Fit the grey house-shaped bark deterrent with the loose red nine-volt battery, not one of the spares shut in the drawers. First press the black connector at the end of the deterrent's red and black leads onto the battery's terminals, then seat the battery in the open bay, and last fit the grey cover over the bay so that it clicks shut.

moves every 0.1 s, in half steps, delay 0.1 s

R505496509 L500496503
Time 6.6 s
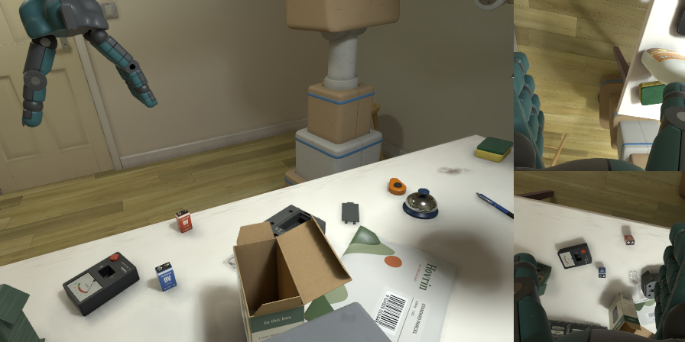C527 R426536398500600500584500555156t500404681i543593684m514593684r486593684l457593684e455462476 L715555462500600500416500445156t500597680i543407683m514407683r486407683l457407683e679508535

R527496504t500506500i500494500m500494500r500494500l500494500
R566498499498502501500t500511500i500489500m500489500r500489500l500489500
R580504501498508501500t500511500i500489500m500489500r500489500l500489500 L501498504
R569512504499514498500t500510499i500489499m500489499r500489499l500489499
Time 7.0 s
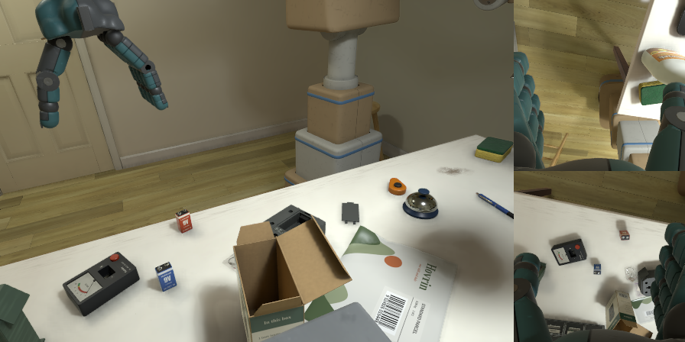C527 R436537396500600500585500553145t500412681i543583684m514583684r486583684l457583684e454458478 L715555462500600500416500445156t500597680i543407683m514407683r486407683l457407683e679507534

R547524504499522496500t500509499i500489500m500489500r500489500l500489500
R528536503498530497500t500510499i500489500m500489500r500489500l500489500
R518544504498534497500t500510499i500488500m500488500r500488500l500488500 L497496502
R517544505499534498500t500510500i500489500m500489500r500489500l500489500
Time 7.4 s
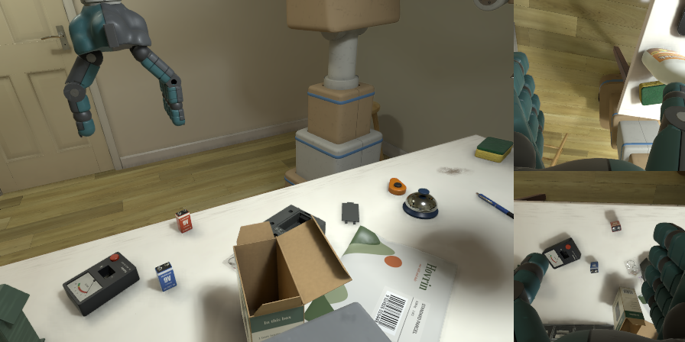C527 R444547396501600499595499530118t500425681i543569684m514569684r486569684l457569684e453463479 L715555462500600500416500445156t500597680i543407683m514407683r486407683l457407683e679508534

R518542506500534497500t500511500i500489500m500489500r500489500l500489500
R518542506498534497500t500511500i500489500m500489500r500489500l500489500
R517542505498534497500t500511500i500489500m500489500r500489500l500489500
R515544503499534498500t500511500i500489500m500489500r500489500l500489500
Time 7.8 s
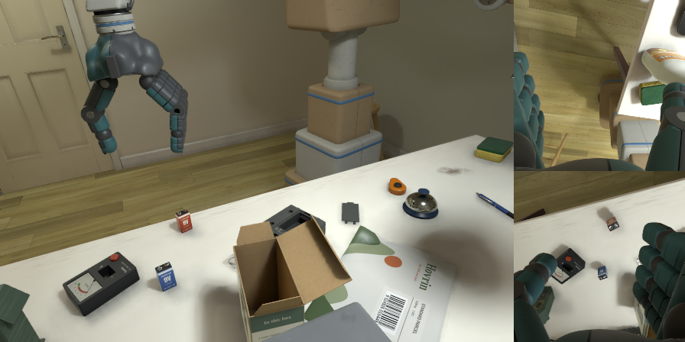C527 R448556396503600498600497507098t500434681i543558684m514558684r486558684l457558684e454472479 L715555462500600500416500445156t500597680i543407683m514407683r486407683l457407683e679508535

R515544503499534498500t500511500i500488500m500488500r500488500l500488500
R517544505499534498500t500511500i500488500m500488500r500488500l500488500
R517542505500534497500t500511500i500488500m500488500r500488500l500488500
R517542502500534497500t500511500i500488500m500488500r500488500l500488500
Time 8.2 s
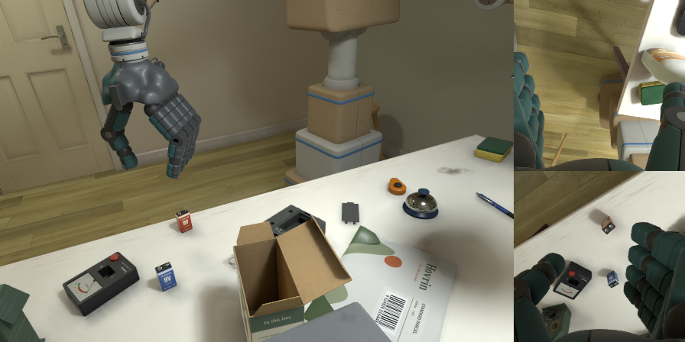C527 R451567395504600498598496481073t500445681i543544684m514544684r486544684l457544684e456481478 L715555462500600500416500445156t500597680i543407683m514407683r486407683l457407683e679508535

R515542503499534498500t500512500i500488500m500488500r500488500l500488500
R517542502499534498500t500512500i500494500m500494500r500494500l500494500
R515544503499534498500t500512500i500494500m500494500r500494500l500494500
R518544504499534496500t500512500
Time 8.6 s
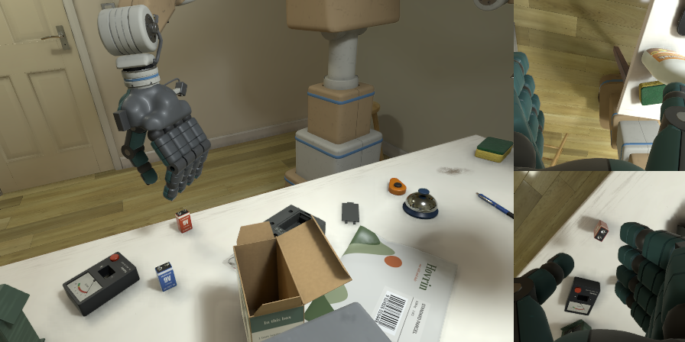C527 R454577395505600497589494456051t500457681i543534684m514534684r486534684l457534684e459490478 L715555462500600500416500445156t500597680i543407683m514407683r486407683l457407683e679508535

R514530504500524497500t500503499i500497499m500497499r500497499l500497499
R505510503500510500500t500508498i500494499m500494499r500494499l500494499
Rt500505500i500499500m500499500r500499500l500499500
Rt500506499i500498500m500498500r500498500l500498500
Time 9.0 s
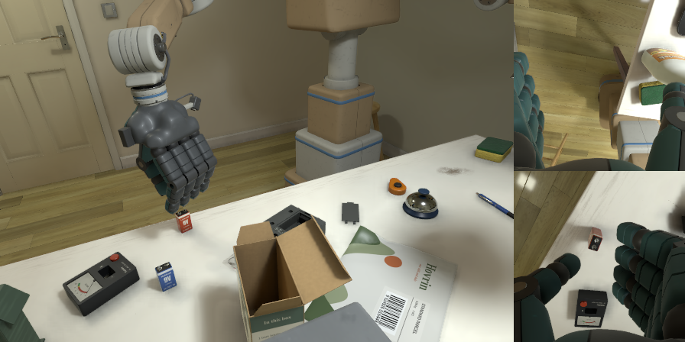C527 R456582395506600497584493446039t500464680i543529683m514529683r486529683l457529683e461493478 L715555462500600500416500445156t500597680i543407683m514407683r486407683l457407683e679508535

Rt500512497i500497499m500497499r500497499l500497499
Rt500501500i500501500m500501500r500501500l500501500
R501494504
R501490507
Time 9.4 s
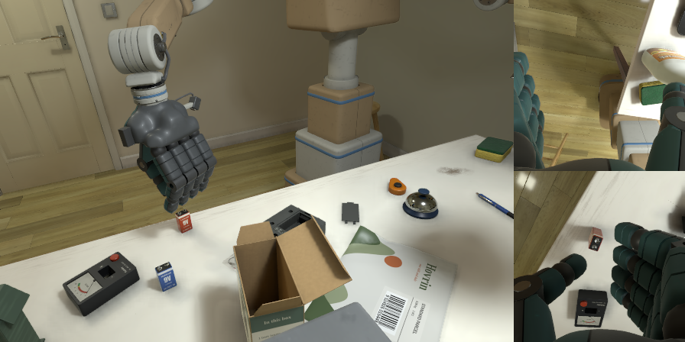C527 R456582395506600497584493446035t500468679i543529683m514529683r486529683l457529683e461493478 L715555462500600500416500445156t500597680i543407683m514407683r486407683l457407683e679508535

hold
R499492506
hold
hold
R500494503498484501500
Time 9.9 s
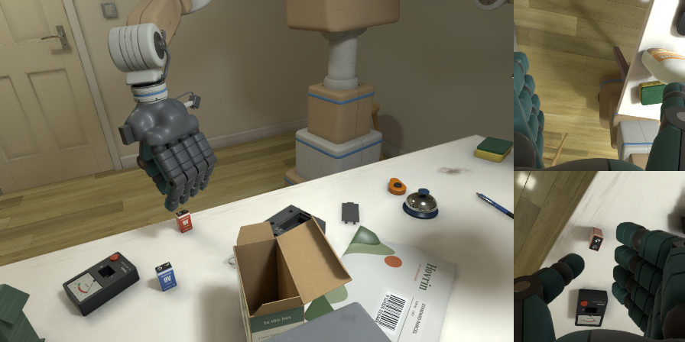C527 R456581395506600497584493446037t500467680i543530683m514530683r486530683l457530683e460492478 L715555462500600500416500445156t500597680i543407683m514407683r486407683l457407683e679508534

R500496503498468501500
R501496504498464501500
R501498504498464501500
R500496503500464503500
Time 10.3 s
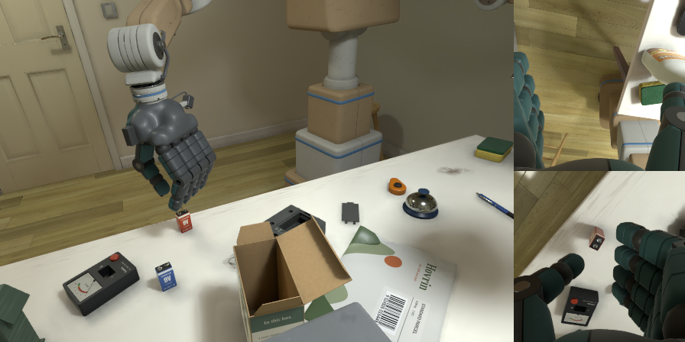C527 R456581395506600497594494466037t500467680i543530683m514530683r486530683l457530683e461493478 L715555462500600500416500445156t500597680i543407683m514407683r486407683l457407683e679508534

R500496503500464503500
R499496506498462501500
R499498506498462501500
R498498504500464503500
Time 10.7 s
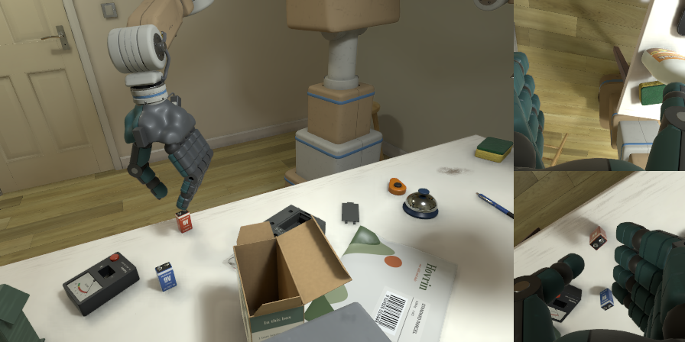C527 R456582395505600498600495494037t500467680i543530683m514530683r486530683l457530683e462493477 L715555462500600500416500445156t500597680i543407683m514407683r486407683l457407683e679508534

R499498506500464503500
R501496504498464501500
R501496504498464501500
R500496503500464503500
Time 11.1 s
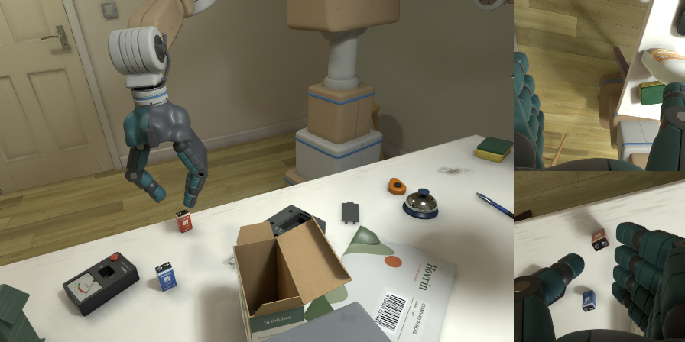C527 R455582395504600499597496522037t500467680i543530683m514530683r486530683l457530683e462494477 L715555462500600500416500445156t500597680i543407683m514407683r486407683l457407683e679508534

R500498503500464503500
R500496503500464500500
R499496506500464500500
R499496506498464501500
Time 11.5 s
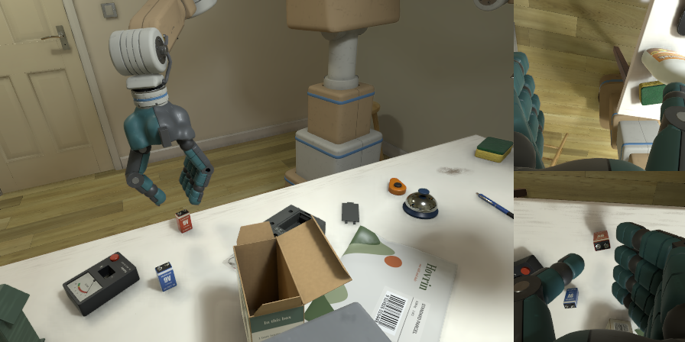C527 R455582395503600500587497549037t500467680i543530683m514530683r486530683l457530683e463494476 L715555462500600500416500445156t500597680i543407683m514407683r486407683l457407683e679508534

R501498504500464503500
R500496503501464502500
R500496503500464500500
R498496504500464500500
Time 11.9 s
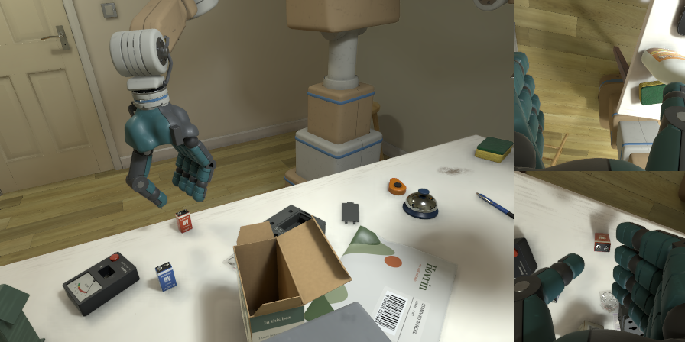C527 R455583395502600501568498573037t500467680i543530683m514530683r486530683l457530683e464495475 L715555462500600500416500445156t500597680i543407683m514407683r486407683l457407683e679508534

R499498506500464500500
R501496504500464500500
R501496504501464502500
R500496503501464502500
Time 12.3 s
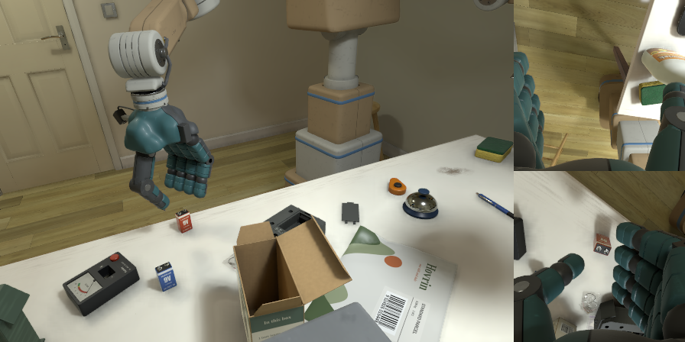C527 R455583395502600502548497588037t500467680i543530683m514530683r486530683l457530683e465495474 L715555462500600500416500445156t500597680i543407683m514407683r486407683l457407683e679508535

R500498503500464500500
R501498504500464500500
R499496506500464500500
R499496506500464500500
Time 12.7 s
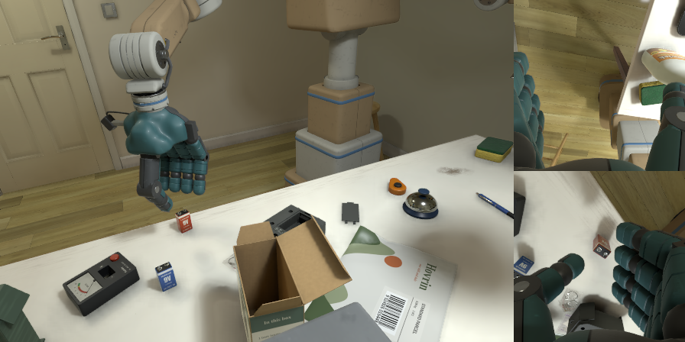C527 R454584395501600503522497598037t500467680i543530683m514530683r486530683l457530683e466496473 L715555462500600500416500445156t500597680i543407683m514407683r486407683l457407683e679508535

R499498506500464500500
R501500504500464500500
R501498504500464500500
R501498504498464501500
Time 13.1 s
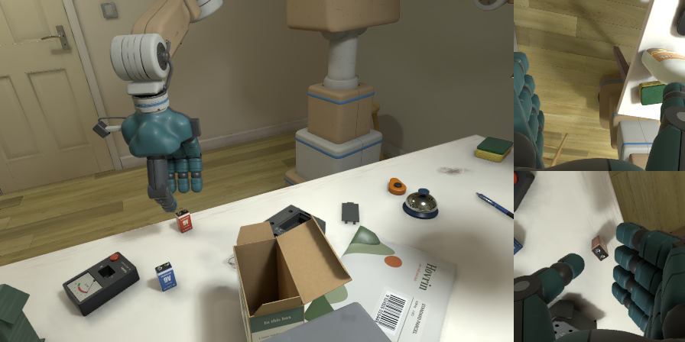C527 R454585395500600504490496599037t500467680i543530683m514530683r486530683l457530683e467497473 L715555462500600500416500445156t500597680i543407683m514407683r486407683l457407683e679508535

R501500504498464501500
R501502504500462500500
R501500504499462498500
R501500504499464498500
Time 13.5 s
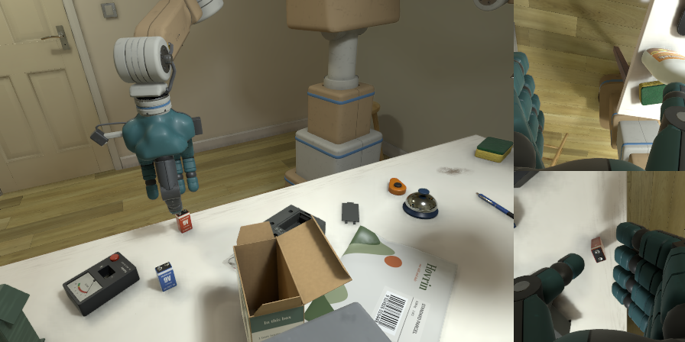C527 R454586395499600503465497594037t500467680i543530683m514530683r486530683l457530683e467497473 L715555462500600500416500445156t500597680i543407683m514407683r486407683l457407683e679508535

R501500504500464500500
R501500504500464500500
R501500504498464501500
R501500504498464501500
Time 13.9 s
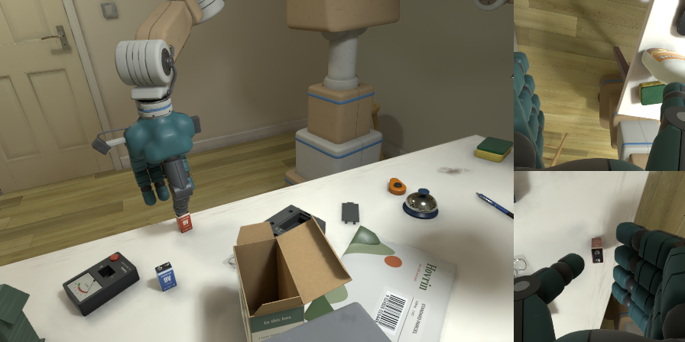C527 R454587395498600503441497580037t500467680i543530683m514530683r486530683l457530683e467498474 L715555462500600500416500445156t500597680i543407683m514407683r486407683l457407683e679508535

R501500504500464500500
R501500504500464500500
R501500504500466500500
R501498504500480500500
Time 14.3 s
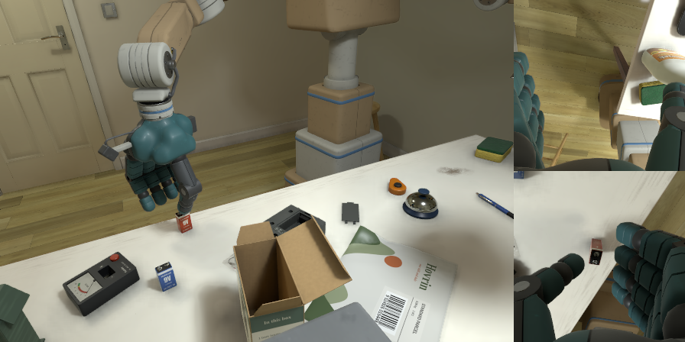C527 R454588395497600502421497561037t500467680i543530683m514530683r486530683l457530683e467499474 L715555462500600500416500445156t500597680i543407683m514407683r486407683l457407683e679508535

hold
hold
hold
R503510508
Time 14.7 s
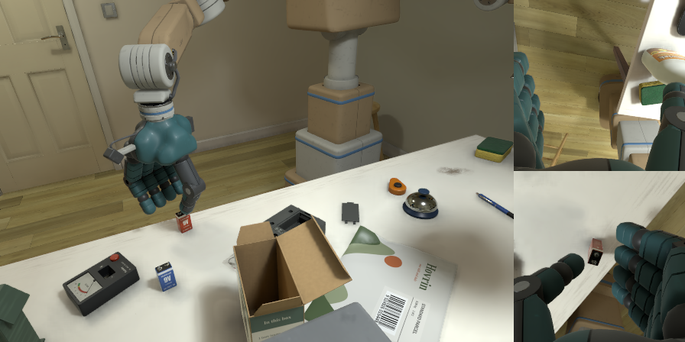C527 R454588395497600502417497556037t500467680i543530683m514530683r486530683l457530683e467499474 L715555462500600500416500445156t500597680i543407683m514407683r486407683l457407683e679508535

R505524509t500501500i500499500m500499500r500499500l500499500
R505530509t500502500
R505526506t500501500
R505526506t500502500
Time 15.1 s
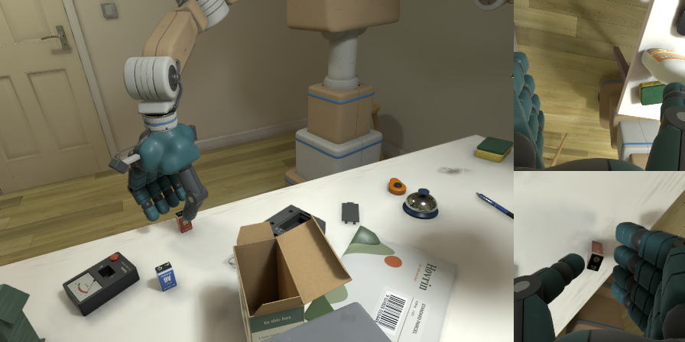C527 R455596396498600502417497556035t500468680i543529683m514529683r486529683l457529683e470502473 L715555462500600500416500445156t500597680i543407683m514407683r486407683l457407683e679508535

R502522506t500500501
R501512504
R500498503498502501500
hold
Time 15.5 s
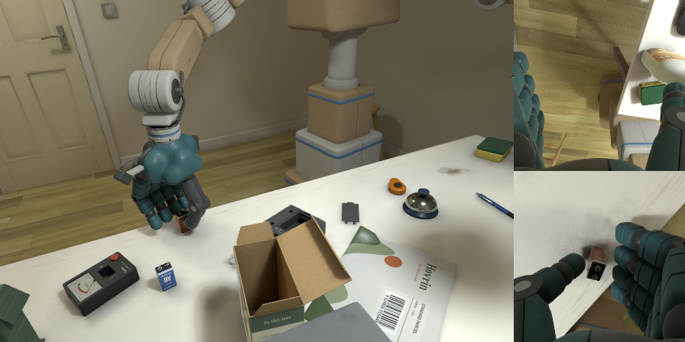C527 R455599396497600502418497557035t500468681i543529683m514529683r486529683l457529683e473504472 L715555462500600500416500445156t500597680i543407683m514407683r486407683l457407683e679508535

hold
Rt500504499i500498500m500498500r500498500l500498500
Rt500506499i500496500m500496500r500496500l500496500
Ri500496500m500496500r500496500l500496500
Rt500505500i500496500m500496500r500496500l500496500
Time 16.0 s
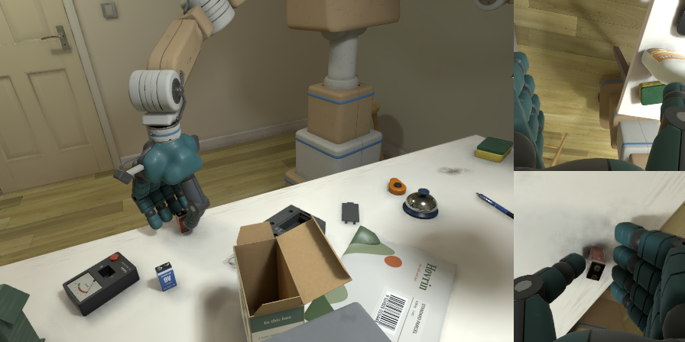C527 R455599396497600502418497557030t500471680i543527683m514527683r486527683l457527683e472504473 L715555462500600500416500445156t500597680i543407683m514407683r486407683l457407683e679508535

Rt500504500i500496500m500496500r500496500l500496500
Rt500504500i500496500m500496500r500496500l500496500
Rt500504500i500496500m500496500r500496500l500496500
Rt500504500i500496500m500496500r500496500l500496500
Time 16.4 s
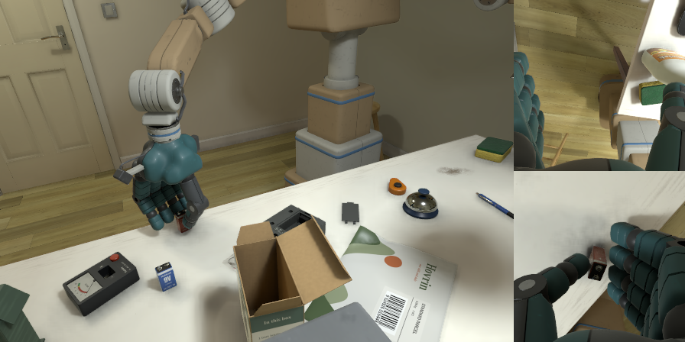C527 R455599396497600502418497557020t500475680i543522683m514522683r486522683l457522683e472504473 L715555462500600500416500445156t500597680i543407683m514407683r486407683l457407683e679508535

Rt500504500i500496500m500496500r500496500l500496500
Rt500504500i500496500m500496500r500496500l500496500
Rt500504500i500496500m500496500r500496500l500496500
Rt500499500i500496500m500501500r500496500l500496500
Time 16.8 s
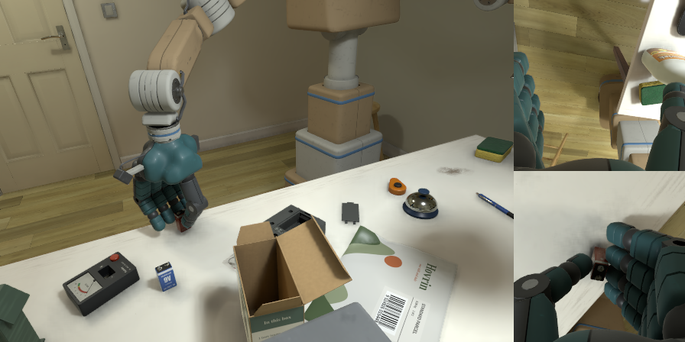C527 R455599396497600502418497557014t500478680i543518683m514518683r486518683l457518683e472504473 L715555462500600500416500445156t500597680i543407683m514407683r486407683l457407683e679508535

Ri500496500r500499500l500496500
Ri500495500m500503500r500501500l500495500
hold
hold
Ri500495500l500495500
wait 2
Rt500502500i500499500m500499500r500499500l500499500
Rt500504498i500498499m500498499r500498499l500498499
Rt500507498i500497499m500497499r500497499l500497499
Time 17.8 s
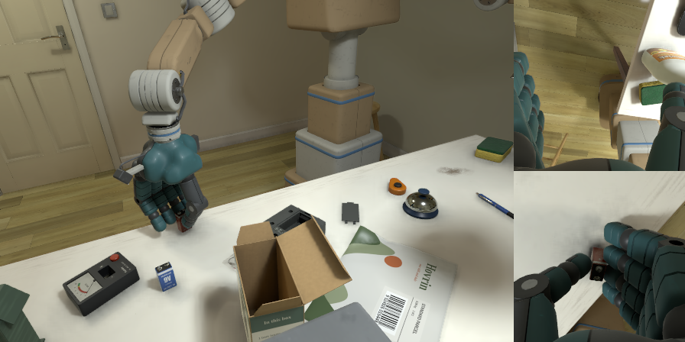C527 R455599396497600502418497557013t500477680i543515683m514515683r486515683l457515683e472504472 L715555462500600500416500445156t500597680i543407683m514407683r486407683l457407683e679508535

hold
hold
hold
R504484505499506498500t500503500i500499500r500499500l500499500
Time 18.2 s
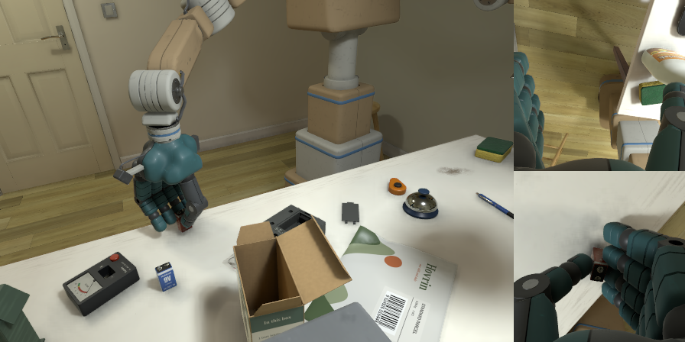C527 R455599396497600502418497557011t500478680i543515683m514515683r486515683l457515683e472504473 L715555462500600500416500445156t500597680i543407683m514407683r486407683l457407683e679508535

R507476505497514500500t500502500m500499500
R508478507496524498500
R512486508495530497500t500502499
R513492507495534497500
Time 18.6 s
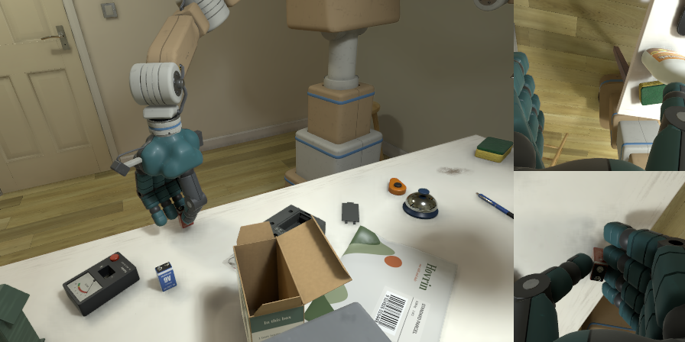C527 R457596396499600500428499570012t500478680i543515684m514515684r486515684l457515684e468503476 L715555462500600500416500445156t500597680i543407683m514407683r486407683l457407683e679508535

R514494504495536497500
R512494506495536494500
R512494506495534494500
R512494506496534495500
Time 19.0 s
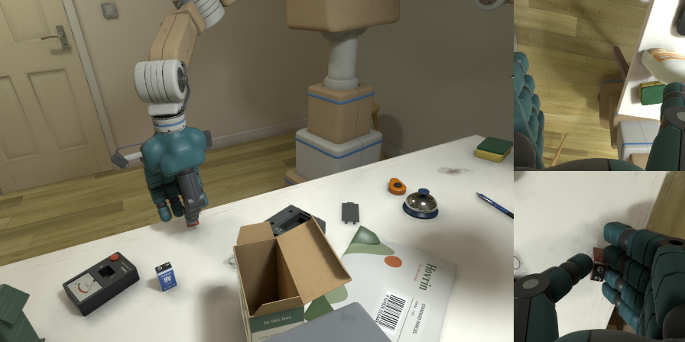C527 R460596397502600496453505588012t500478680i543515684m514515684r486515684l457515684e465502479 L715555462500600500416500445156t500597680i543407683m514407683r486407683l457407683e679508534

R515494506496534495500
R515494506495534494500
R512494506495536494500
R512494506497536492500
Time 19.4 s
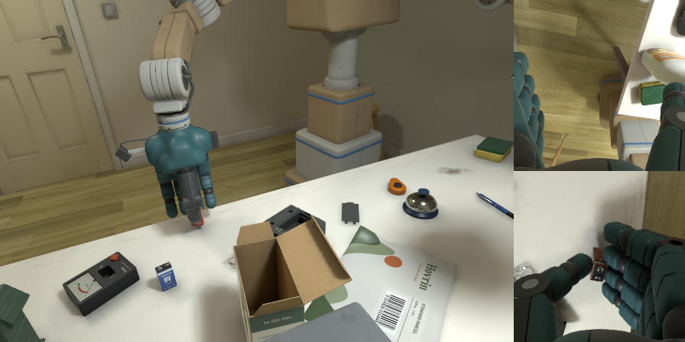C527 R463596397505600492479509597012t500478680i543515684m514515684r486515684l457515684e463502482 L715555462500600500416500445156t500597680i543407683m514407683r486407683l457407683e679508534

R513496507497534492500
R512496506497534492500
R513494507497534492500
R512494506497534492500
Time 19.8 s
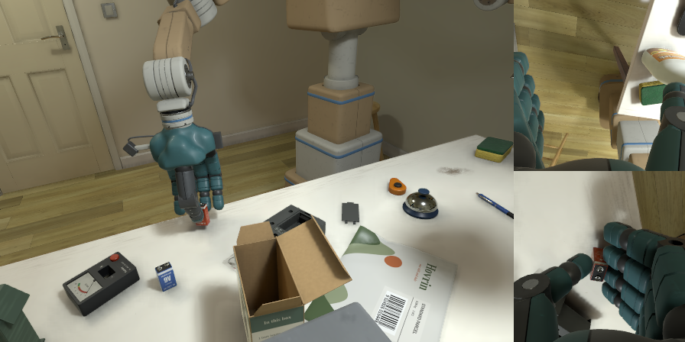C527 R465596398507599489502511599012t500478680i543515684m514515684r486515684l457515684e461501485 L715555462500600500416500445156t500597680i543407683m514407683r486407683l457407683e679508534

R514494504498534491500
R514494504498536491500
R514494504498536491500
R511496507499534493500
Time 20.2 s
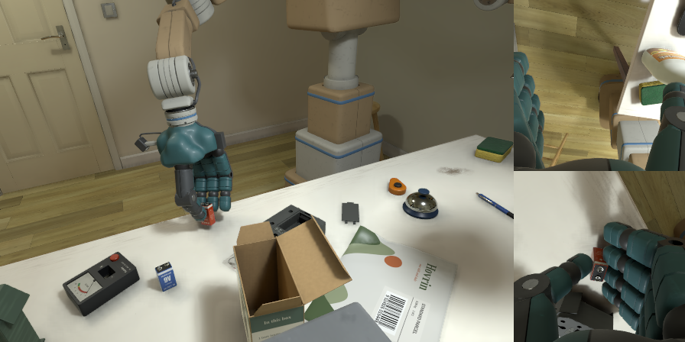C527 R468596398510598485529511595012t500478680i543515684m514515684r486515684l457515684e459500487 L715555462500600500416500445156t500597680i543407683m514407683r486407683l457407683e679508534

R512494506498534491500
R513494507500534490500
R513494507498534488500
R511496507496530488500
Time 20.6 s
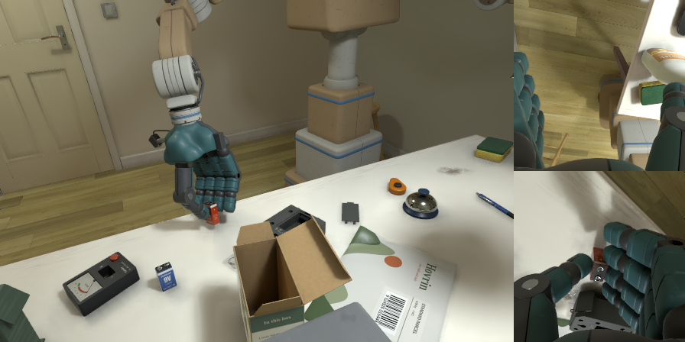C527 R471595399513597481557508582012t500478680i543515684m514515684r486515684l457515684e457500489 L715555462500600500416500445156t500597680i543407683m514407683r486407683l457407683e679508534

R509500508493526488500
R503506513487518487500
R498508517483510488500
R495508517488504492500
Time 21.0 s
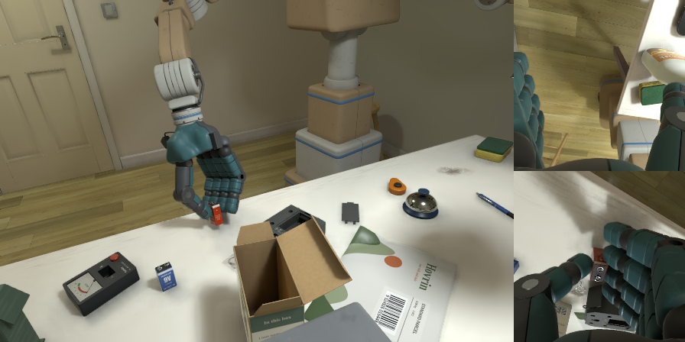C527 R472598401519594470567510574012t500478680i543515684m514515684r486515684l457515684e453498495 L715555462500600500416500445156t500597680i543407683m514407683r486407683l457407683e679508534

R496508514
R494506512504500502500
R494502515508500507500
R495500517509500505500
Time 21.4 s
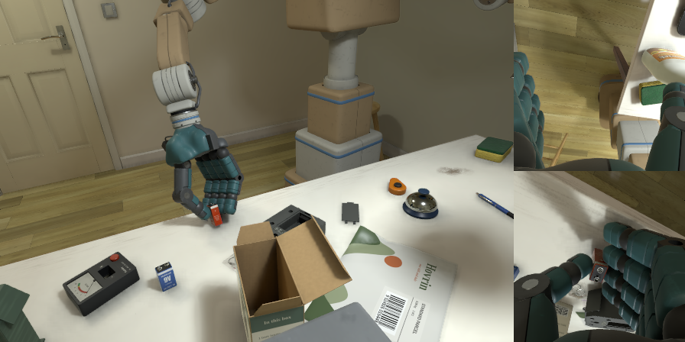C527 R471599403517595473567509574011t500478680i543515684m514515684r486515684l457515684e453499496 L715555462500600500416500445156t500597680i543407683m514407683r486407683l457407683e679507534

R494502518512500506500
R492502516513500507500
R494502515515500509500
R494504515519500511500
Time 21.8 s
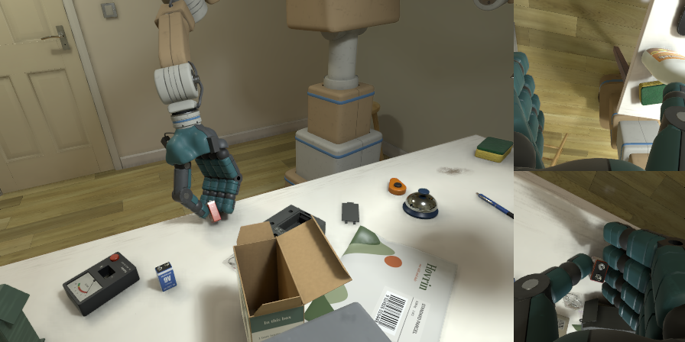C527 R469600406513597481566505575011t500478680i543515684m514515684r486515684l457515684e455500494 L715555462500600500416500445156t500597680i543407683m514407683r486407683l457407683e679508534

R496506514523500513500
R497508510526500513500
R498508507527500514500
R499504506517500509500
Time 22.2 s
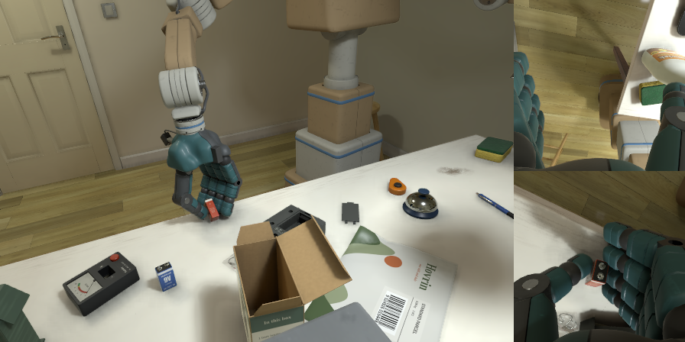C527 R468603408503600501566497575011t500478680i543515684m514515684r486515684l457515684e462506487 L715555462500600500416500445156t500597680i543407683m514407683r486407683l457407683e679508534

hold
R499496506501500502500
hold
hold
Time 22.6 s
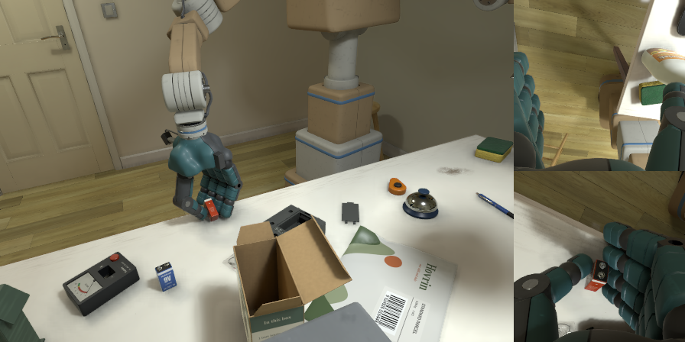C527 R468603409502600502566497575011t500478680i543515684m514515684r486515684l457515684e464507485 L715555462500600500416500445156t500597680i543407683m514407683r486407683l457407683e679508535

hold
hold
R501500504
R499502506
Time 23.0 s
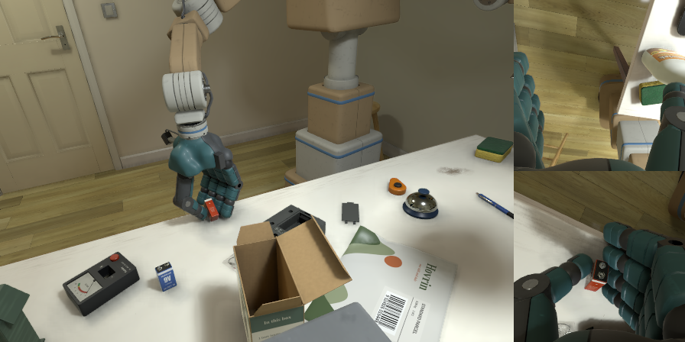C527 R468603408502600502566497575011t500478680i543515684m514515684r486515684l457515684e464507485 L715555462500600500416500445156t500597680i543407683m514407683r486407683l457407683e679508534

Rt500501500r500498499
hold
hold
R500496503500500500500
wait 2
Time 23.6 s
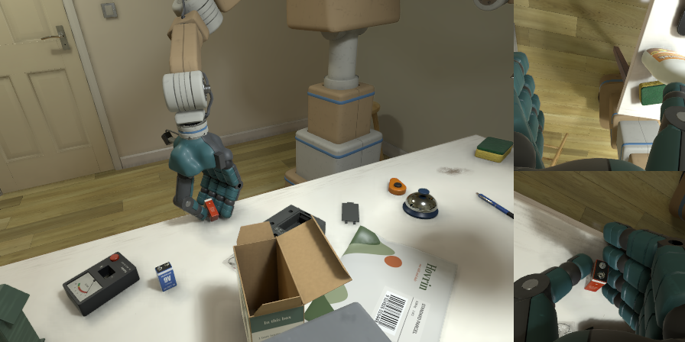C527 R468603408502600502566497575011t500478680i543515684m514515684r486515684l457515684e464507485 L715555462500600500416500445156t500597680i543407683m514407683r486407683l457407683e679508534

hold
R501494504
hold
hold
R501496502
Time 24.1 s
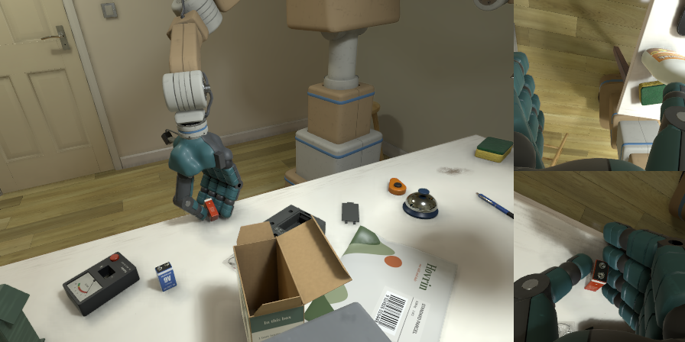C527 R468603409502600502566497575011t500478680i543515684m514515684r486515684l457515684e463506486 L715555462500600500416500445156t500597680i543407683m514407683r486407683l457407683e679508534

hold
Rt500501500r500499500
Rt500499500i500499500m500499500r500499500l500499500
Ri500501500m500501500r500501500l500501500
Rt500498500i500502500m500502500r500502500l500502500
Rt500497500i500503500m500503500r500503500l500503500
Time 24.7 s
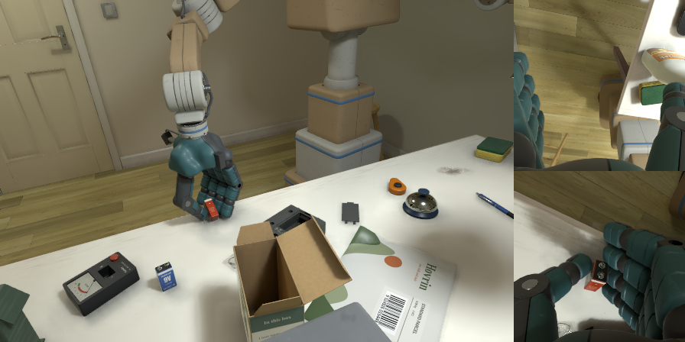C527 R468603408502600502566497575014t500477680i543516684m514516684r486516684l457516684e464507485 L715555462500600500416500445156t500597680i543407683m514407683r486407683l457407683e679508534

Rt500497500i500504500m500504500r500504500l500504500
Rt500490500i500511500m500511500r500511500l500511500
Rt500488500
Rt500488500
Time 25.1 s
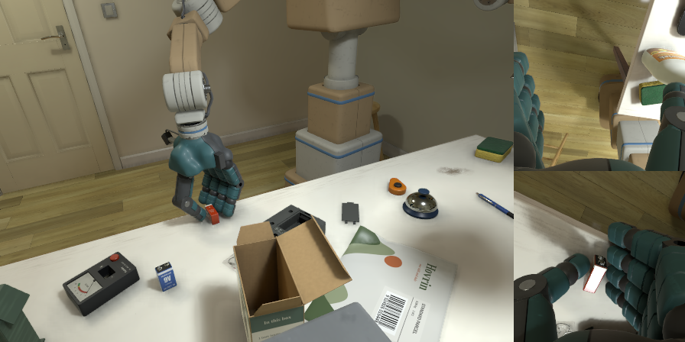C527 R468603408502600502566497575028t500471680i543525684m514525684r486525684l457525684e464507485 L715555462500600500416500445156t500597680i543407683m514407683r486407683l457407683e679508534

Rt500490500
Rt500493500
Rt500495500
Rt500497500
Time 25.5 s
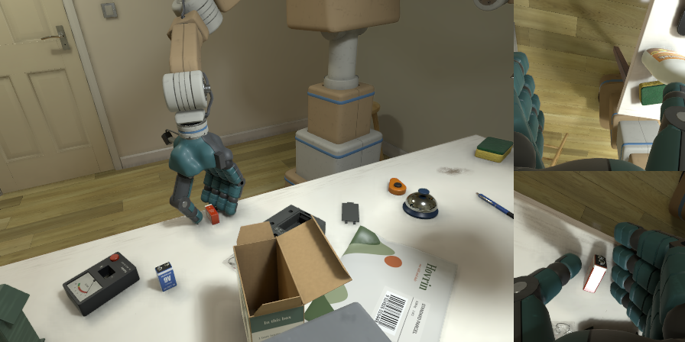C527 R468603408502600502566497575040t500462680i543528684m514528684r486528684l457528684e464507485 L715555462500600500416500445156t500597680i543407683m514407683r486407683l457407683e679508534

Rt500499500
Rt500501500
Rt500502500
Rt500503500
Rt500499500i500502500m500502500r500502500l500502500
R501486504500502500500t500504500
R501474504500506500500t500501500i500501500m500501500r500501500l500501500
R502470499500512500500t500503499
R502476493500520500500t500500501
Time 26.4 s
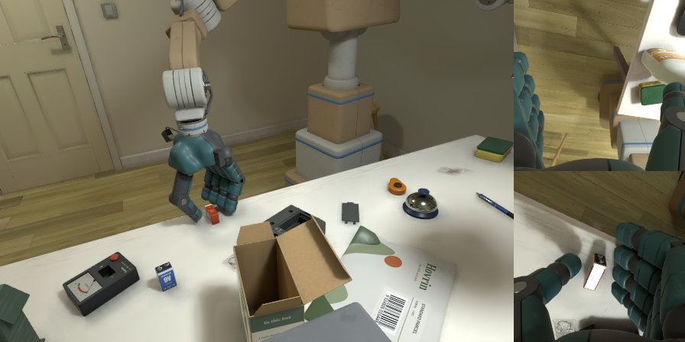C527 R468599408502600502570497572040t500464680i543529684m514529684r486529684l457529684e462504486 L715555462500600500416500445156t500597680i543407683m514407683r486407683l457407683e679508534

R507484489500526500500t500501500
R508492488500530500500t500502499i500499499m500499499r500499499l500499499
R507494487500532500500t500502499
R507494487500532500500
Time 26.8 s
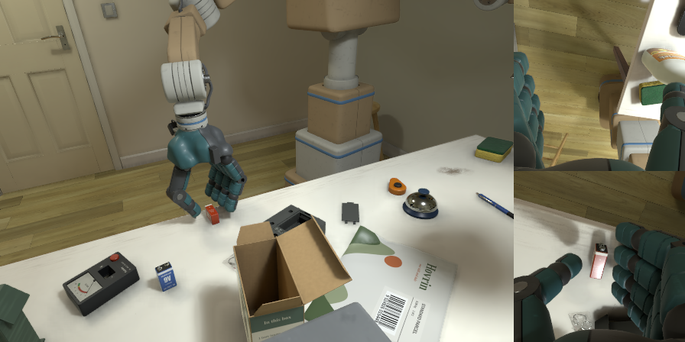C527 R469598405503600502582497557038t500465680i543529683m514529683r486529683l457529683e464504483 L715555462500600500416500445156t500597680i543407683m514407683r486407683l457407683e679508534

R508492488500532500500t500501500
R508492488500532500500
R507492487498532501500
R507492487498532501500
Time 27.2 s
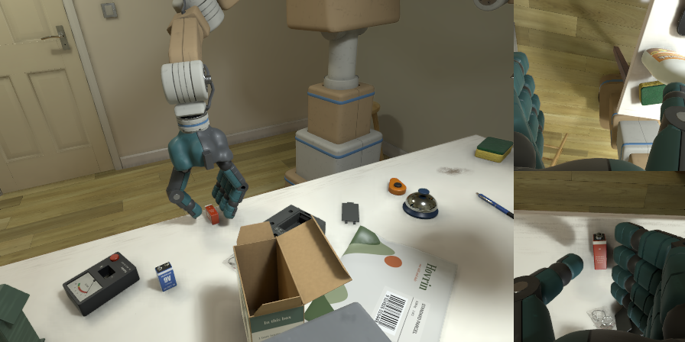C527 R471597402503600502594496535036t500466680i543528683m514528683r486528683l457528683e466505481 L715555462500600500416500445156t500597680i543407683m514407683r486407683l457407683e679508534

R506494488500532500500
R507494487499530498500
R507494492499522498500
hold
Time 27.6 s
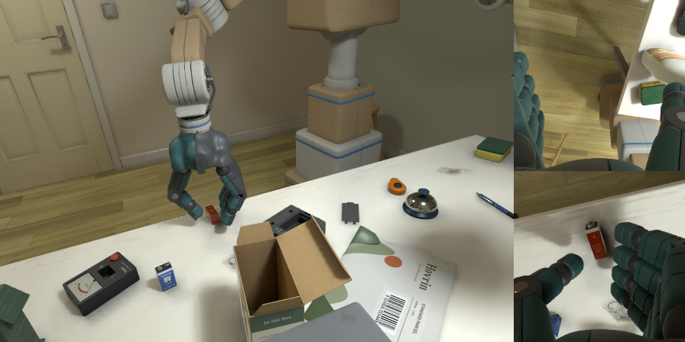C527 R472597398504600500599496511036t500466680i543528683m514528683r486528683l457528683e468506478 L715555462500600500416500445156t500597680i543407683m514407683r486407683l457407683e679508534

hold
R502504509498500501500
R503512513498502501500
R503518513500502500500
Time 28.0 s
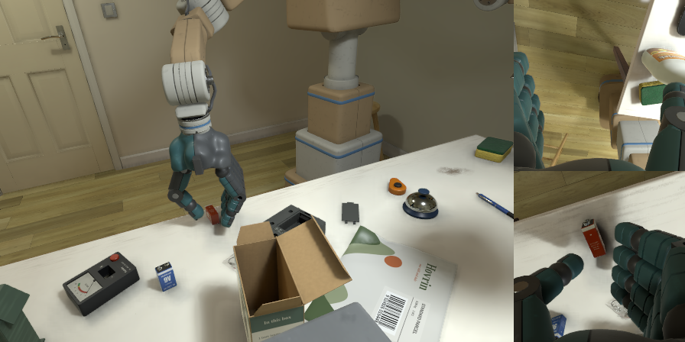C527 R473599399504600500599496510036t500466680i543528683m514528683r486528683l457528683e468507479 L715555462500600500416500445156t500597680i543407683m514407683r486407683l457407683e679508535

R499516508
R499508506
hold
hold
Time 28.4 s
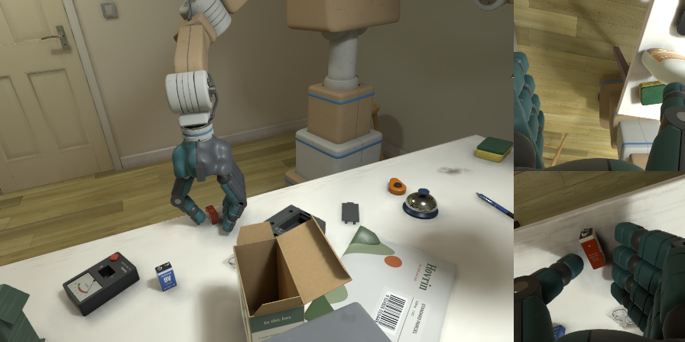C527 R473602400504600500599496509036t500466680i543528683m514528683r486528683l457528683e469508479 L715555462500600500416500445156t500597680i543407683m514407683r486407683l457407683e679508534

hold
R500498503
R500502503
R502504503
R502504503
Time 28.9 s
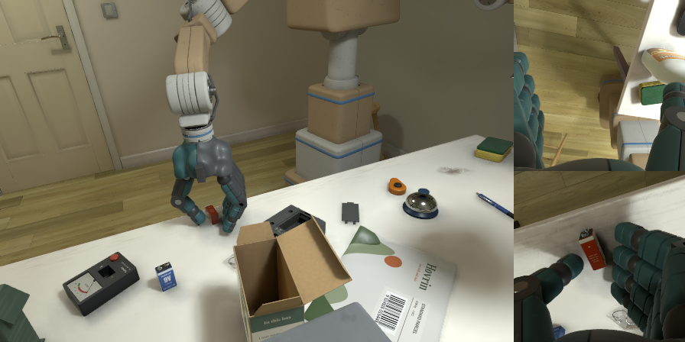C527 R473603400504600500599496509036t500466680i543528683m514528683r486528683l457528683e470509479 L715555462500600500416500445156t500597680i543407683m514407683r486407683l457407683e679508534

R500502503
R501494504
hold
hold
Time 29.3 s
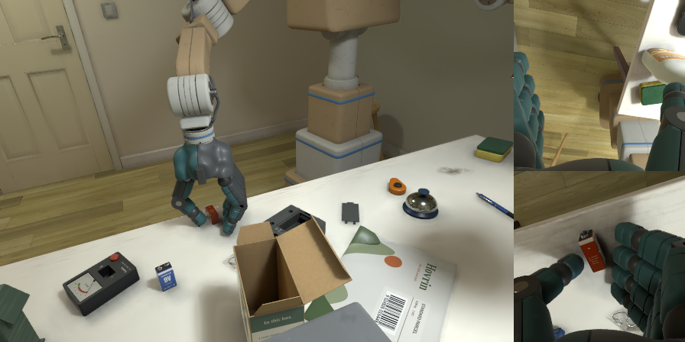C527 R473603400503600500599497509036t500466679i543528683m514528683r486528683l457528683e470509479 L715555462500600500416500445156t500597680i543407683m514407683r486407683l457407683e679508534

hold
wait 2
Rt500501500i500498500m500498500r500498500l500498500
R500494503t500500501i500499501m500499501r500499501l500499501
Rt500503501i500496501m500496501r500496501l500496501
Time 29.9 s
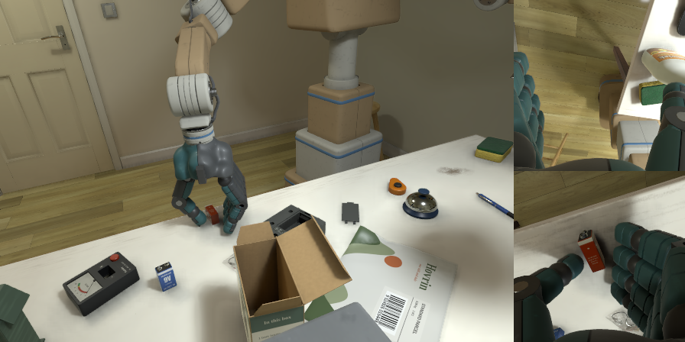C527 R473603400504600500599496509035t500466680i543527683m514527683r486527683l457527683e470509479 L715555462500600500416500445156t500597680i543407683m514407683r486407683l457407683e679508534

Rt500503501
Rt500504500
Rt500505500
Rt500502499i500498499m500498499r500498499l500498499
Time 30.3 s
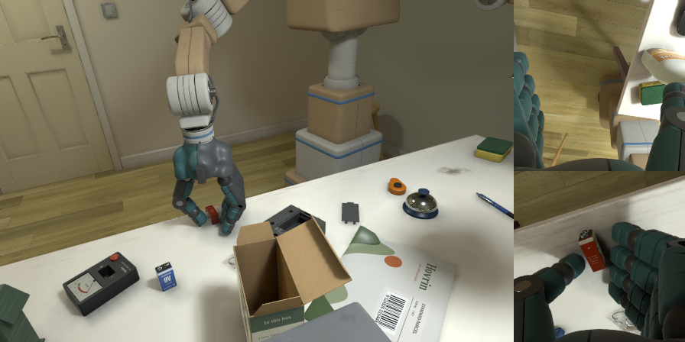C527 R473603400504600500599496509029t500469680i543524684m514524684r486524684l457524684e470509479 L715555462500600500416500445156t500597680i543407683m514407683r486407683l457407683e679508534

Rt500504499i500497499m500497499r500497499l500497499
Rt500504500i500494500m500494500r500494500l500494500
Ri500496500m500496500r500496500l500496500
Rt500503500i500496500m500496500r500496500l500496500
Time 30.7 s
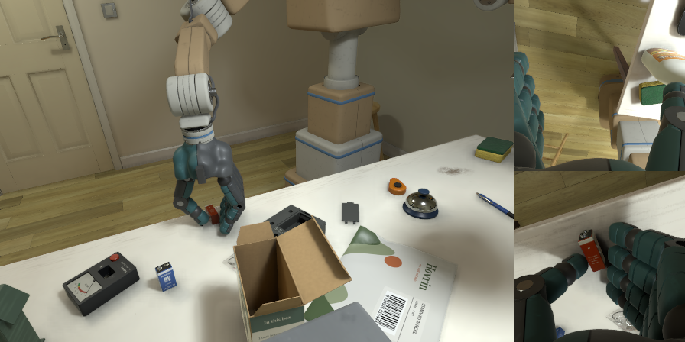C527 R473603400504600500599496509020t500473680i543519683m514519683r486519683l457519683e470509479 L715555462500600500416500445156t500597680i543407683m514407683r486407683l457407683e679508534

Rt500504500i500495500m500495500r500495500l500495500
Rt500504500
Ri500496500m500496500r500496500l500496500
Rt500504500i500495500m500495500r500495500l500495500
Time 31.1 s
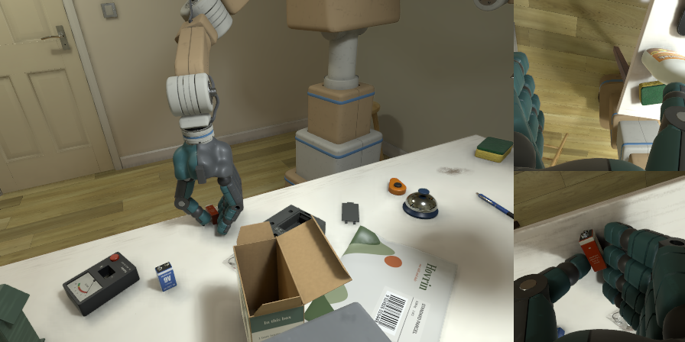C527 R473603400504600500599496509013t500476680i543515683m514515683r486515683l457515683e470509479 L715555462500600500416500445156t500597680i543407683m514407683r486407683l457407683e679508534

Rt500499500i500495500m500501500r500495500l500495500
Ri500495500m500501500r500495500l500495500
Rt500499500i500495500r500495500l500495500
Rt500501500i500499500m500499500r500499500l500499500
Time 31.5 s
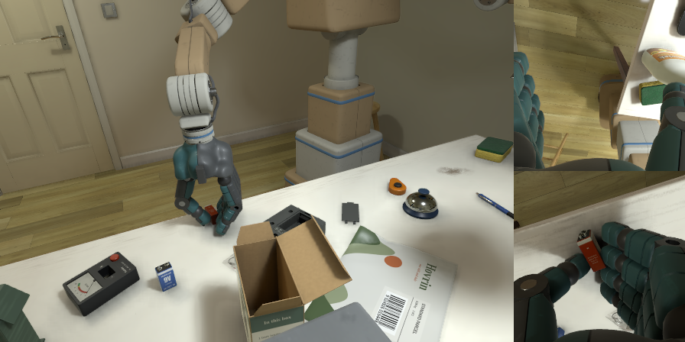C527 R473603400504600500599496509011t500475680i543512684m514512684r486512684l457512684e470509479 L715555462500600500416500445156t500597680i543407683m514407683r486407683l457407683e679508534

Rt500504499i500499499r500499499l500499499
Rt500507498i500498499m500499499r500498499l500498499
Rt500508497m500498498
Ri500497499r500497499l500497499
Rt500507498m500497499
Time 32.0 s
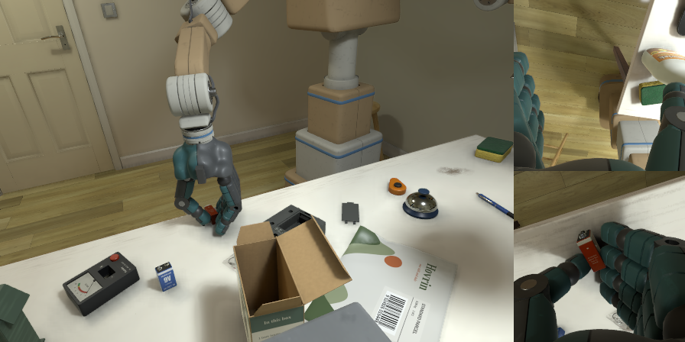C527 R473603400504600500599496509010t500477680i543512684m514512684r486512684l457512684e470509479 L715555462500600500416500445156t500597680i543407683m514407683r486407683l457407683e679508534

hold
hold
R501482502
R501470502
R500474503
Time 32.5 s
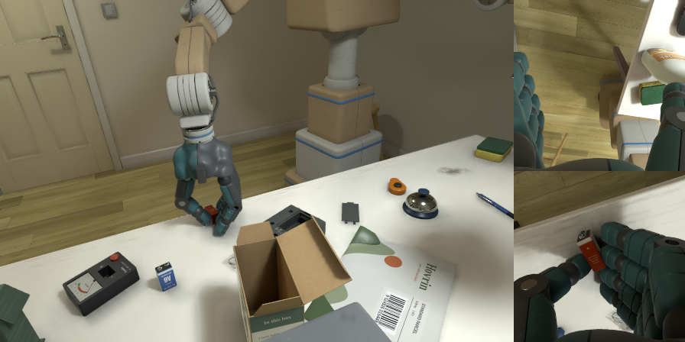C527 R473601400504600500599496510010t500477680i543512684m514512684r486512684l457512684e469507480 L715555462500600500416500445156t500597680i543407683m514407683r486407683l457407683e679508534

hold
hold
hold
hold
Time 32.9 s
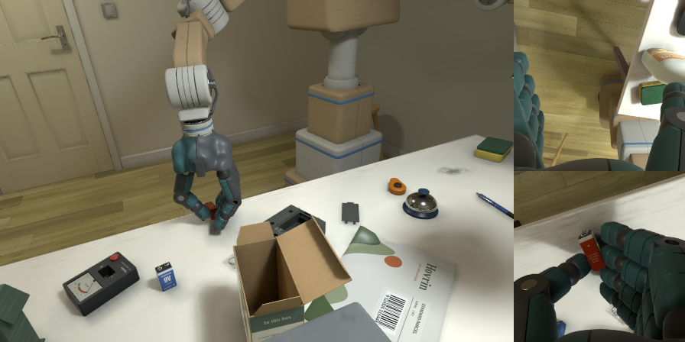C527 R473599400504600500599496509009t500477680i543512684m514512684r486512684l457512684e468507480 L715555462500600500416500445156t500597680i543407683m514407683r486407683l457407683e679508534

hold
R496490501487500493500
R494486499472500487500
R492486503466500483500
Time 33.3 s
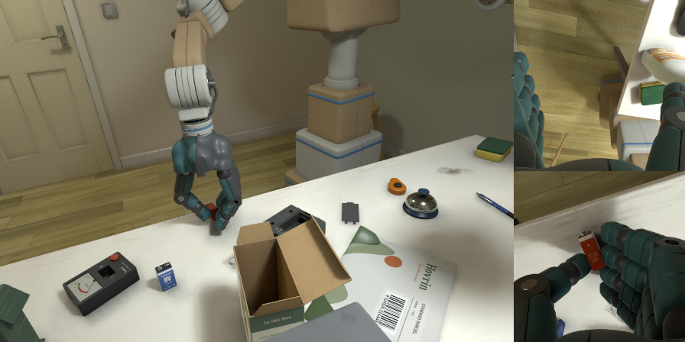C527 R472599399507600494599494510009t500477680i543512684m514512684r486512684l457512684e463504485 L715555462500600500416500445156t500597680i543407683m514407683r486407683l457407683e679508534

R494486505466500483500
R495486507466500483500
R498488507466500483500
R497490510466500483500
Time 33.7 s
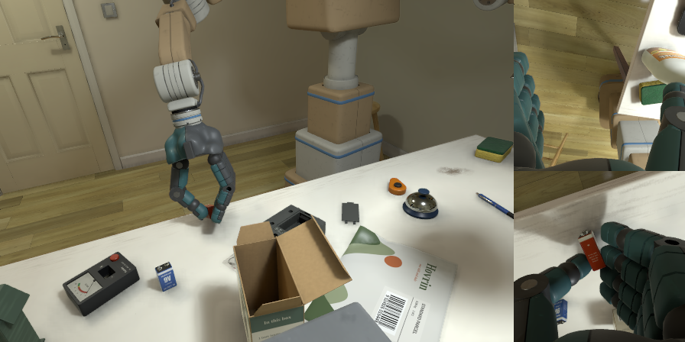C527 R472597399519594470598484513009t500477680i543512684m514512684r486512684l457512684e453498496 L715555462500600500416500445156t500597680i543407683m514407683r486407683l457407683e679507534

R497490510467500480500
R497490510467500480500
R497492510466500483500
R497494510468500485500
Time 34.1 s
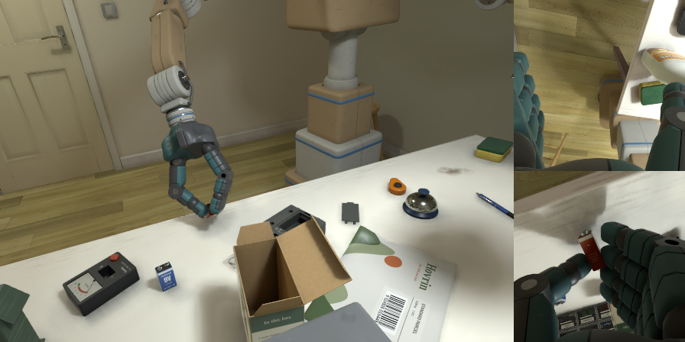C527 R471595400532578446595474518009t500477680i543512684m514512684r486512684l457512684e449497506 L715555462500600500416500445156t500597680i543407683m514407683r486407683l457407683e679507534

R496496508470500485500
R496498508472500487500
R497500510470500485500
R499500508468500485500
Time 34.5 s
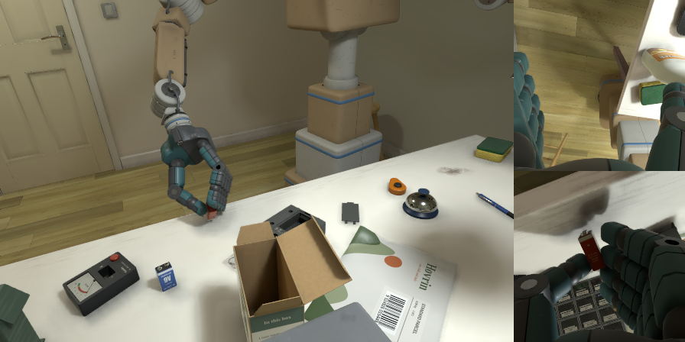C527 R471596402540561431591468524009t500477680i543512684m514512684r486512684l457512684e450503513 L715555462500600500416500445156t500597680i543407683m514407683r486407683l457407683e679507534

R499498506468500485500
R499498506466500483500
R499500506465500485500
R499500506465500485500
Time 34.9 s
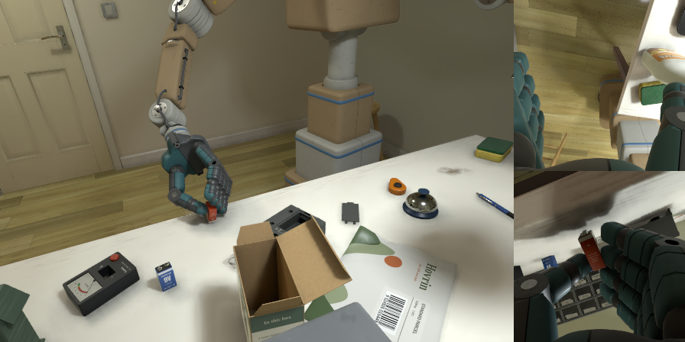C527 R470596402545540420588464532009t500477680i543512684m514512684r486512684l457512684e457515515 L715555462500600500416500445156t500597680i543407683m514407683r486407683l457407683e679507534

R499498506466500483500
R501498504474502487500
R502498503
R502496503497500500500
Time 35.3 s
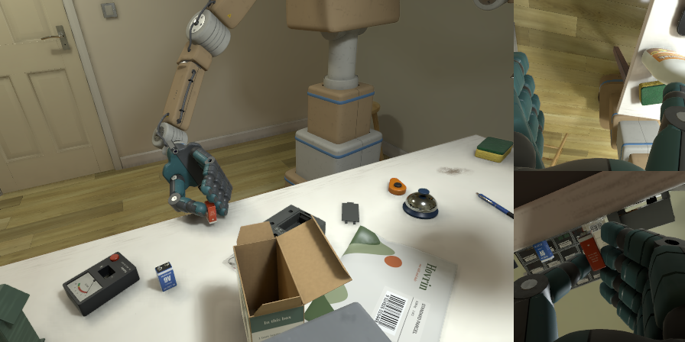C527 R470596403548518414584463539009t500477680i543512684m514512684r486512684l457512684e467524509 L715555462500600500416500445156t500597680i543407683m514407683r486407683l457407683e679507534

hold
hold
R501498502t500506499m500496499
R501500502
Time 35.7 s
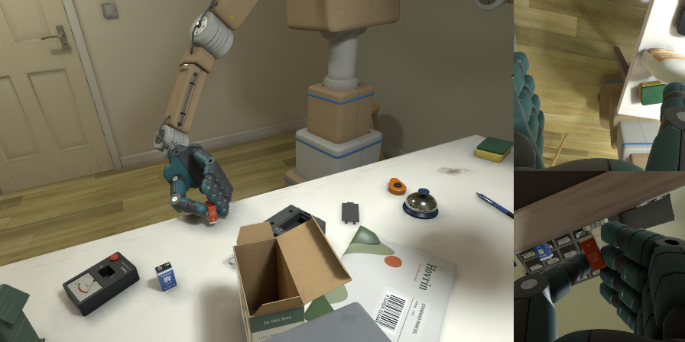C527 R470596403548518414584463539009t500477680i543512684m514512684r486512684l457512684e467524509 L715555462500600500416500445156t500597680i543407683m514407683r486407683l457407683e679507534

R501502502
R501504504
R501504504
R502504503
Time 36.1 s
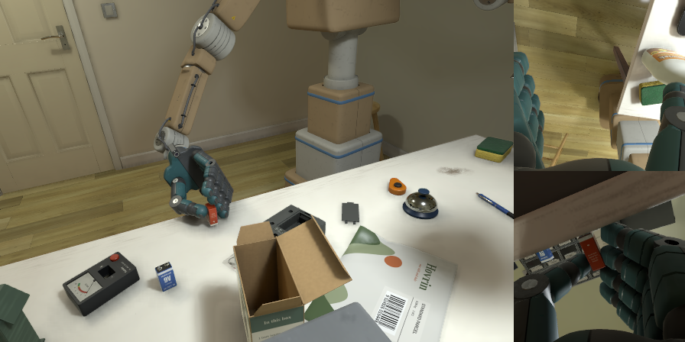C527 R470598403548518414584463539009t500477680i543512684m514512684r486512684l457512684e469525507 L715555462500600500416500445156t500597680i543407683m514407683r486407683l457407683e679507534

R501494504
R501494504
hold
hold
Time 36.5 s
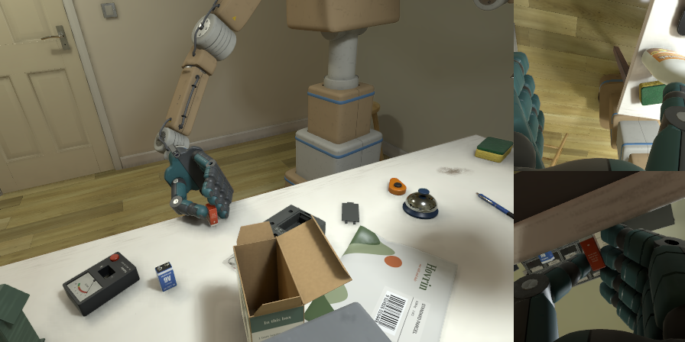C527 R470598403548518414584463539009t500477680i543512684m514512684r486512684l457512684e469525507 L715555462500600500416500445156t500597680i543407683m514407683r486407683l457407683e679507534

hold
hold
Rt500505498m500497498r500498499l500498499
R501494502t500502500i500499500m500499500r500499500l500499500
Rt500499500i500501500m500501500r500501500l500501500
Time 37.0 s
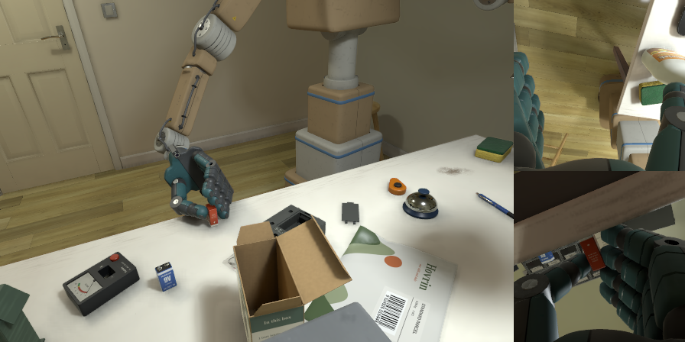C527 R470598403548518414584463539010t500477680i543512684m514512684r486512684l457512684e469525507 L715555462500600500416500445156t500597680i543407683m514407683r486407683l457407683e679507534

Rt500499500
Rt500498500i500502500m500502500r500502500l500502500
Rt500498500i500503500m500503500r500503500l500503500
Rt500495500i500506500m500507500r500506500l500506500
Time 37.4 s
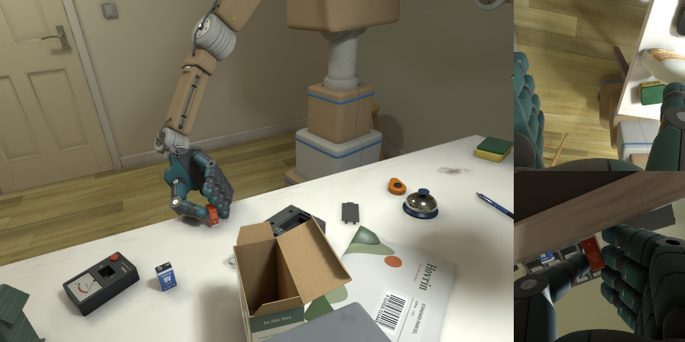C527 R470598403548518414584463539014t500474681i543514684m514514684r486514684l457514684e469525507 L715555462500600500416500445156t500597680i543407683m514407683r486407683l457407683e679507534

Rt500489499i500513499m500514499r500513499l500513499
Ri500513499m500513499r500513499l500513499
Rt500493500i500511500m500511500r500511500l500511500
Rt500498500i500506500m500506500r500506500l500506500
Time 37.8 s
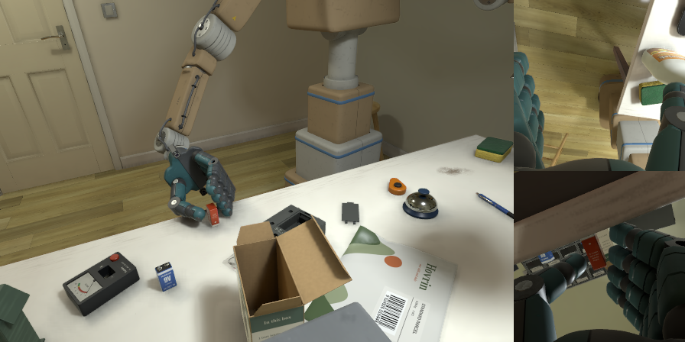C527 R470598403548518414584463539036t500466680i543528683m514528683r486528683l457528683e469525507 L715555462500600500416500445156t500597680i543407683m514407683r486407683l457407683e679507534

Rt500501500
hold
hold
R500490500512500506500t500499500i500502500m500502500r500502500l500502500
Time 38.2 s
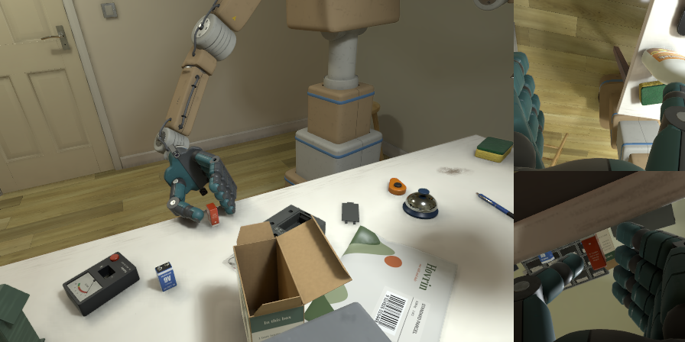C527 R470598402548519414584463539038t500466680i543530684m514530684r486530684l457530684e469525507 L715555462500600500416500445156t500597680i543407683m514407683r486407683l457407683e679507534

R502486499524500511500
R501482502531500516500
R503482500532500518500
R504480499531498516500
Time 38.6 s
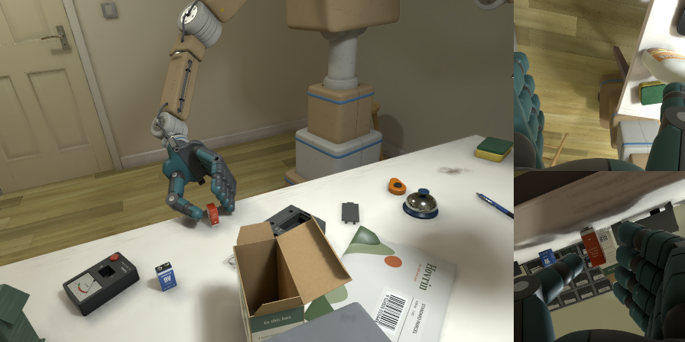C527 R470596402545541420588465531041t500465680i543532684m514532684r486532684l457532684e456513515 L715555462500600500416500445156t500597680i543407683m514407683r486407683l457407683e679507534

R504480499532498515500
R502482499532500515500
R502482499530500515500
R503482498528500513500
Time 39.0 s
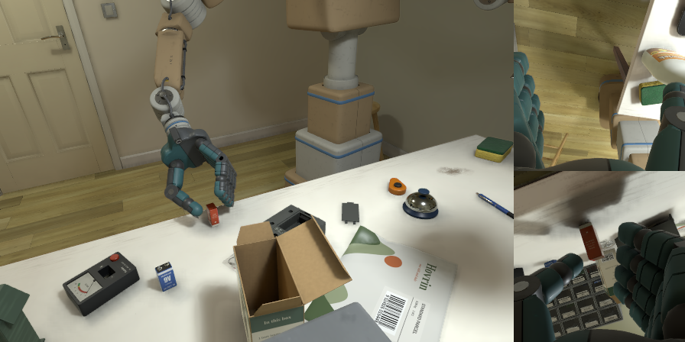C527 R471594401539563432592469524041t500465680i543532684m514532684r486532684l457532684e449501512 L715555462500600500416500445156t500597680i543407683m514407683r486407683l457407683e679507534

R503484498528500513500
R503484498530500515500
R503482498531500516500
R500482497532500515500
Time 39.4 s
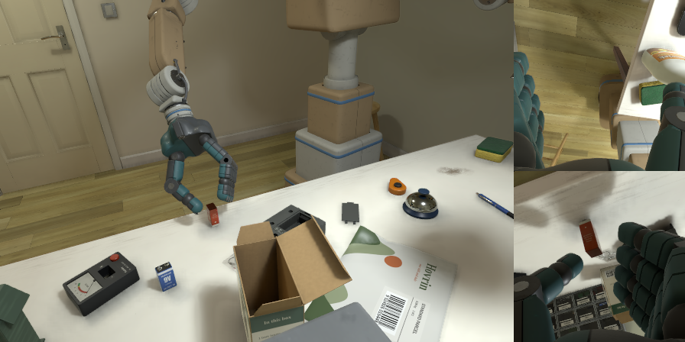C527 R472591400531580448595475518041t500465680i543532684m514532684r486532684l457532684e447492505 L715555462500600500416500445156t500597680i543407683m514407683r486407683l457407683e679507534

R499482496534500517500
R502482496534500517500
R503480498532500518500
R503482498529498518500t500498500i500501500m500501500r500501500l500501500
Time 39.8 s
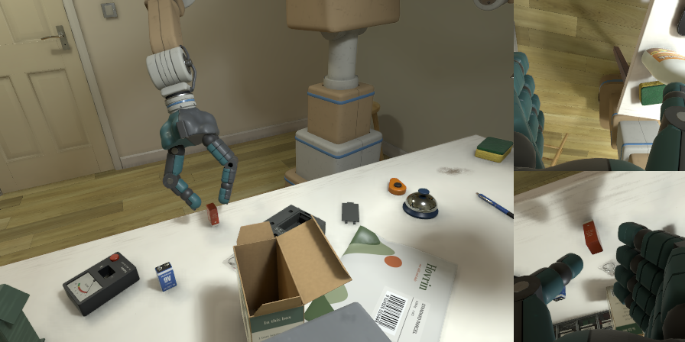C527 R472588399518594472598485513041t500465680i543532684m514532684r486532684l457532684e450490495 L715555462500600500416500445156t500597680i543407683m514407683r486407683l457407683e679508534

R503484498525494516500
R503488500520488512500
R502492503514478512500t500499500
R504494505507472509500
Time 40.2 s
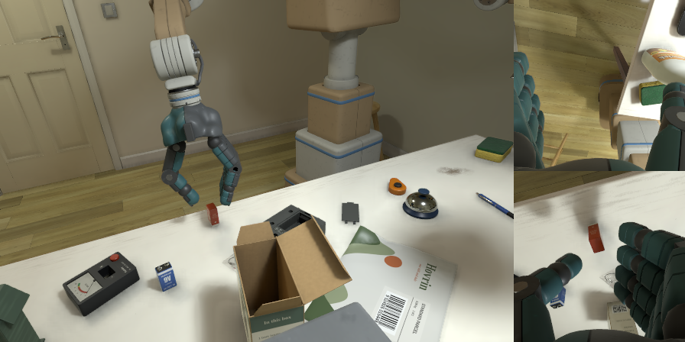C527 R472587399511598486597492521043t500464680i543533684m514533684r486533684l457533684e455493487 L715555462500600500416500445156t500597680i543407683m514407683r486407683l457407683e679508534

R504494505502468509500
R501496504501466507500
R501496504502464506500
R501496504502464506500
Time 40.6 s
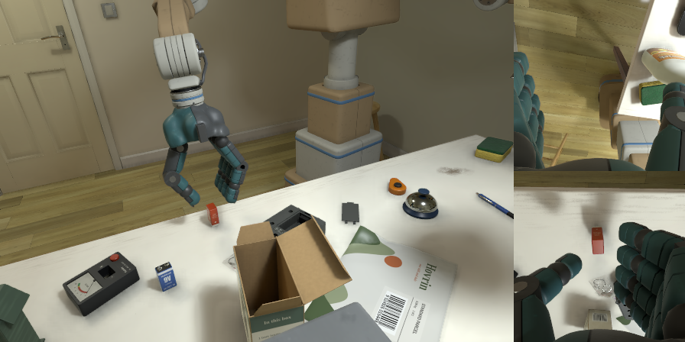C527 R472587399508599491587497548043t500464680i543533684m514533684r486533684l457533684e457495485 L715555462500600500416500445156t500597680i543407683m514407683r486407683l457407683e679508535

R501496504502466506500
R502496506502466506500
R502496506502464506500
R501496504502464506500
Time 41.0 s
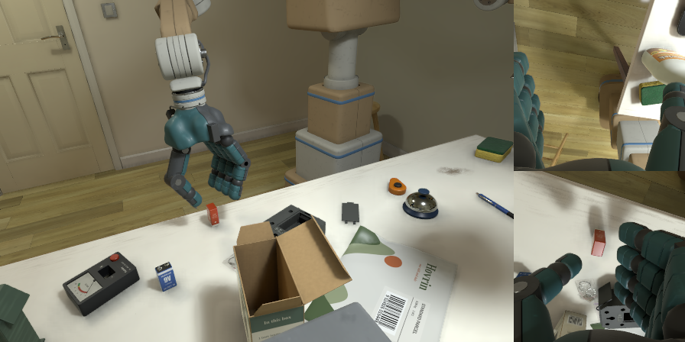C527 R472587400506600494574499568043t500464680i543533684m514533684r486533684l457533684e459496484 L715555462500600500416500445156t500597680i543407683m514407683r486407683l457407683e679508534

R501494504502466503500
R501496504502466503500
R501496504502466503500
R502496506504466505500
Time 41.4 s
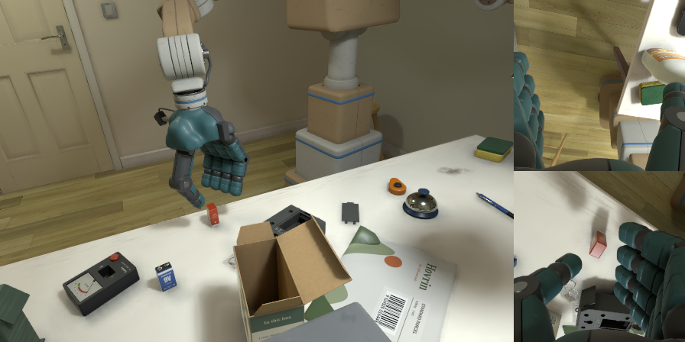C527 R472587400504600498550499587043t500464680i543533684m514533684r486533684l457533684e460498482 L715555462500600500416500445156t500597680i543407683m514407683r486407683l457407683e679508534

R501494504504466505500
R501496504502464503500
R501496504504464502500
R501496507504466502500
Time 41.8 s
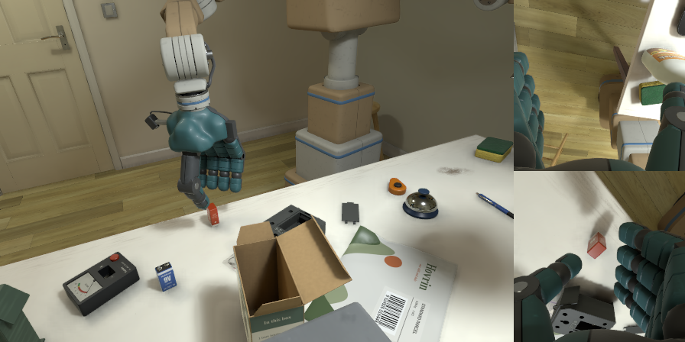C527 R472587400502600502528498596043t500464680i543533684m514533684r486533684l457533684e462499480 L715555462500600500416500445156t500597680i543407683m514407683r486407683l457407683e679508534

R502496506504466502500
R502496506504466502500
R501496504504466502500
R501496504504466502500
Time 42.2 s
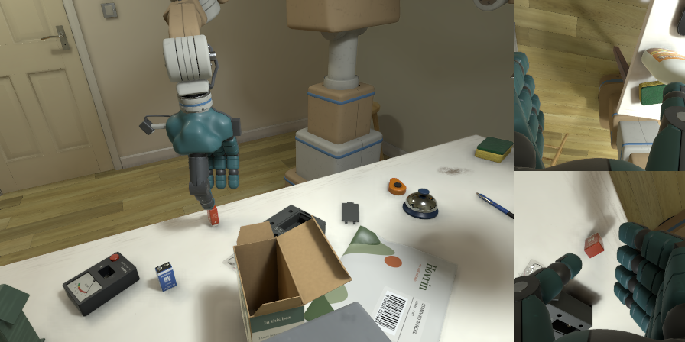C527 R473587401500600505502495600043t500464680i543533684m514533684r486533684l457533684e464500479 L715555462500600500416500445156t500597680i543407683m514407683r486407683l457407683e679508534

R501496504506464501500
R501494504504470499500
R501494504503486500500
R501496504
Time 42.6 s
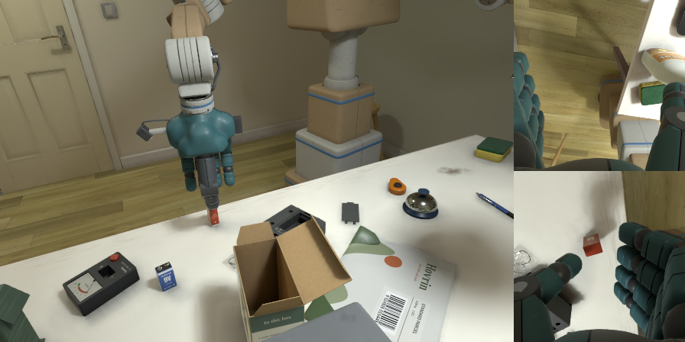C527 R473587401498600509481491598043t500464680i543533684m514533684r486533684l457533684e466501477 L715555462500600500416500445156t500597680i543407683m514407683r486407683l457407683e679508534

hold
hold
R503510500t500503500i500497500m500497500r500497500l500497500
R504524499500504500500i500499500m500499500r500499500l500499500
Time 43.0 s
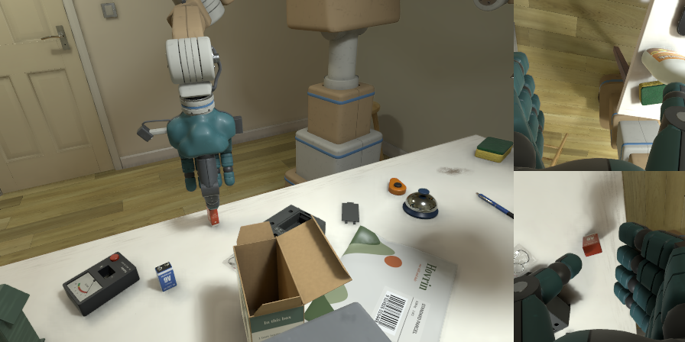C527 R473589401499600509482491598041t500464680i543532684m514532684r486532684l457532684e467502477 L715555462500600500416500445156t500597680i543407683m514407683r486407683l457407683e679508535

R504528499498506501500t500502500i500498500m500498500r500498500l500498500
R501526502
R500522503t500504499i500498499m500498499r500498499l500498499
R501520504t500501500i500499500m500499500r500499500l500499500
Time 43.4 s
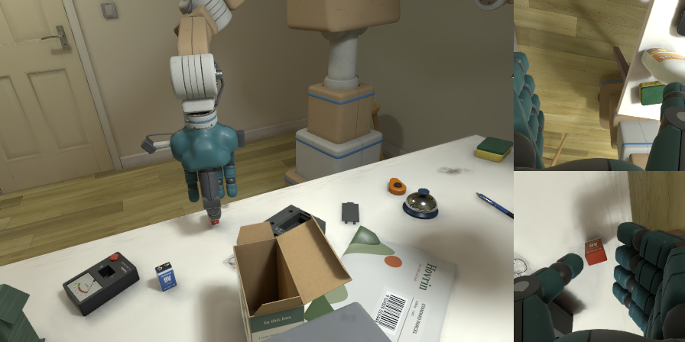C527 R473595400498600509484491598039t500466680i543531683m514531683r486531683l457531683e471506476 L715555462500600500416500445156t500597680i543407683m514407683r486407683l457407683e679508535

R501510504t500504500i500498500m500498500r500498500l500498500
R501500504t500506499i500498500m500498500r500498500l500498500
Rt500500501i500499500m500499500r500499500l500499500
hold
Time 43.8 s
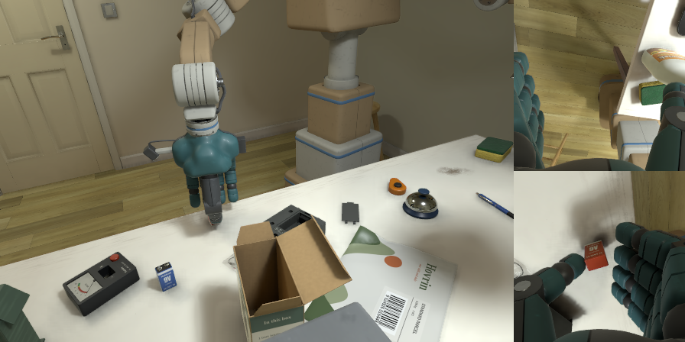C527 R473597401498600508484491598035t500468681i543529683m514529683r486529683l457529683e472507476 L715555462500600500416500445156t500597680i543407683m514407683r486407683l457407683e679508535

Ri500501500m500501500r500501500l500501500
Rt500504500i500497500m500497500r500497500l500497500
Rt500506500i500495500m500495500r500495500l500495500
hold
Rt500506500i500496500m500496500r500496500l500496500
Rt500505500i500496500m500496500r500496500l500496500
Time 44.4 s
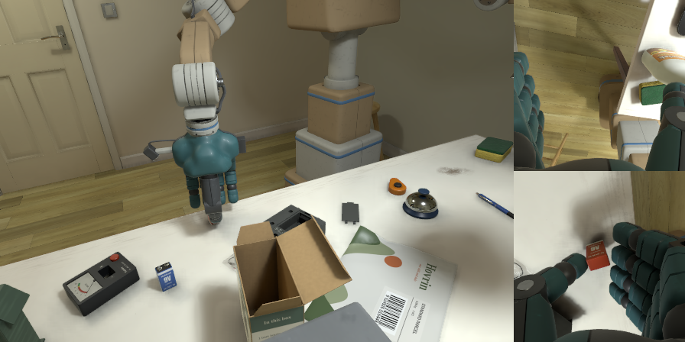C527 R473597401498600508484491598026t500473681i543525683m514525683r486525683l457525683e472507476 L715555462500600500416500445156t500597680i543407683m514407683r486407683l457407683e679508535

Rt500506500i500496500m500496500r500496500l500496500
Rt500501500i500496500m500501500r500496500l500496500
Ri500495500m500501500r500495500l500495500
hold
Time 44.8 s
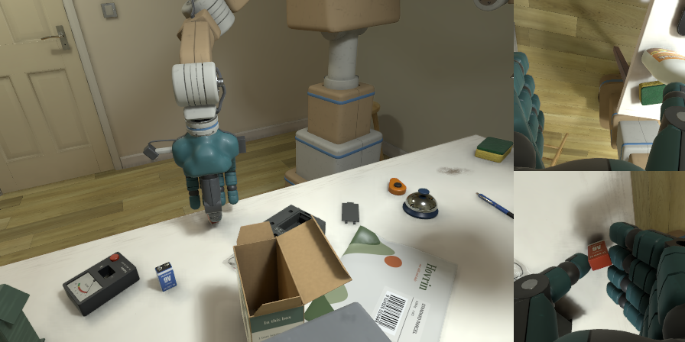C527 R473597401498600508484491598021t500475681i543522684m514522684r486522684l457522684e472507476 L715555462500600500416500445156t500597680i543407683m514407683r486407683l457407683e679508535

Ri500495500r500495500l500495500
Ri500495500r500495500l500495500
Ri500494500r500494500l500494500
hold
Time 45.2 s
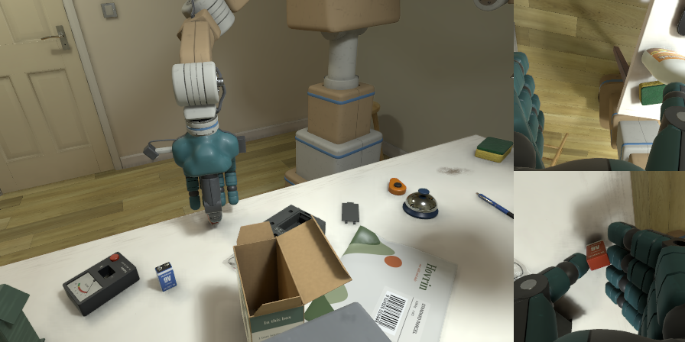C527 R473597401498600508484491598020t500473681i543519684m514519684r486519684l457519684e472507476 L715555462500600500416500445156t500597680i543407683m514407683r486407683l457407683e679508534

Ri500494499r500494499l500494499
Ri500493499r500493499l500493499
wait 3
Rt500503499
hold
hold
Rt500503499
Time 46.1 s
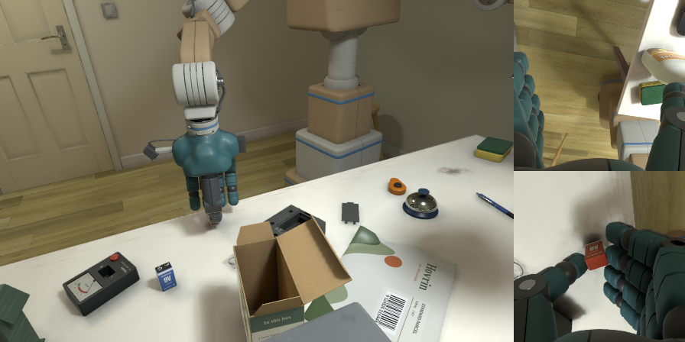C527 R473597401498600508484491598020t500472681i543518684m514518684r486518684l457518684e472507476 L715555462500600500416500445156t500597680i543407683m514407683r486407683l457407683e679508534

Ri500498499m500498499r500498499l500498499
Rt500511496i500495498m500495498r500495498l500495498
Rt500518493i500493497m500493497r500493497l500493497
Rt500521492i500491497m500491497r500491497l500491497
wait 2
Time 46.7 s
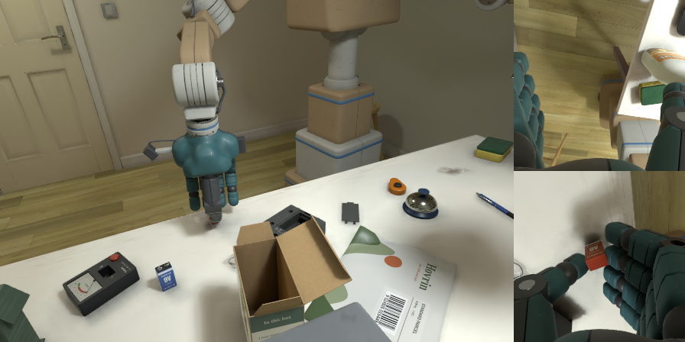C527 R473597401498600508484491598017t500474680i543517684m514517684r486517684l457517684e472507476 L715555462500600500416500445156t500597680i543407683m514407683r486407683l457407683e679508534

R500456503
R500418503
R498400501
R501408504
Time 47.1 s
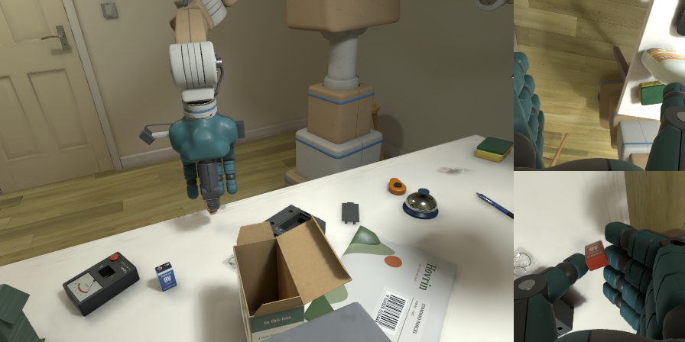C527 R473582401498600508484492598017t500474680i543517684m514517684r486517684l457517684e465500477 L715555462500600500416500445156t500597680i543407683m514407683r486407683l457407683e679508535

R500440503
R500476503
R500494503
hold
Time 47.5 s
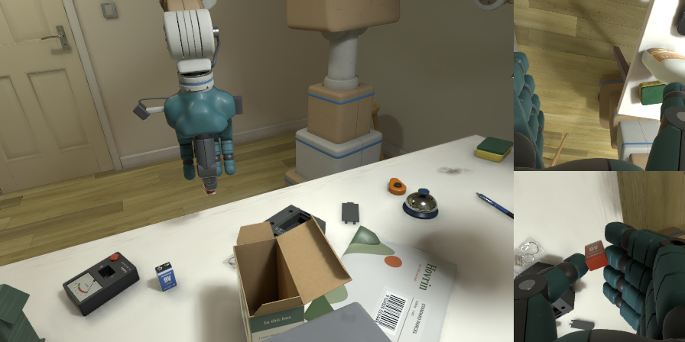C527 R473577401498600508484491598017t500474680i543517684m514517684r486517684l457517684e463495477 L715555462500600500416500445156t500597680i543407683m514407683r486407683l457407683e679508534

hold
hold
R518492496499484498500
R534492488499468498500
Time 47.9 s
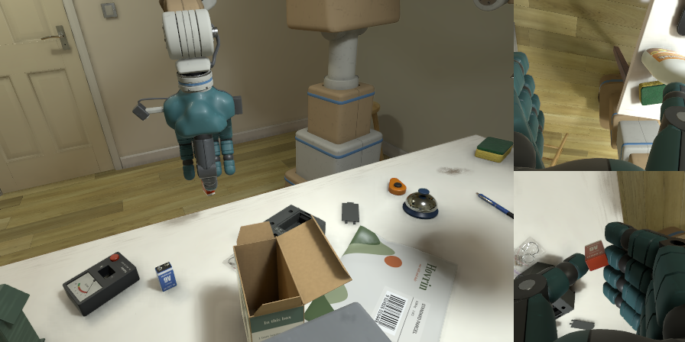C527 R474577400498600508480492598017t500474680i543517684m514517684r486517684l457517684e463495477 L715555462500600500416500445156t500597680i543407683m514407683r486407683l457407683e679508535

R543492486499464498500
R543494486497464500500
R541492488497464500500
R541492488497464500500
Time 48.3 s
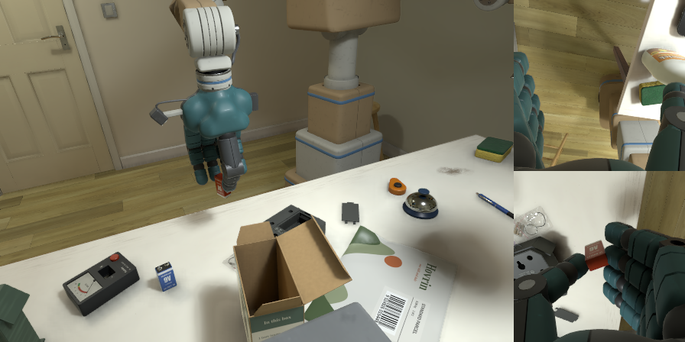C527 R484576396497600506454493588017t500474680i543517684m514517684r486517684l457517684e468499474 L715555462500600500416500445156t500597680i543407683m514407683r486407683l457407683e679508534

R540492486497464500500
R540492486499462498500
R541492488499462498500
R540492486497464500500
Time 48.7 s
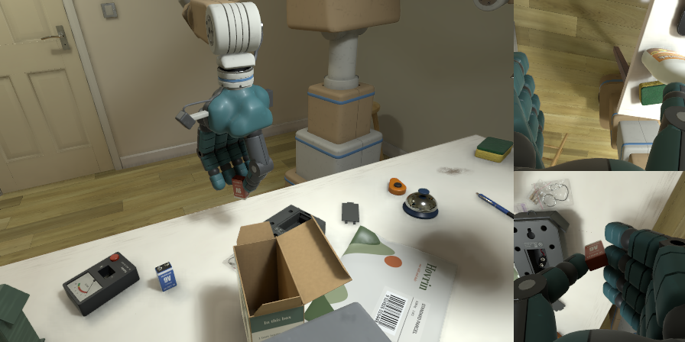C527 R493575393496600504430494571017t500474680i543517684m514517684r486517684l457517684e473503471 L715555462500600500416500445156t500597680i543407683m514407683r486407683l457407683e679508535

R540492486498464501500
R541492488498464501500
R541492488497464500500
R538492487498464501500
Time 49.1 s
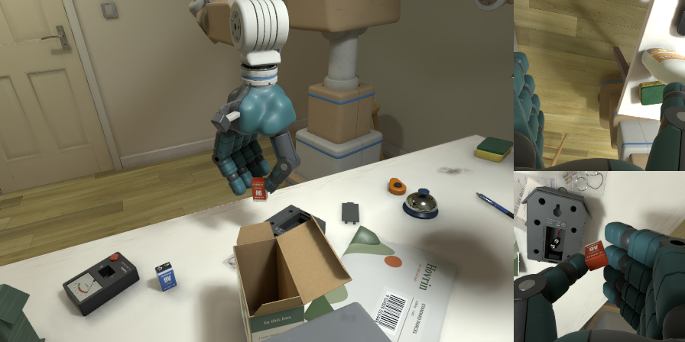C527 R501575389495600502413494549017t500474680i543517684m514517684r486517684l457517684e479506468 L715555462500600500416500445156t500597680i543407683m514407683r486407683l457407683e679508535

R540492486498464501500
R541492488498464501500
R541492488498464501500
R540494486498464501500
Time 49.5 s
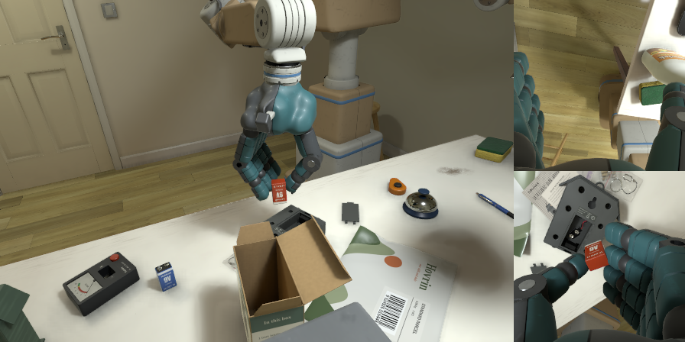C527 R511574385493600499402493520017t500474680i543517684m514517684r486517684l457517684e486509465 L715555462500600500416500445156t500597680i543407683m514407683r486407683l457407683e679508535

R534506488500468503500
R529514492501474502500
R516510498500486500500
R506500501
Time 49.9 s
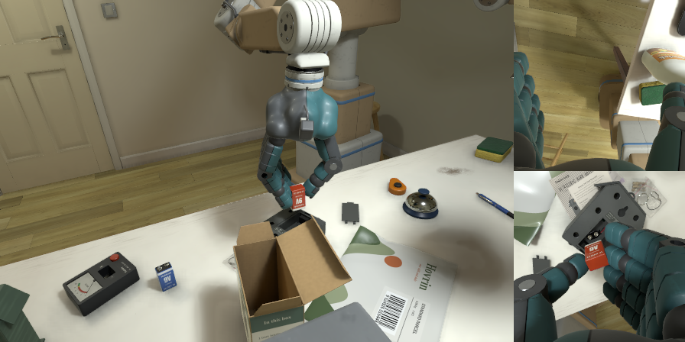C527 R516577383492600499400492504017t500474680i543517684m514517684r486517684l457517684e493512463 L715555462500600500416500445156t500597680i543407683m514407683r486407683l457407683e679508535

hold
hold
R498508504500496503500
R498520504499490506500
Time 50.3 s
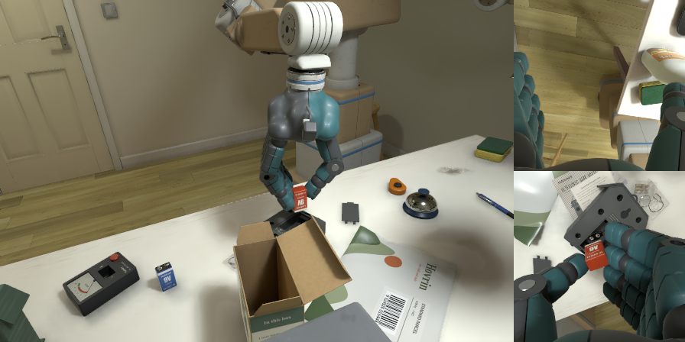C527 R516579383491600498400491502017t500474680i543517684m514517684r486517684l457517684e493512463 L715555462500600500416500445156t500597680i543407683m514407683r486407683l457407683e679508535

R499524506499490506500
R498520504498494504500
R498518504t500519493m500490496
R500514503500498500500
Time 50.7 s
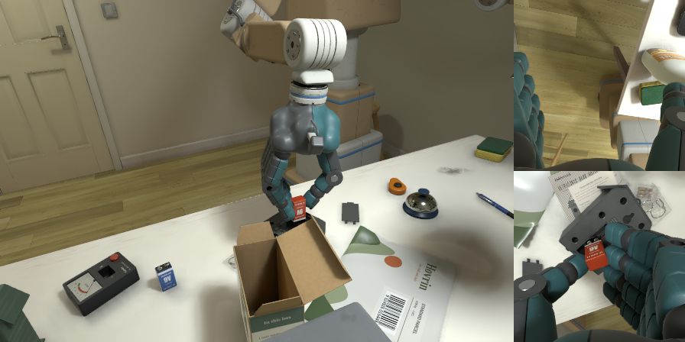C527 R516584383489599497401489498017t500474680i543517684m514517684r486517684l457517684e495515464 L715555462500600500416500445156t500597680i543407683m514407683r486407683l457407683e679508535

R500506503
hold
hold
hold
R499496506
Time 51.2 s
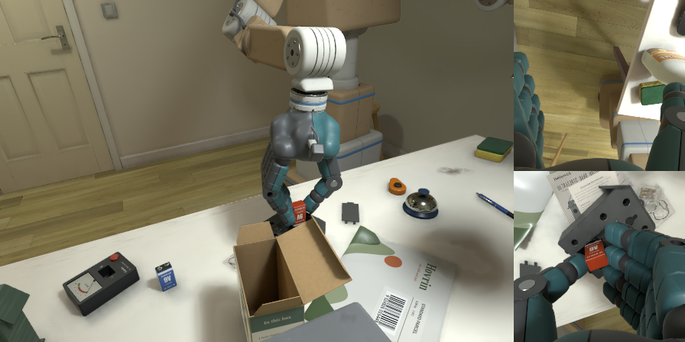C527 R516585383489599497401489497017t500474680i543517684m514517684r486517684l457517684e496516464 L715555462500600500416500445156t500597680i543407683m514407683r486407683l457407683e679508535

R499500506
R500502503
R500502503
hold
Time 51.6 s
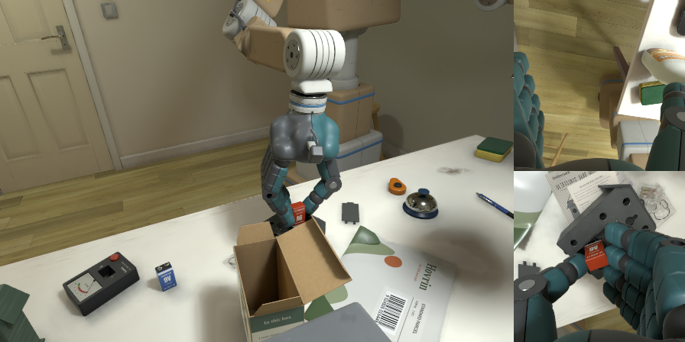C527 R516586383489599498401489497017t500474680i543517684m514517684r486517684l457517684e496516464 L715555462500600500416500445156t500597680i543407683m514407683r486407683l457407683e679508535

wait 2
R501496504
R501498504
R500500503
R500500503
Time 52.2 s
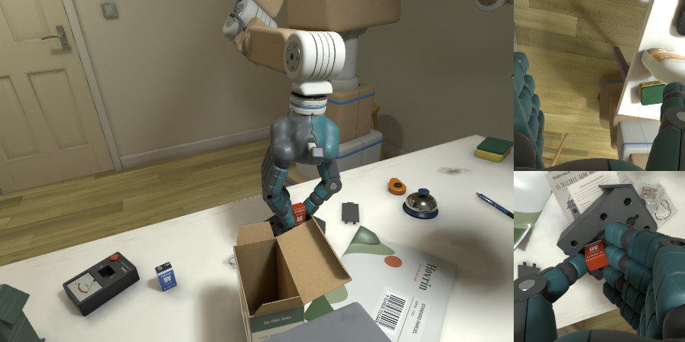C527 R516587383489599497401489497017t500474680i543517684m514517684r486517684l457517684e496516465 L715555462500600500416500445156t500597680i543407683m514407683r486407683l457407683e679508535

R502500503
R501502504
R501494504
hold
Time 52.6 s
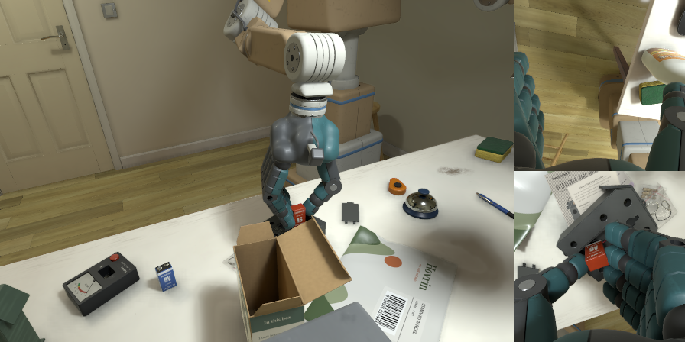C527 R516587383489599497401489497017t500474680i543517684m514517684r486517684l457517684e497516465 L715555462500600500416500445156t500597680i543407683m514407683r486407683l457407683e679508535

R500496503
hold
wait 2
R500496503
R500500503
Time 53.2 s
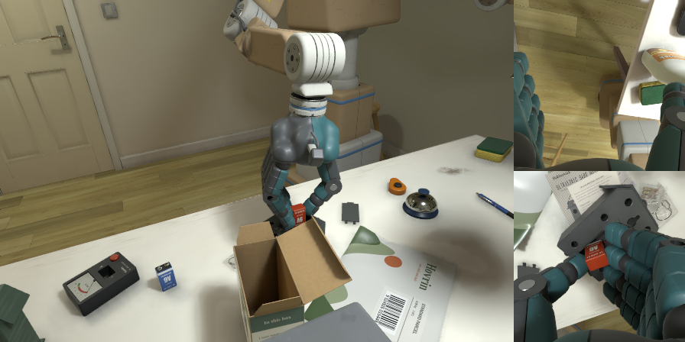C527 R516587383489599497401489497017t500474680i543517684m514517684r486517684l457517684e497516465 L715555462500600500416500445156t500597680i543407683m514407683r486407683l457407683e679508535

hold
R501502504
R501504504
R501506504
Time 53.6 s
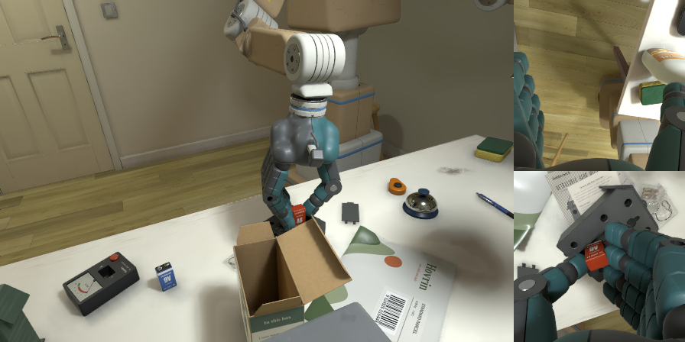C527 R516587383489599497401489497017t500474680i543517684m514517684r486517684l457517684e497516465 L715555462500600500416500445156t500597680i543407683m514407683r486407683l457407683e679508535

hold
hold
hold
R499508506
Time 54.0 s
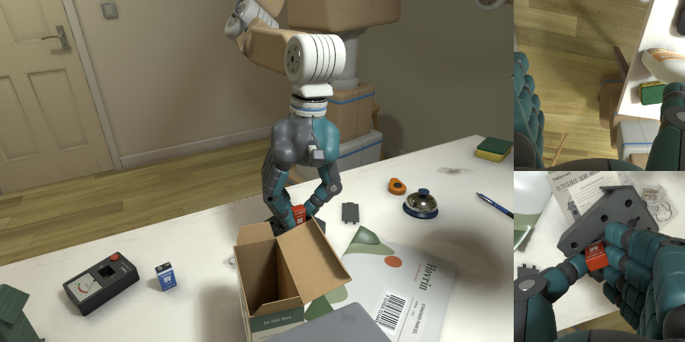C527 R516587383489599497401489497017t500474680i543517684m514517684r486517684l457517684e497516464 L715555462500600500416500445156t500597680i543407683m514407683r486407683l457407683e679508534

hold
R499510506
R498512507t500518494m500489495
hold
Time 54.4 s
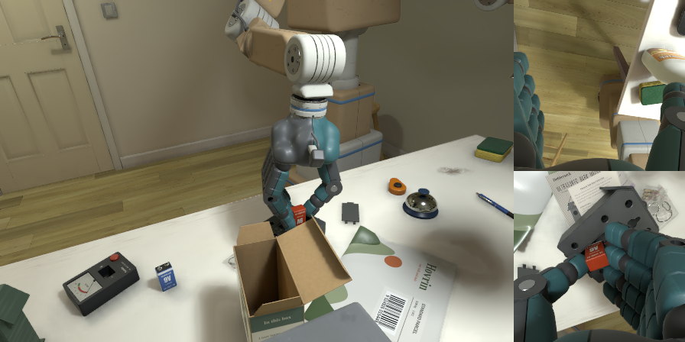C527 R516588383489599497401489497017t500474680i543517684m514517684r486517684l457517684e497516464 L715555462500600500416500445156t500597680i543407683m514407683r486407683l457407683e679508534

hold
hold
R498500507t500513496i500494498m500491496r500494498l500494498
R498488507501500502500t500510497i500495498m500492496r500495498l500495498
R499478506t500508498i500496498m500493497r500496498l500496498
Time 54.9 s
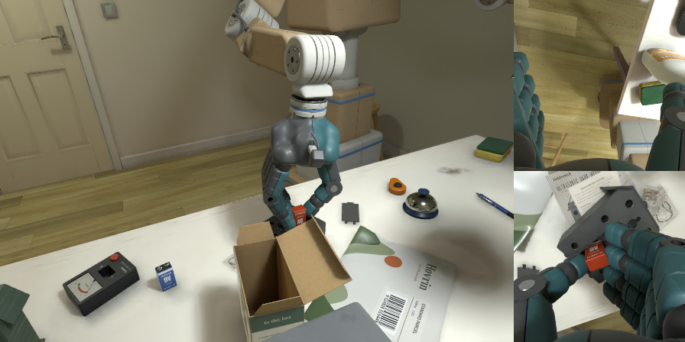C527 R516587383489599497401489497017t500474680i543517684m514517684r486517684l457517684e497516465 L715555462500600500416500445156t500597680i543407683m514407683r486407683l457407683e679508534

R501468504t500507499i500497499m500494498r500497499l500497499
R500466503497504500500t500507499m500495498
R498468501497510500500t500506499m500496499
R496478498498518501500i500498500r500498500l500498500
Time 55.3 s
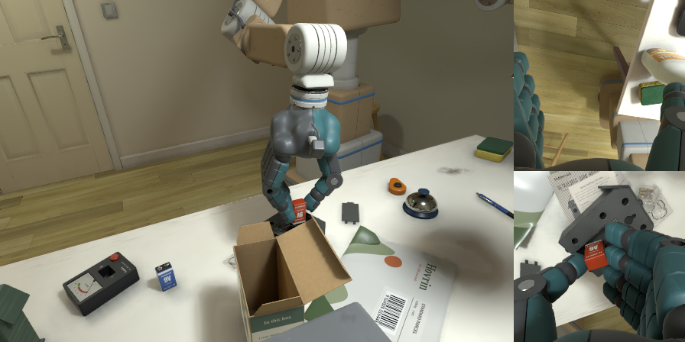C527 R516582383488599496401488501019t500472681i543517683m514517683r486517683l457517683e494515464 L715555462500600500416500445156t500597680i543407683m514407683r486407683l457407683e679508535

R496486495498524501500t500506499m500497499
R495492497497530500500
R493494495496534501500
R493494495496534501500t500505498
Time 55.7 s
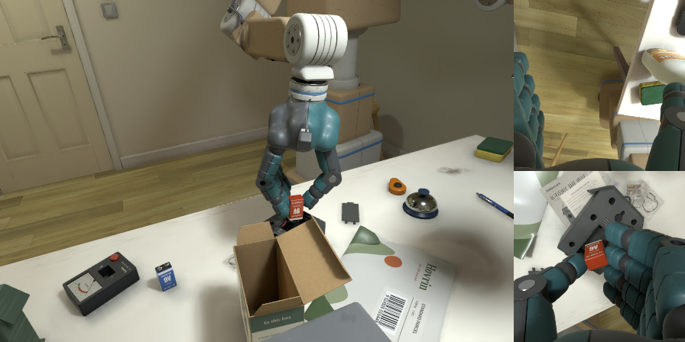C527 R515580381488599497403488519019t500472681i543517684m514517684r486517684l457517684e496514463 L715555462500600500416500445156t500597680i543407683m514407683r486407683l457407683e679508535

R495494494496534501500
R493496495496536501500i500498499r500498499l500498499
R493496495496534501500t500505499
R493496495496534501500m500497499
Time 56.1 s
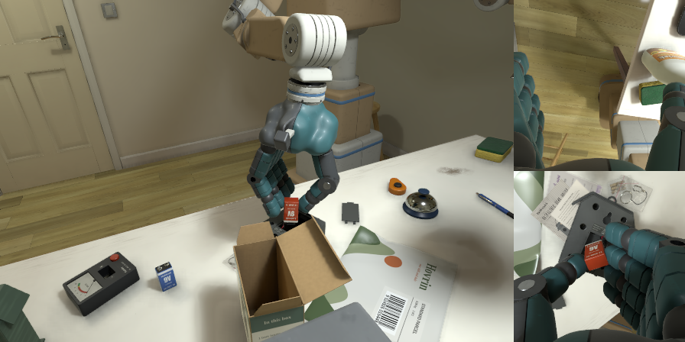C527 R513580379486599498411489545019t500472681i543517684m514517684r486517684l457517684e497512461 L715555462500600500416500445156t500597680i543407683m514407683r486407683l457407683e679508535

R495494494494534502500
R495496497494534502500
R495496497494534502500
R493494495494534502500
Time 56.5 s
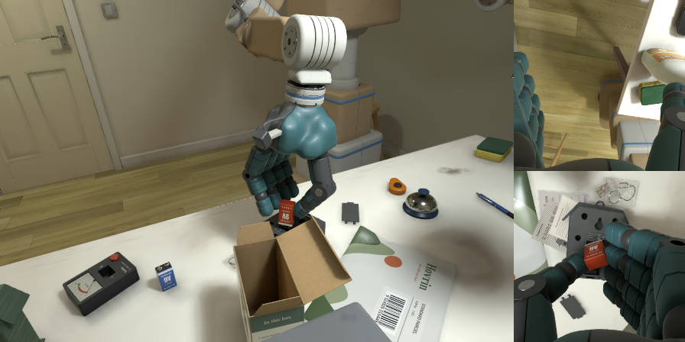C527 R512581378485599498426490567020t500472681i543517684m514517684r486517684l457517684e499512460 L715555462500600500416500445156t500597680i543407683m514407683r486407683l457407683e679508535

R495494494496534501500
R495496494494534499500
R493496495494534502500
R493498498494530502500
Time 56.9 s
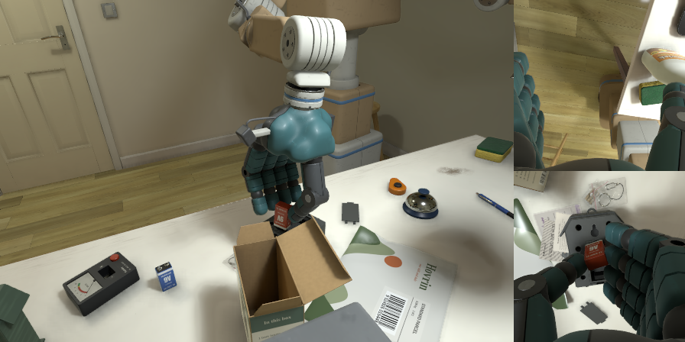C527 R510581375484599499446492584020t500472681i543517684m514517684r486517684l457517684e501510458 L715555462500600500416500445156t500597680i543407683m514407683r486407683l457407683e679508535

R496500498496522501500
R497500502498512501500
R500496503
hold
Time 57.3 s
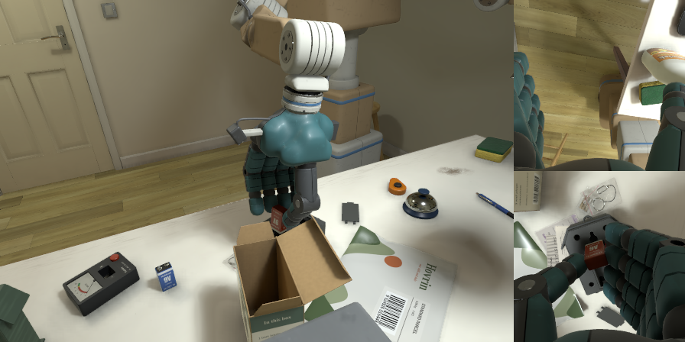C527 R510582374483599500459493591020t500472681i543517684m514517684r486517684l457517684e502510457 L715555462500600500416500445156t500597680i543407683m514407683r486407683l457407683e679508535

hold
hold
R501498504
R501500504
R501500504
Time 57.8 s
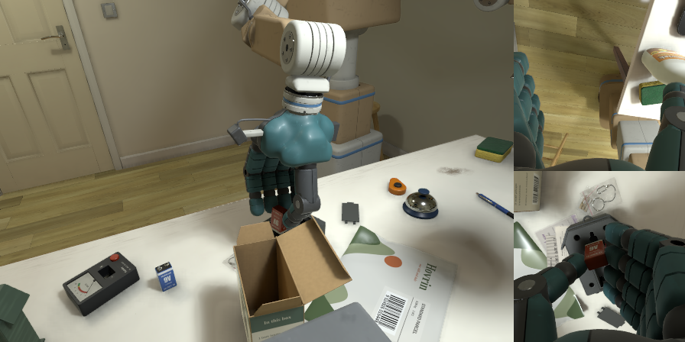C527 R510582374483599499459493591019t500472681i543517684m514517684r486517684l457517684e503510457 L715555462500600500416500445156t500597680i543407683m514407683r486407683l457407683e679508535

R501494504
hold
hold
hold
hold
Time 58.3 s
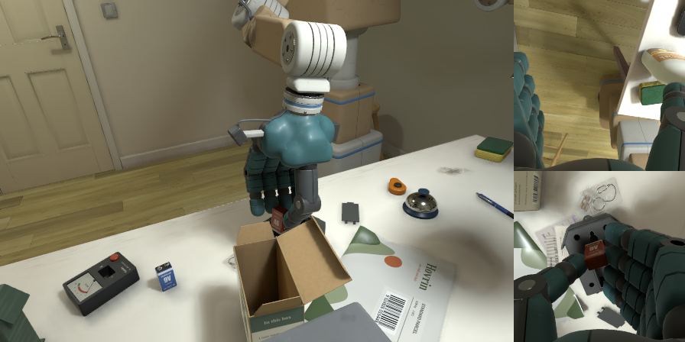C527 R510582374483599499459493591019t500472681i543517684m514517684r486517684l457517684e503510457 L715555462500600500416500445156t500597680i543407683m514407683r486407683l457407683e679508535

hold
R502496509499502498500
R508498514
R510500515499502498500
R511500514500502497500
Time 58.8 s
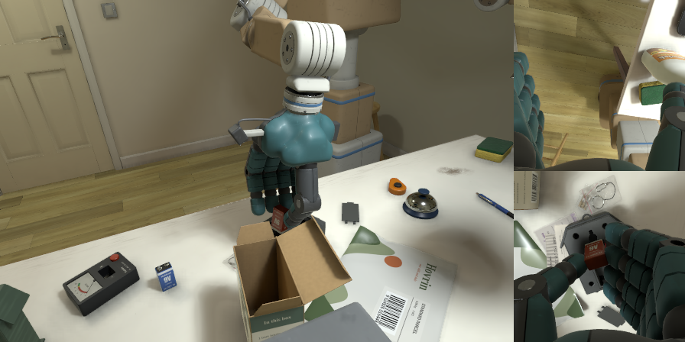C527 R511582376484599499459494591019t500472681i543517684m514517684r486517684l457517684e501511458 L715555462500600500416500445156t500597680i543407683m514407683r486407683l457407683e679508535

R511502514503500495500
R511504514505500493500
R510506513507500492500
R510506513508500491500
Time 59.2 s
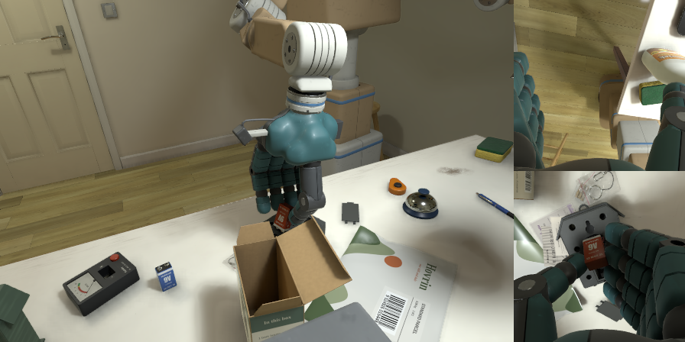C527 R513583378487599501460494591019t500472681i543517684m514517684r486517684l457517684e501511458 L715555462500600500416500445156t500597680i543407683m514407683r486407683l457407683e679508535

R507506512508500491500
R507508512508500491500
R506508511507500492500
R506508511505500493500
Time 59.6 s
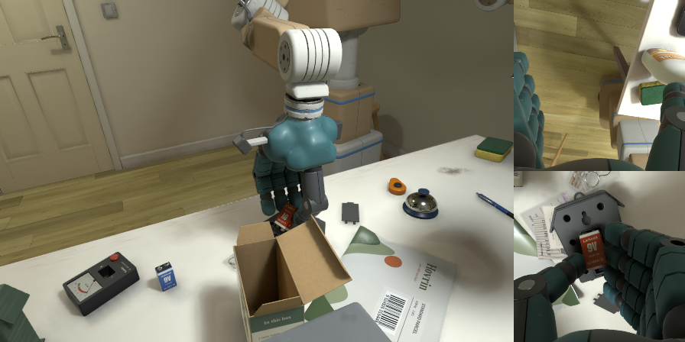C527 R515585379494600507459491591019t500472681i543517684m514517684r486517684l457517684e503510457 L715555462500600500416500445156t500597680i543407683m514407683r486407683l457407683e679508535

R506508511505500496500
R507508509503500498500
hold
R502498506500500497500
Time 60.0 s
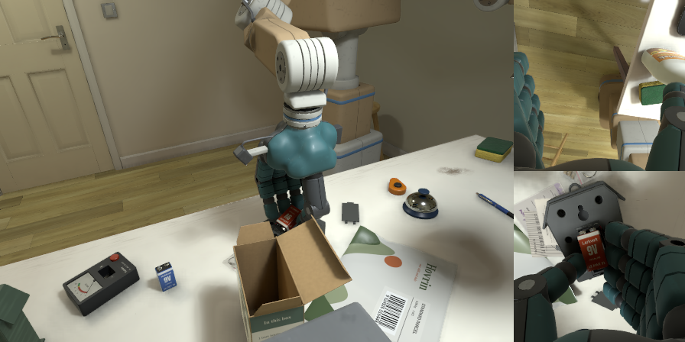C527 R516588380496599510459489590019t500472681i543517684m514517684r486517684l457517684e505510456 L715555462500600500416500445156t500597680i543407683m514407683r486407683l457407683e679508535

R499496506
R499496506500500500500
hold
hold
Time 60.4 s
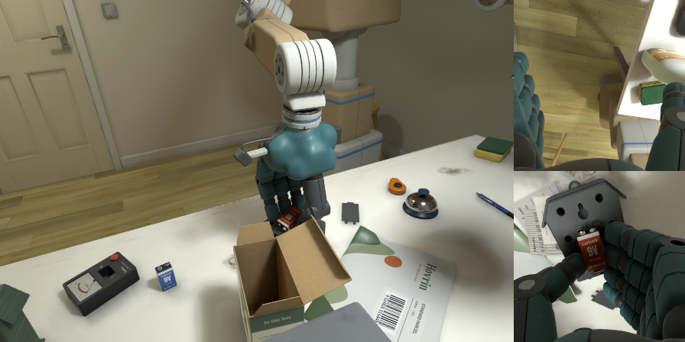C527 R516588381497599510458489590019t500472681i543517684m514517684r486517684l457517684e505510456 L715555462500600500416500445156t500597680i543407683m514407683r486407683l457407683e679508535

R501494507500498500500
R502492509500496500500
R500494510500494500500
R500498510500494500500
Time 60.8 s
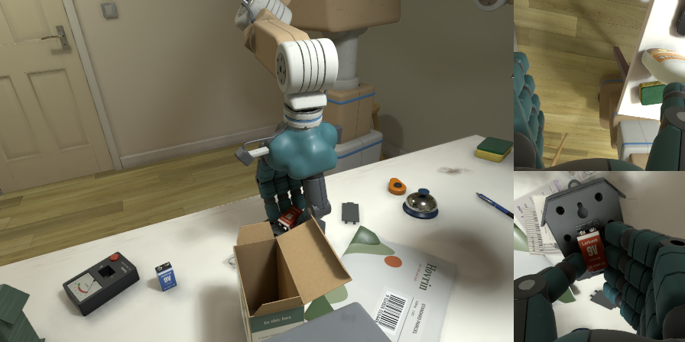C527 R516588381496599510457489589019t500472681i543517684m514517684r486517684l457517684e504511457 L715555462500600500416500445156t500597680i543407683m514407683r486407683l457407683e679508535

hold
R502496506
hold
hold
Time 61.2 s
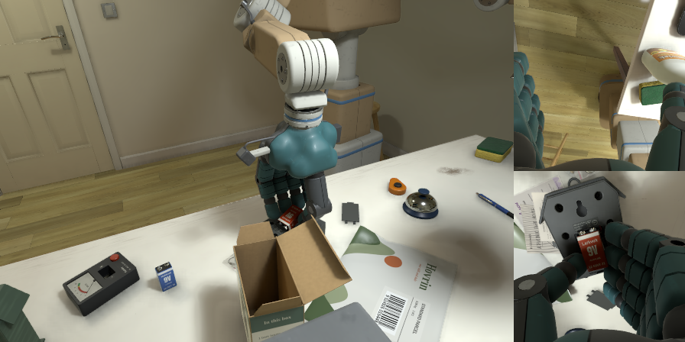C527 R517588382496599510455489588019t500472681i543517684m514517684r486517684l457517684e504511457 L715555462500600500416500445156t500597680i543407683m514407683r486407683l457407683e679508535

R502494506500498500500
R502494506500496500500
hold
R501494504
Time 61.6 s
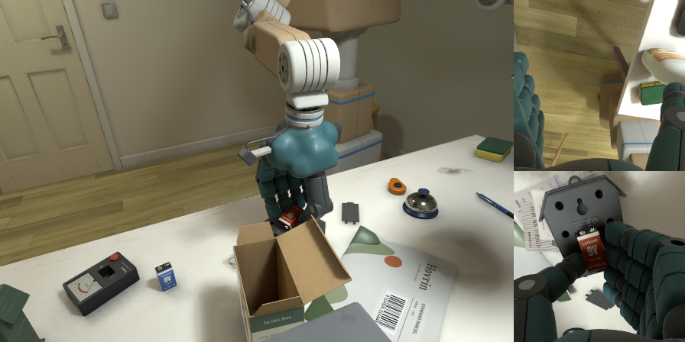C527 R517588382496599510453489588019t500472681i543517684m514517684r486517684l457517684e504511457 L715555462500600500416500445156t500597680i543407683m514407683r486407683l457407683e679508535

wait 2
Rt500504499m500498500
Rt500501500i500499500m500499500r500499500l500499500
Rt500499500i500501500m500501500r500501500l500501500
Rt500499500i500502500m500502500r500502500l500502500
Rt500498500i500502500m500502500r500502500l500502500
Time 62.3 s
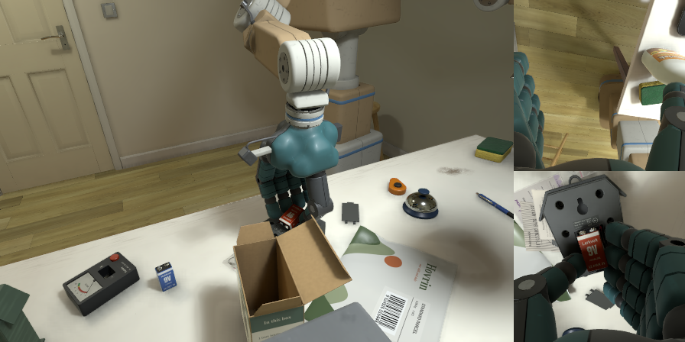C527 R517588382496599510453489588021t500471681i543518684m514518684r486518684l457518684e504511457 L715555462500600500416500445156t500597680i543407683m514407683r486407683l457407683e679508535

R501496504t500497500i500503500m500503500r500503500l500503500
Rt500494500i500507500m500508500r500507500l500507500
Rt500494499i500508500m500509500r500508500l500508500
Rm500506500
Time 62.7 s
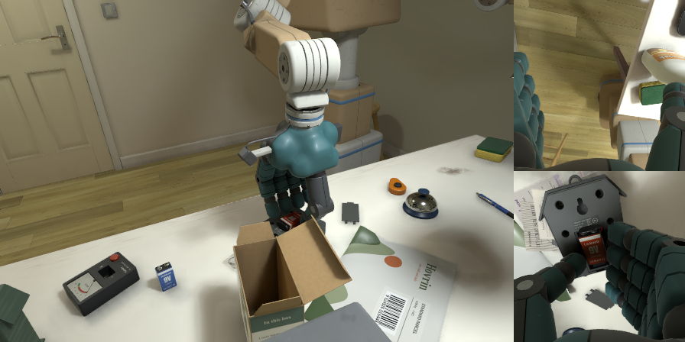C527 R517588382496599510453489588031t500467681i543524684m514524684r486524684l457524684e504511457 L715555462500600500416500445156t500597680i543407683m514407683r486407683l457407683e679508535

hold
Rt500498499
hold
hold
Rt500500499
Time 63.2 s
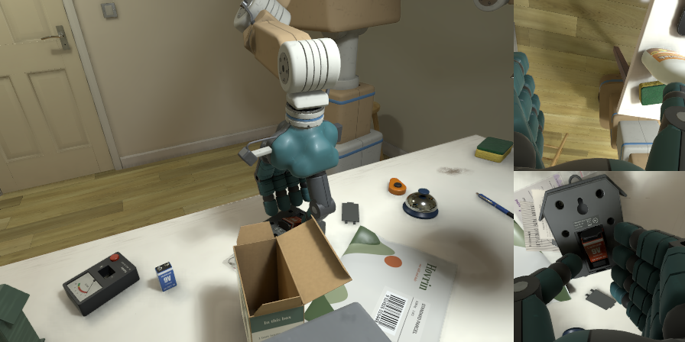C527 R517588382496599510453489588037t500464680i543527684m514527684r486527684l457527684e504511457 L715555462500600500416500445156t500597680i543407683m514407683r486407683l457407683e679508535

Rt500501500
Rt500503500
R501490504499498498500t500504501
R499478506t500504501
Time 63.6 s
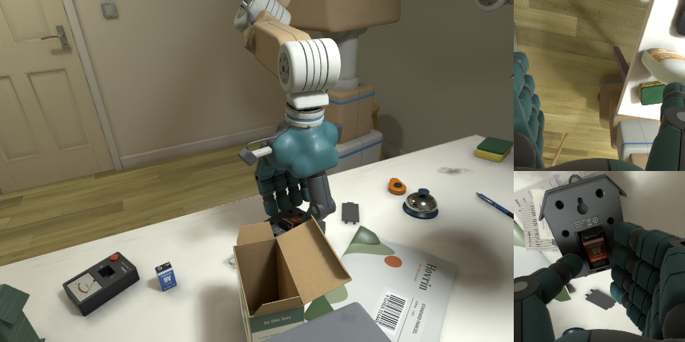C527 R517588382496599510452489587035t500466680i543527684m514527684r486527684l457527684e503511457 L715555462500600500416500445156t500597680i543407683m514407683r486407683l457407683e679508535

R497468505496496498500
R495472504490490497500
R494480502486486496500
R492490503484482492500t500501500
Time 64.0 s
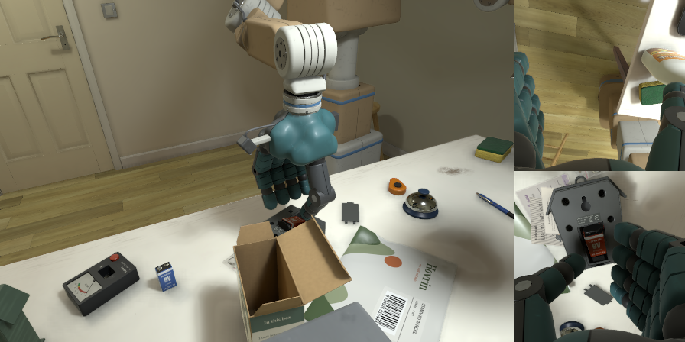C527 R516583382498600504446496584033t500469681i543527684m514527684r486527684l457527684e496512461 L715555462500600500416500445156t500597680i543407683m514407683r486407683l457407683e679508535

R492494503481478492500
R494496505479476493500
R495494504481480495500
R498494504490490497500
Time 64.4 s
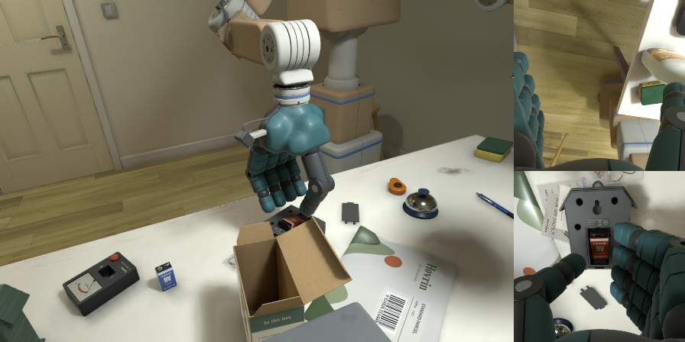C527 R515583382503599489433510574033t500469681i543527684m514527684r486527684l457527684e486513468 L715555462500600500416500445156t500597680i543407683m514407683r486407683l457407683e679508535

hold
hold
hold
R487500493500500497500
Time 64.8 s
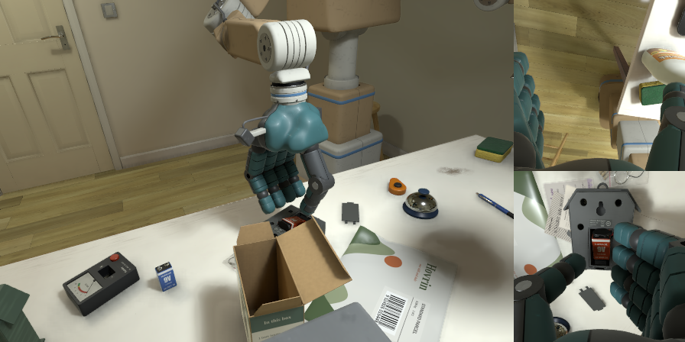C527 R515583382503599489433510573033t500469681i543527684m514527684r486527684l457527684e485513469 L715555462500600500416500445156t500597680i543407683m514407683r486407683l457407683e679508535

R474506480502500496500
R471510477503500495500
R477510480503500495500
R482512486
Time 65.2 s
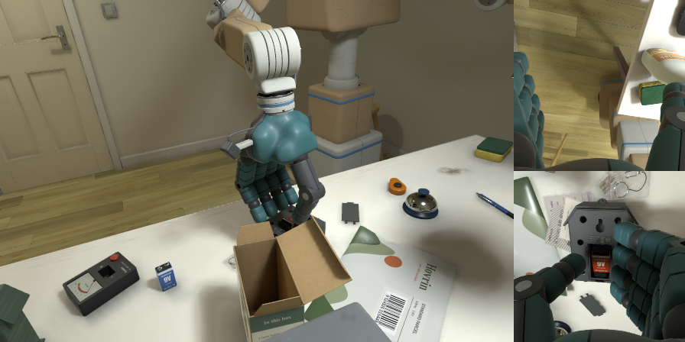C527 R509586376508599492433511573033t500469681i543527684m514527684r486527684l457527684e488510464 L715555462500600500416500445156t500597680i543407683m514407683r486407683l457407683e679508535

R491510492500500500500
R497506500
hold
hold
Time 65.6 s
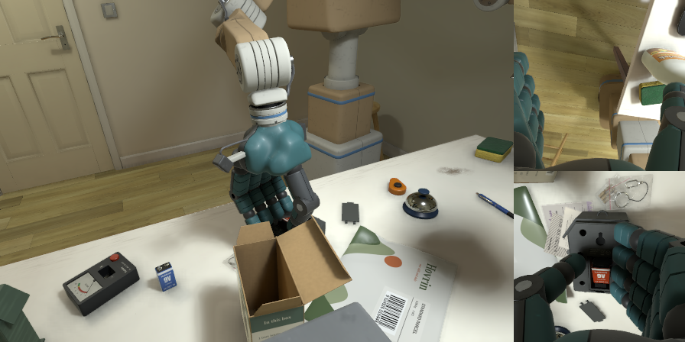C527 R509588375508599492433511573033t500469681i543527684m514527684r486527684l457527684e490510463 L715555462500600500416500445156t500597680i543407683m514407683r486407683l457407683e679508535

hold
R501494502
R506494501
R506496501
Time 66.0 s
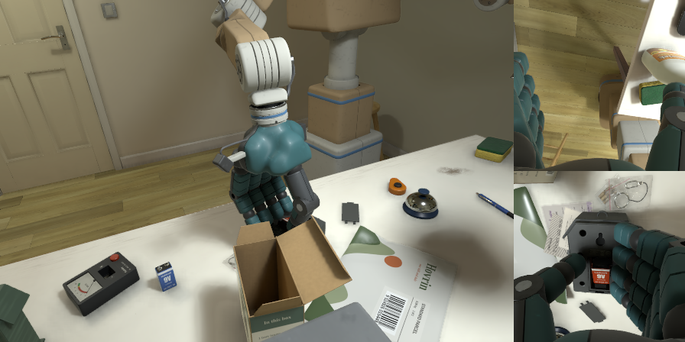C527 R509588375507599492433511573033t500469681i543527684m514527684r486527684l457527684e491510463 L715555462500600500416500445156t500597680i543407683m514407683r486407683l457407683e679508535

R506496501
R506494501
R506494501
hold
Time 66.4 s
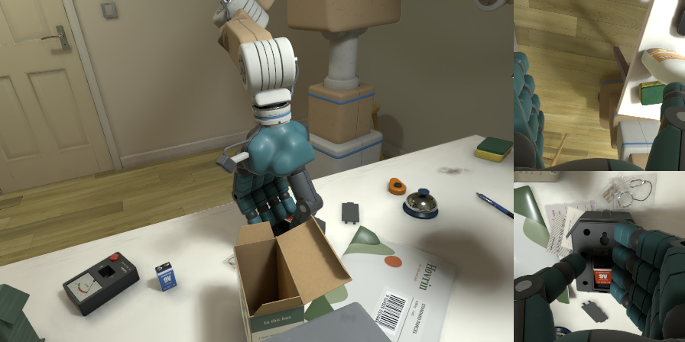C527 R510588374507599492433511573033t500469681i543527684m514527684r486527684l457527684e492510462 L715555462500600500416500445156t500597680i543407683m514407683r486407683l457407683e679508535

hold
hold
R499488508
R498482514
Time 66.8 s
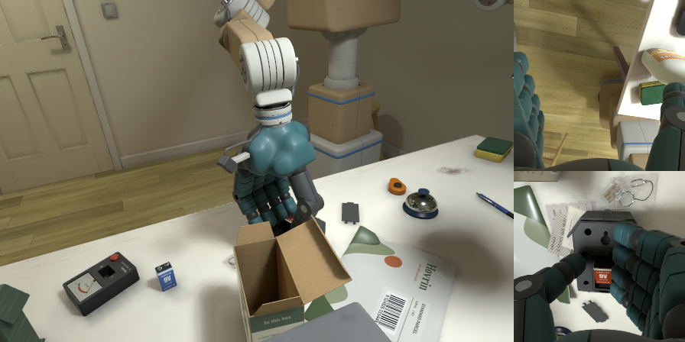C527 R510587374507599492433511573033t500469681i543527684m514527684r486527684l457527684e491510462 L715555462500600500416500445156t500597680i543407683m514407683r486407683l457407683e679508535

R502480519
R505480522
R504484515
hold
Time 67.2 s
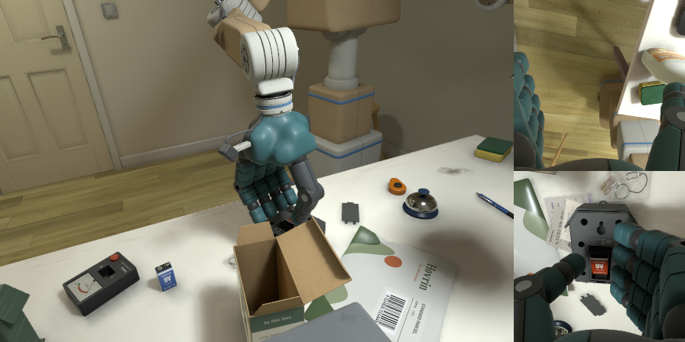C527 R511584378507599491433511573033t500469681i543527684m514527684r486527684l457527684e487510465 L715555462500600500416500445156t500597680i543407683m514407683r486407683l457407683e679508535

hold
hold
R493490488492500503500
R486484473483500508500
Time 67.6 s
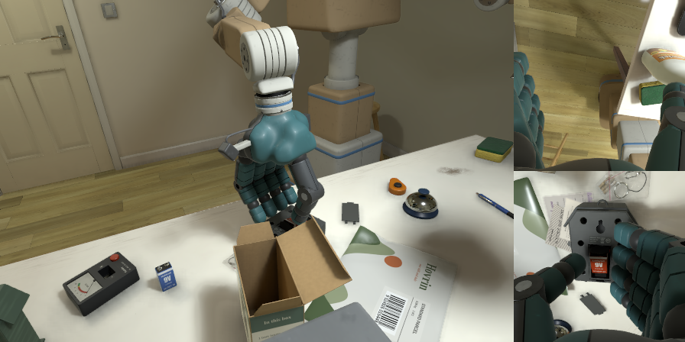C527 R510583375505599488433512573033t500469681i543527684m514527684r486527684l457527684e487510465 L715555462500600500416500445156t500597680i543407683m514407683r486407683l457407683e679508535

R486484470477500510500
R494488474476500511500
R502494480477498510500
R508498484479498509500
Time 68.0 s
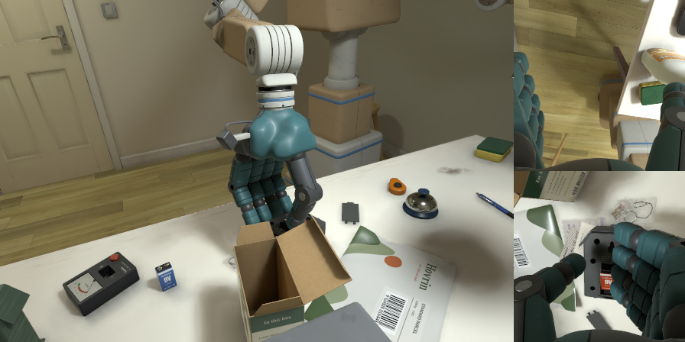C527 R508582369499596474431518570033t500469681i543527684m514527684r486527684l457527684e486512467 L715555462500600500416500445156t500597680i543407683m514407683r486407683l457407683e679508535

hold
R503496500496500501500
hold
hold
hold
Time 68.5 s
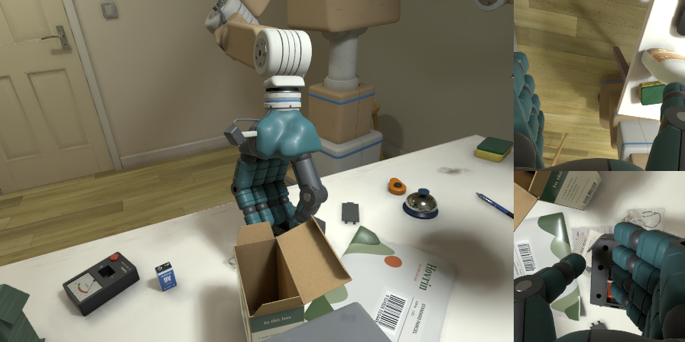C527 R509583368497595468431521569033t500469681i543527684m514527684r486527684l457527684e486513469 L715555462500600500416500445156t500597680i543407683m514407683r486407683l457407683e679508535

hold
R500496503
R500500503
R501504504
R501506504
R501510504
R501514504l500501500
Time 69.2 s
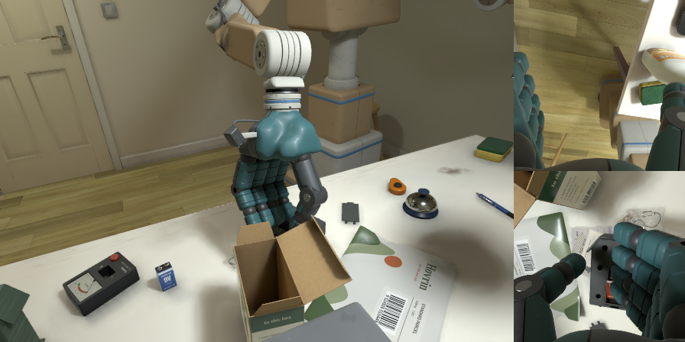C527 R509583368497595469430521569032t500469681i543527684m514527684r486527684l457527684e486513468 L715555462500600500416500445156t500597680i543407683m514407683r486407683l457407683e679508534

R500496503i500501500m500501500r500501500
hold
hold
hold
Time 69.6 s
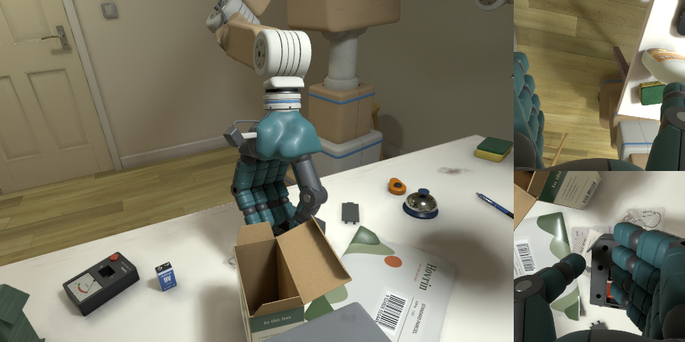C527 R509583367497595469431520569032t500469681i543527683m514527683r486527683l457527683e486513468 L715555462500600500416500445156t500597680i543407683m514407683r486407683l457407683e679508534

hold
hold
hold
R496494498498500501500
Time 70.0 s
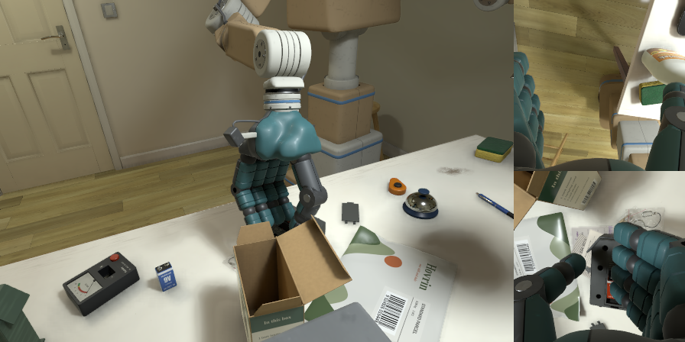C527 R509583368497595469431521569032t500469681i543527683m514527683r486527683l457527683e486513469 L715555462500600500416500445156t500597680i543407683m514407683r486407683l457407683e679508535

R490490490498498501500
R485494484498498501500l500501500
R484498487
R488502492
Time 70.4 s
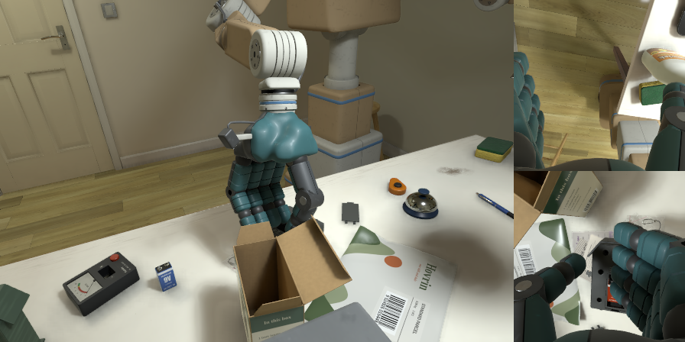C527 R506582364497595469430520568032t500469681i543527683m514527683r486527683l457527683e487512466 L715555462500600500416500445156t500597680i543407683m514407683r486407683l457407683e679508535

R492506496
R497508502
R501508507
R503510508
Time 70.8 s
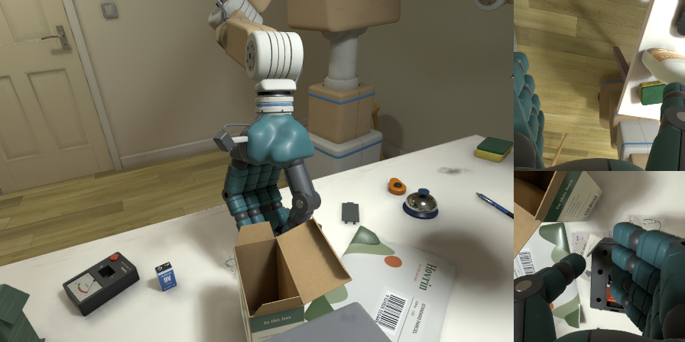C527 R506583364497595469430520568031t500469681i543526683m514526683r486526683l457526683e488512466 L715555462500600500416500445156t500597680i543407683m514407683r486407683l457407683e679508534

R505510509l500502501
Rl500502501
Rl500501500
hold
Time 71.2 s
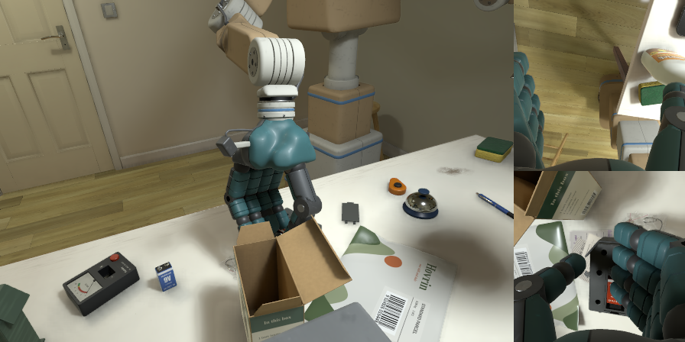C527 R506585364497595468430520568033t500469681i543527684m514527684r486527684l457527684e488513467 L715555462500600500416500445156t500597680i543407683m514407683r486407683l457407683e679508535

hold
R504498505
R508502507
R508504507
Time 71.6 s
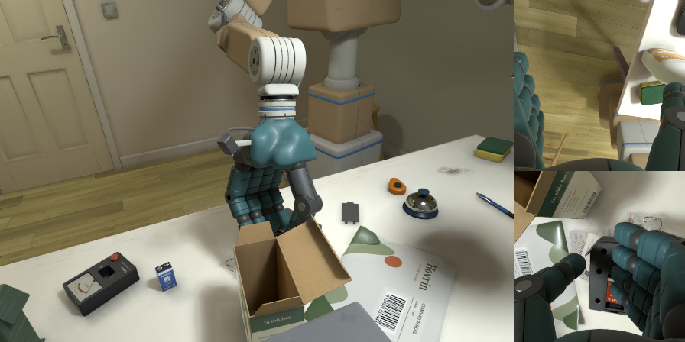C527 R507585365497595468430520568033t500469681i543528684m514528684r486528684l457528684e488513467 L715555462500600500416500445156t500597680i543407683m514407683r486407683l457407683e679508535

R504502505
R501502504
R501504504l500499500
R500508503l500500501
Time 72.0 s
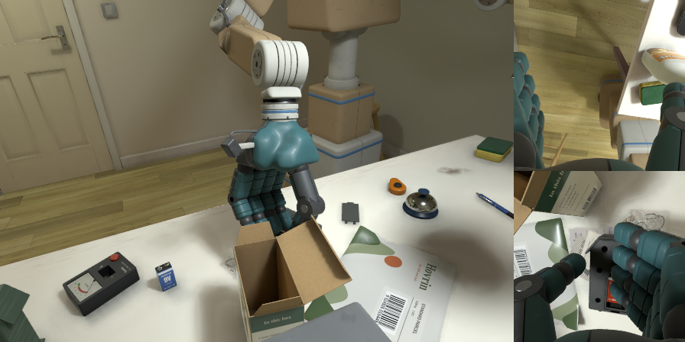C527 R508586365497595468430520568032t500469681i543527683m514527683r486527683l457527683e489514467 L715555462500600500416500445156t500597680i543407683m514407683r486407683l457407683e679508535

R500510503l500501500
L500498503
Rl500501500
hold
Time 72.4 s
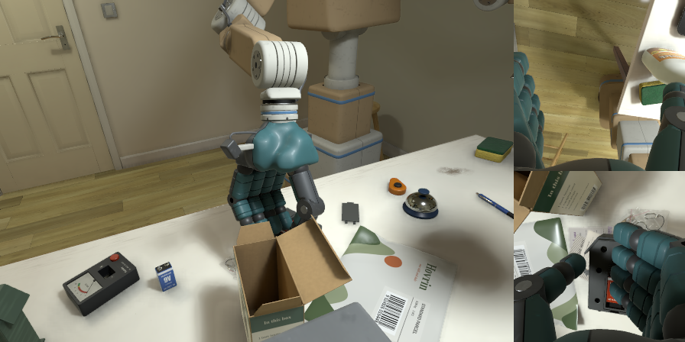C527 R508586365497595469430520568032t500469681i543526683m514527683r486527683l457526683e490514466 L715555462500600500416500445156t500597680i543407683m514407683r486407683l457407683e679508534

Rl500501501
Rl500502501
R500506503
R500496503
R499488506498500501500
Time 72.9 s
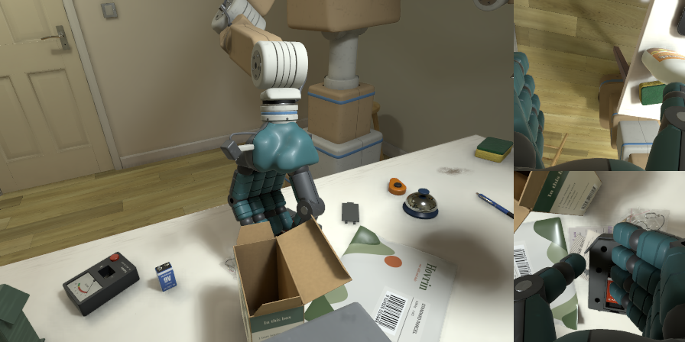C527 R508586365497595470430520568032t500469681i543527683m514527683r486527683l457527683e490514466 L715555462500600500416500445156t500597680i543407683m514407683r486407683l457407683e679508534

R502480509500500500500l500502501
R504474518504500499500t500497500i500504500m500504500r500504500l500505501
R510476533510500497500t500496500i500505500m500505500r500505500l500505500
R519482549516500495500
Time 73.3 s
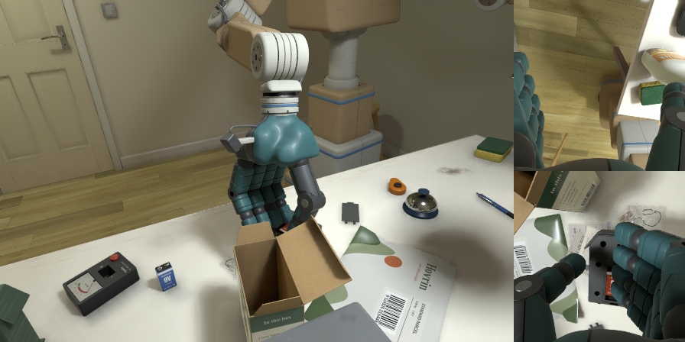C527 R509582370498597475430517569038t500467681i543531684m514531684r486531684l457531684e487512467 L715555462500600500416500445156t500597680i543407683m514407683r486407683l457407683e679508535

R524490563524500491500
R524492563525500490500
R514494537516500495500
R504496515
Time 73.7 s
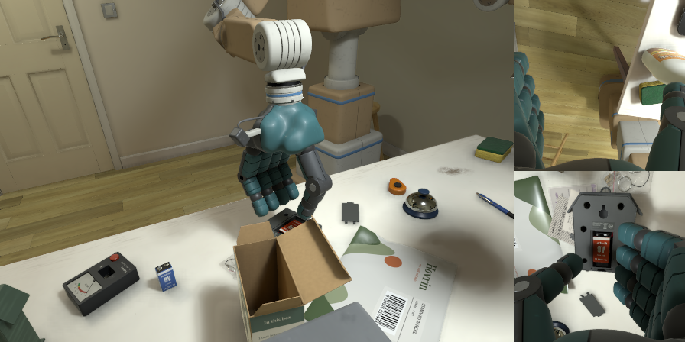C527 R513582380503599488431511571041t500465681i543532684m514532684r486532684l457532684e485512468 L715555462500600500416500445156t500597680i543407683m514407683r486407683l457407683e679508535

R501496504
hold
R507490509500496500500t500498500i500502500m500502500r500502500l500502500 L502496506
R532478531501486502500 L507496509
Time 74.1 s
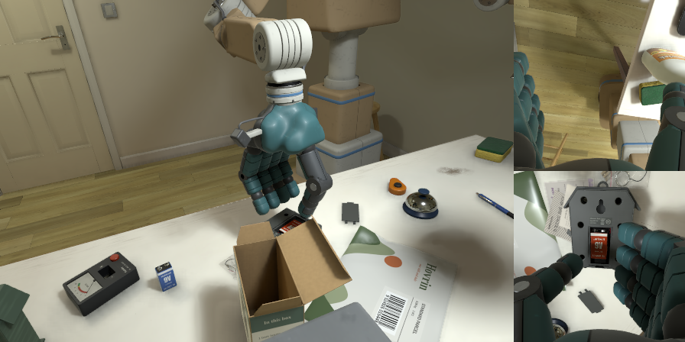C527 R515581381503599489429510569042t500465681i543533684m514533684r486533684l457533684e485512468 L715555462500600500416500445156t500597680i543407683m514407683r486407683l457407683e679508535

R554466549504474505500 L513498513
R565462556507470505500 L515498516
R568462556507470505500 L517498515
R568464556505470503500 L516496513
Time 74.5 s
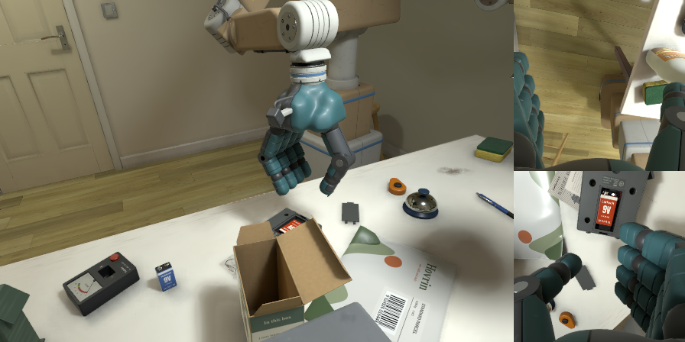C527 R528574393501600493415505552045t500464681i543534684m514534684r486534684l457534684e486515470 L718555465500600500416500445156t500597680i543407683m514407683r486407683l457407683e681508536

R565464556507468502500 L514496512
R565462556508468501500 L513496513
R565462556507470502500 L514496514
R566462555507470502500 L517498515
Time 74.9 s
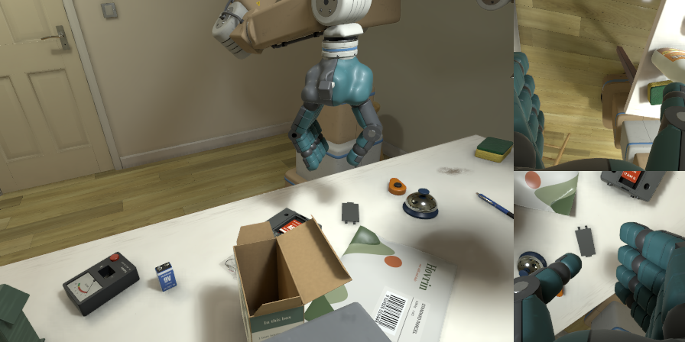C527 R540567403500600496406501534045t500463681i543534684m514534684r486534684l457534684e491519471 L721555466500600500416500445156t500597680i543407683m514407683r486407683l457407683e683507538

R559466548507472502500 L514498512
R534480530506484501500 L506496508
R510492510
hold
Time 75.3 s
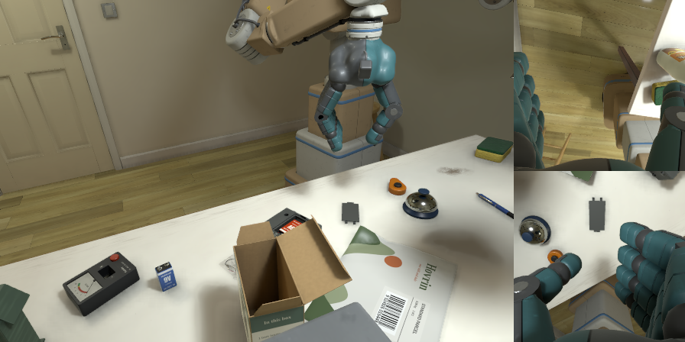C527 R548563410499600500402499522045t500463681i543534684m514534684r486534684l457534684e496522470 L723555468500600500416500445156t500597680i543407683m514407683r486407683l457407683e684507538

hold
hold
hold
R502496503 L501498507
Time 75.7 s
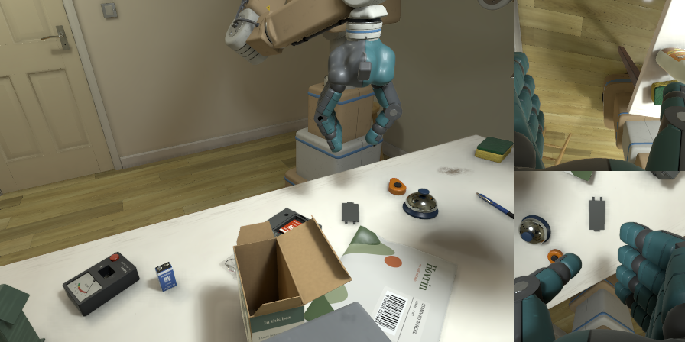C527 R548563409499600500402499522045t500463681i543534684m514534684r486534684l457534684e496522470 L723555468500600500416500445156t500597680i543407683m514407683r486407683l457407683e684507538

L502496509
hold
hold
hold
R501500504 L500500503
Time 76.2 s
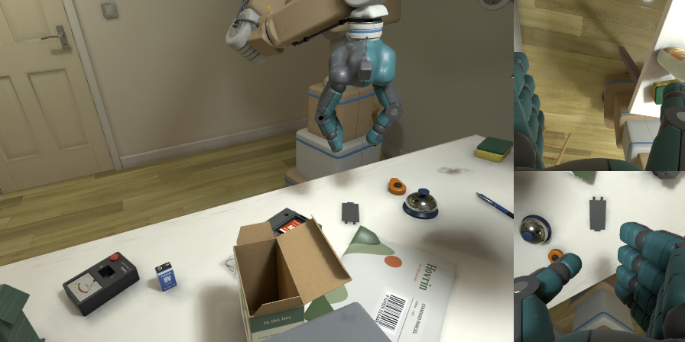C527 R548563409499600500402499522045t500463681i543534684m514534684r486534684l457534684e497522470 L723555468500600500416500445156t500597680i543407683m514407683r486407683l457407683e684507539

R501510504e512516496 L500510503e500504490
R500526503e512532496 L498526504e500520490
R500538503e512542496 L498540504e500532490
R501546502e512548498 L500548503e498536491
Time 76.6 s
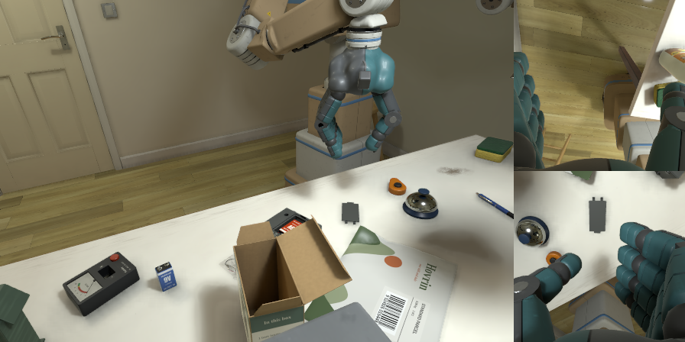C527 R548570409499600500402499522045t500463681i543534684m514534684r486534684l457534684e497528470 L723561468500600500416500445156t500597680i543407683m514407683r486407683l457407683e684513539

R500546503e512548498 L501548504e499536493
R501540504e510544497 L499540506e501534492
R501534504e509542495 L498534504e501532492
R500534503e511540494 L498534504e503532490
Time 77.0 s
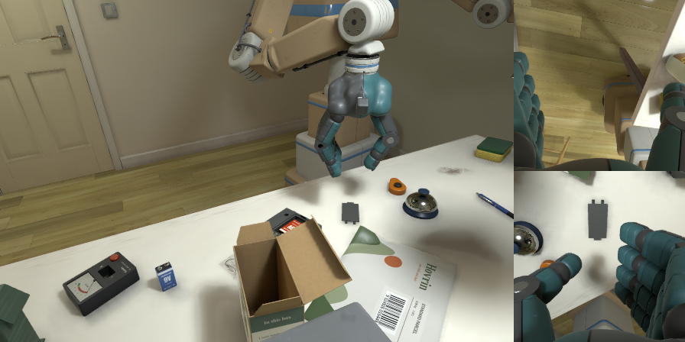C527 R549580410500600500402500522045t500463681i543534684m514534684r486534684l457534684e497537471 L723571468500600500416500445156t500597680i543407683m514407683r486407683l457407683e684523539

R500536503e509540495 L501538504e503532490
R500534503e509540493 L502536503e503530490
R500534503e508540494 L500536503e503532490
R500534503e509540493 L500534503e501534492
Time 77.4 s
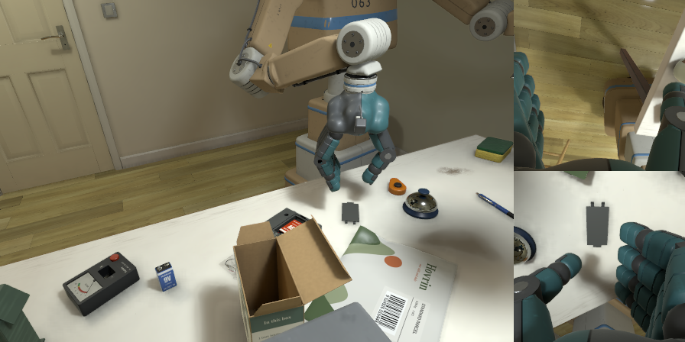C527 R548588410500600500402499522045t500463681i543534684m514534684r486534684l457534684e496546471 L723580468500600500416500445156t500597680i543407683m514407683r486407683l457407683e684532539

R500530503e508540491 L500530503e503532490
R501516502e506530488 L500518503e504526489
hold
hold
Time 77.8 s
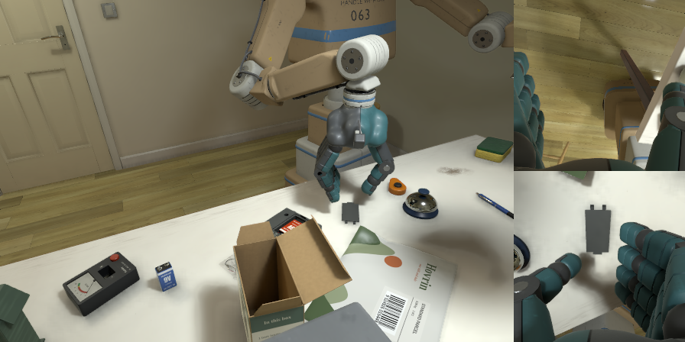C527 R549593409500600500402500522045t500463681i543534684m514534684r486534684l457534684e496551469 L723585468500600500416500445156t500597680i543407683m514407683r486407683l457407683e685539539

hold
hold
hold
R498516501t500502500i500499500m500499500r500499500l500499500
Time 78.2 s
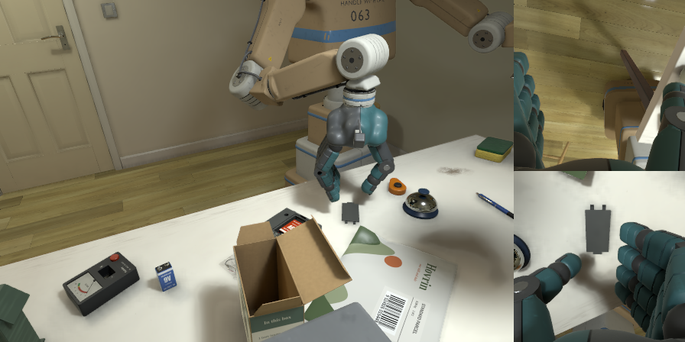C527 R549593409500600500402500522045t500463681i543534684m514534684r486534684l457534684e496551469 L723584468500600500416500445156t500597680i543407683m514407683r486407683l457407683e685538539

R497534500t500503500i500497500m500497500r500497500l500497500
R497540500t500503499i500499500m500499500r500499500l500499500
R500532500499502498500t500508498i500497499m500497499r500497499l500497499
R500518503t500502500i500499500m500499500r500499500l500499500
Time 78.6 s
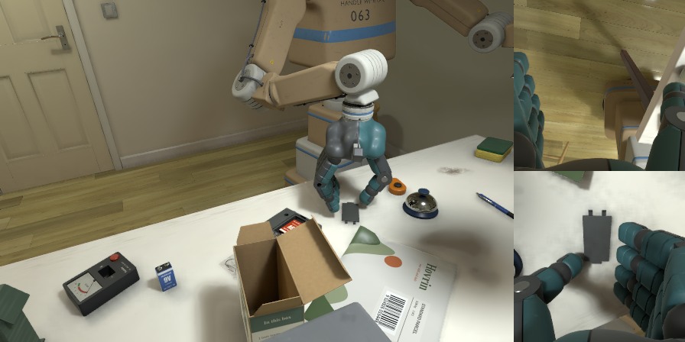C527 R548602409500600500403500523038t500467680i543532683m514532683r486532683l457532683e497554472 L723584468500600500416500445156t500597680i543407683m514407683r486407683l457407683e685538539

Rt500505499i500498500m500498500r500498500l500498500
R500496503t500498500
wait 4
R498496501
hold
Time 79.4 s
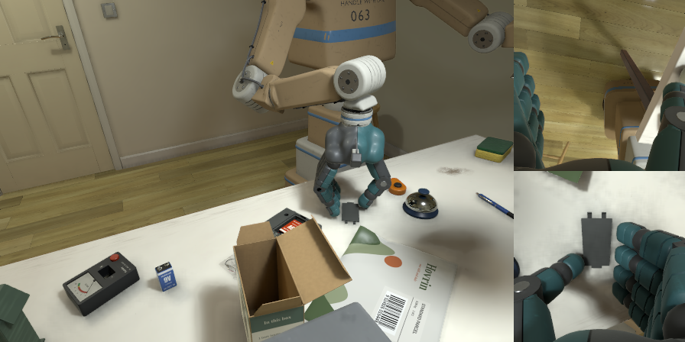C527 R548602409500600500403500523038t500467680i543530683m514530683r486530683l457530683e497555473 L723584468500600500416500445156t500597680i543407683m514407683r486407683l457407683e685538539

hold
hold
R500498503
R500502503
R500504503
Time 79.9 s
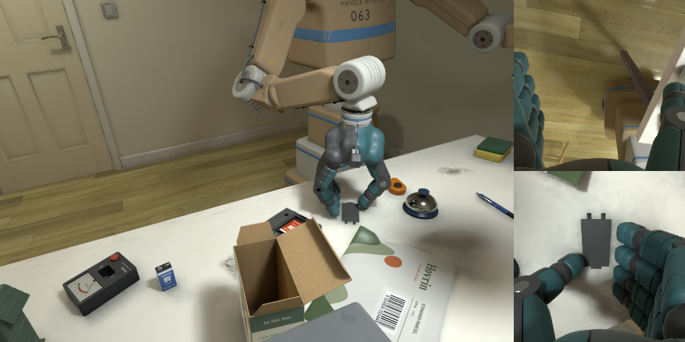C527 R548603409500600500403500523038t500466680i543530683m514530683r486530683l457530683e497555473 L723584468500600500416500445156t500597680i543407683m514407683r486407683l457407683e685538539

R500504503
R500504503
R500496503t500500501
hold
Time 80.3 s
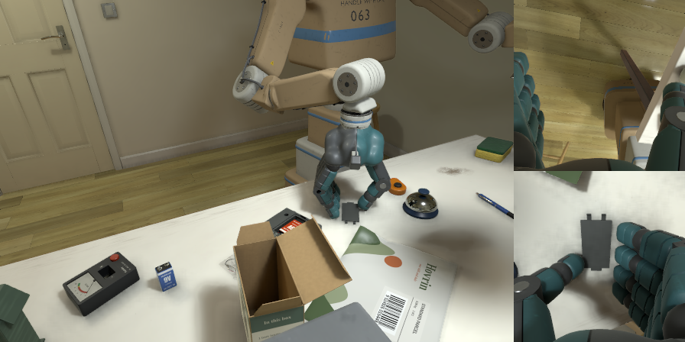C527 R548603409500600500403500523038t500467680i543530683m514530683r486530683l457530683e497555473 L723584468500600500416500445156t500597680i543407683m514407683r486407683l457407683e685538539

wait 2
Rt500499500
hold
Rt500503500i500497500m500497500r500497500l500497500
Rt500505500i500495500m500495500r500495500l500495500
hold
Rt500505500i500495500m500495500r500495500l500495500
Rt500505500i500495500m500495500r500495500l500495500
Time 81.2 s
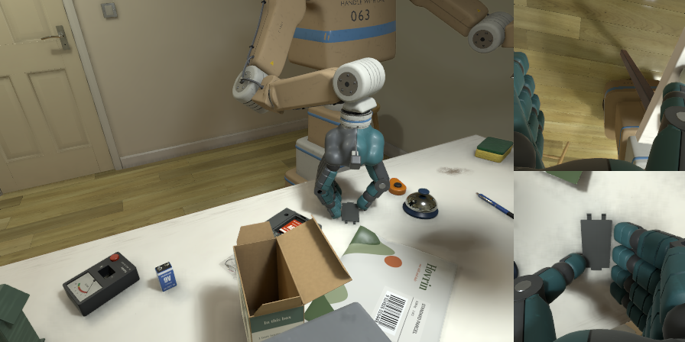C527 R548603409500600500403500523029t500470680i543525683m514525683r486525683l457525683e497555473 L723584468500600500416500445156t500597680i543407683m514407683r486407683l457407683e685538539

Rt500505500i500495500m500495500r500495500l500495500
Rt500505500i500495500m500495500r500495500l500495500
Rt500499500i500495500m500495500r500501500l500495500
Rt500499500i500495500m500501500r500501500l500495500
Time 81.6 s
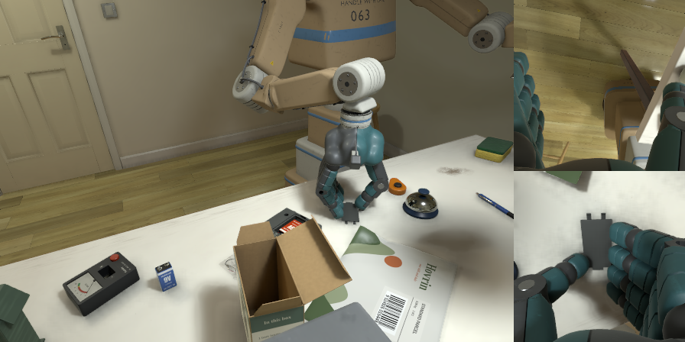C527 R548603409500600500403500523022t500473681i543521684m514521684r486521684l457521684e497555473 L723584468500600500416500445156t500597680i543407683m514407683r486407683l457407683e685538539

Ri500495500l500495500
Ri500495500l500495500
hold
Ri500494500l500494500
hold
hold
Rt500501500i500499500m500499500r500499500l500499500
Rt500504499i500498499m500498499r500498499l500498499
Rt500505498i500497499m500497499r500497499l500497499
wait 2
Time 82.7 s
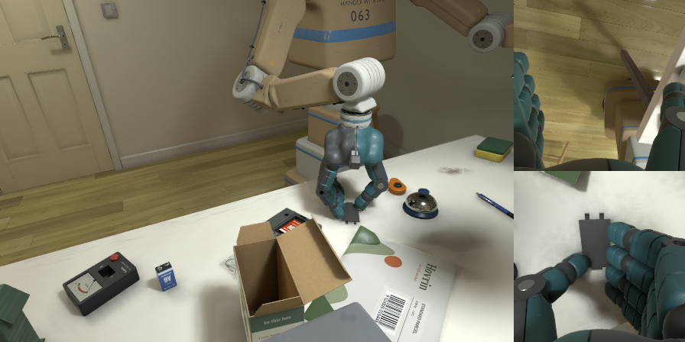C527 R548603409500600500403500523020t500473680i543519684m514519684r486519684l457519684e497555473 L723584468500600500416500445156t500597680i543407683m514407683r486407683l457407683e685538539

Rt500504499
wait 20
R502496503
hold
Rt500502500
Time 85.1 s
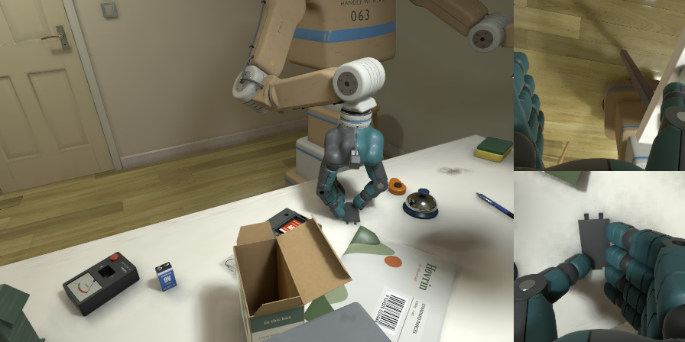C527 R548603409500600500403500523016t500476679i543518683m514518683r486518683l457518683e497555473 L723584468500600500416500445156t500597680i543407683m514407683r486407683l457407683e685538539

Rt500503499i500498499m500498499r500498499l500498499
Rt500503499
Rt500504499i500498499m500498499r500498499l500497499
R500496503i500498500m500498500r500498500l500498500
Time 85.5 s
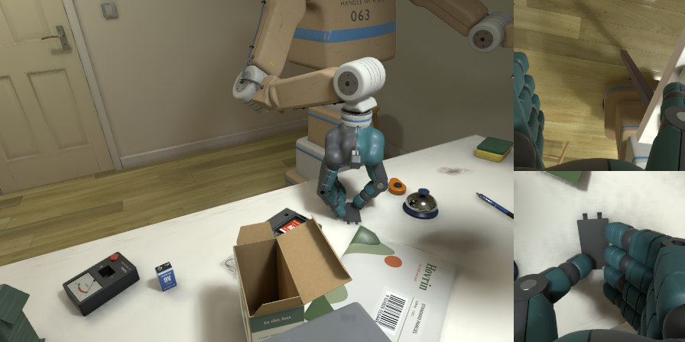C527 R548603409500600500403500523013t500478679i543517683m514517683r486517683l457517683e497555473 L723584468500600500416500445156t500597680i543407683m514407683r486407683l457407683e685538539

R500494503
hold
hold
hold
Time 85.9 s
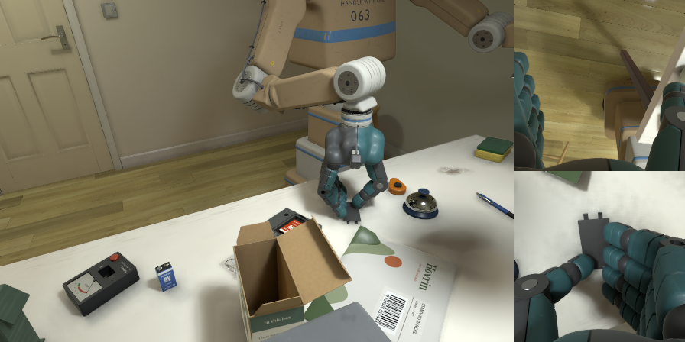C527 R548603409500600500403500523010t500479678i543515683m514515683r486515683l457515683e497555473 L723584468500600500416500445156t500597680i543407683m514407683r486407683l457407683e685538539

hold
R500494503
hold
hold
Rt500502500i500498500m500498500r500498500l500498500
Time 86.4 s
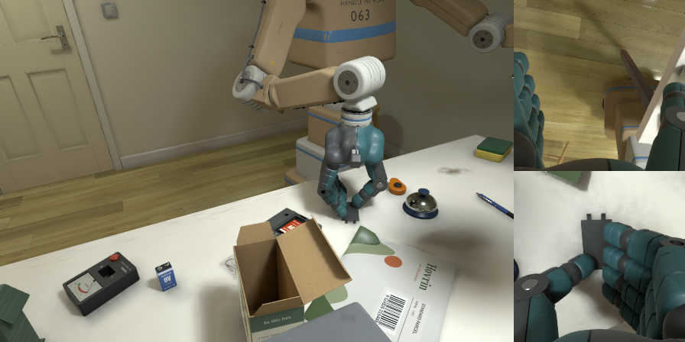C527 R548602409500600500403500523009t500480678i543515683m514515683r486515683l457515683e497555473 L723584468500600500416500445156t500597680i543407683m514407683r486407683l457407683e685538539

hold
hold
R500490503
R500482503
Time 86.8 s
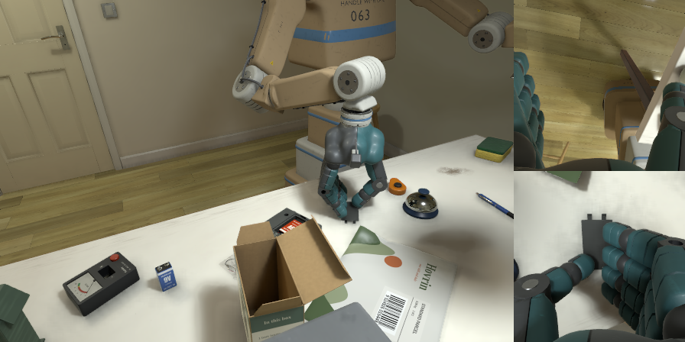C527 R548602409500600500403500523009t500480679i543514683m514514683r486514683l457514683e497555473 L723584468500600500416500445156t500597680i543407683m514407683r486407683l457407683e685538539

R501474502
R500468500
R500462500
R500462503
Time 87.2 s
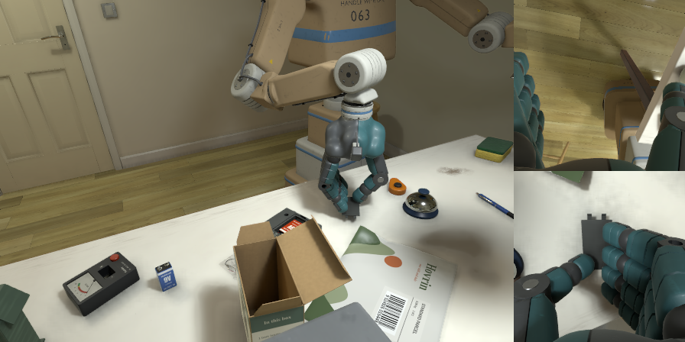C527 R548596409500600500403500523009t500480679i543514683m514514683r486514683l457514683e496552470 L723584468500600500416500445156t500597680i543407683m514407683r486407683l457407683e685538539

R500476503
R500490503
hold
hold
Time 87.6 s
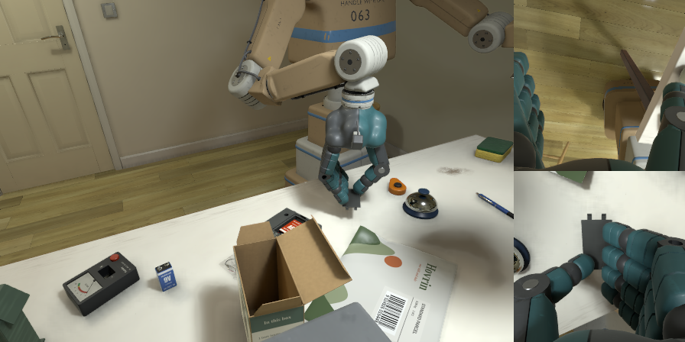C527 R548594409500600500403500523009t500480679i543514683m514514683r486514683l457514683e495551469 L723584468500600500416500445156t500597680i543407683m514407683r486407683l457407683e685538539

R480470485506502495500
R460444468510506490500
R449444459513514487500
R449462461514520489500
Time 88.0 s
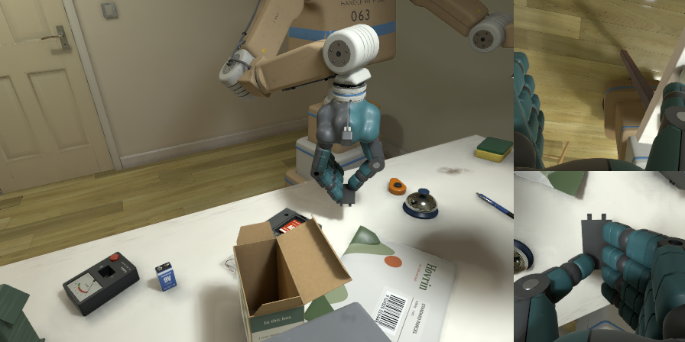C527 R540585402508599508405505530009t500480679i543514683m514514683r486514683l457514683e488540463 L723584468500600500416500445156t500597680i543407683m514407683r486407683l457407683e685538539

R452476462514524489500
R452482462514528492500
R450484463515530493500
R450484463515528493500
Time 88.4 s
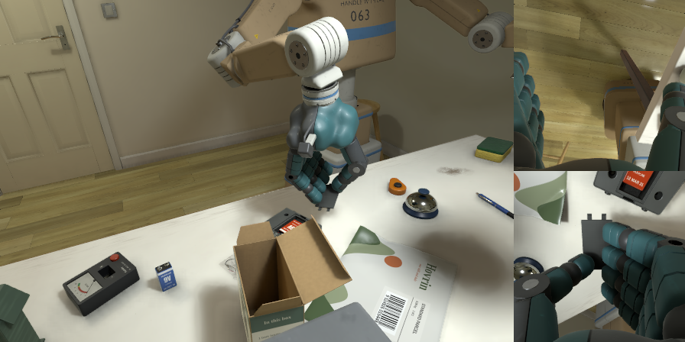C527 R531582394516597516412506548009t500480679i543514683m514514683r486514683l457514683e486531458 L723584468500600500416500445156t500597680i543407683m514407683r486407683l457407683e685539539

R452486462516528495500
R452486462515528496500
R454486465516526498500
R458490470516522498500
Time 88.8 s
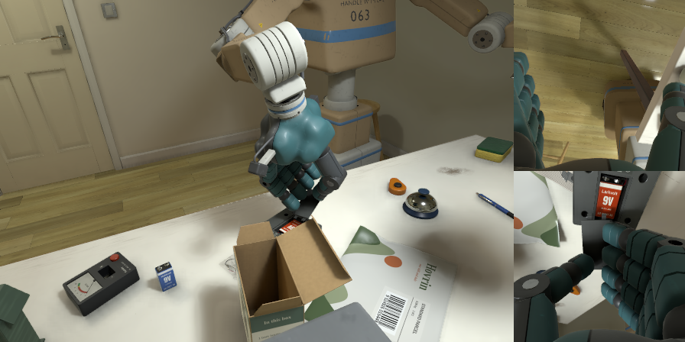C527 R519579384526593526426502567009t500480679i543514683m514514683r486514683l457514683e492523451 L723584468500600500416500445156t500597680i543407683m514407683r486407683l457407683e685539539

R470502478512518498500
R480512488508512501500
R490508497
hold
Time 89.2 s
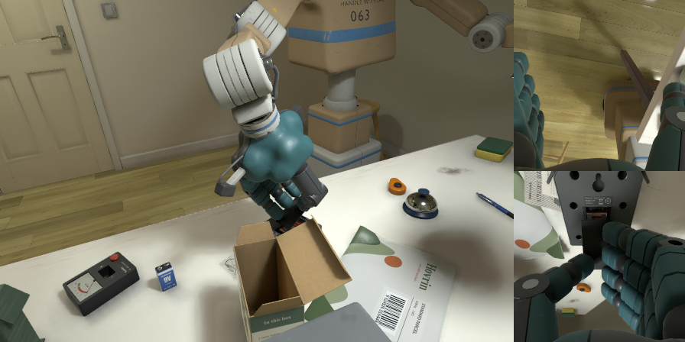C527 R515581380529591530431498573009t500480679i543514683m514514683r486514683l457514683e501516444 L723585468500600500416500445156t500597680i543407683m514407683r486407683l457407683e685539539

hold
hold
hold
R502494509e511500494 L500504503e498498488
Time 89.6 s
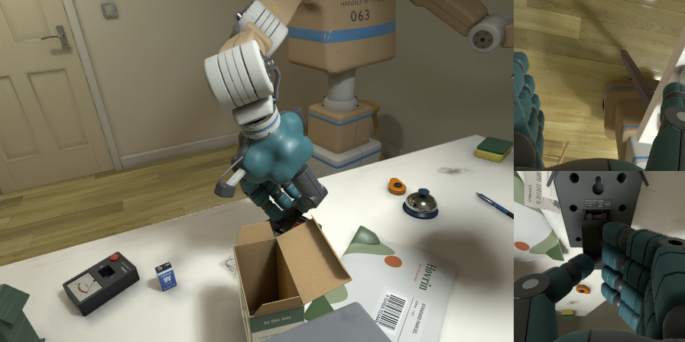C527 R515581380528591530431498572009t500480679i543514683m514514683r486514683l457514683e501517444 L723584468500600500416500445156t500597680i543407683m514407683r486407683l457407683e685539539

Re506508495 L500514503e498508488
R501494507e505516493 L498522504e500518490
Re505516491 L500524503e500522490
R501494507e507516492 L501522504e500520490
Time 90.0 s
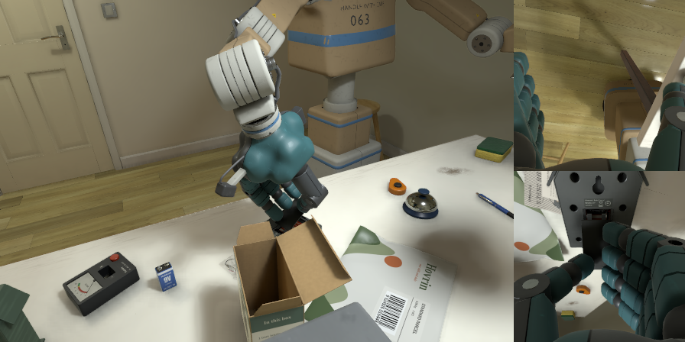C527 R515581380528591529431498572009t500480679i543514683m514514683r486514683l457514683e499521445 L723589468500600500416500445156t500597680i543407683m514407683r486407683l457407683e685544539

R501496507e508510491 L500514503e500514490
R501496507e514504492 L500506503e500504490
hold
hold
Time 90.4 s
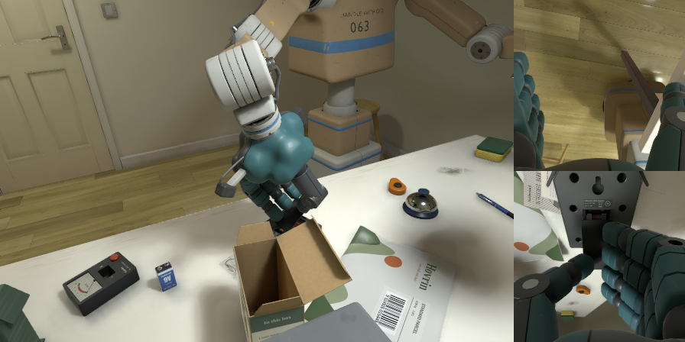C527 R515581380528591529431498572009t500480679i543514683m514514683r486514683l457514683e498523445 L723592468500600500416500445156t500597680i543407683m514407683r486407683l457407683e685547539

hold
hold
R501500507
R499504508
R499506508
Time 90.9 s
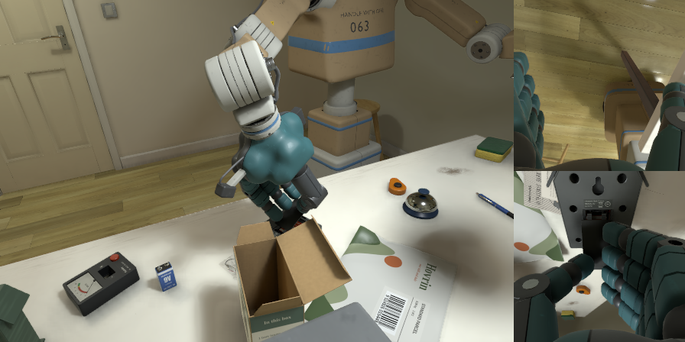C527 R515583380528591530431498572009t500480679i543514683m514514683r486514683l457514683e498524445 L723592468500600500416500445156t500597680i543407683m514407683r486407683l457407683e685547539

R499506508
R501502507
hold
hold
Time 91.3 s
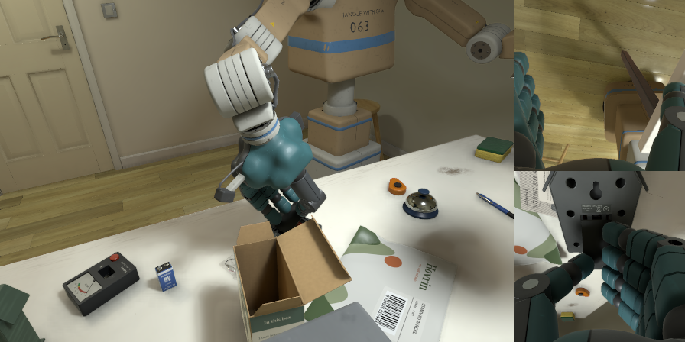C527 R514584380528591530431498572009t500480679i543514683m514514683r486514683l457514683e498524445 L723592468500600500416500445156t500597680i543407683m514407683r486407683l457407683e685547539

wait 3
R502494509
R502494512
R500496510499502498500
hold
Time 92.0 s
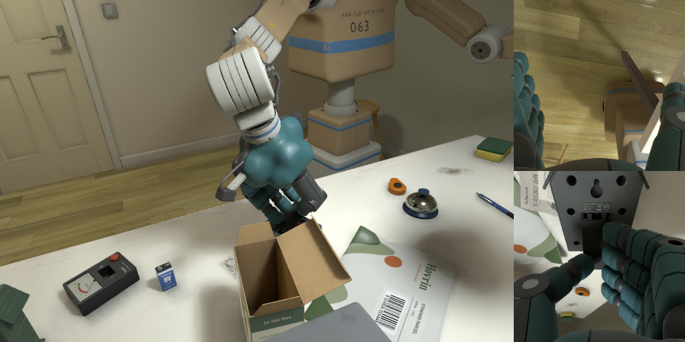C527 R515584381528591529431498572009t500480679i543514683m514514683r486514683l457514683e497525446 L723592468500600500416500445156t500597680i543407683m514407683r486407683l457407683e685547539

hold
R502494503
hold
R504496505
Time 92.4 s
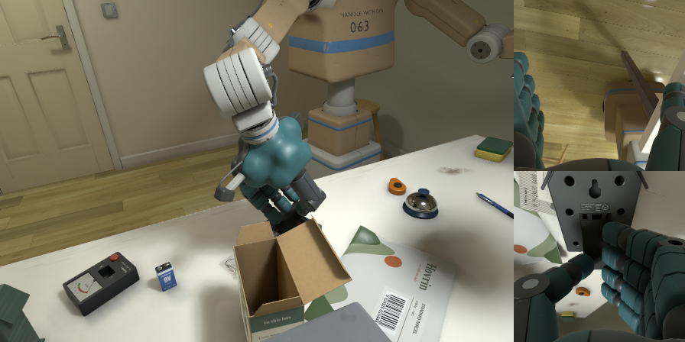C527 R515584381529591529431499573009t500480679i543514683m514514683r486514683l457514683e497524445 L723592468500600500416500445156t500597680i543407683m514407683r486407683l457407683e685547539

hold
R501496507
hold
hold
R501496507
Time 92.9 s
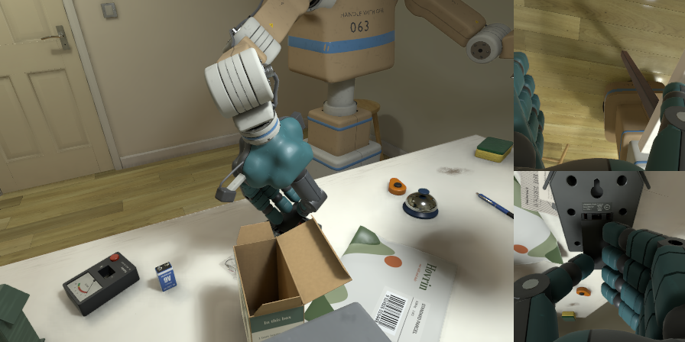C527 R515584381529591529431499573009t500480679i543514683m514514683r486514683l457514683e497525446 L723592468500600500416500445156t500597680i543407683m514407683r486407683l457407683e685547539

R501498507
R499500506
R502500506
R502500506
hold
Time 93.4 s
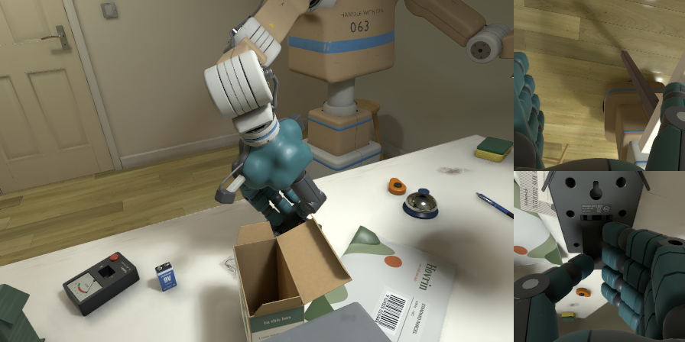C527 R515585381529591529431499573009t500480679i543514683m514514683r486514683l457514683e497525445 L723592468500600500416500445156t500597680i543407683m514407683r486407683l457407683e685547539

R502494506
hold
hold
hold
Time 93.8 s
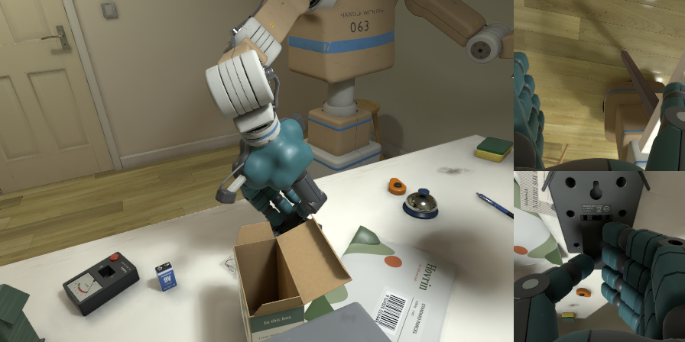C527 R515585381529591529431499573009t500480679i543514683m514514683r486514683l457514683e497525445 L723592468500600500416500445156t500597680i543407683m514407683r486407683l457407683e685547539

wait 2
R499496506
R498496504
R497496502
R498496504
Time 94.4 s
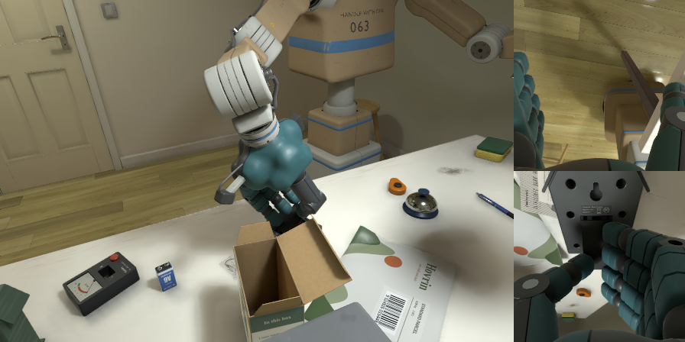C527 R514585380529591529431499573009t500480679i543514683m514514683r486514683l457514683e498524445 L723592468500600500416500445156t500597680i543407683m514407683r486407683l457407683e685547539

R499496506
hold
hold
R499496506
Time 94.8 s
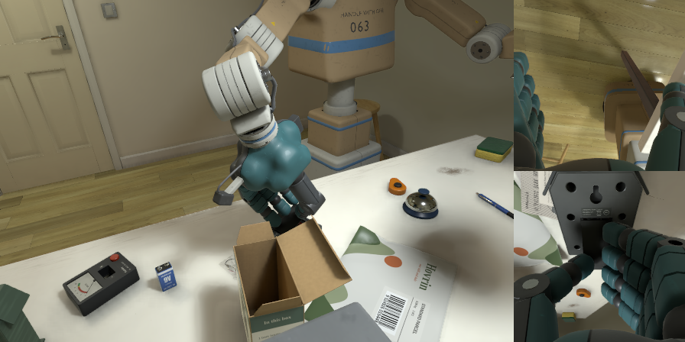C527 R514585380529591529431499573009t500480679i543514683m514514683r486514683l457514683e498524445 L723592468500600500416500445156t500597680i543407683m514407683r486407683l457407683e685547539

R498496504
R497496502
hold
R499496506
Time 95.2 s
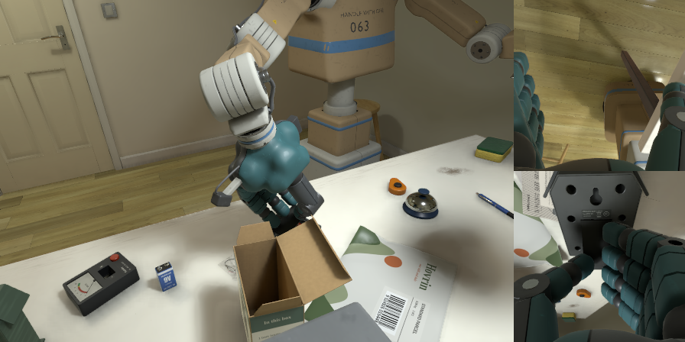C527 R513585379529591529431499573009t500480679i543514683m514514683r486514683l457514683e500523444 L723592468500600500416500445156t500597680i543407683m514407683r486407683l457407683e685547539

hold
hold
hold
R502500509493498508500
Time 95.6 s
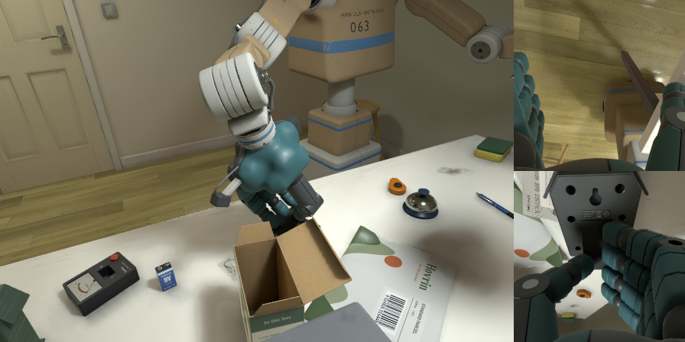C527 R513585379528592529431499573009t500480679i543514683m514514683r486514683l457514683e500522444 L723592468500600500416500445156t500597680i543407683m514407683r486407683l457407683e685547539

R504502512487498513500
R506500513486498514500
R504500512486496511500
R503498508491498507500
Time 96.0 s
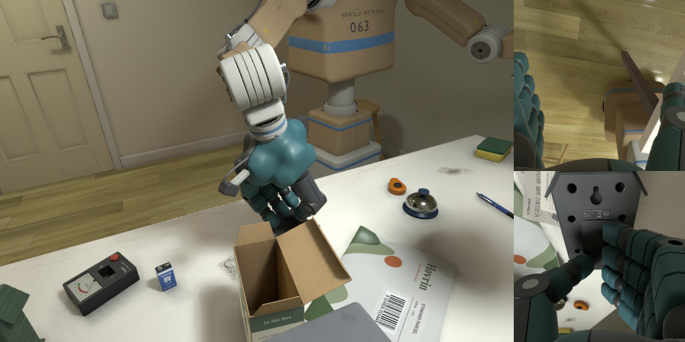C527 R514586380519596520430499571009t500480679i543514683m514514683r486514683l457514683e491529450 L723592468500600500416500445156t500597680i543407683m514407683r486407683l457407683e685547539

hold
hold
R501494504500500497500
hold
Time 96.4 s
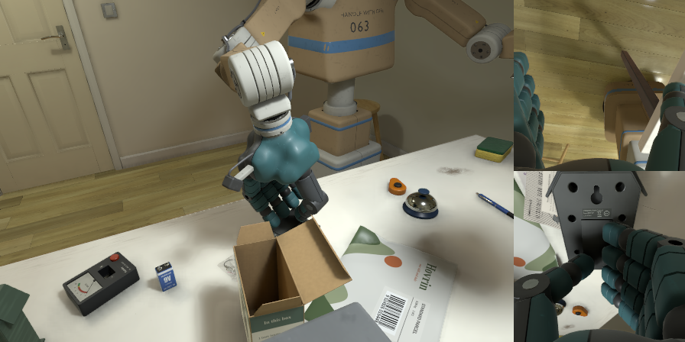C527 R514586380518597519430499571009t500480679i543514683m514514683r486514683l457514683e491529451 L723592468500600500416500445156t500597680i543407683m514407683r486407683l457407683e685547539

R499496506
hold
R501496504498500501500
R501498504495500507500
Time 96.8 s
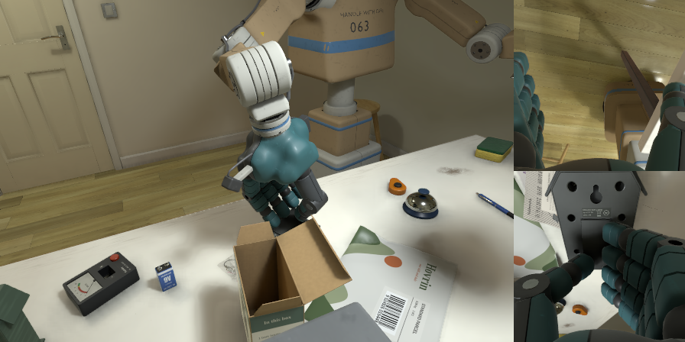C527 R514586380517597518430499571009t500480679i543514683m514514683r486514683l457514683e490529451 L723592468500600500416500445156t500597680i543407683m514407683r486407683l457407683e685547539

R499500506490500510500
R501502507489498512500
R502502509489500509500
R502500506494500505500
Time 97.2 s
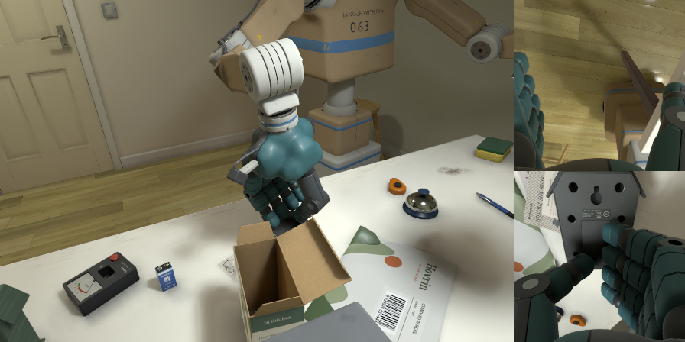C527 R514588381510599511430499571009t500480679i543514683m514514683r486514683l457514683e487532454 L723592468500600500416500445156t500597680i543407683m514407683r486407683l457407683e685547539

hold
hold
hold
hold
hold
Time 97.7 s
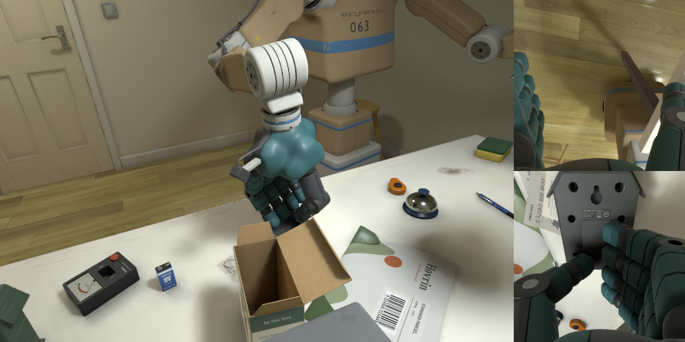C527 R514588381509599511429499571009t500480679i543514683m514514683r486514683l457514683e487532454 L723592468500600500416500445156t500597680i543407683m514407683r486407683l457407683e685547539

hold
R500498503
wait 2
R500496503
R500494503t500501500i500501500m500501500r500501500l500501500
Rt500496500i500506500m500506500r500506500l500506500
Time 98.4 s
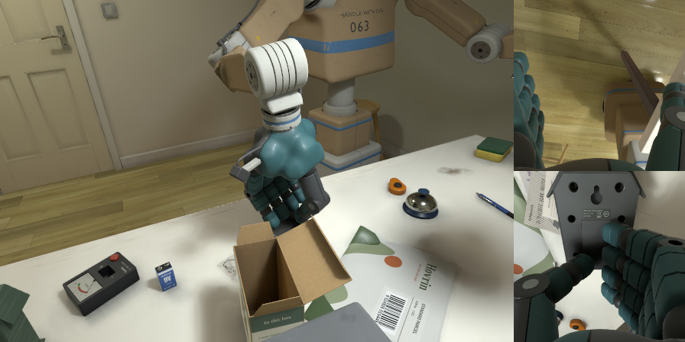C527 R514588381509599511429499571009t500480679i543515683m514515683r486515683l457515683e487532454 L723592468500600500416500445156t500597680i543407683m514407683r486407683l457407683e685547539

Rt500493501i500508500m500508500r500508500l500510500
Rt500492501i500510500m500510500r500510500l500510500
R501494504t500494501
hold
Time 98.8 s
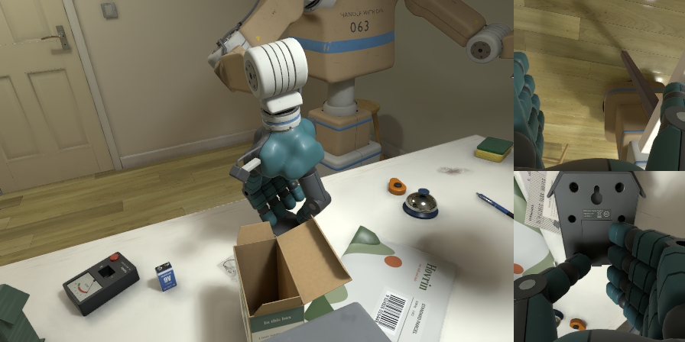C527 R514587381510599511429499571024t500474680i543524683m514524683r486524683l457524683e487532454 L723592468500600500416500445156t500597680i543407683m514407683r486407683l457407683e685547539

hold
hold
R497486502496500501500t500497500i500502500m500502500r500502500l500502500
R494478499490500503500
R490476497484500505500
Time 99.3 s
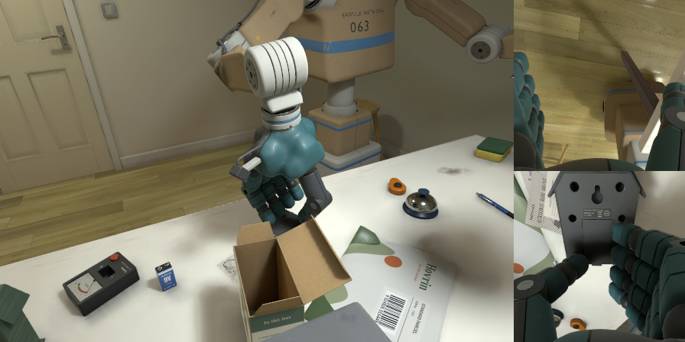C527 R514586380508599508429501571029t500471680i543526683m514526683r486526683l457526683e485531455 L723592468500600500416500445156t500597680i543407683m514407683r486407683l457407683e685547539

R488480494479500506500
R485484494477500506500
R485484494477500506500
R490488497484500502500
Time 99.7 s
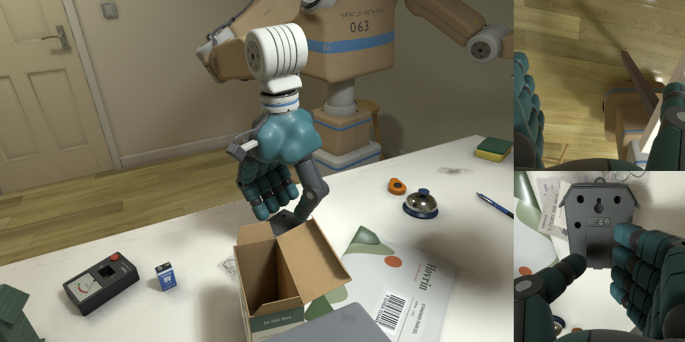C527 R511583378504600493429508570031t500470680i543527683m514527683r486527683l457527683e476528460 L723592468500600500416500445156t500597680i543407683m514407683r486407683l457407683e685547539

hold
hold
hold
R519504498t500502500i500498500m500498500r500498500l500498500
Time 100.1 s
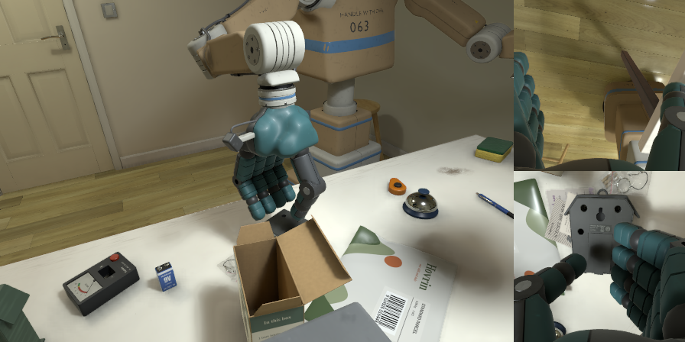C527 R510582377504599489429511570031t500470680i543527683m514527683r486527683l457527683e474527461 L723592468500600500416500445156t500597680i543407683m514407683r486407683l457407683e685547539

R535510493i500499500m500499500r500499500l500499500
R538514490t500501500
R528514493t500501500
R514508499t500504499i500499500m500499500r500499500l500499500
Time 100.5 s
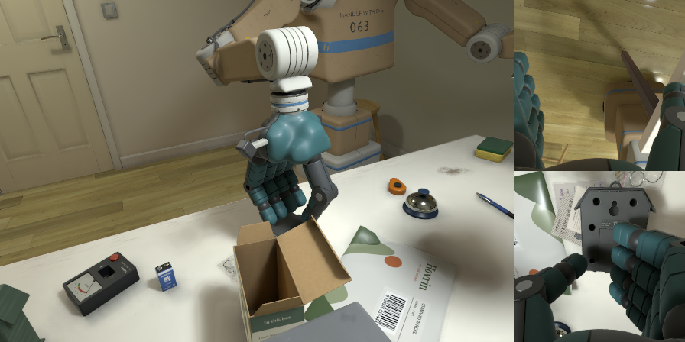C527 R517586375504599489429510570029t500471680i543526683m514526683r486526683l457526683e481533458 L723592468500600500416500445156t500597680i543407683m514407683r486407683l457407683e685547539

Rt500501500i500501500m500501500r500501500l500501500
Rt500503499i500499500m500499500r500499500l500499500
Rt500505499i500498500m500498500r500498500l500498500
hold
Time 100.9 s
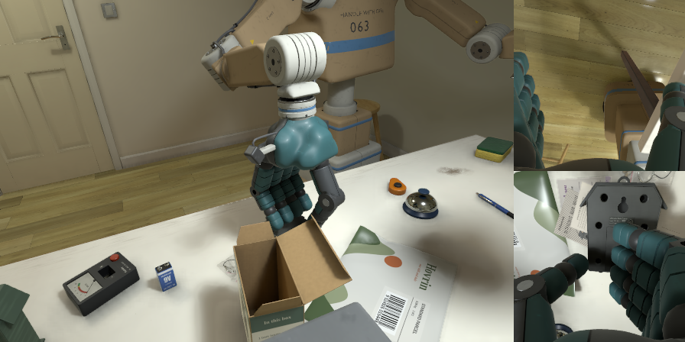C527 R518586375504599489429510570027t500473679i543526683m514526683r486526683l457526683e482534458 L723592468500600500416500445156t500597680i543407683m514407683r486407683l457407683e685547539

Rt500498501i500500501m500500501r500500501l500500501
hold
Ri500501500m500501500r500501500l500501500
hold
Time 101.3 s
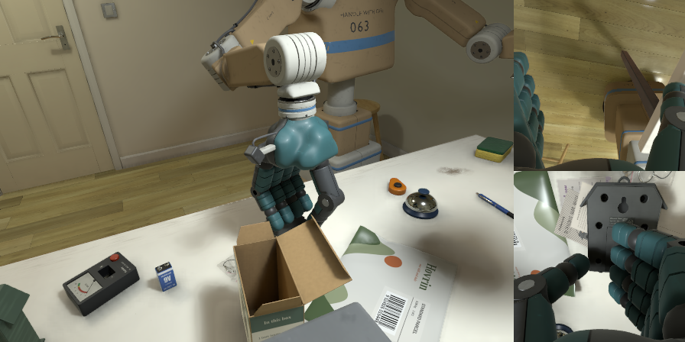C527 R518586375504599489429511570027t500472680i543525683m514525683r486525683l457525683e482534458 L723592468500600500416500445156t500597680i543407683m514407683r486407683l457407683e685547539

hold
R500496503
R500498503
R500502503
R500504503
R500504503
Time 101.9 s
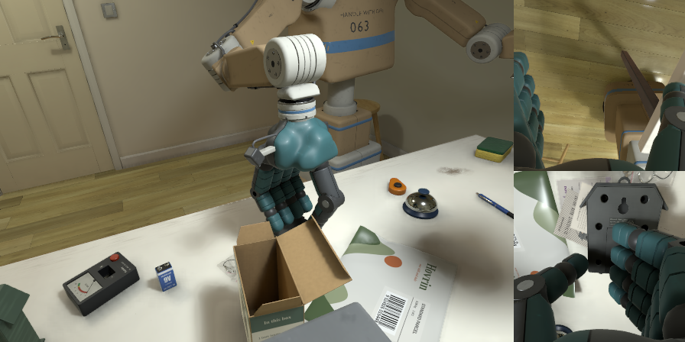C527 R518588375504599489429511570027t500472680i543525683m514525683r486525683l457525683e482534458 L723592468500600500416500445156t500597680i543407683m514407683r486407683l457407683e685547539

R501502504
R501496504
hold
hold
hold
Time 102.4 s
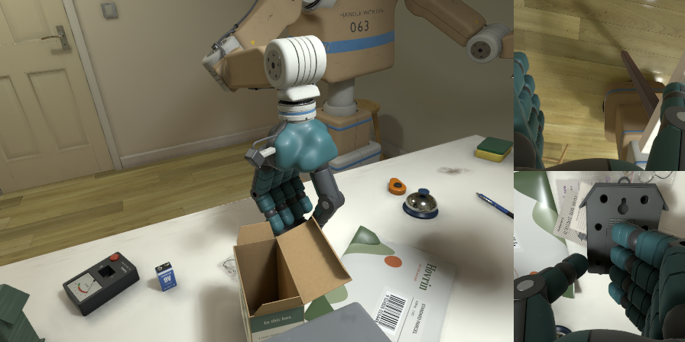C527 R518588375504599489429510570027t500472680i543525683m514525683r486525683l457525683e482534458 L723592468500600500416500445156t500597680i543407683m514407683r486407683l457407683e685547539

Rr500500501
hold
R498496504
hold
R497496505
Rr500501501
hold
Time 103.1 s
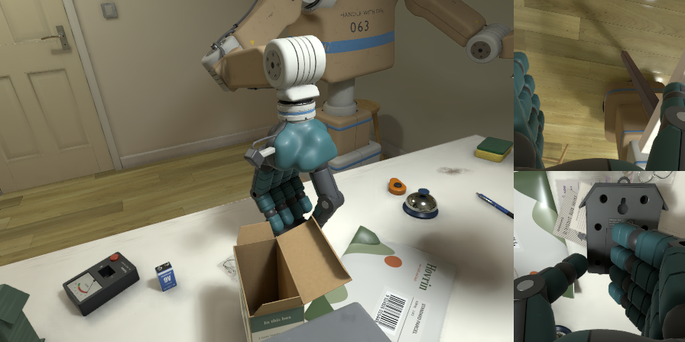C527 R517588375504599489429510570027t500472680i543525683m514525683r486525683l457525683e482534459 L723592468500600500416500445156t500597680i543407683m514407683r486407683l457407683e685547539

hold
R500498503
R500502503
R500504503
R500506503
R500508503
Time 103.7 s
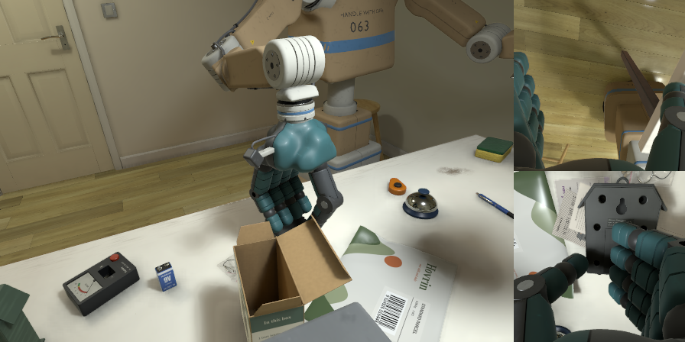C527 R517588375504599489429510570027t500472680i543525683m514525683r486525683l457525683e482534458 L723592468500600500416500445156t500597680i543407683m514407683r486407683l457407683e685547539

R500510503
hold
hold
R501512504r500502502
R501514504
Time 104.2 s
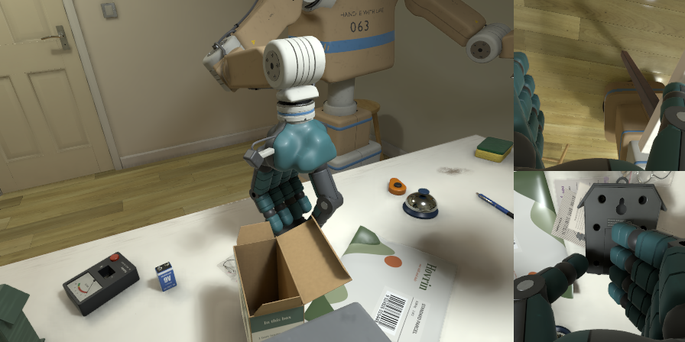C527 R517588375503599490429510570026t500472680i543524683m514524683r486524683l457524683e483535458 L723592468500600500416500445156t500597680i543407683m514407683r486407683l457407683e685546538

R500516503
R501518502
hold
Rr500503503
hold
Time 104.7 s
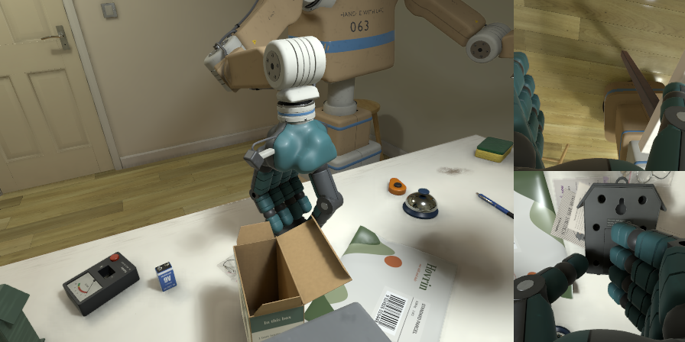C527 R517588375503599490429509570026t500472680i543524683m514524683r486524683l457524683e484535458 L723592468500600500416500445156t500597680i543407683m514407683r486407683l457407683e685546538

Rr500504503
hold
R501520504
R501522504
R500524503r500505503
hold
R502526503
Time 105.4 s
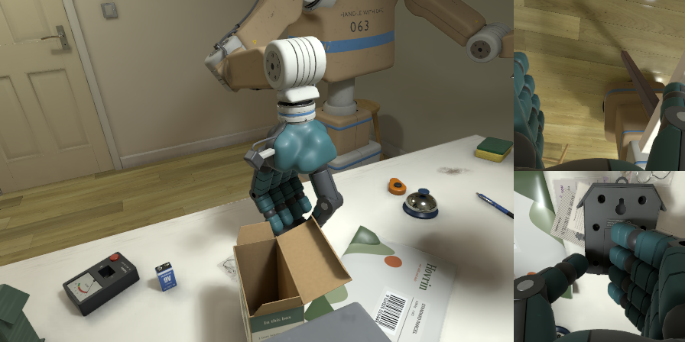C527 R517588375503599490429509570026t500472680i543524683m514524683r486524683l457524683e484535457 L723592468500600500416500445156t500597680i543407683m514407683r486407683l457407683e685546538

Rr500506504
hold
hold
R500528503r500507504
R500530503
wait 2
R501534504r500508505
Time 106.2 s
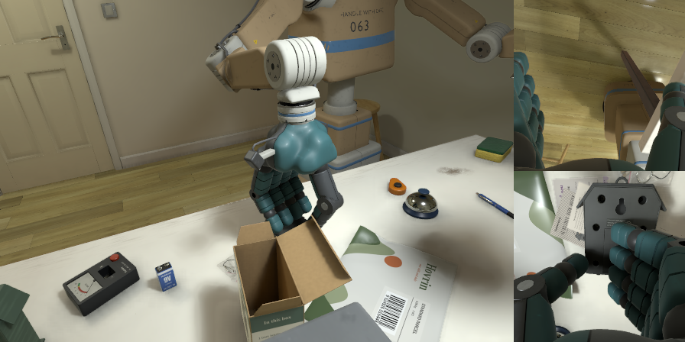C527 R517588375503600491429508569026t500472680i543524683m514524683r486524683l457524683e484535457 L723592469500600500416500445156t500597680i543407683m514407683r486407683l457407683e685546538

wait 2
R500528503496502498500r500509505
R500520503
R500512503497500500500r500510505
R499504506
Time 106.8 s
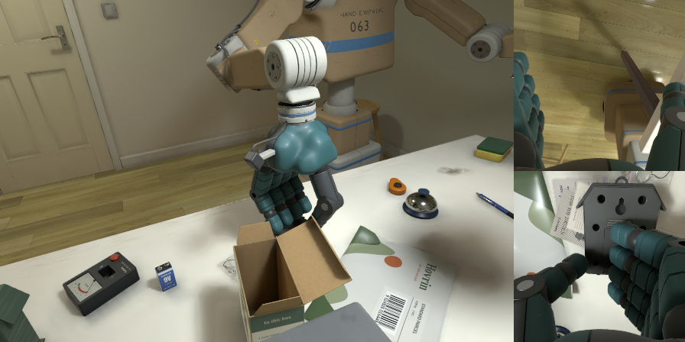C527 R517588375503600492429508570026t500472680i543524683m514524683r486524683l457524683e485535457 L723592468500600500416500445156t500597680i543407683m514407683r486407683l457407683e685546538

R498496507
R494490512t500497500i500503500m500503500r500511504l500503500
R493484521i500502500m500502500r500511504l500502500
R493480526t500498500r500507502
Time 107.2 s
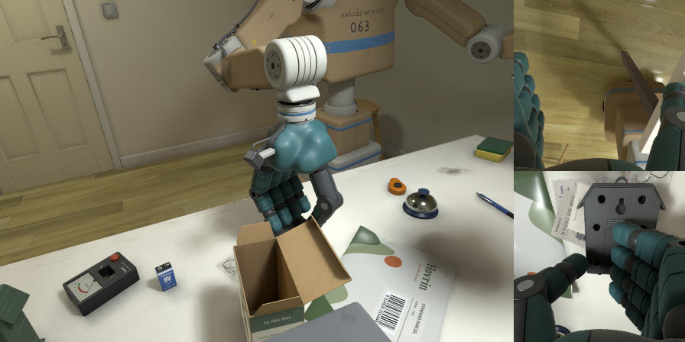C527 R517587377503600491429509570032t500471680i543528684m514528684r486528684l457528684e481533459 L723592468500600500416500445156t500597680i543407683m514407683r486407683l457407683e685547539

R489480531496500498500r500501500
R488484533r500499499
R492488522
hold
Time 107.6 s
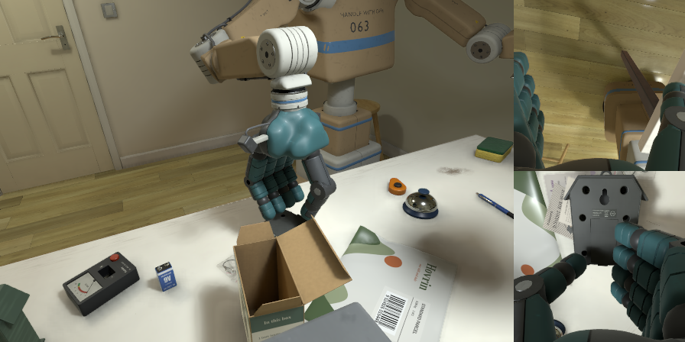C527 R514584382503599489429510569032t500470680i543528684m514528684r486528684l457528684e473529463 L723592468500600500416500445156t500597680i543407683m514407683r486407683l457407683e685547539

hold
hold
R500498503511500507500
R500500503522500515500
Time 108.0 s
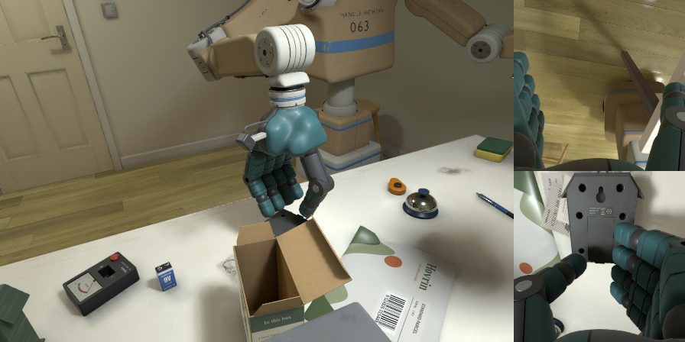C527 R514584382502600492429507570032t500470680i543527684m514527684r486527684l457527684e476530461 L723592468500600500416500445156t500597680i543407683m514407683r486407683l457407683e685547539

R505502503525500519500
R505502506524500517500
R502504506518500514500
R502506506513500510500
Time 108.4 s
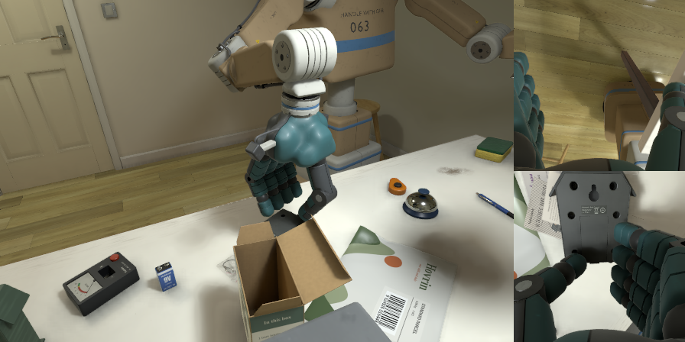C527 R515585382491599508429488569032t500470680i543527684m514527684r486527684l457527684e491535453 L723592468500600500416500445156t500597680i543407683m514407683r486407683l457407683e685547539

hold
R501498504
hold
hold
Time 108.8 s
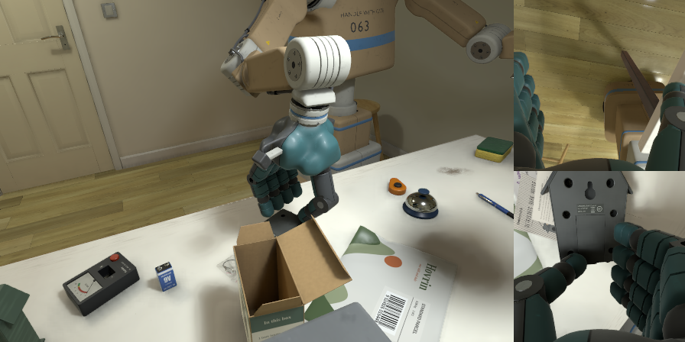C527 R515586383488599512429483569032t500470680i543527684m514527684r486527684l457527684e494536452 L723592468500600500416500445156t500597680i543407683m514407683r486407683l457407683e685547539

R500498503501500502500
R500500503
R501502504
R501502504
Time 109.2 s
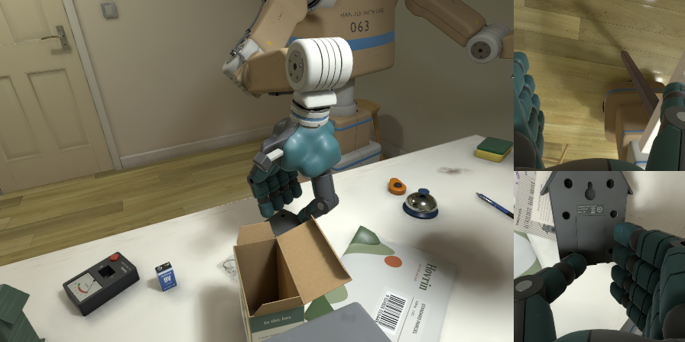C527 R515587382487598513429482569032t500470680i543527684m514527684r486527684l457527684e495536452 L723592468500600500416500445156t500597680i543407683m514407683r486407683l457407683e685547539

R501502504
R500502503
R501496504
hold
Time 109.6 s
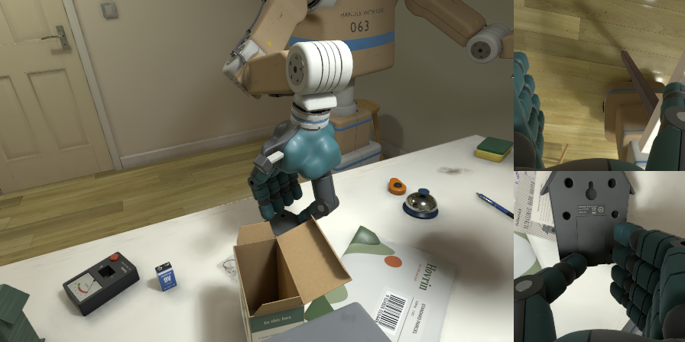C527 R515588382487598513429482569031t500470680i543527684m514527684r486527684l457527684e495537452 L723592468500600500416500445156t500597680i543407683m514407683r486407683l457407683e685547539

R498496504
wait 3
Rt500499501
R498494504
R497494505t500498501
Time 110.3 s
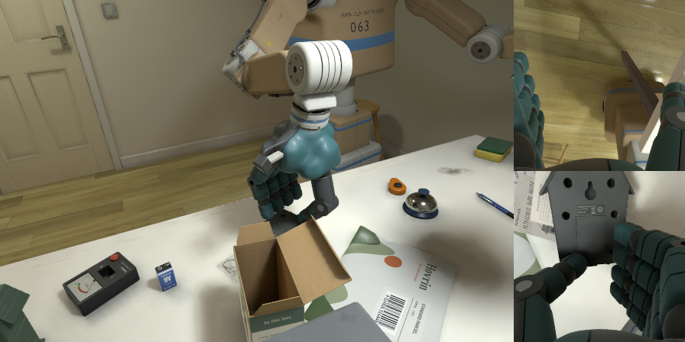C527 R515588382487598513429482569031t500470680i543527684m514527684r486527684l457527684e495537452 L723592468500600500416500445156t500597680i543407683m514407683r486407683l457407683e685547539

R495496507t500499500
R495496507
R495496507
R495496507
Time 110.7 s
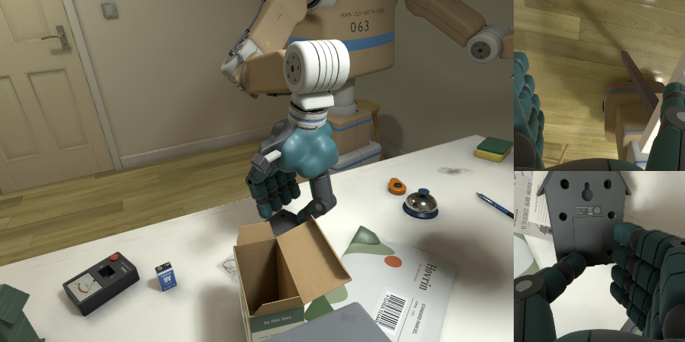C527 R514588383487598513429482568032t500469681i543527684m514527684r486527684l457527684e493536453 L723592468500600500416500445156t500597680i543407683m514407683r486407683l457407683e685547539

Rt500501500
hold
hold
R500488503495500497500
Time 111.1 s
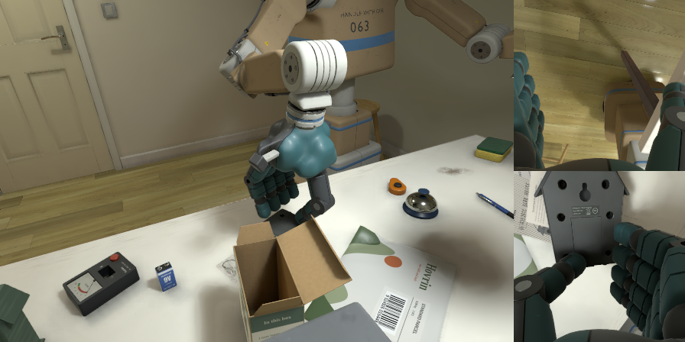C527 R513588383487598513429482568032t500469681i543527684m514527684r486527684l457527684e493536453 L723592468500600500416500445156t500597680i543407683m514407683r486407683l457407683e685547539

R500480500489500493500
R497480500484500490500
R498486497478498485500
R495488497472498481500
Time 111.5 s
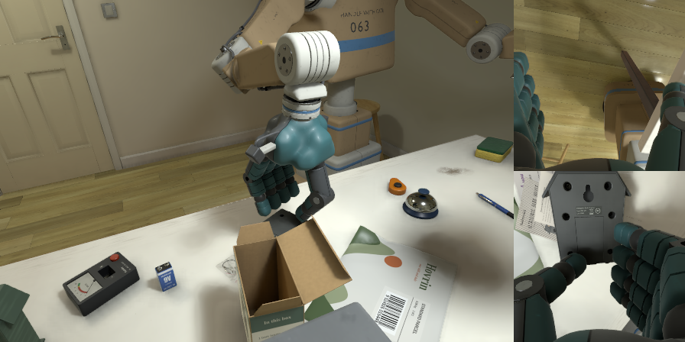C527 R513585382493600504428493569032t500470681i543527684m514527684r486527684l457527684e483533457 L723592468500600500416500445156t500597680i543407683m514407683r486407683l457407683e685547539

R496490498474498480500
R498492501484500487500 L500496503
hold
R501494502499500498500
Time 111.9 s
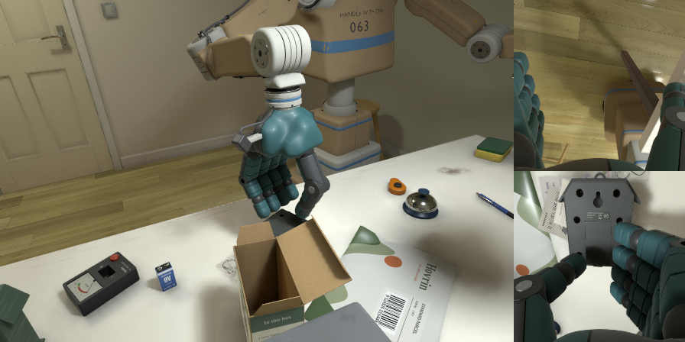C527 R513584381504599489428511569032t500470681i543527684m514527684r486527684l457527684e473528463 L723592468500600500416500445156t500597680i543407683m514407683r486407683l457407683e685546539

hold
hold
hold
R500496503
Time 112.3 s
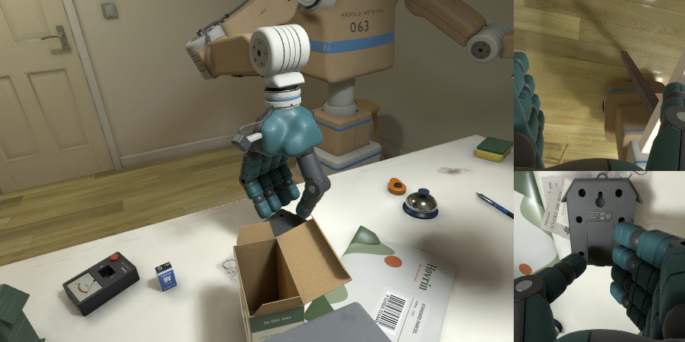C527 R513584381504599489428511568032t500470681i543527684m514527684r486527684l457527684e472528463 L723592468500600500416500445156t500597680i543407683m514407683r486407683l457407683e685547539

R506498495t500502500i500499500m500499500r500499500l500499500
R516502482500498500500t500505498i500498499m500498499r500498499l500498499
R521506475t500502500i500499500m500499500r500499500l500499500
R519508479t500504499i500498500m500498500r500498500l500498500
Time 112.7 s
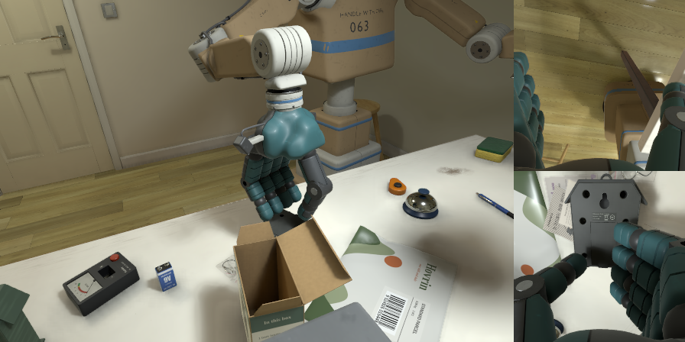C527 R515585378505599489427511568029t500472680i543526683m514526683r486526683l457526683e478532460 L723592468500600500416500445156t500597680i543407683m514407683r486407683l457407683e685547539

R511506488t500505498i500497499m500497499r500497499l500497499
Rt500499500i500499500m500499500r500499500l500499500
Rt500498501
hold
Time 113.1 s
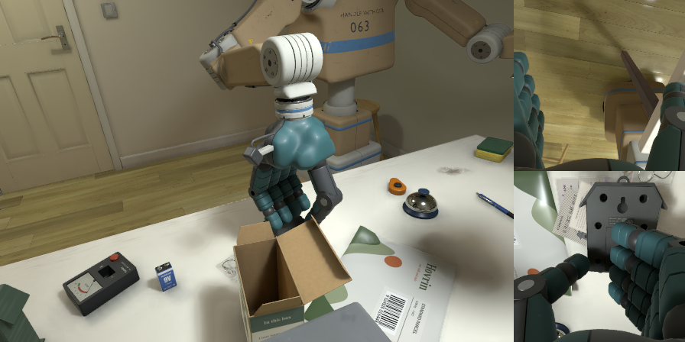C527 R517587376504599489427511568025t500473679i543525683m514525683r486525683l457525683e481533459 L723592468500600500416500445156t500597680i543407683m514407683r486407683l457407683e685547539

hold
R500498503
R500500503
R501502504
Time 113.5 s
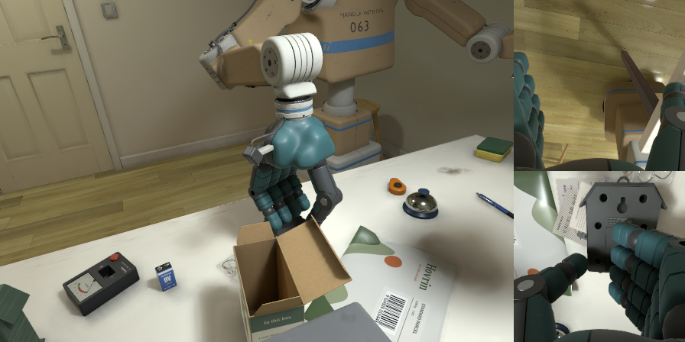C527 R517587375504599489427511568027t500472680i543525683m514525683r486525683l457525683e481533459 L723592468500600500416500445156t500597680i543407683m514407683r486407683l457407683e685547539

R501502504
R500500503
R500500503
R500502503
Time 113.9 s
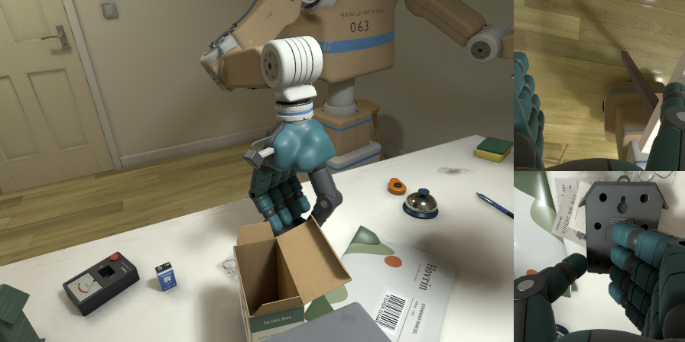C527 R517588376504599489427511568027t500472680i543525683m514525683r486525683l457525683e481534459 L723592468500600500416500445156t500597680i543407683m514407683r486407683l457407683e685547539

R500496503
hold
R500496503
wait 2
Rr500501500
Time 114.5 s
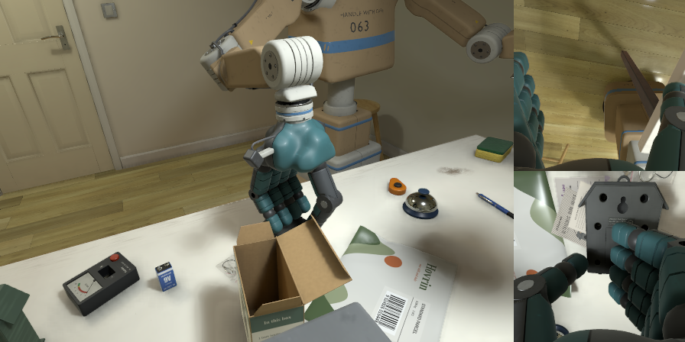C527 R517588376504599489427511568027t500472680i543525683m514525683r486525683l457525683e481534459 L723592468500600500416500445156t500597680i543407683m514407683r486407683l457407683e685547539

hold
R498500504
R498502504
R500504503
R500506503
R500508503
R500510503r500502501
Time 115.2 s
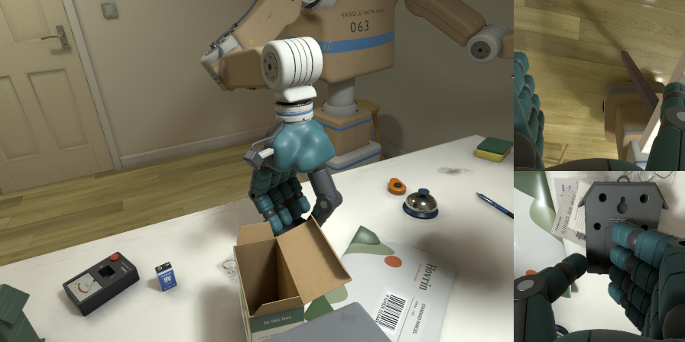C527 R517588376504599489427510568027t500472680i543524683m514524683r486524683l457524683e482534459 L723592468500600500416500445156t500597680i543407683m514407683r486407683l457407683e685547539

hold
hold
R498496504
R497484505500498500500t500497500i500504500m500504500r500506501l500504500
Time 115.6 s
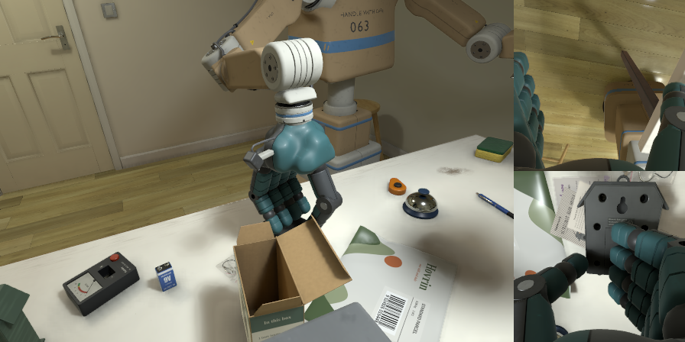C527 R517588376504599490427510568027t500472680i543524683m514524683r486524683l457524683e482534459 L723592468500600500416500445156t500597680i543407683m514407683r486407683l457407683e685547539

R492460512502498503500t500492500i500509500m500509500r500512501l500509500
R486436518507500505500t500486500i500514500m500514500r500515500l500514500
R480416523512500506500t500482500i500516500m500516500r500517500l500516500
R476410524514500504500i500512500m500512500l500512500
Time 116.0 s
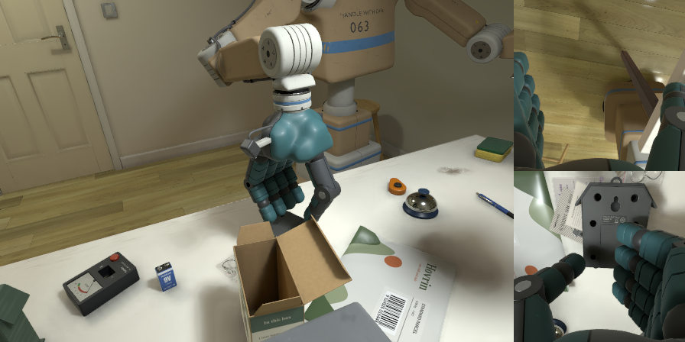C527 R515580378502600494427506568045t500464681i543535684m514535684r486535684l457535684e480528457 L723592468500600500416500445156t500597680i543407683m514407683r486407683l457407683e685547539

R484438515510500503500
R493476508
hold
Ri500501500m500501500l500501500
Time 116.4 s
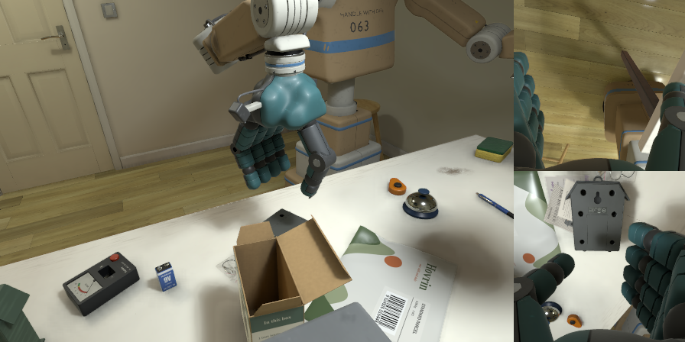C527 R512570380500600499426501568065t500453681i543544684m514544684r486544684l457544684e479523455 L723592468500600500416500445156t500597680i543407683m514407683r486407683l457407683e685547539

hold
hold
hold
hold
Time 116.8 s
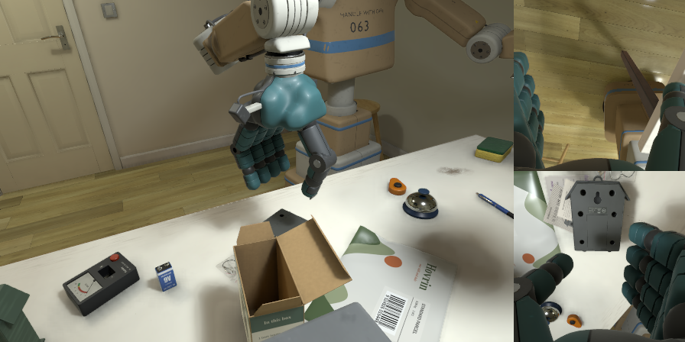C527 R512570380500600499426500568066t500452681i543545683m514545683r486545683l457545683e480523455 L723592468500600500416500445156t500597680i543407683m514407683r486407683l457407683e685547539

hold
hold
hold
hold
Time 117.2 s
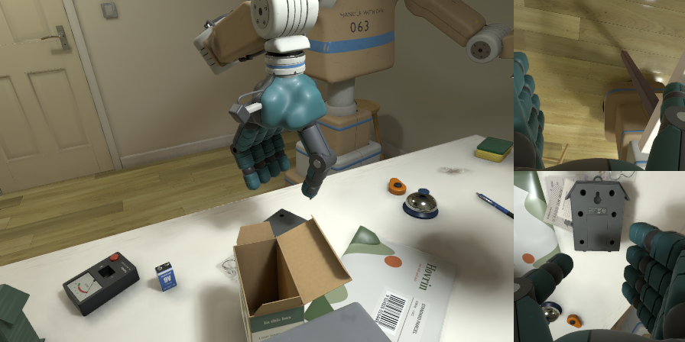C527 R512570380500600499426500568066t500452681i543545683m514545683r486545683l457545683e480523455 L723592468500600500416500445156t500597680i543407683m514407683r486407683l457407683e685547539

done
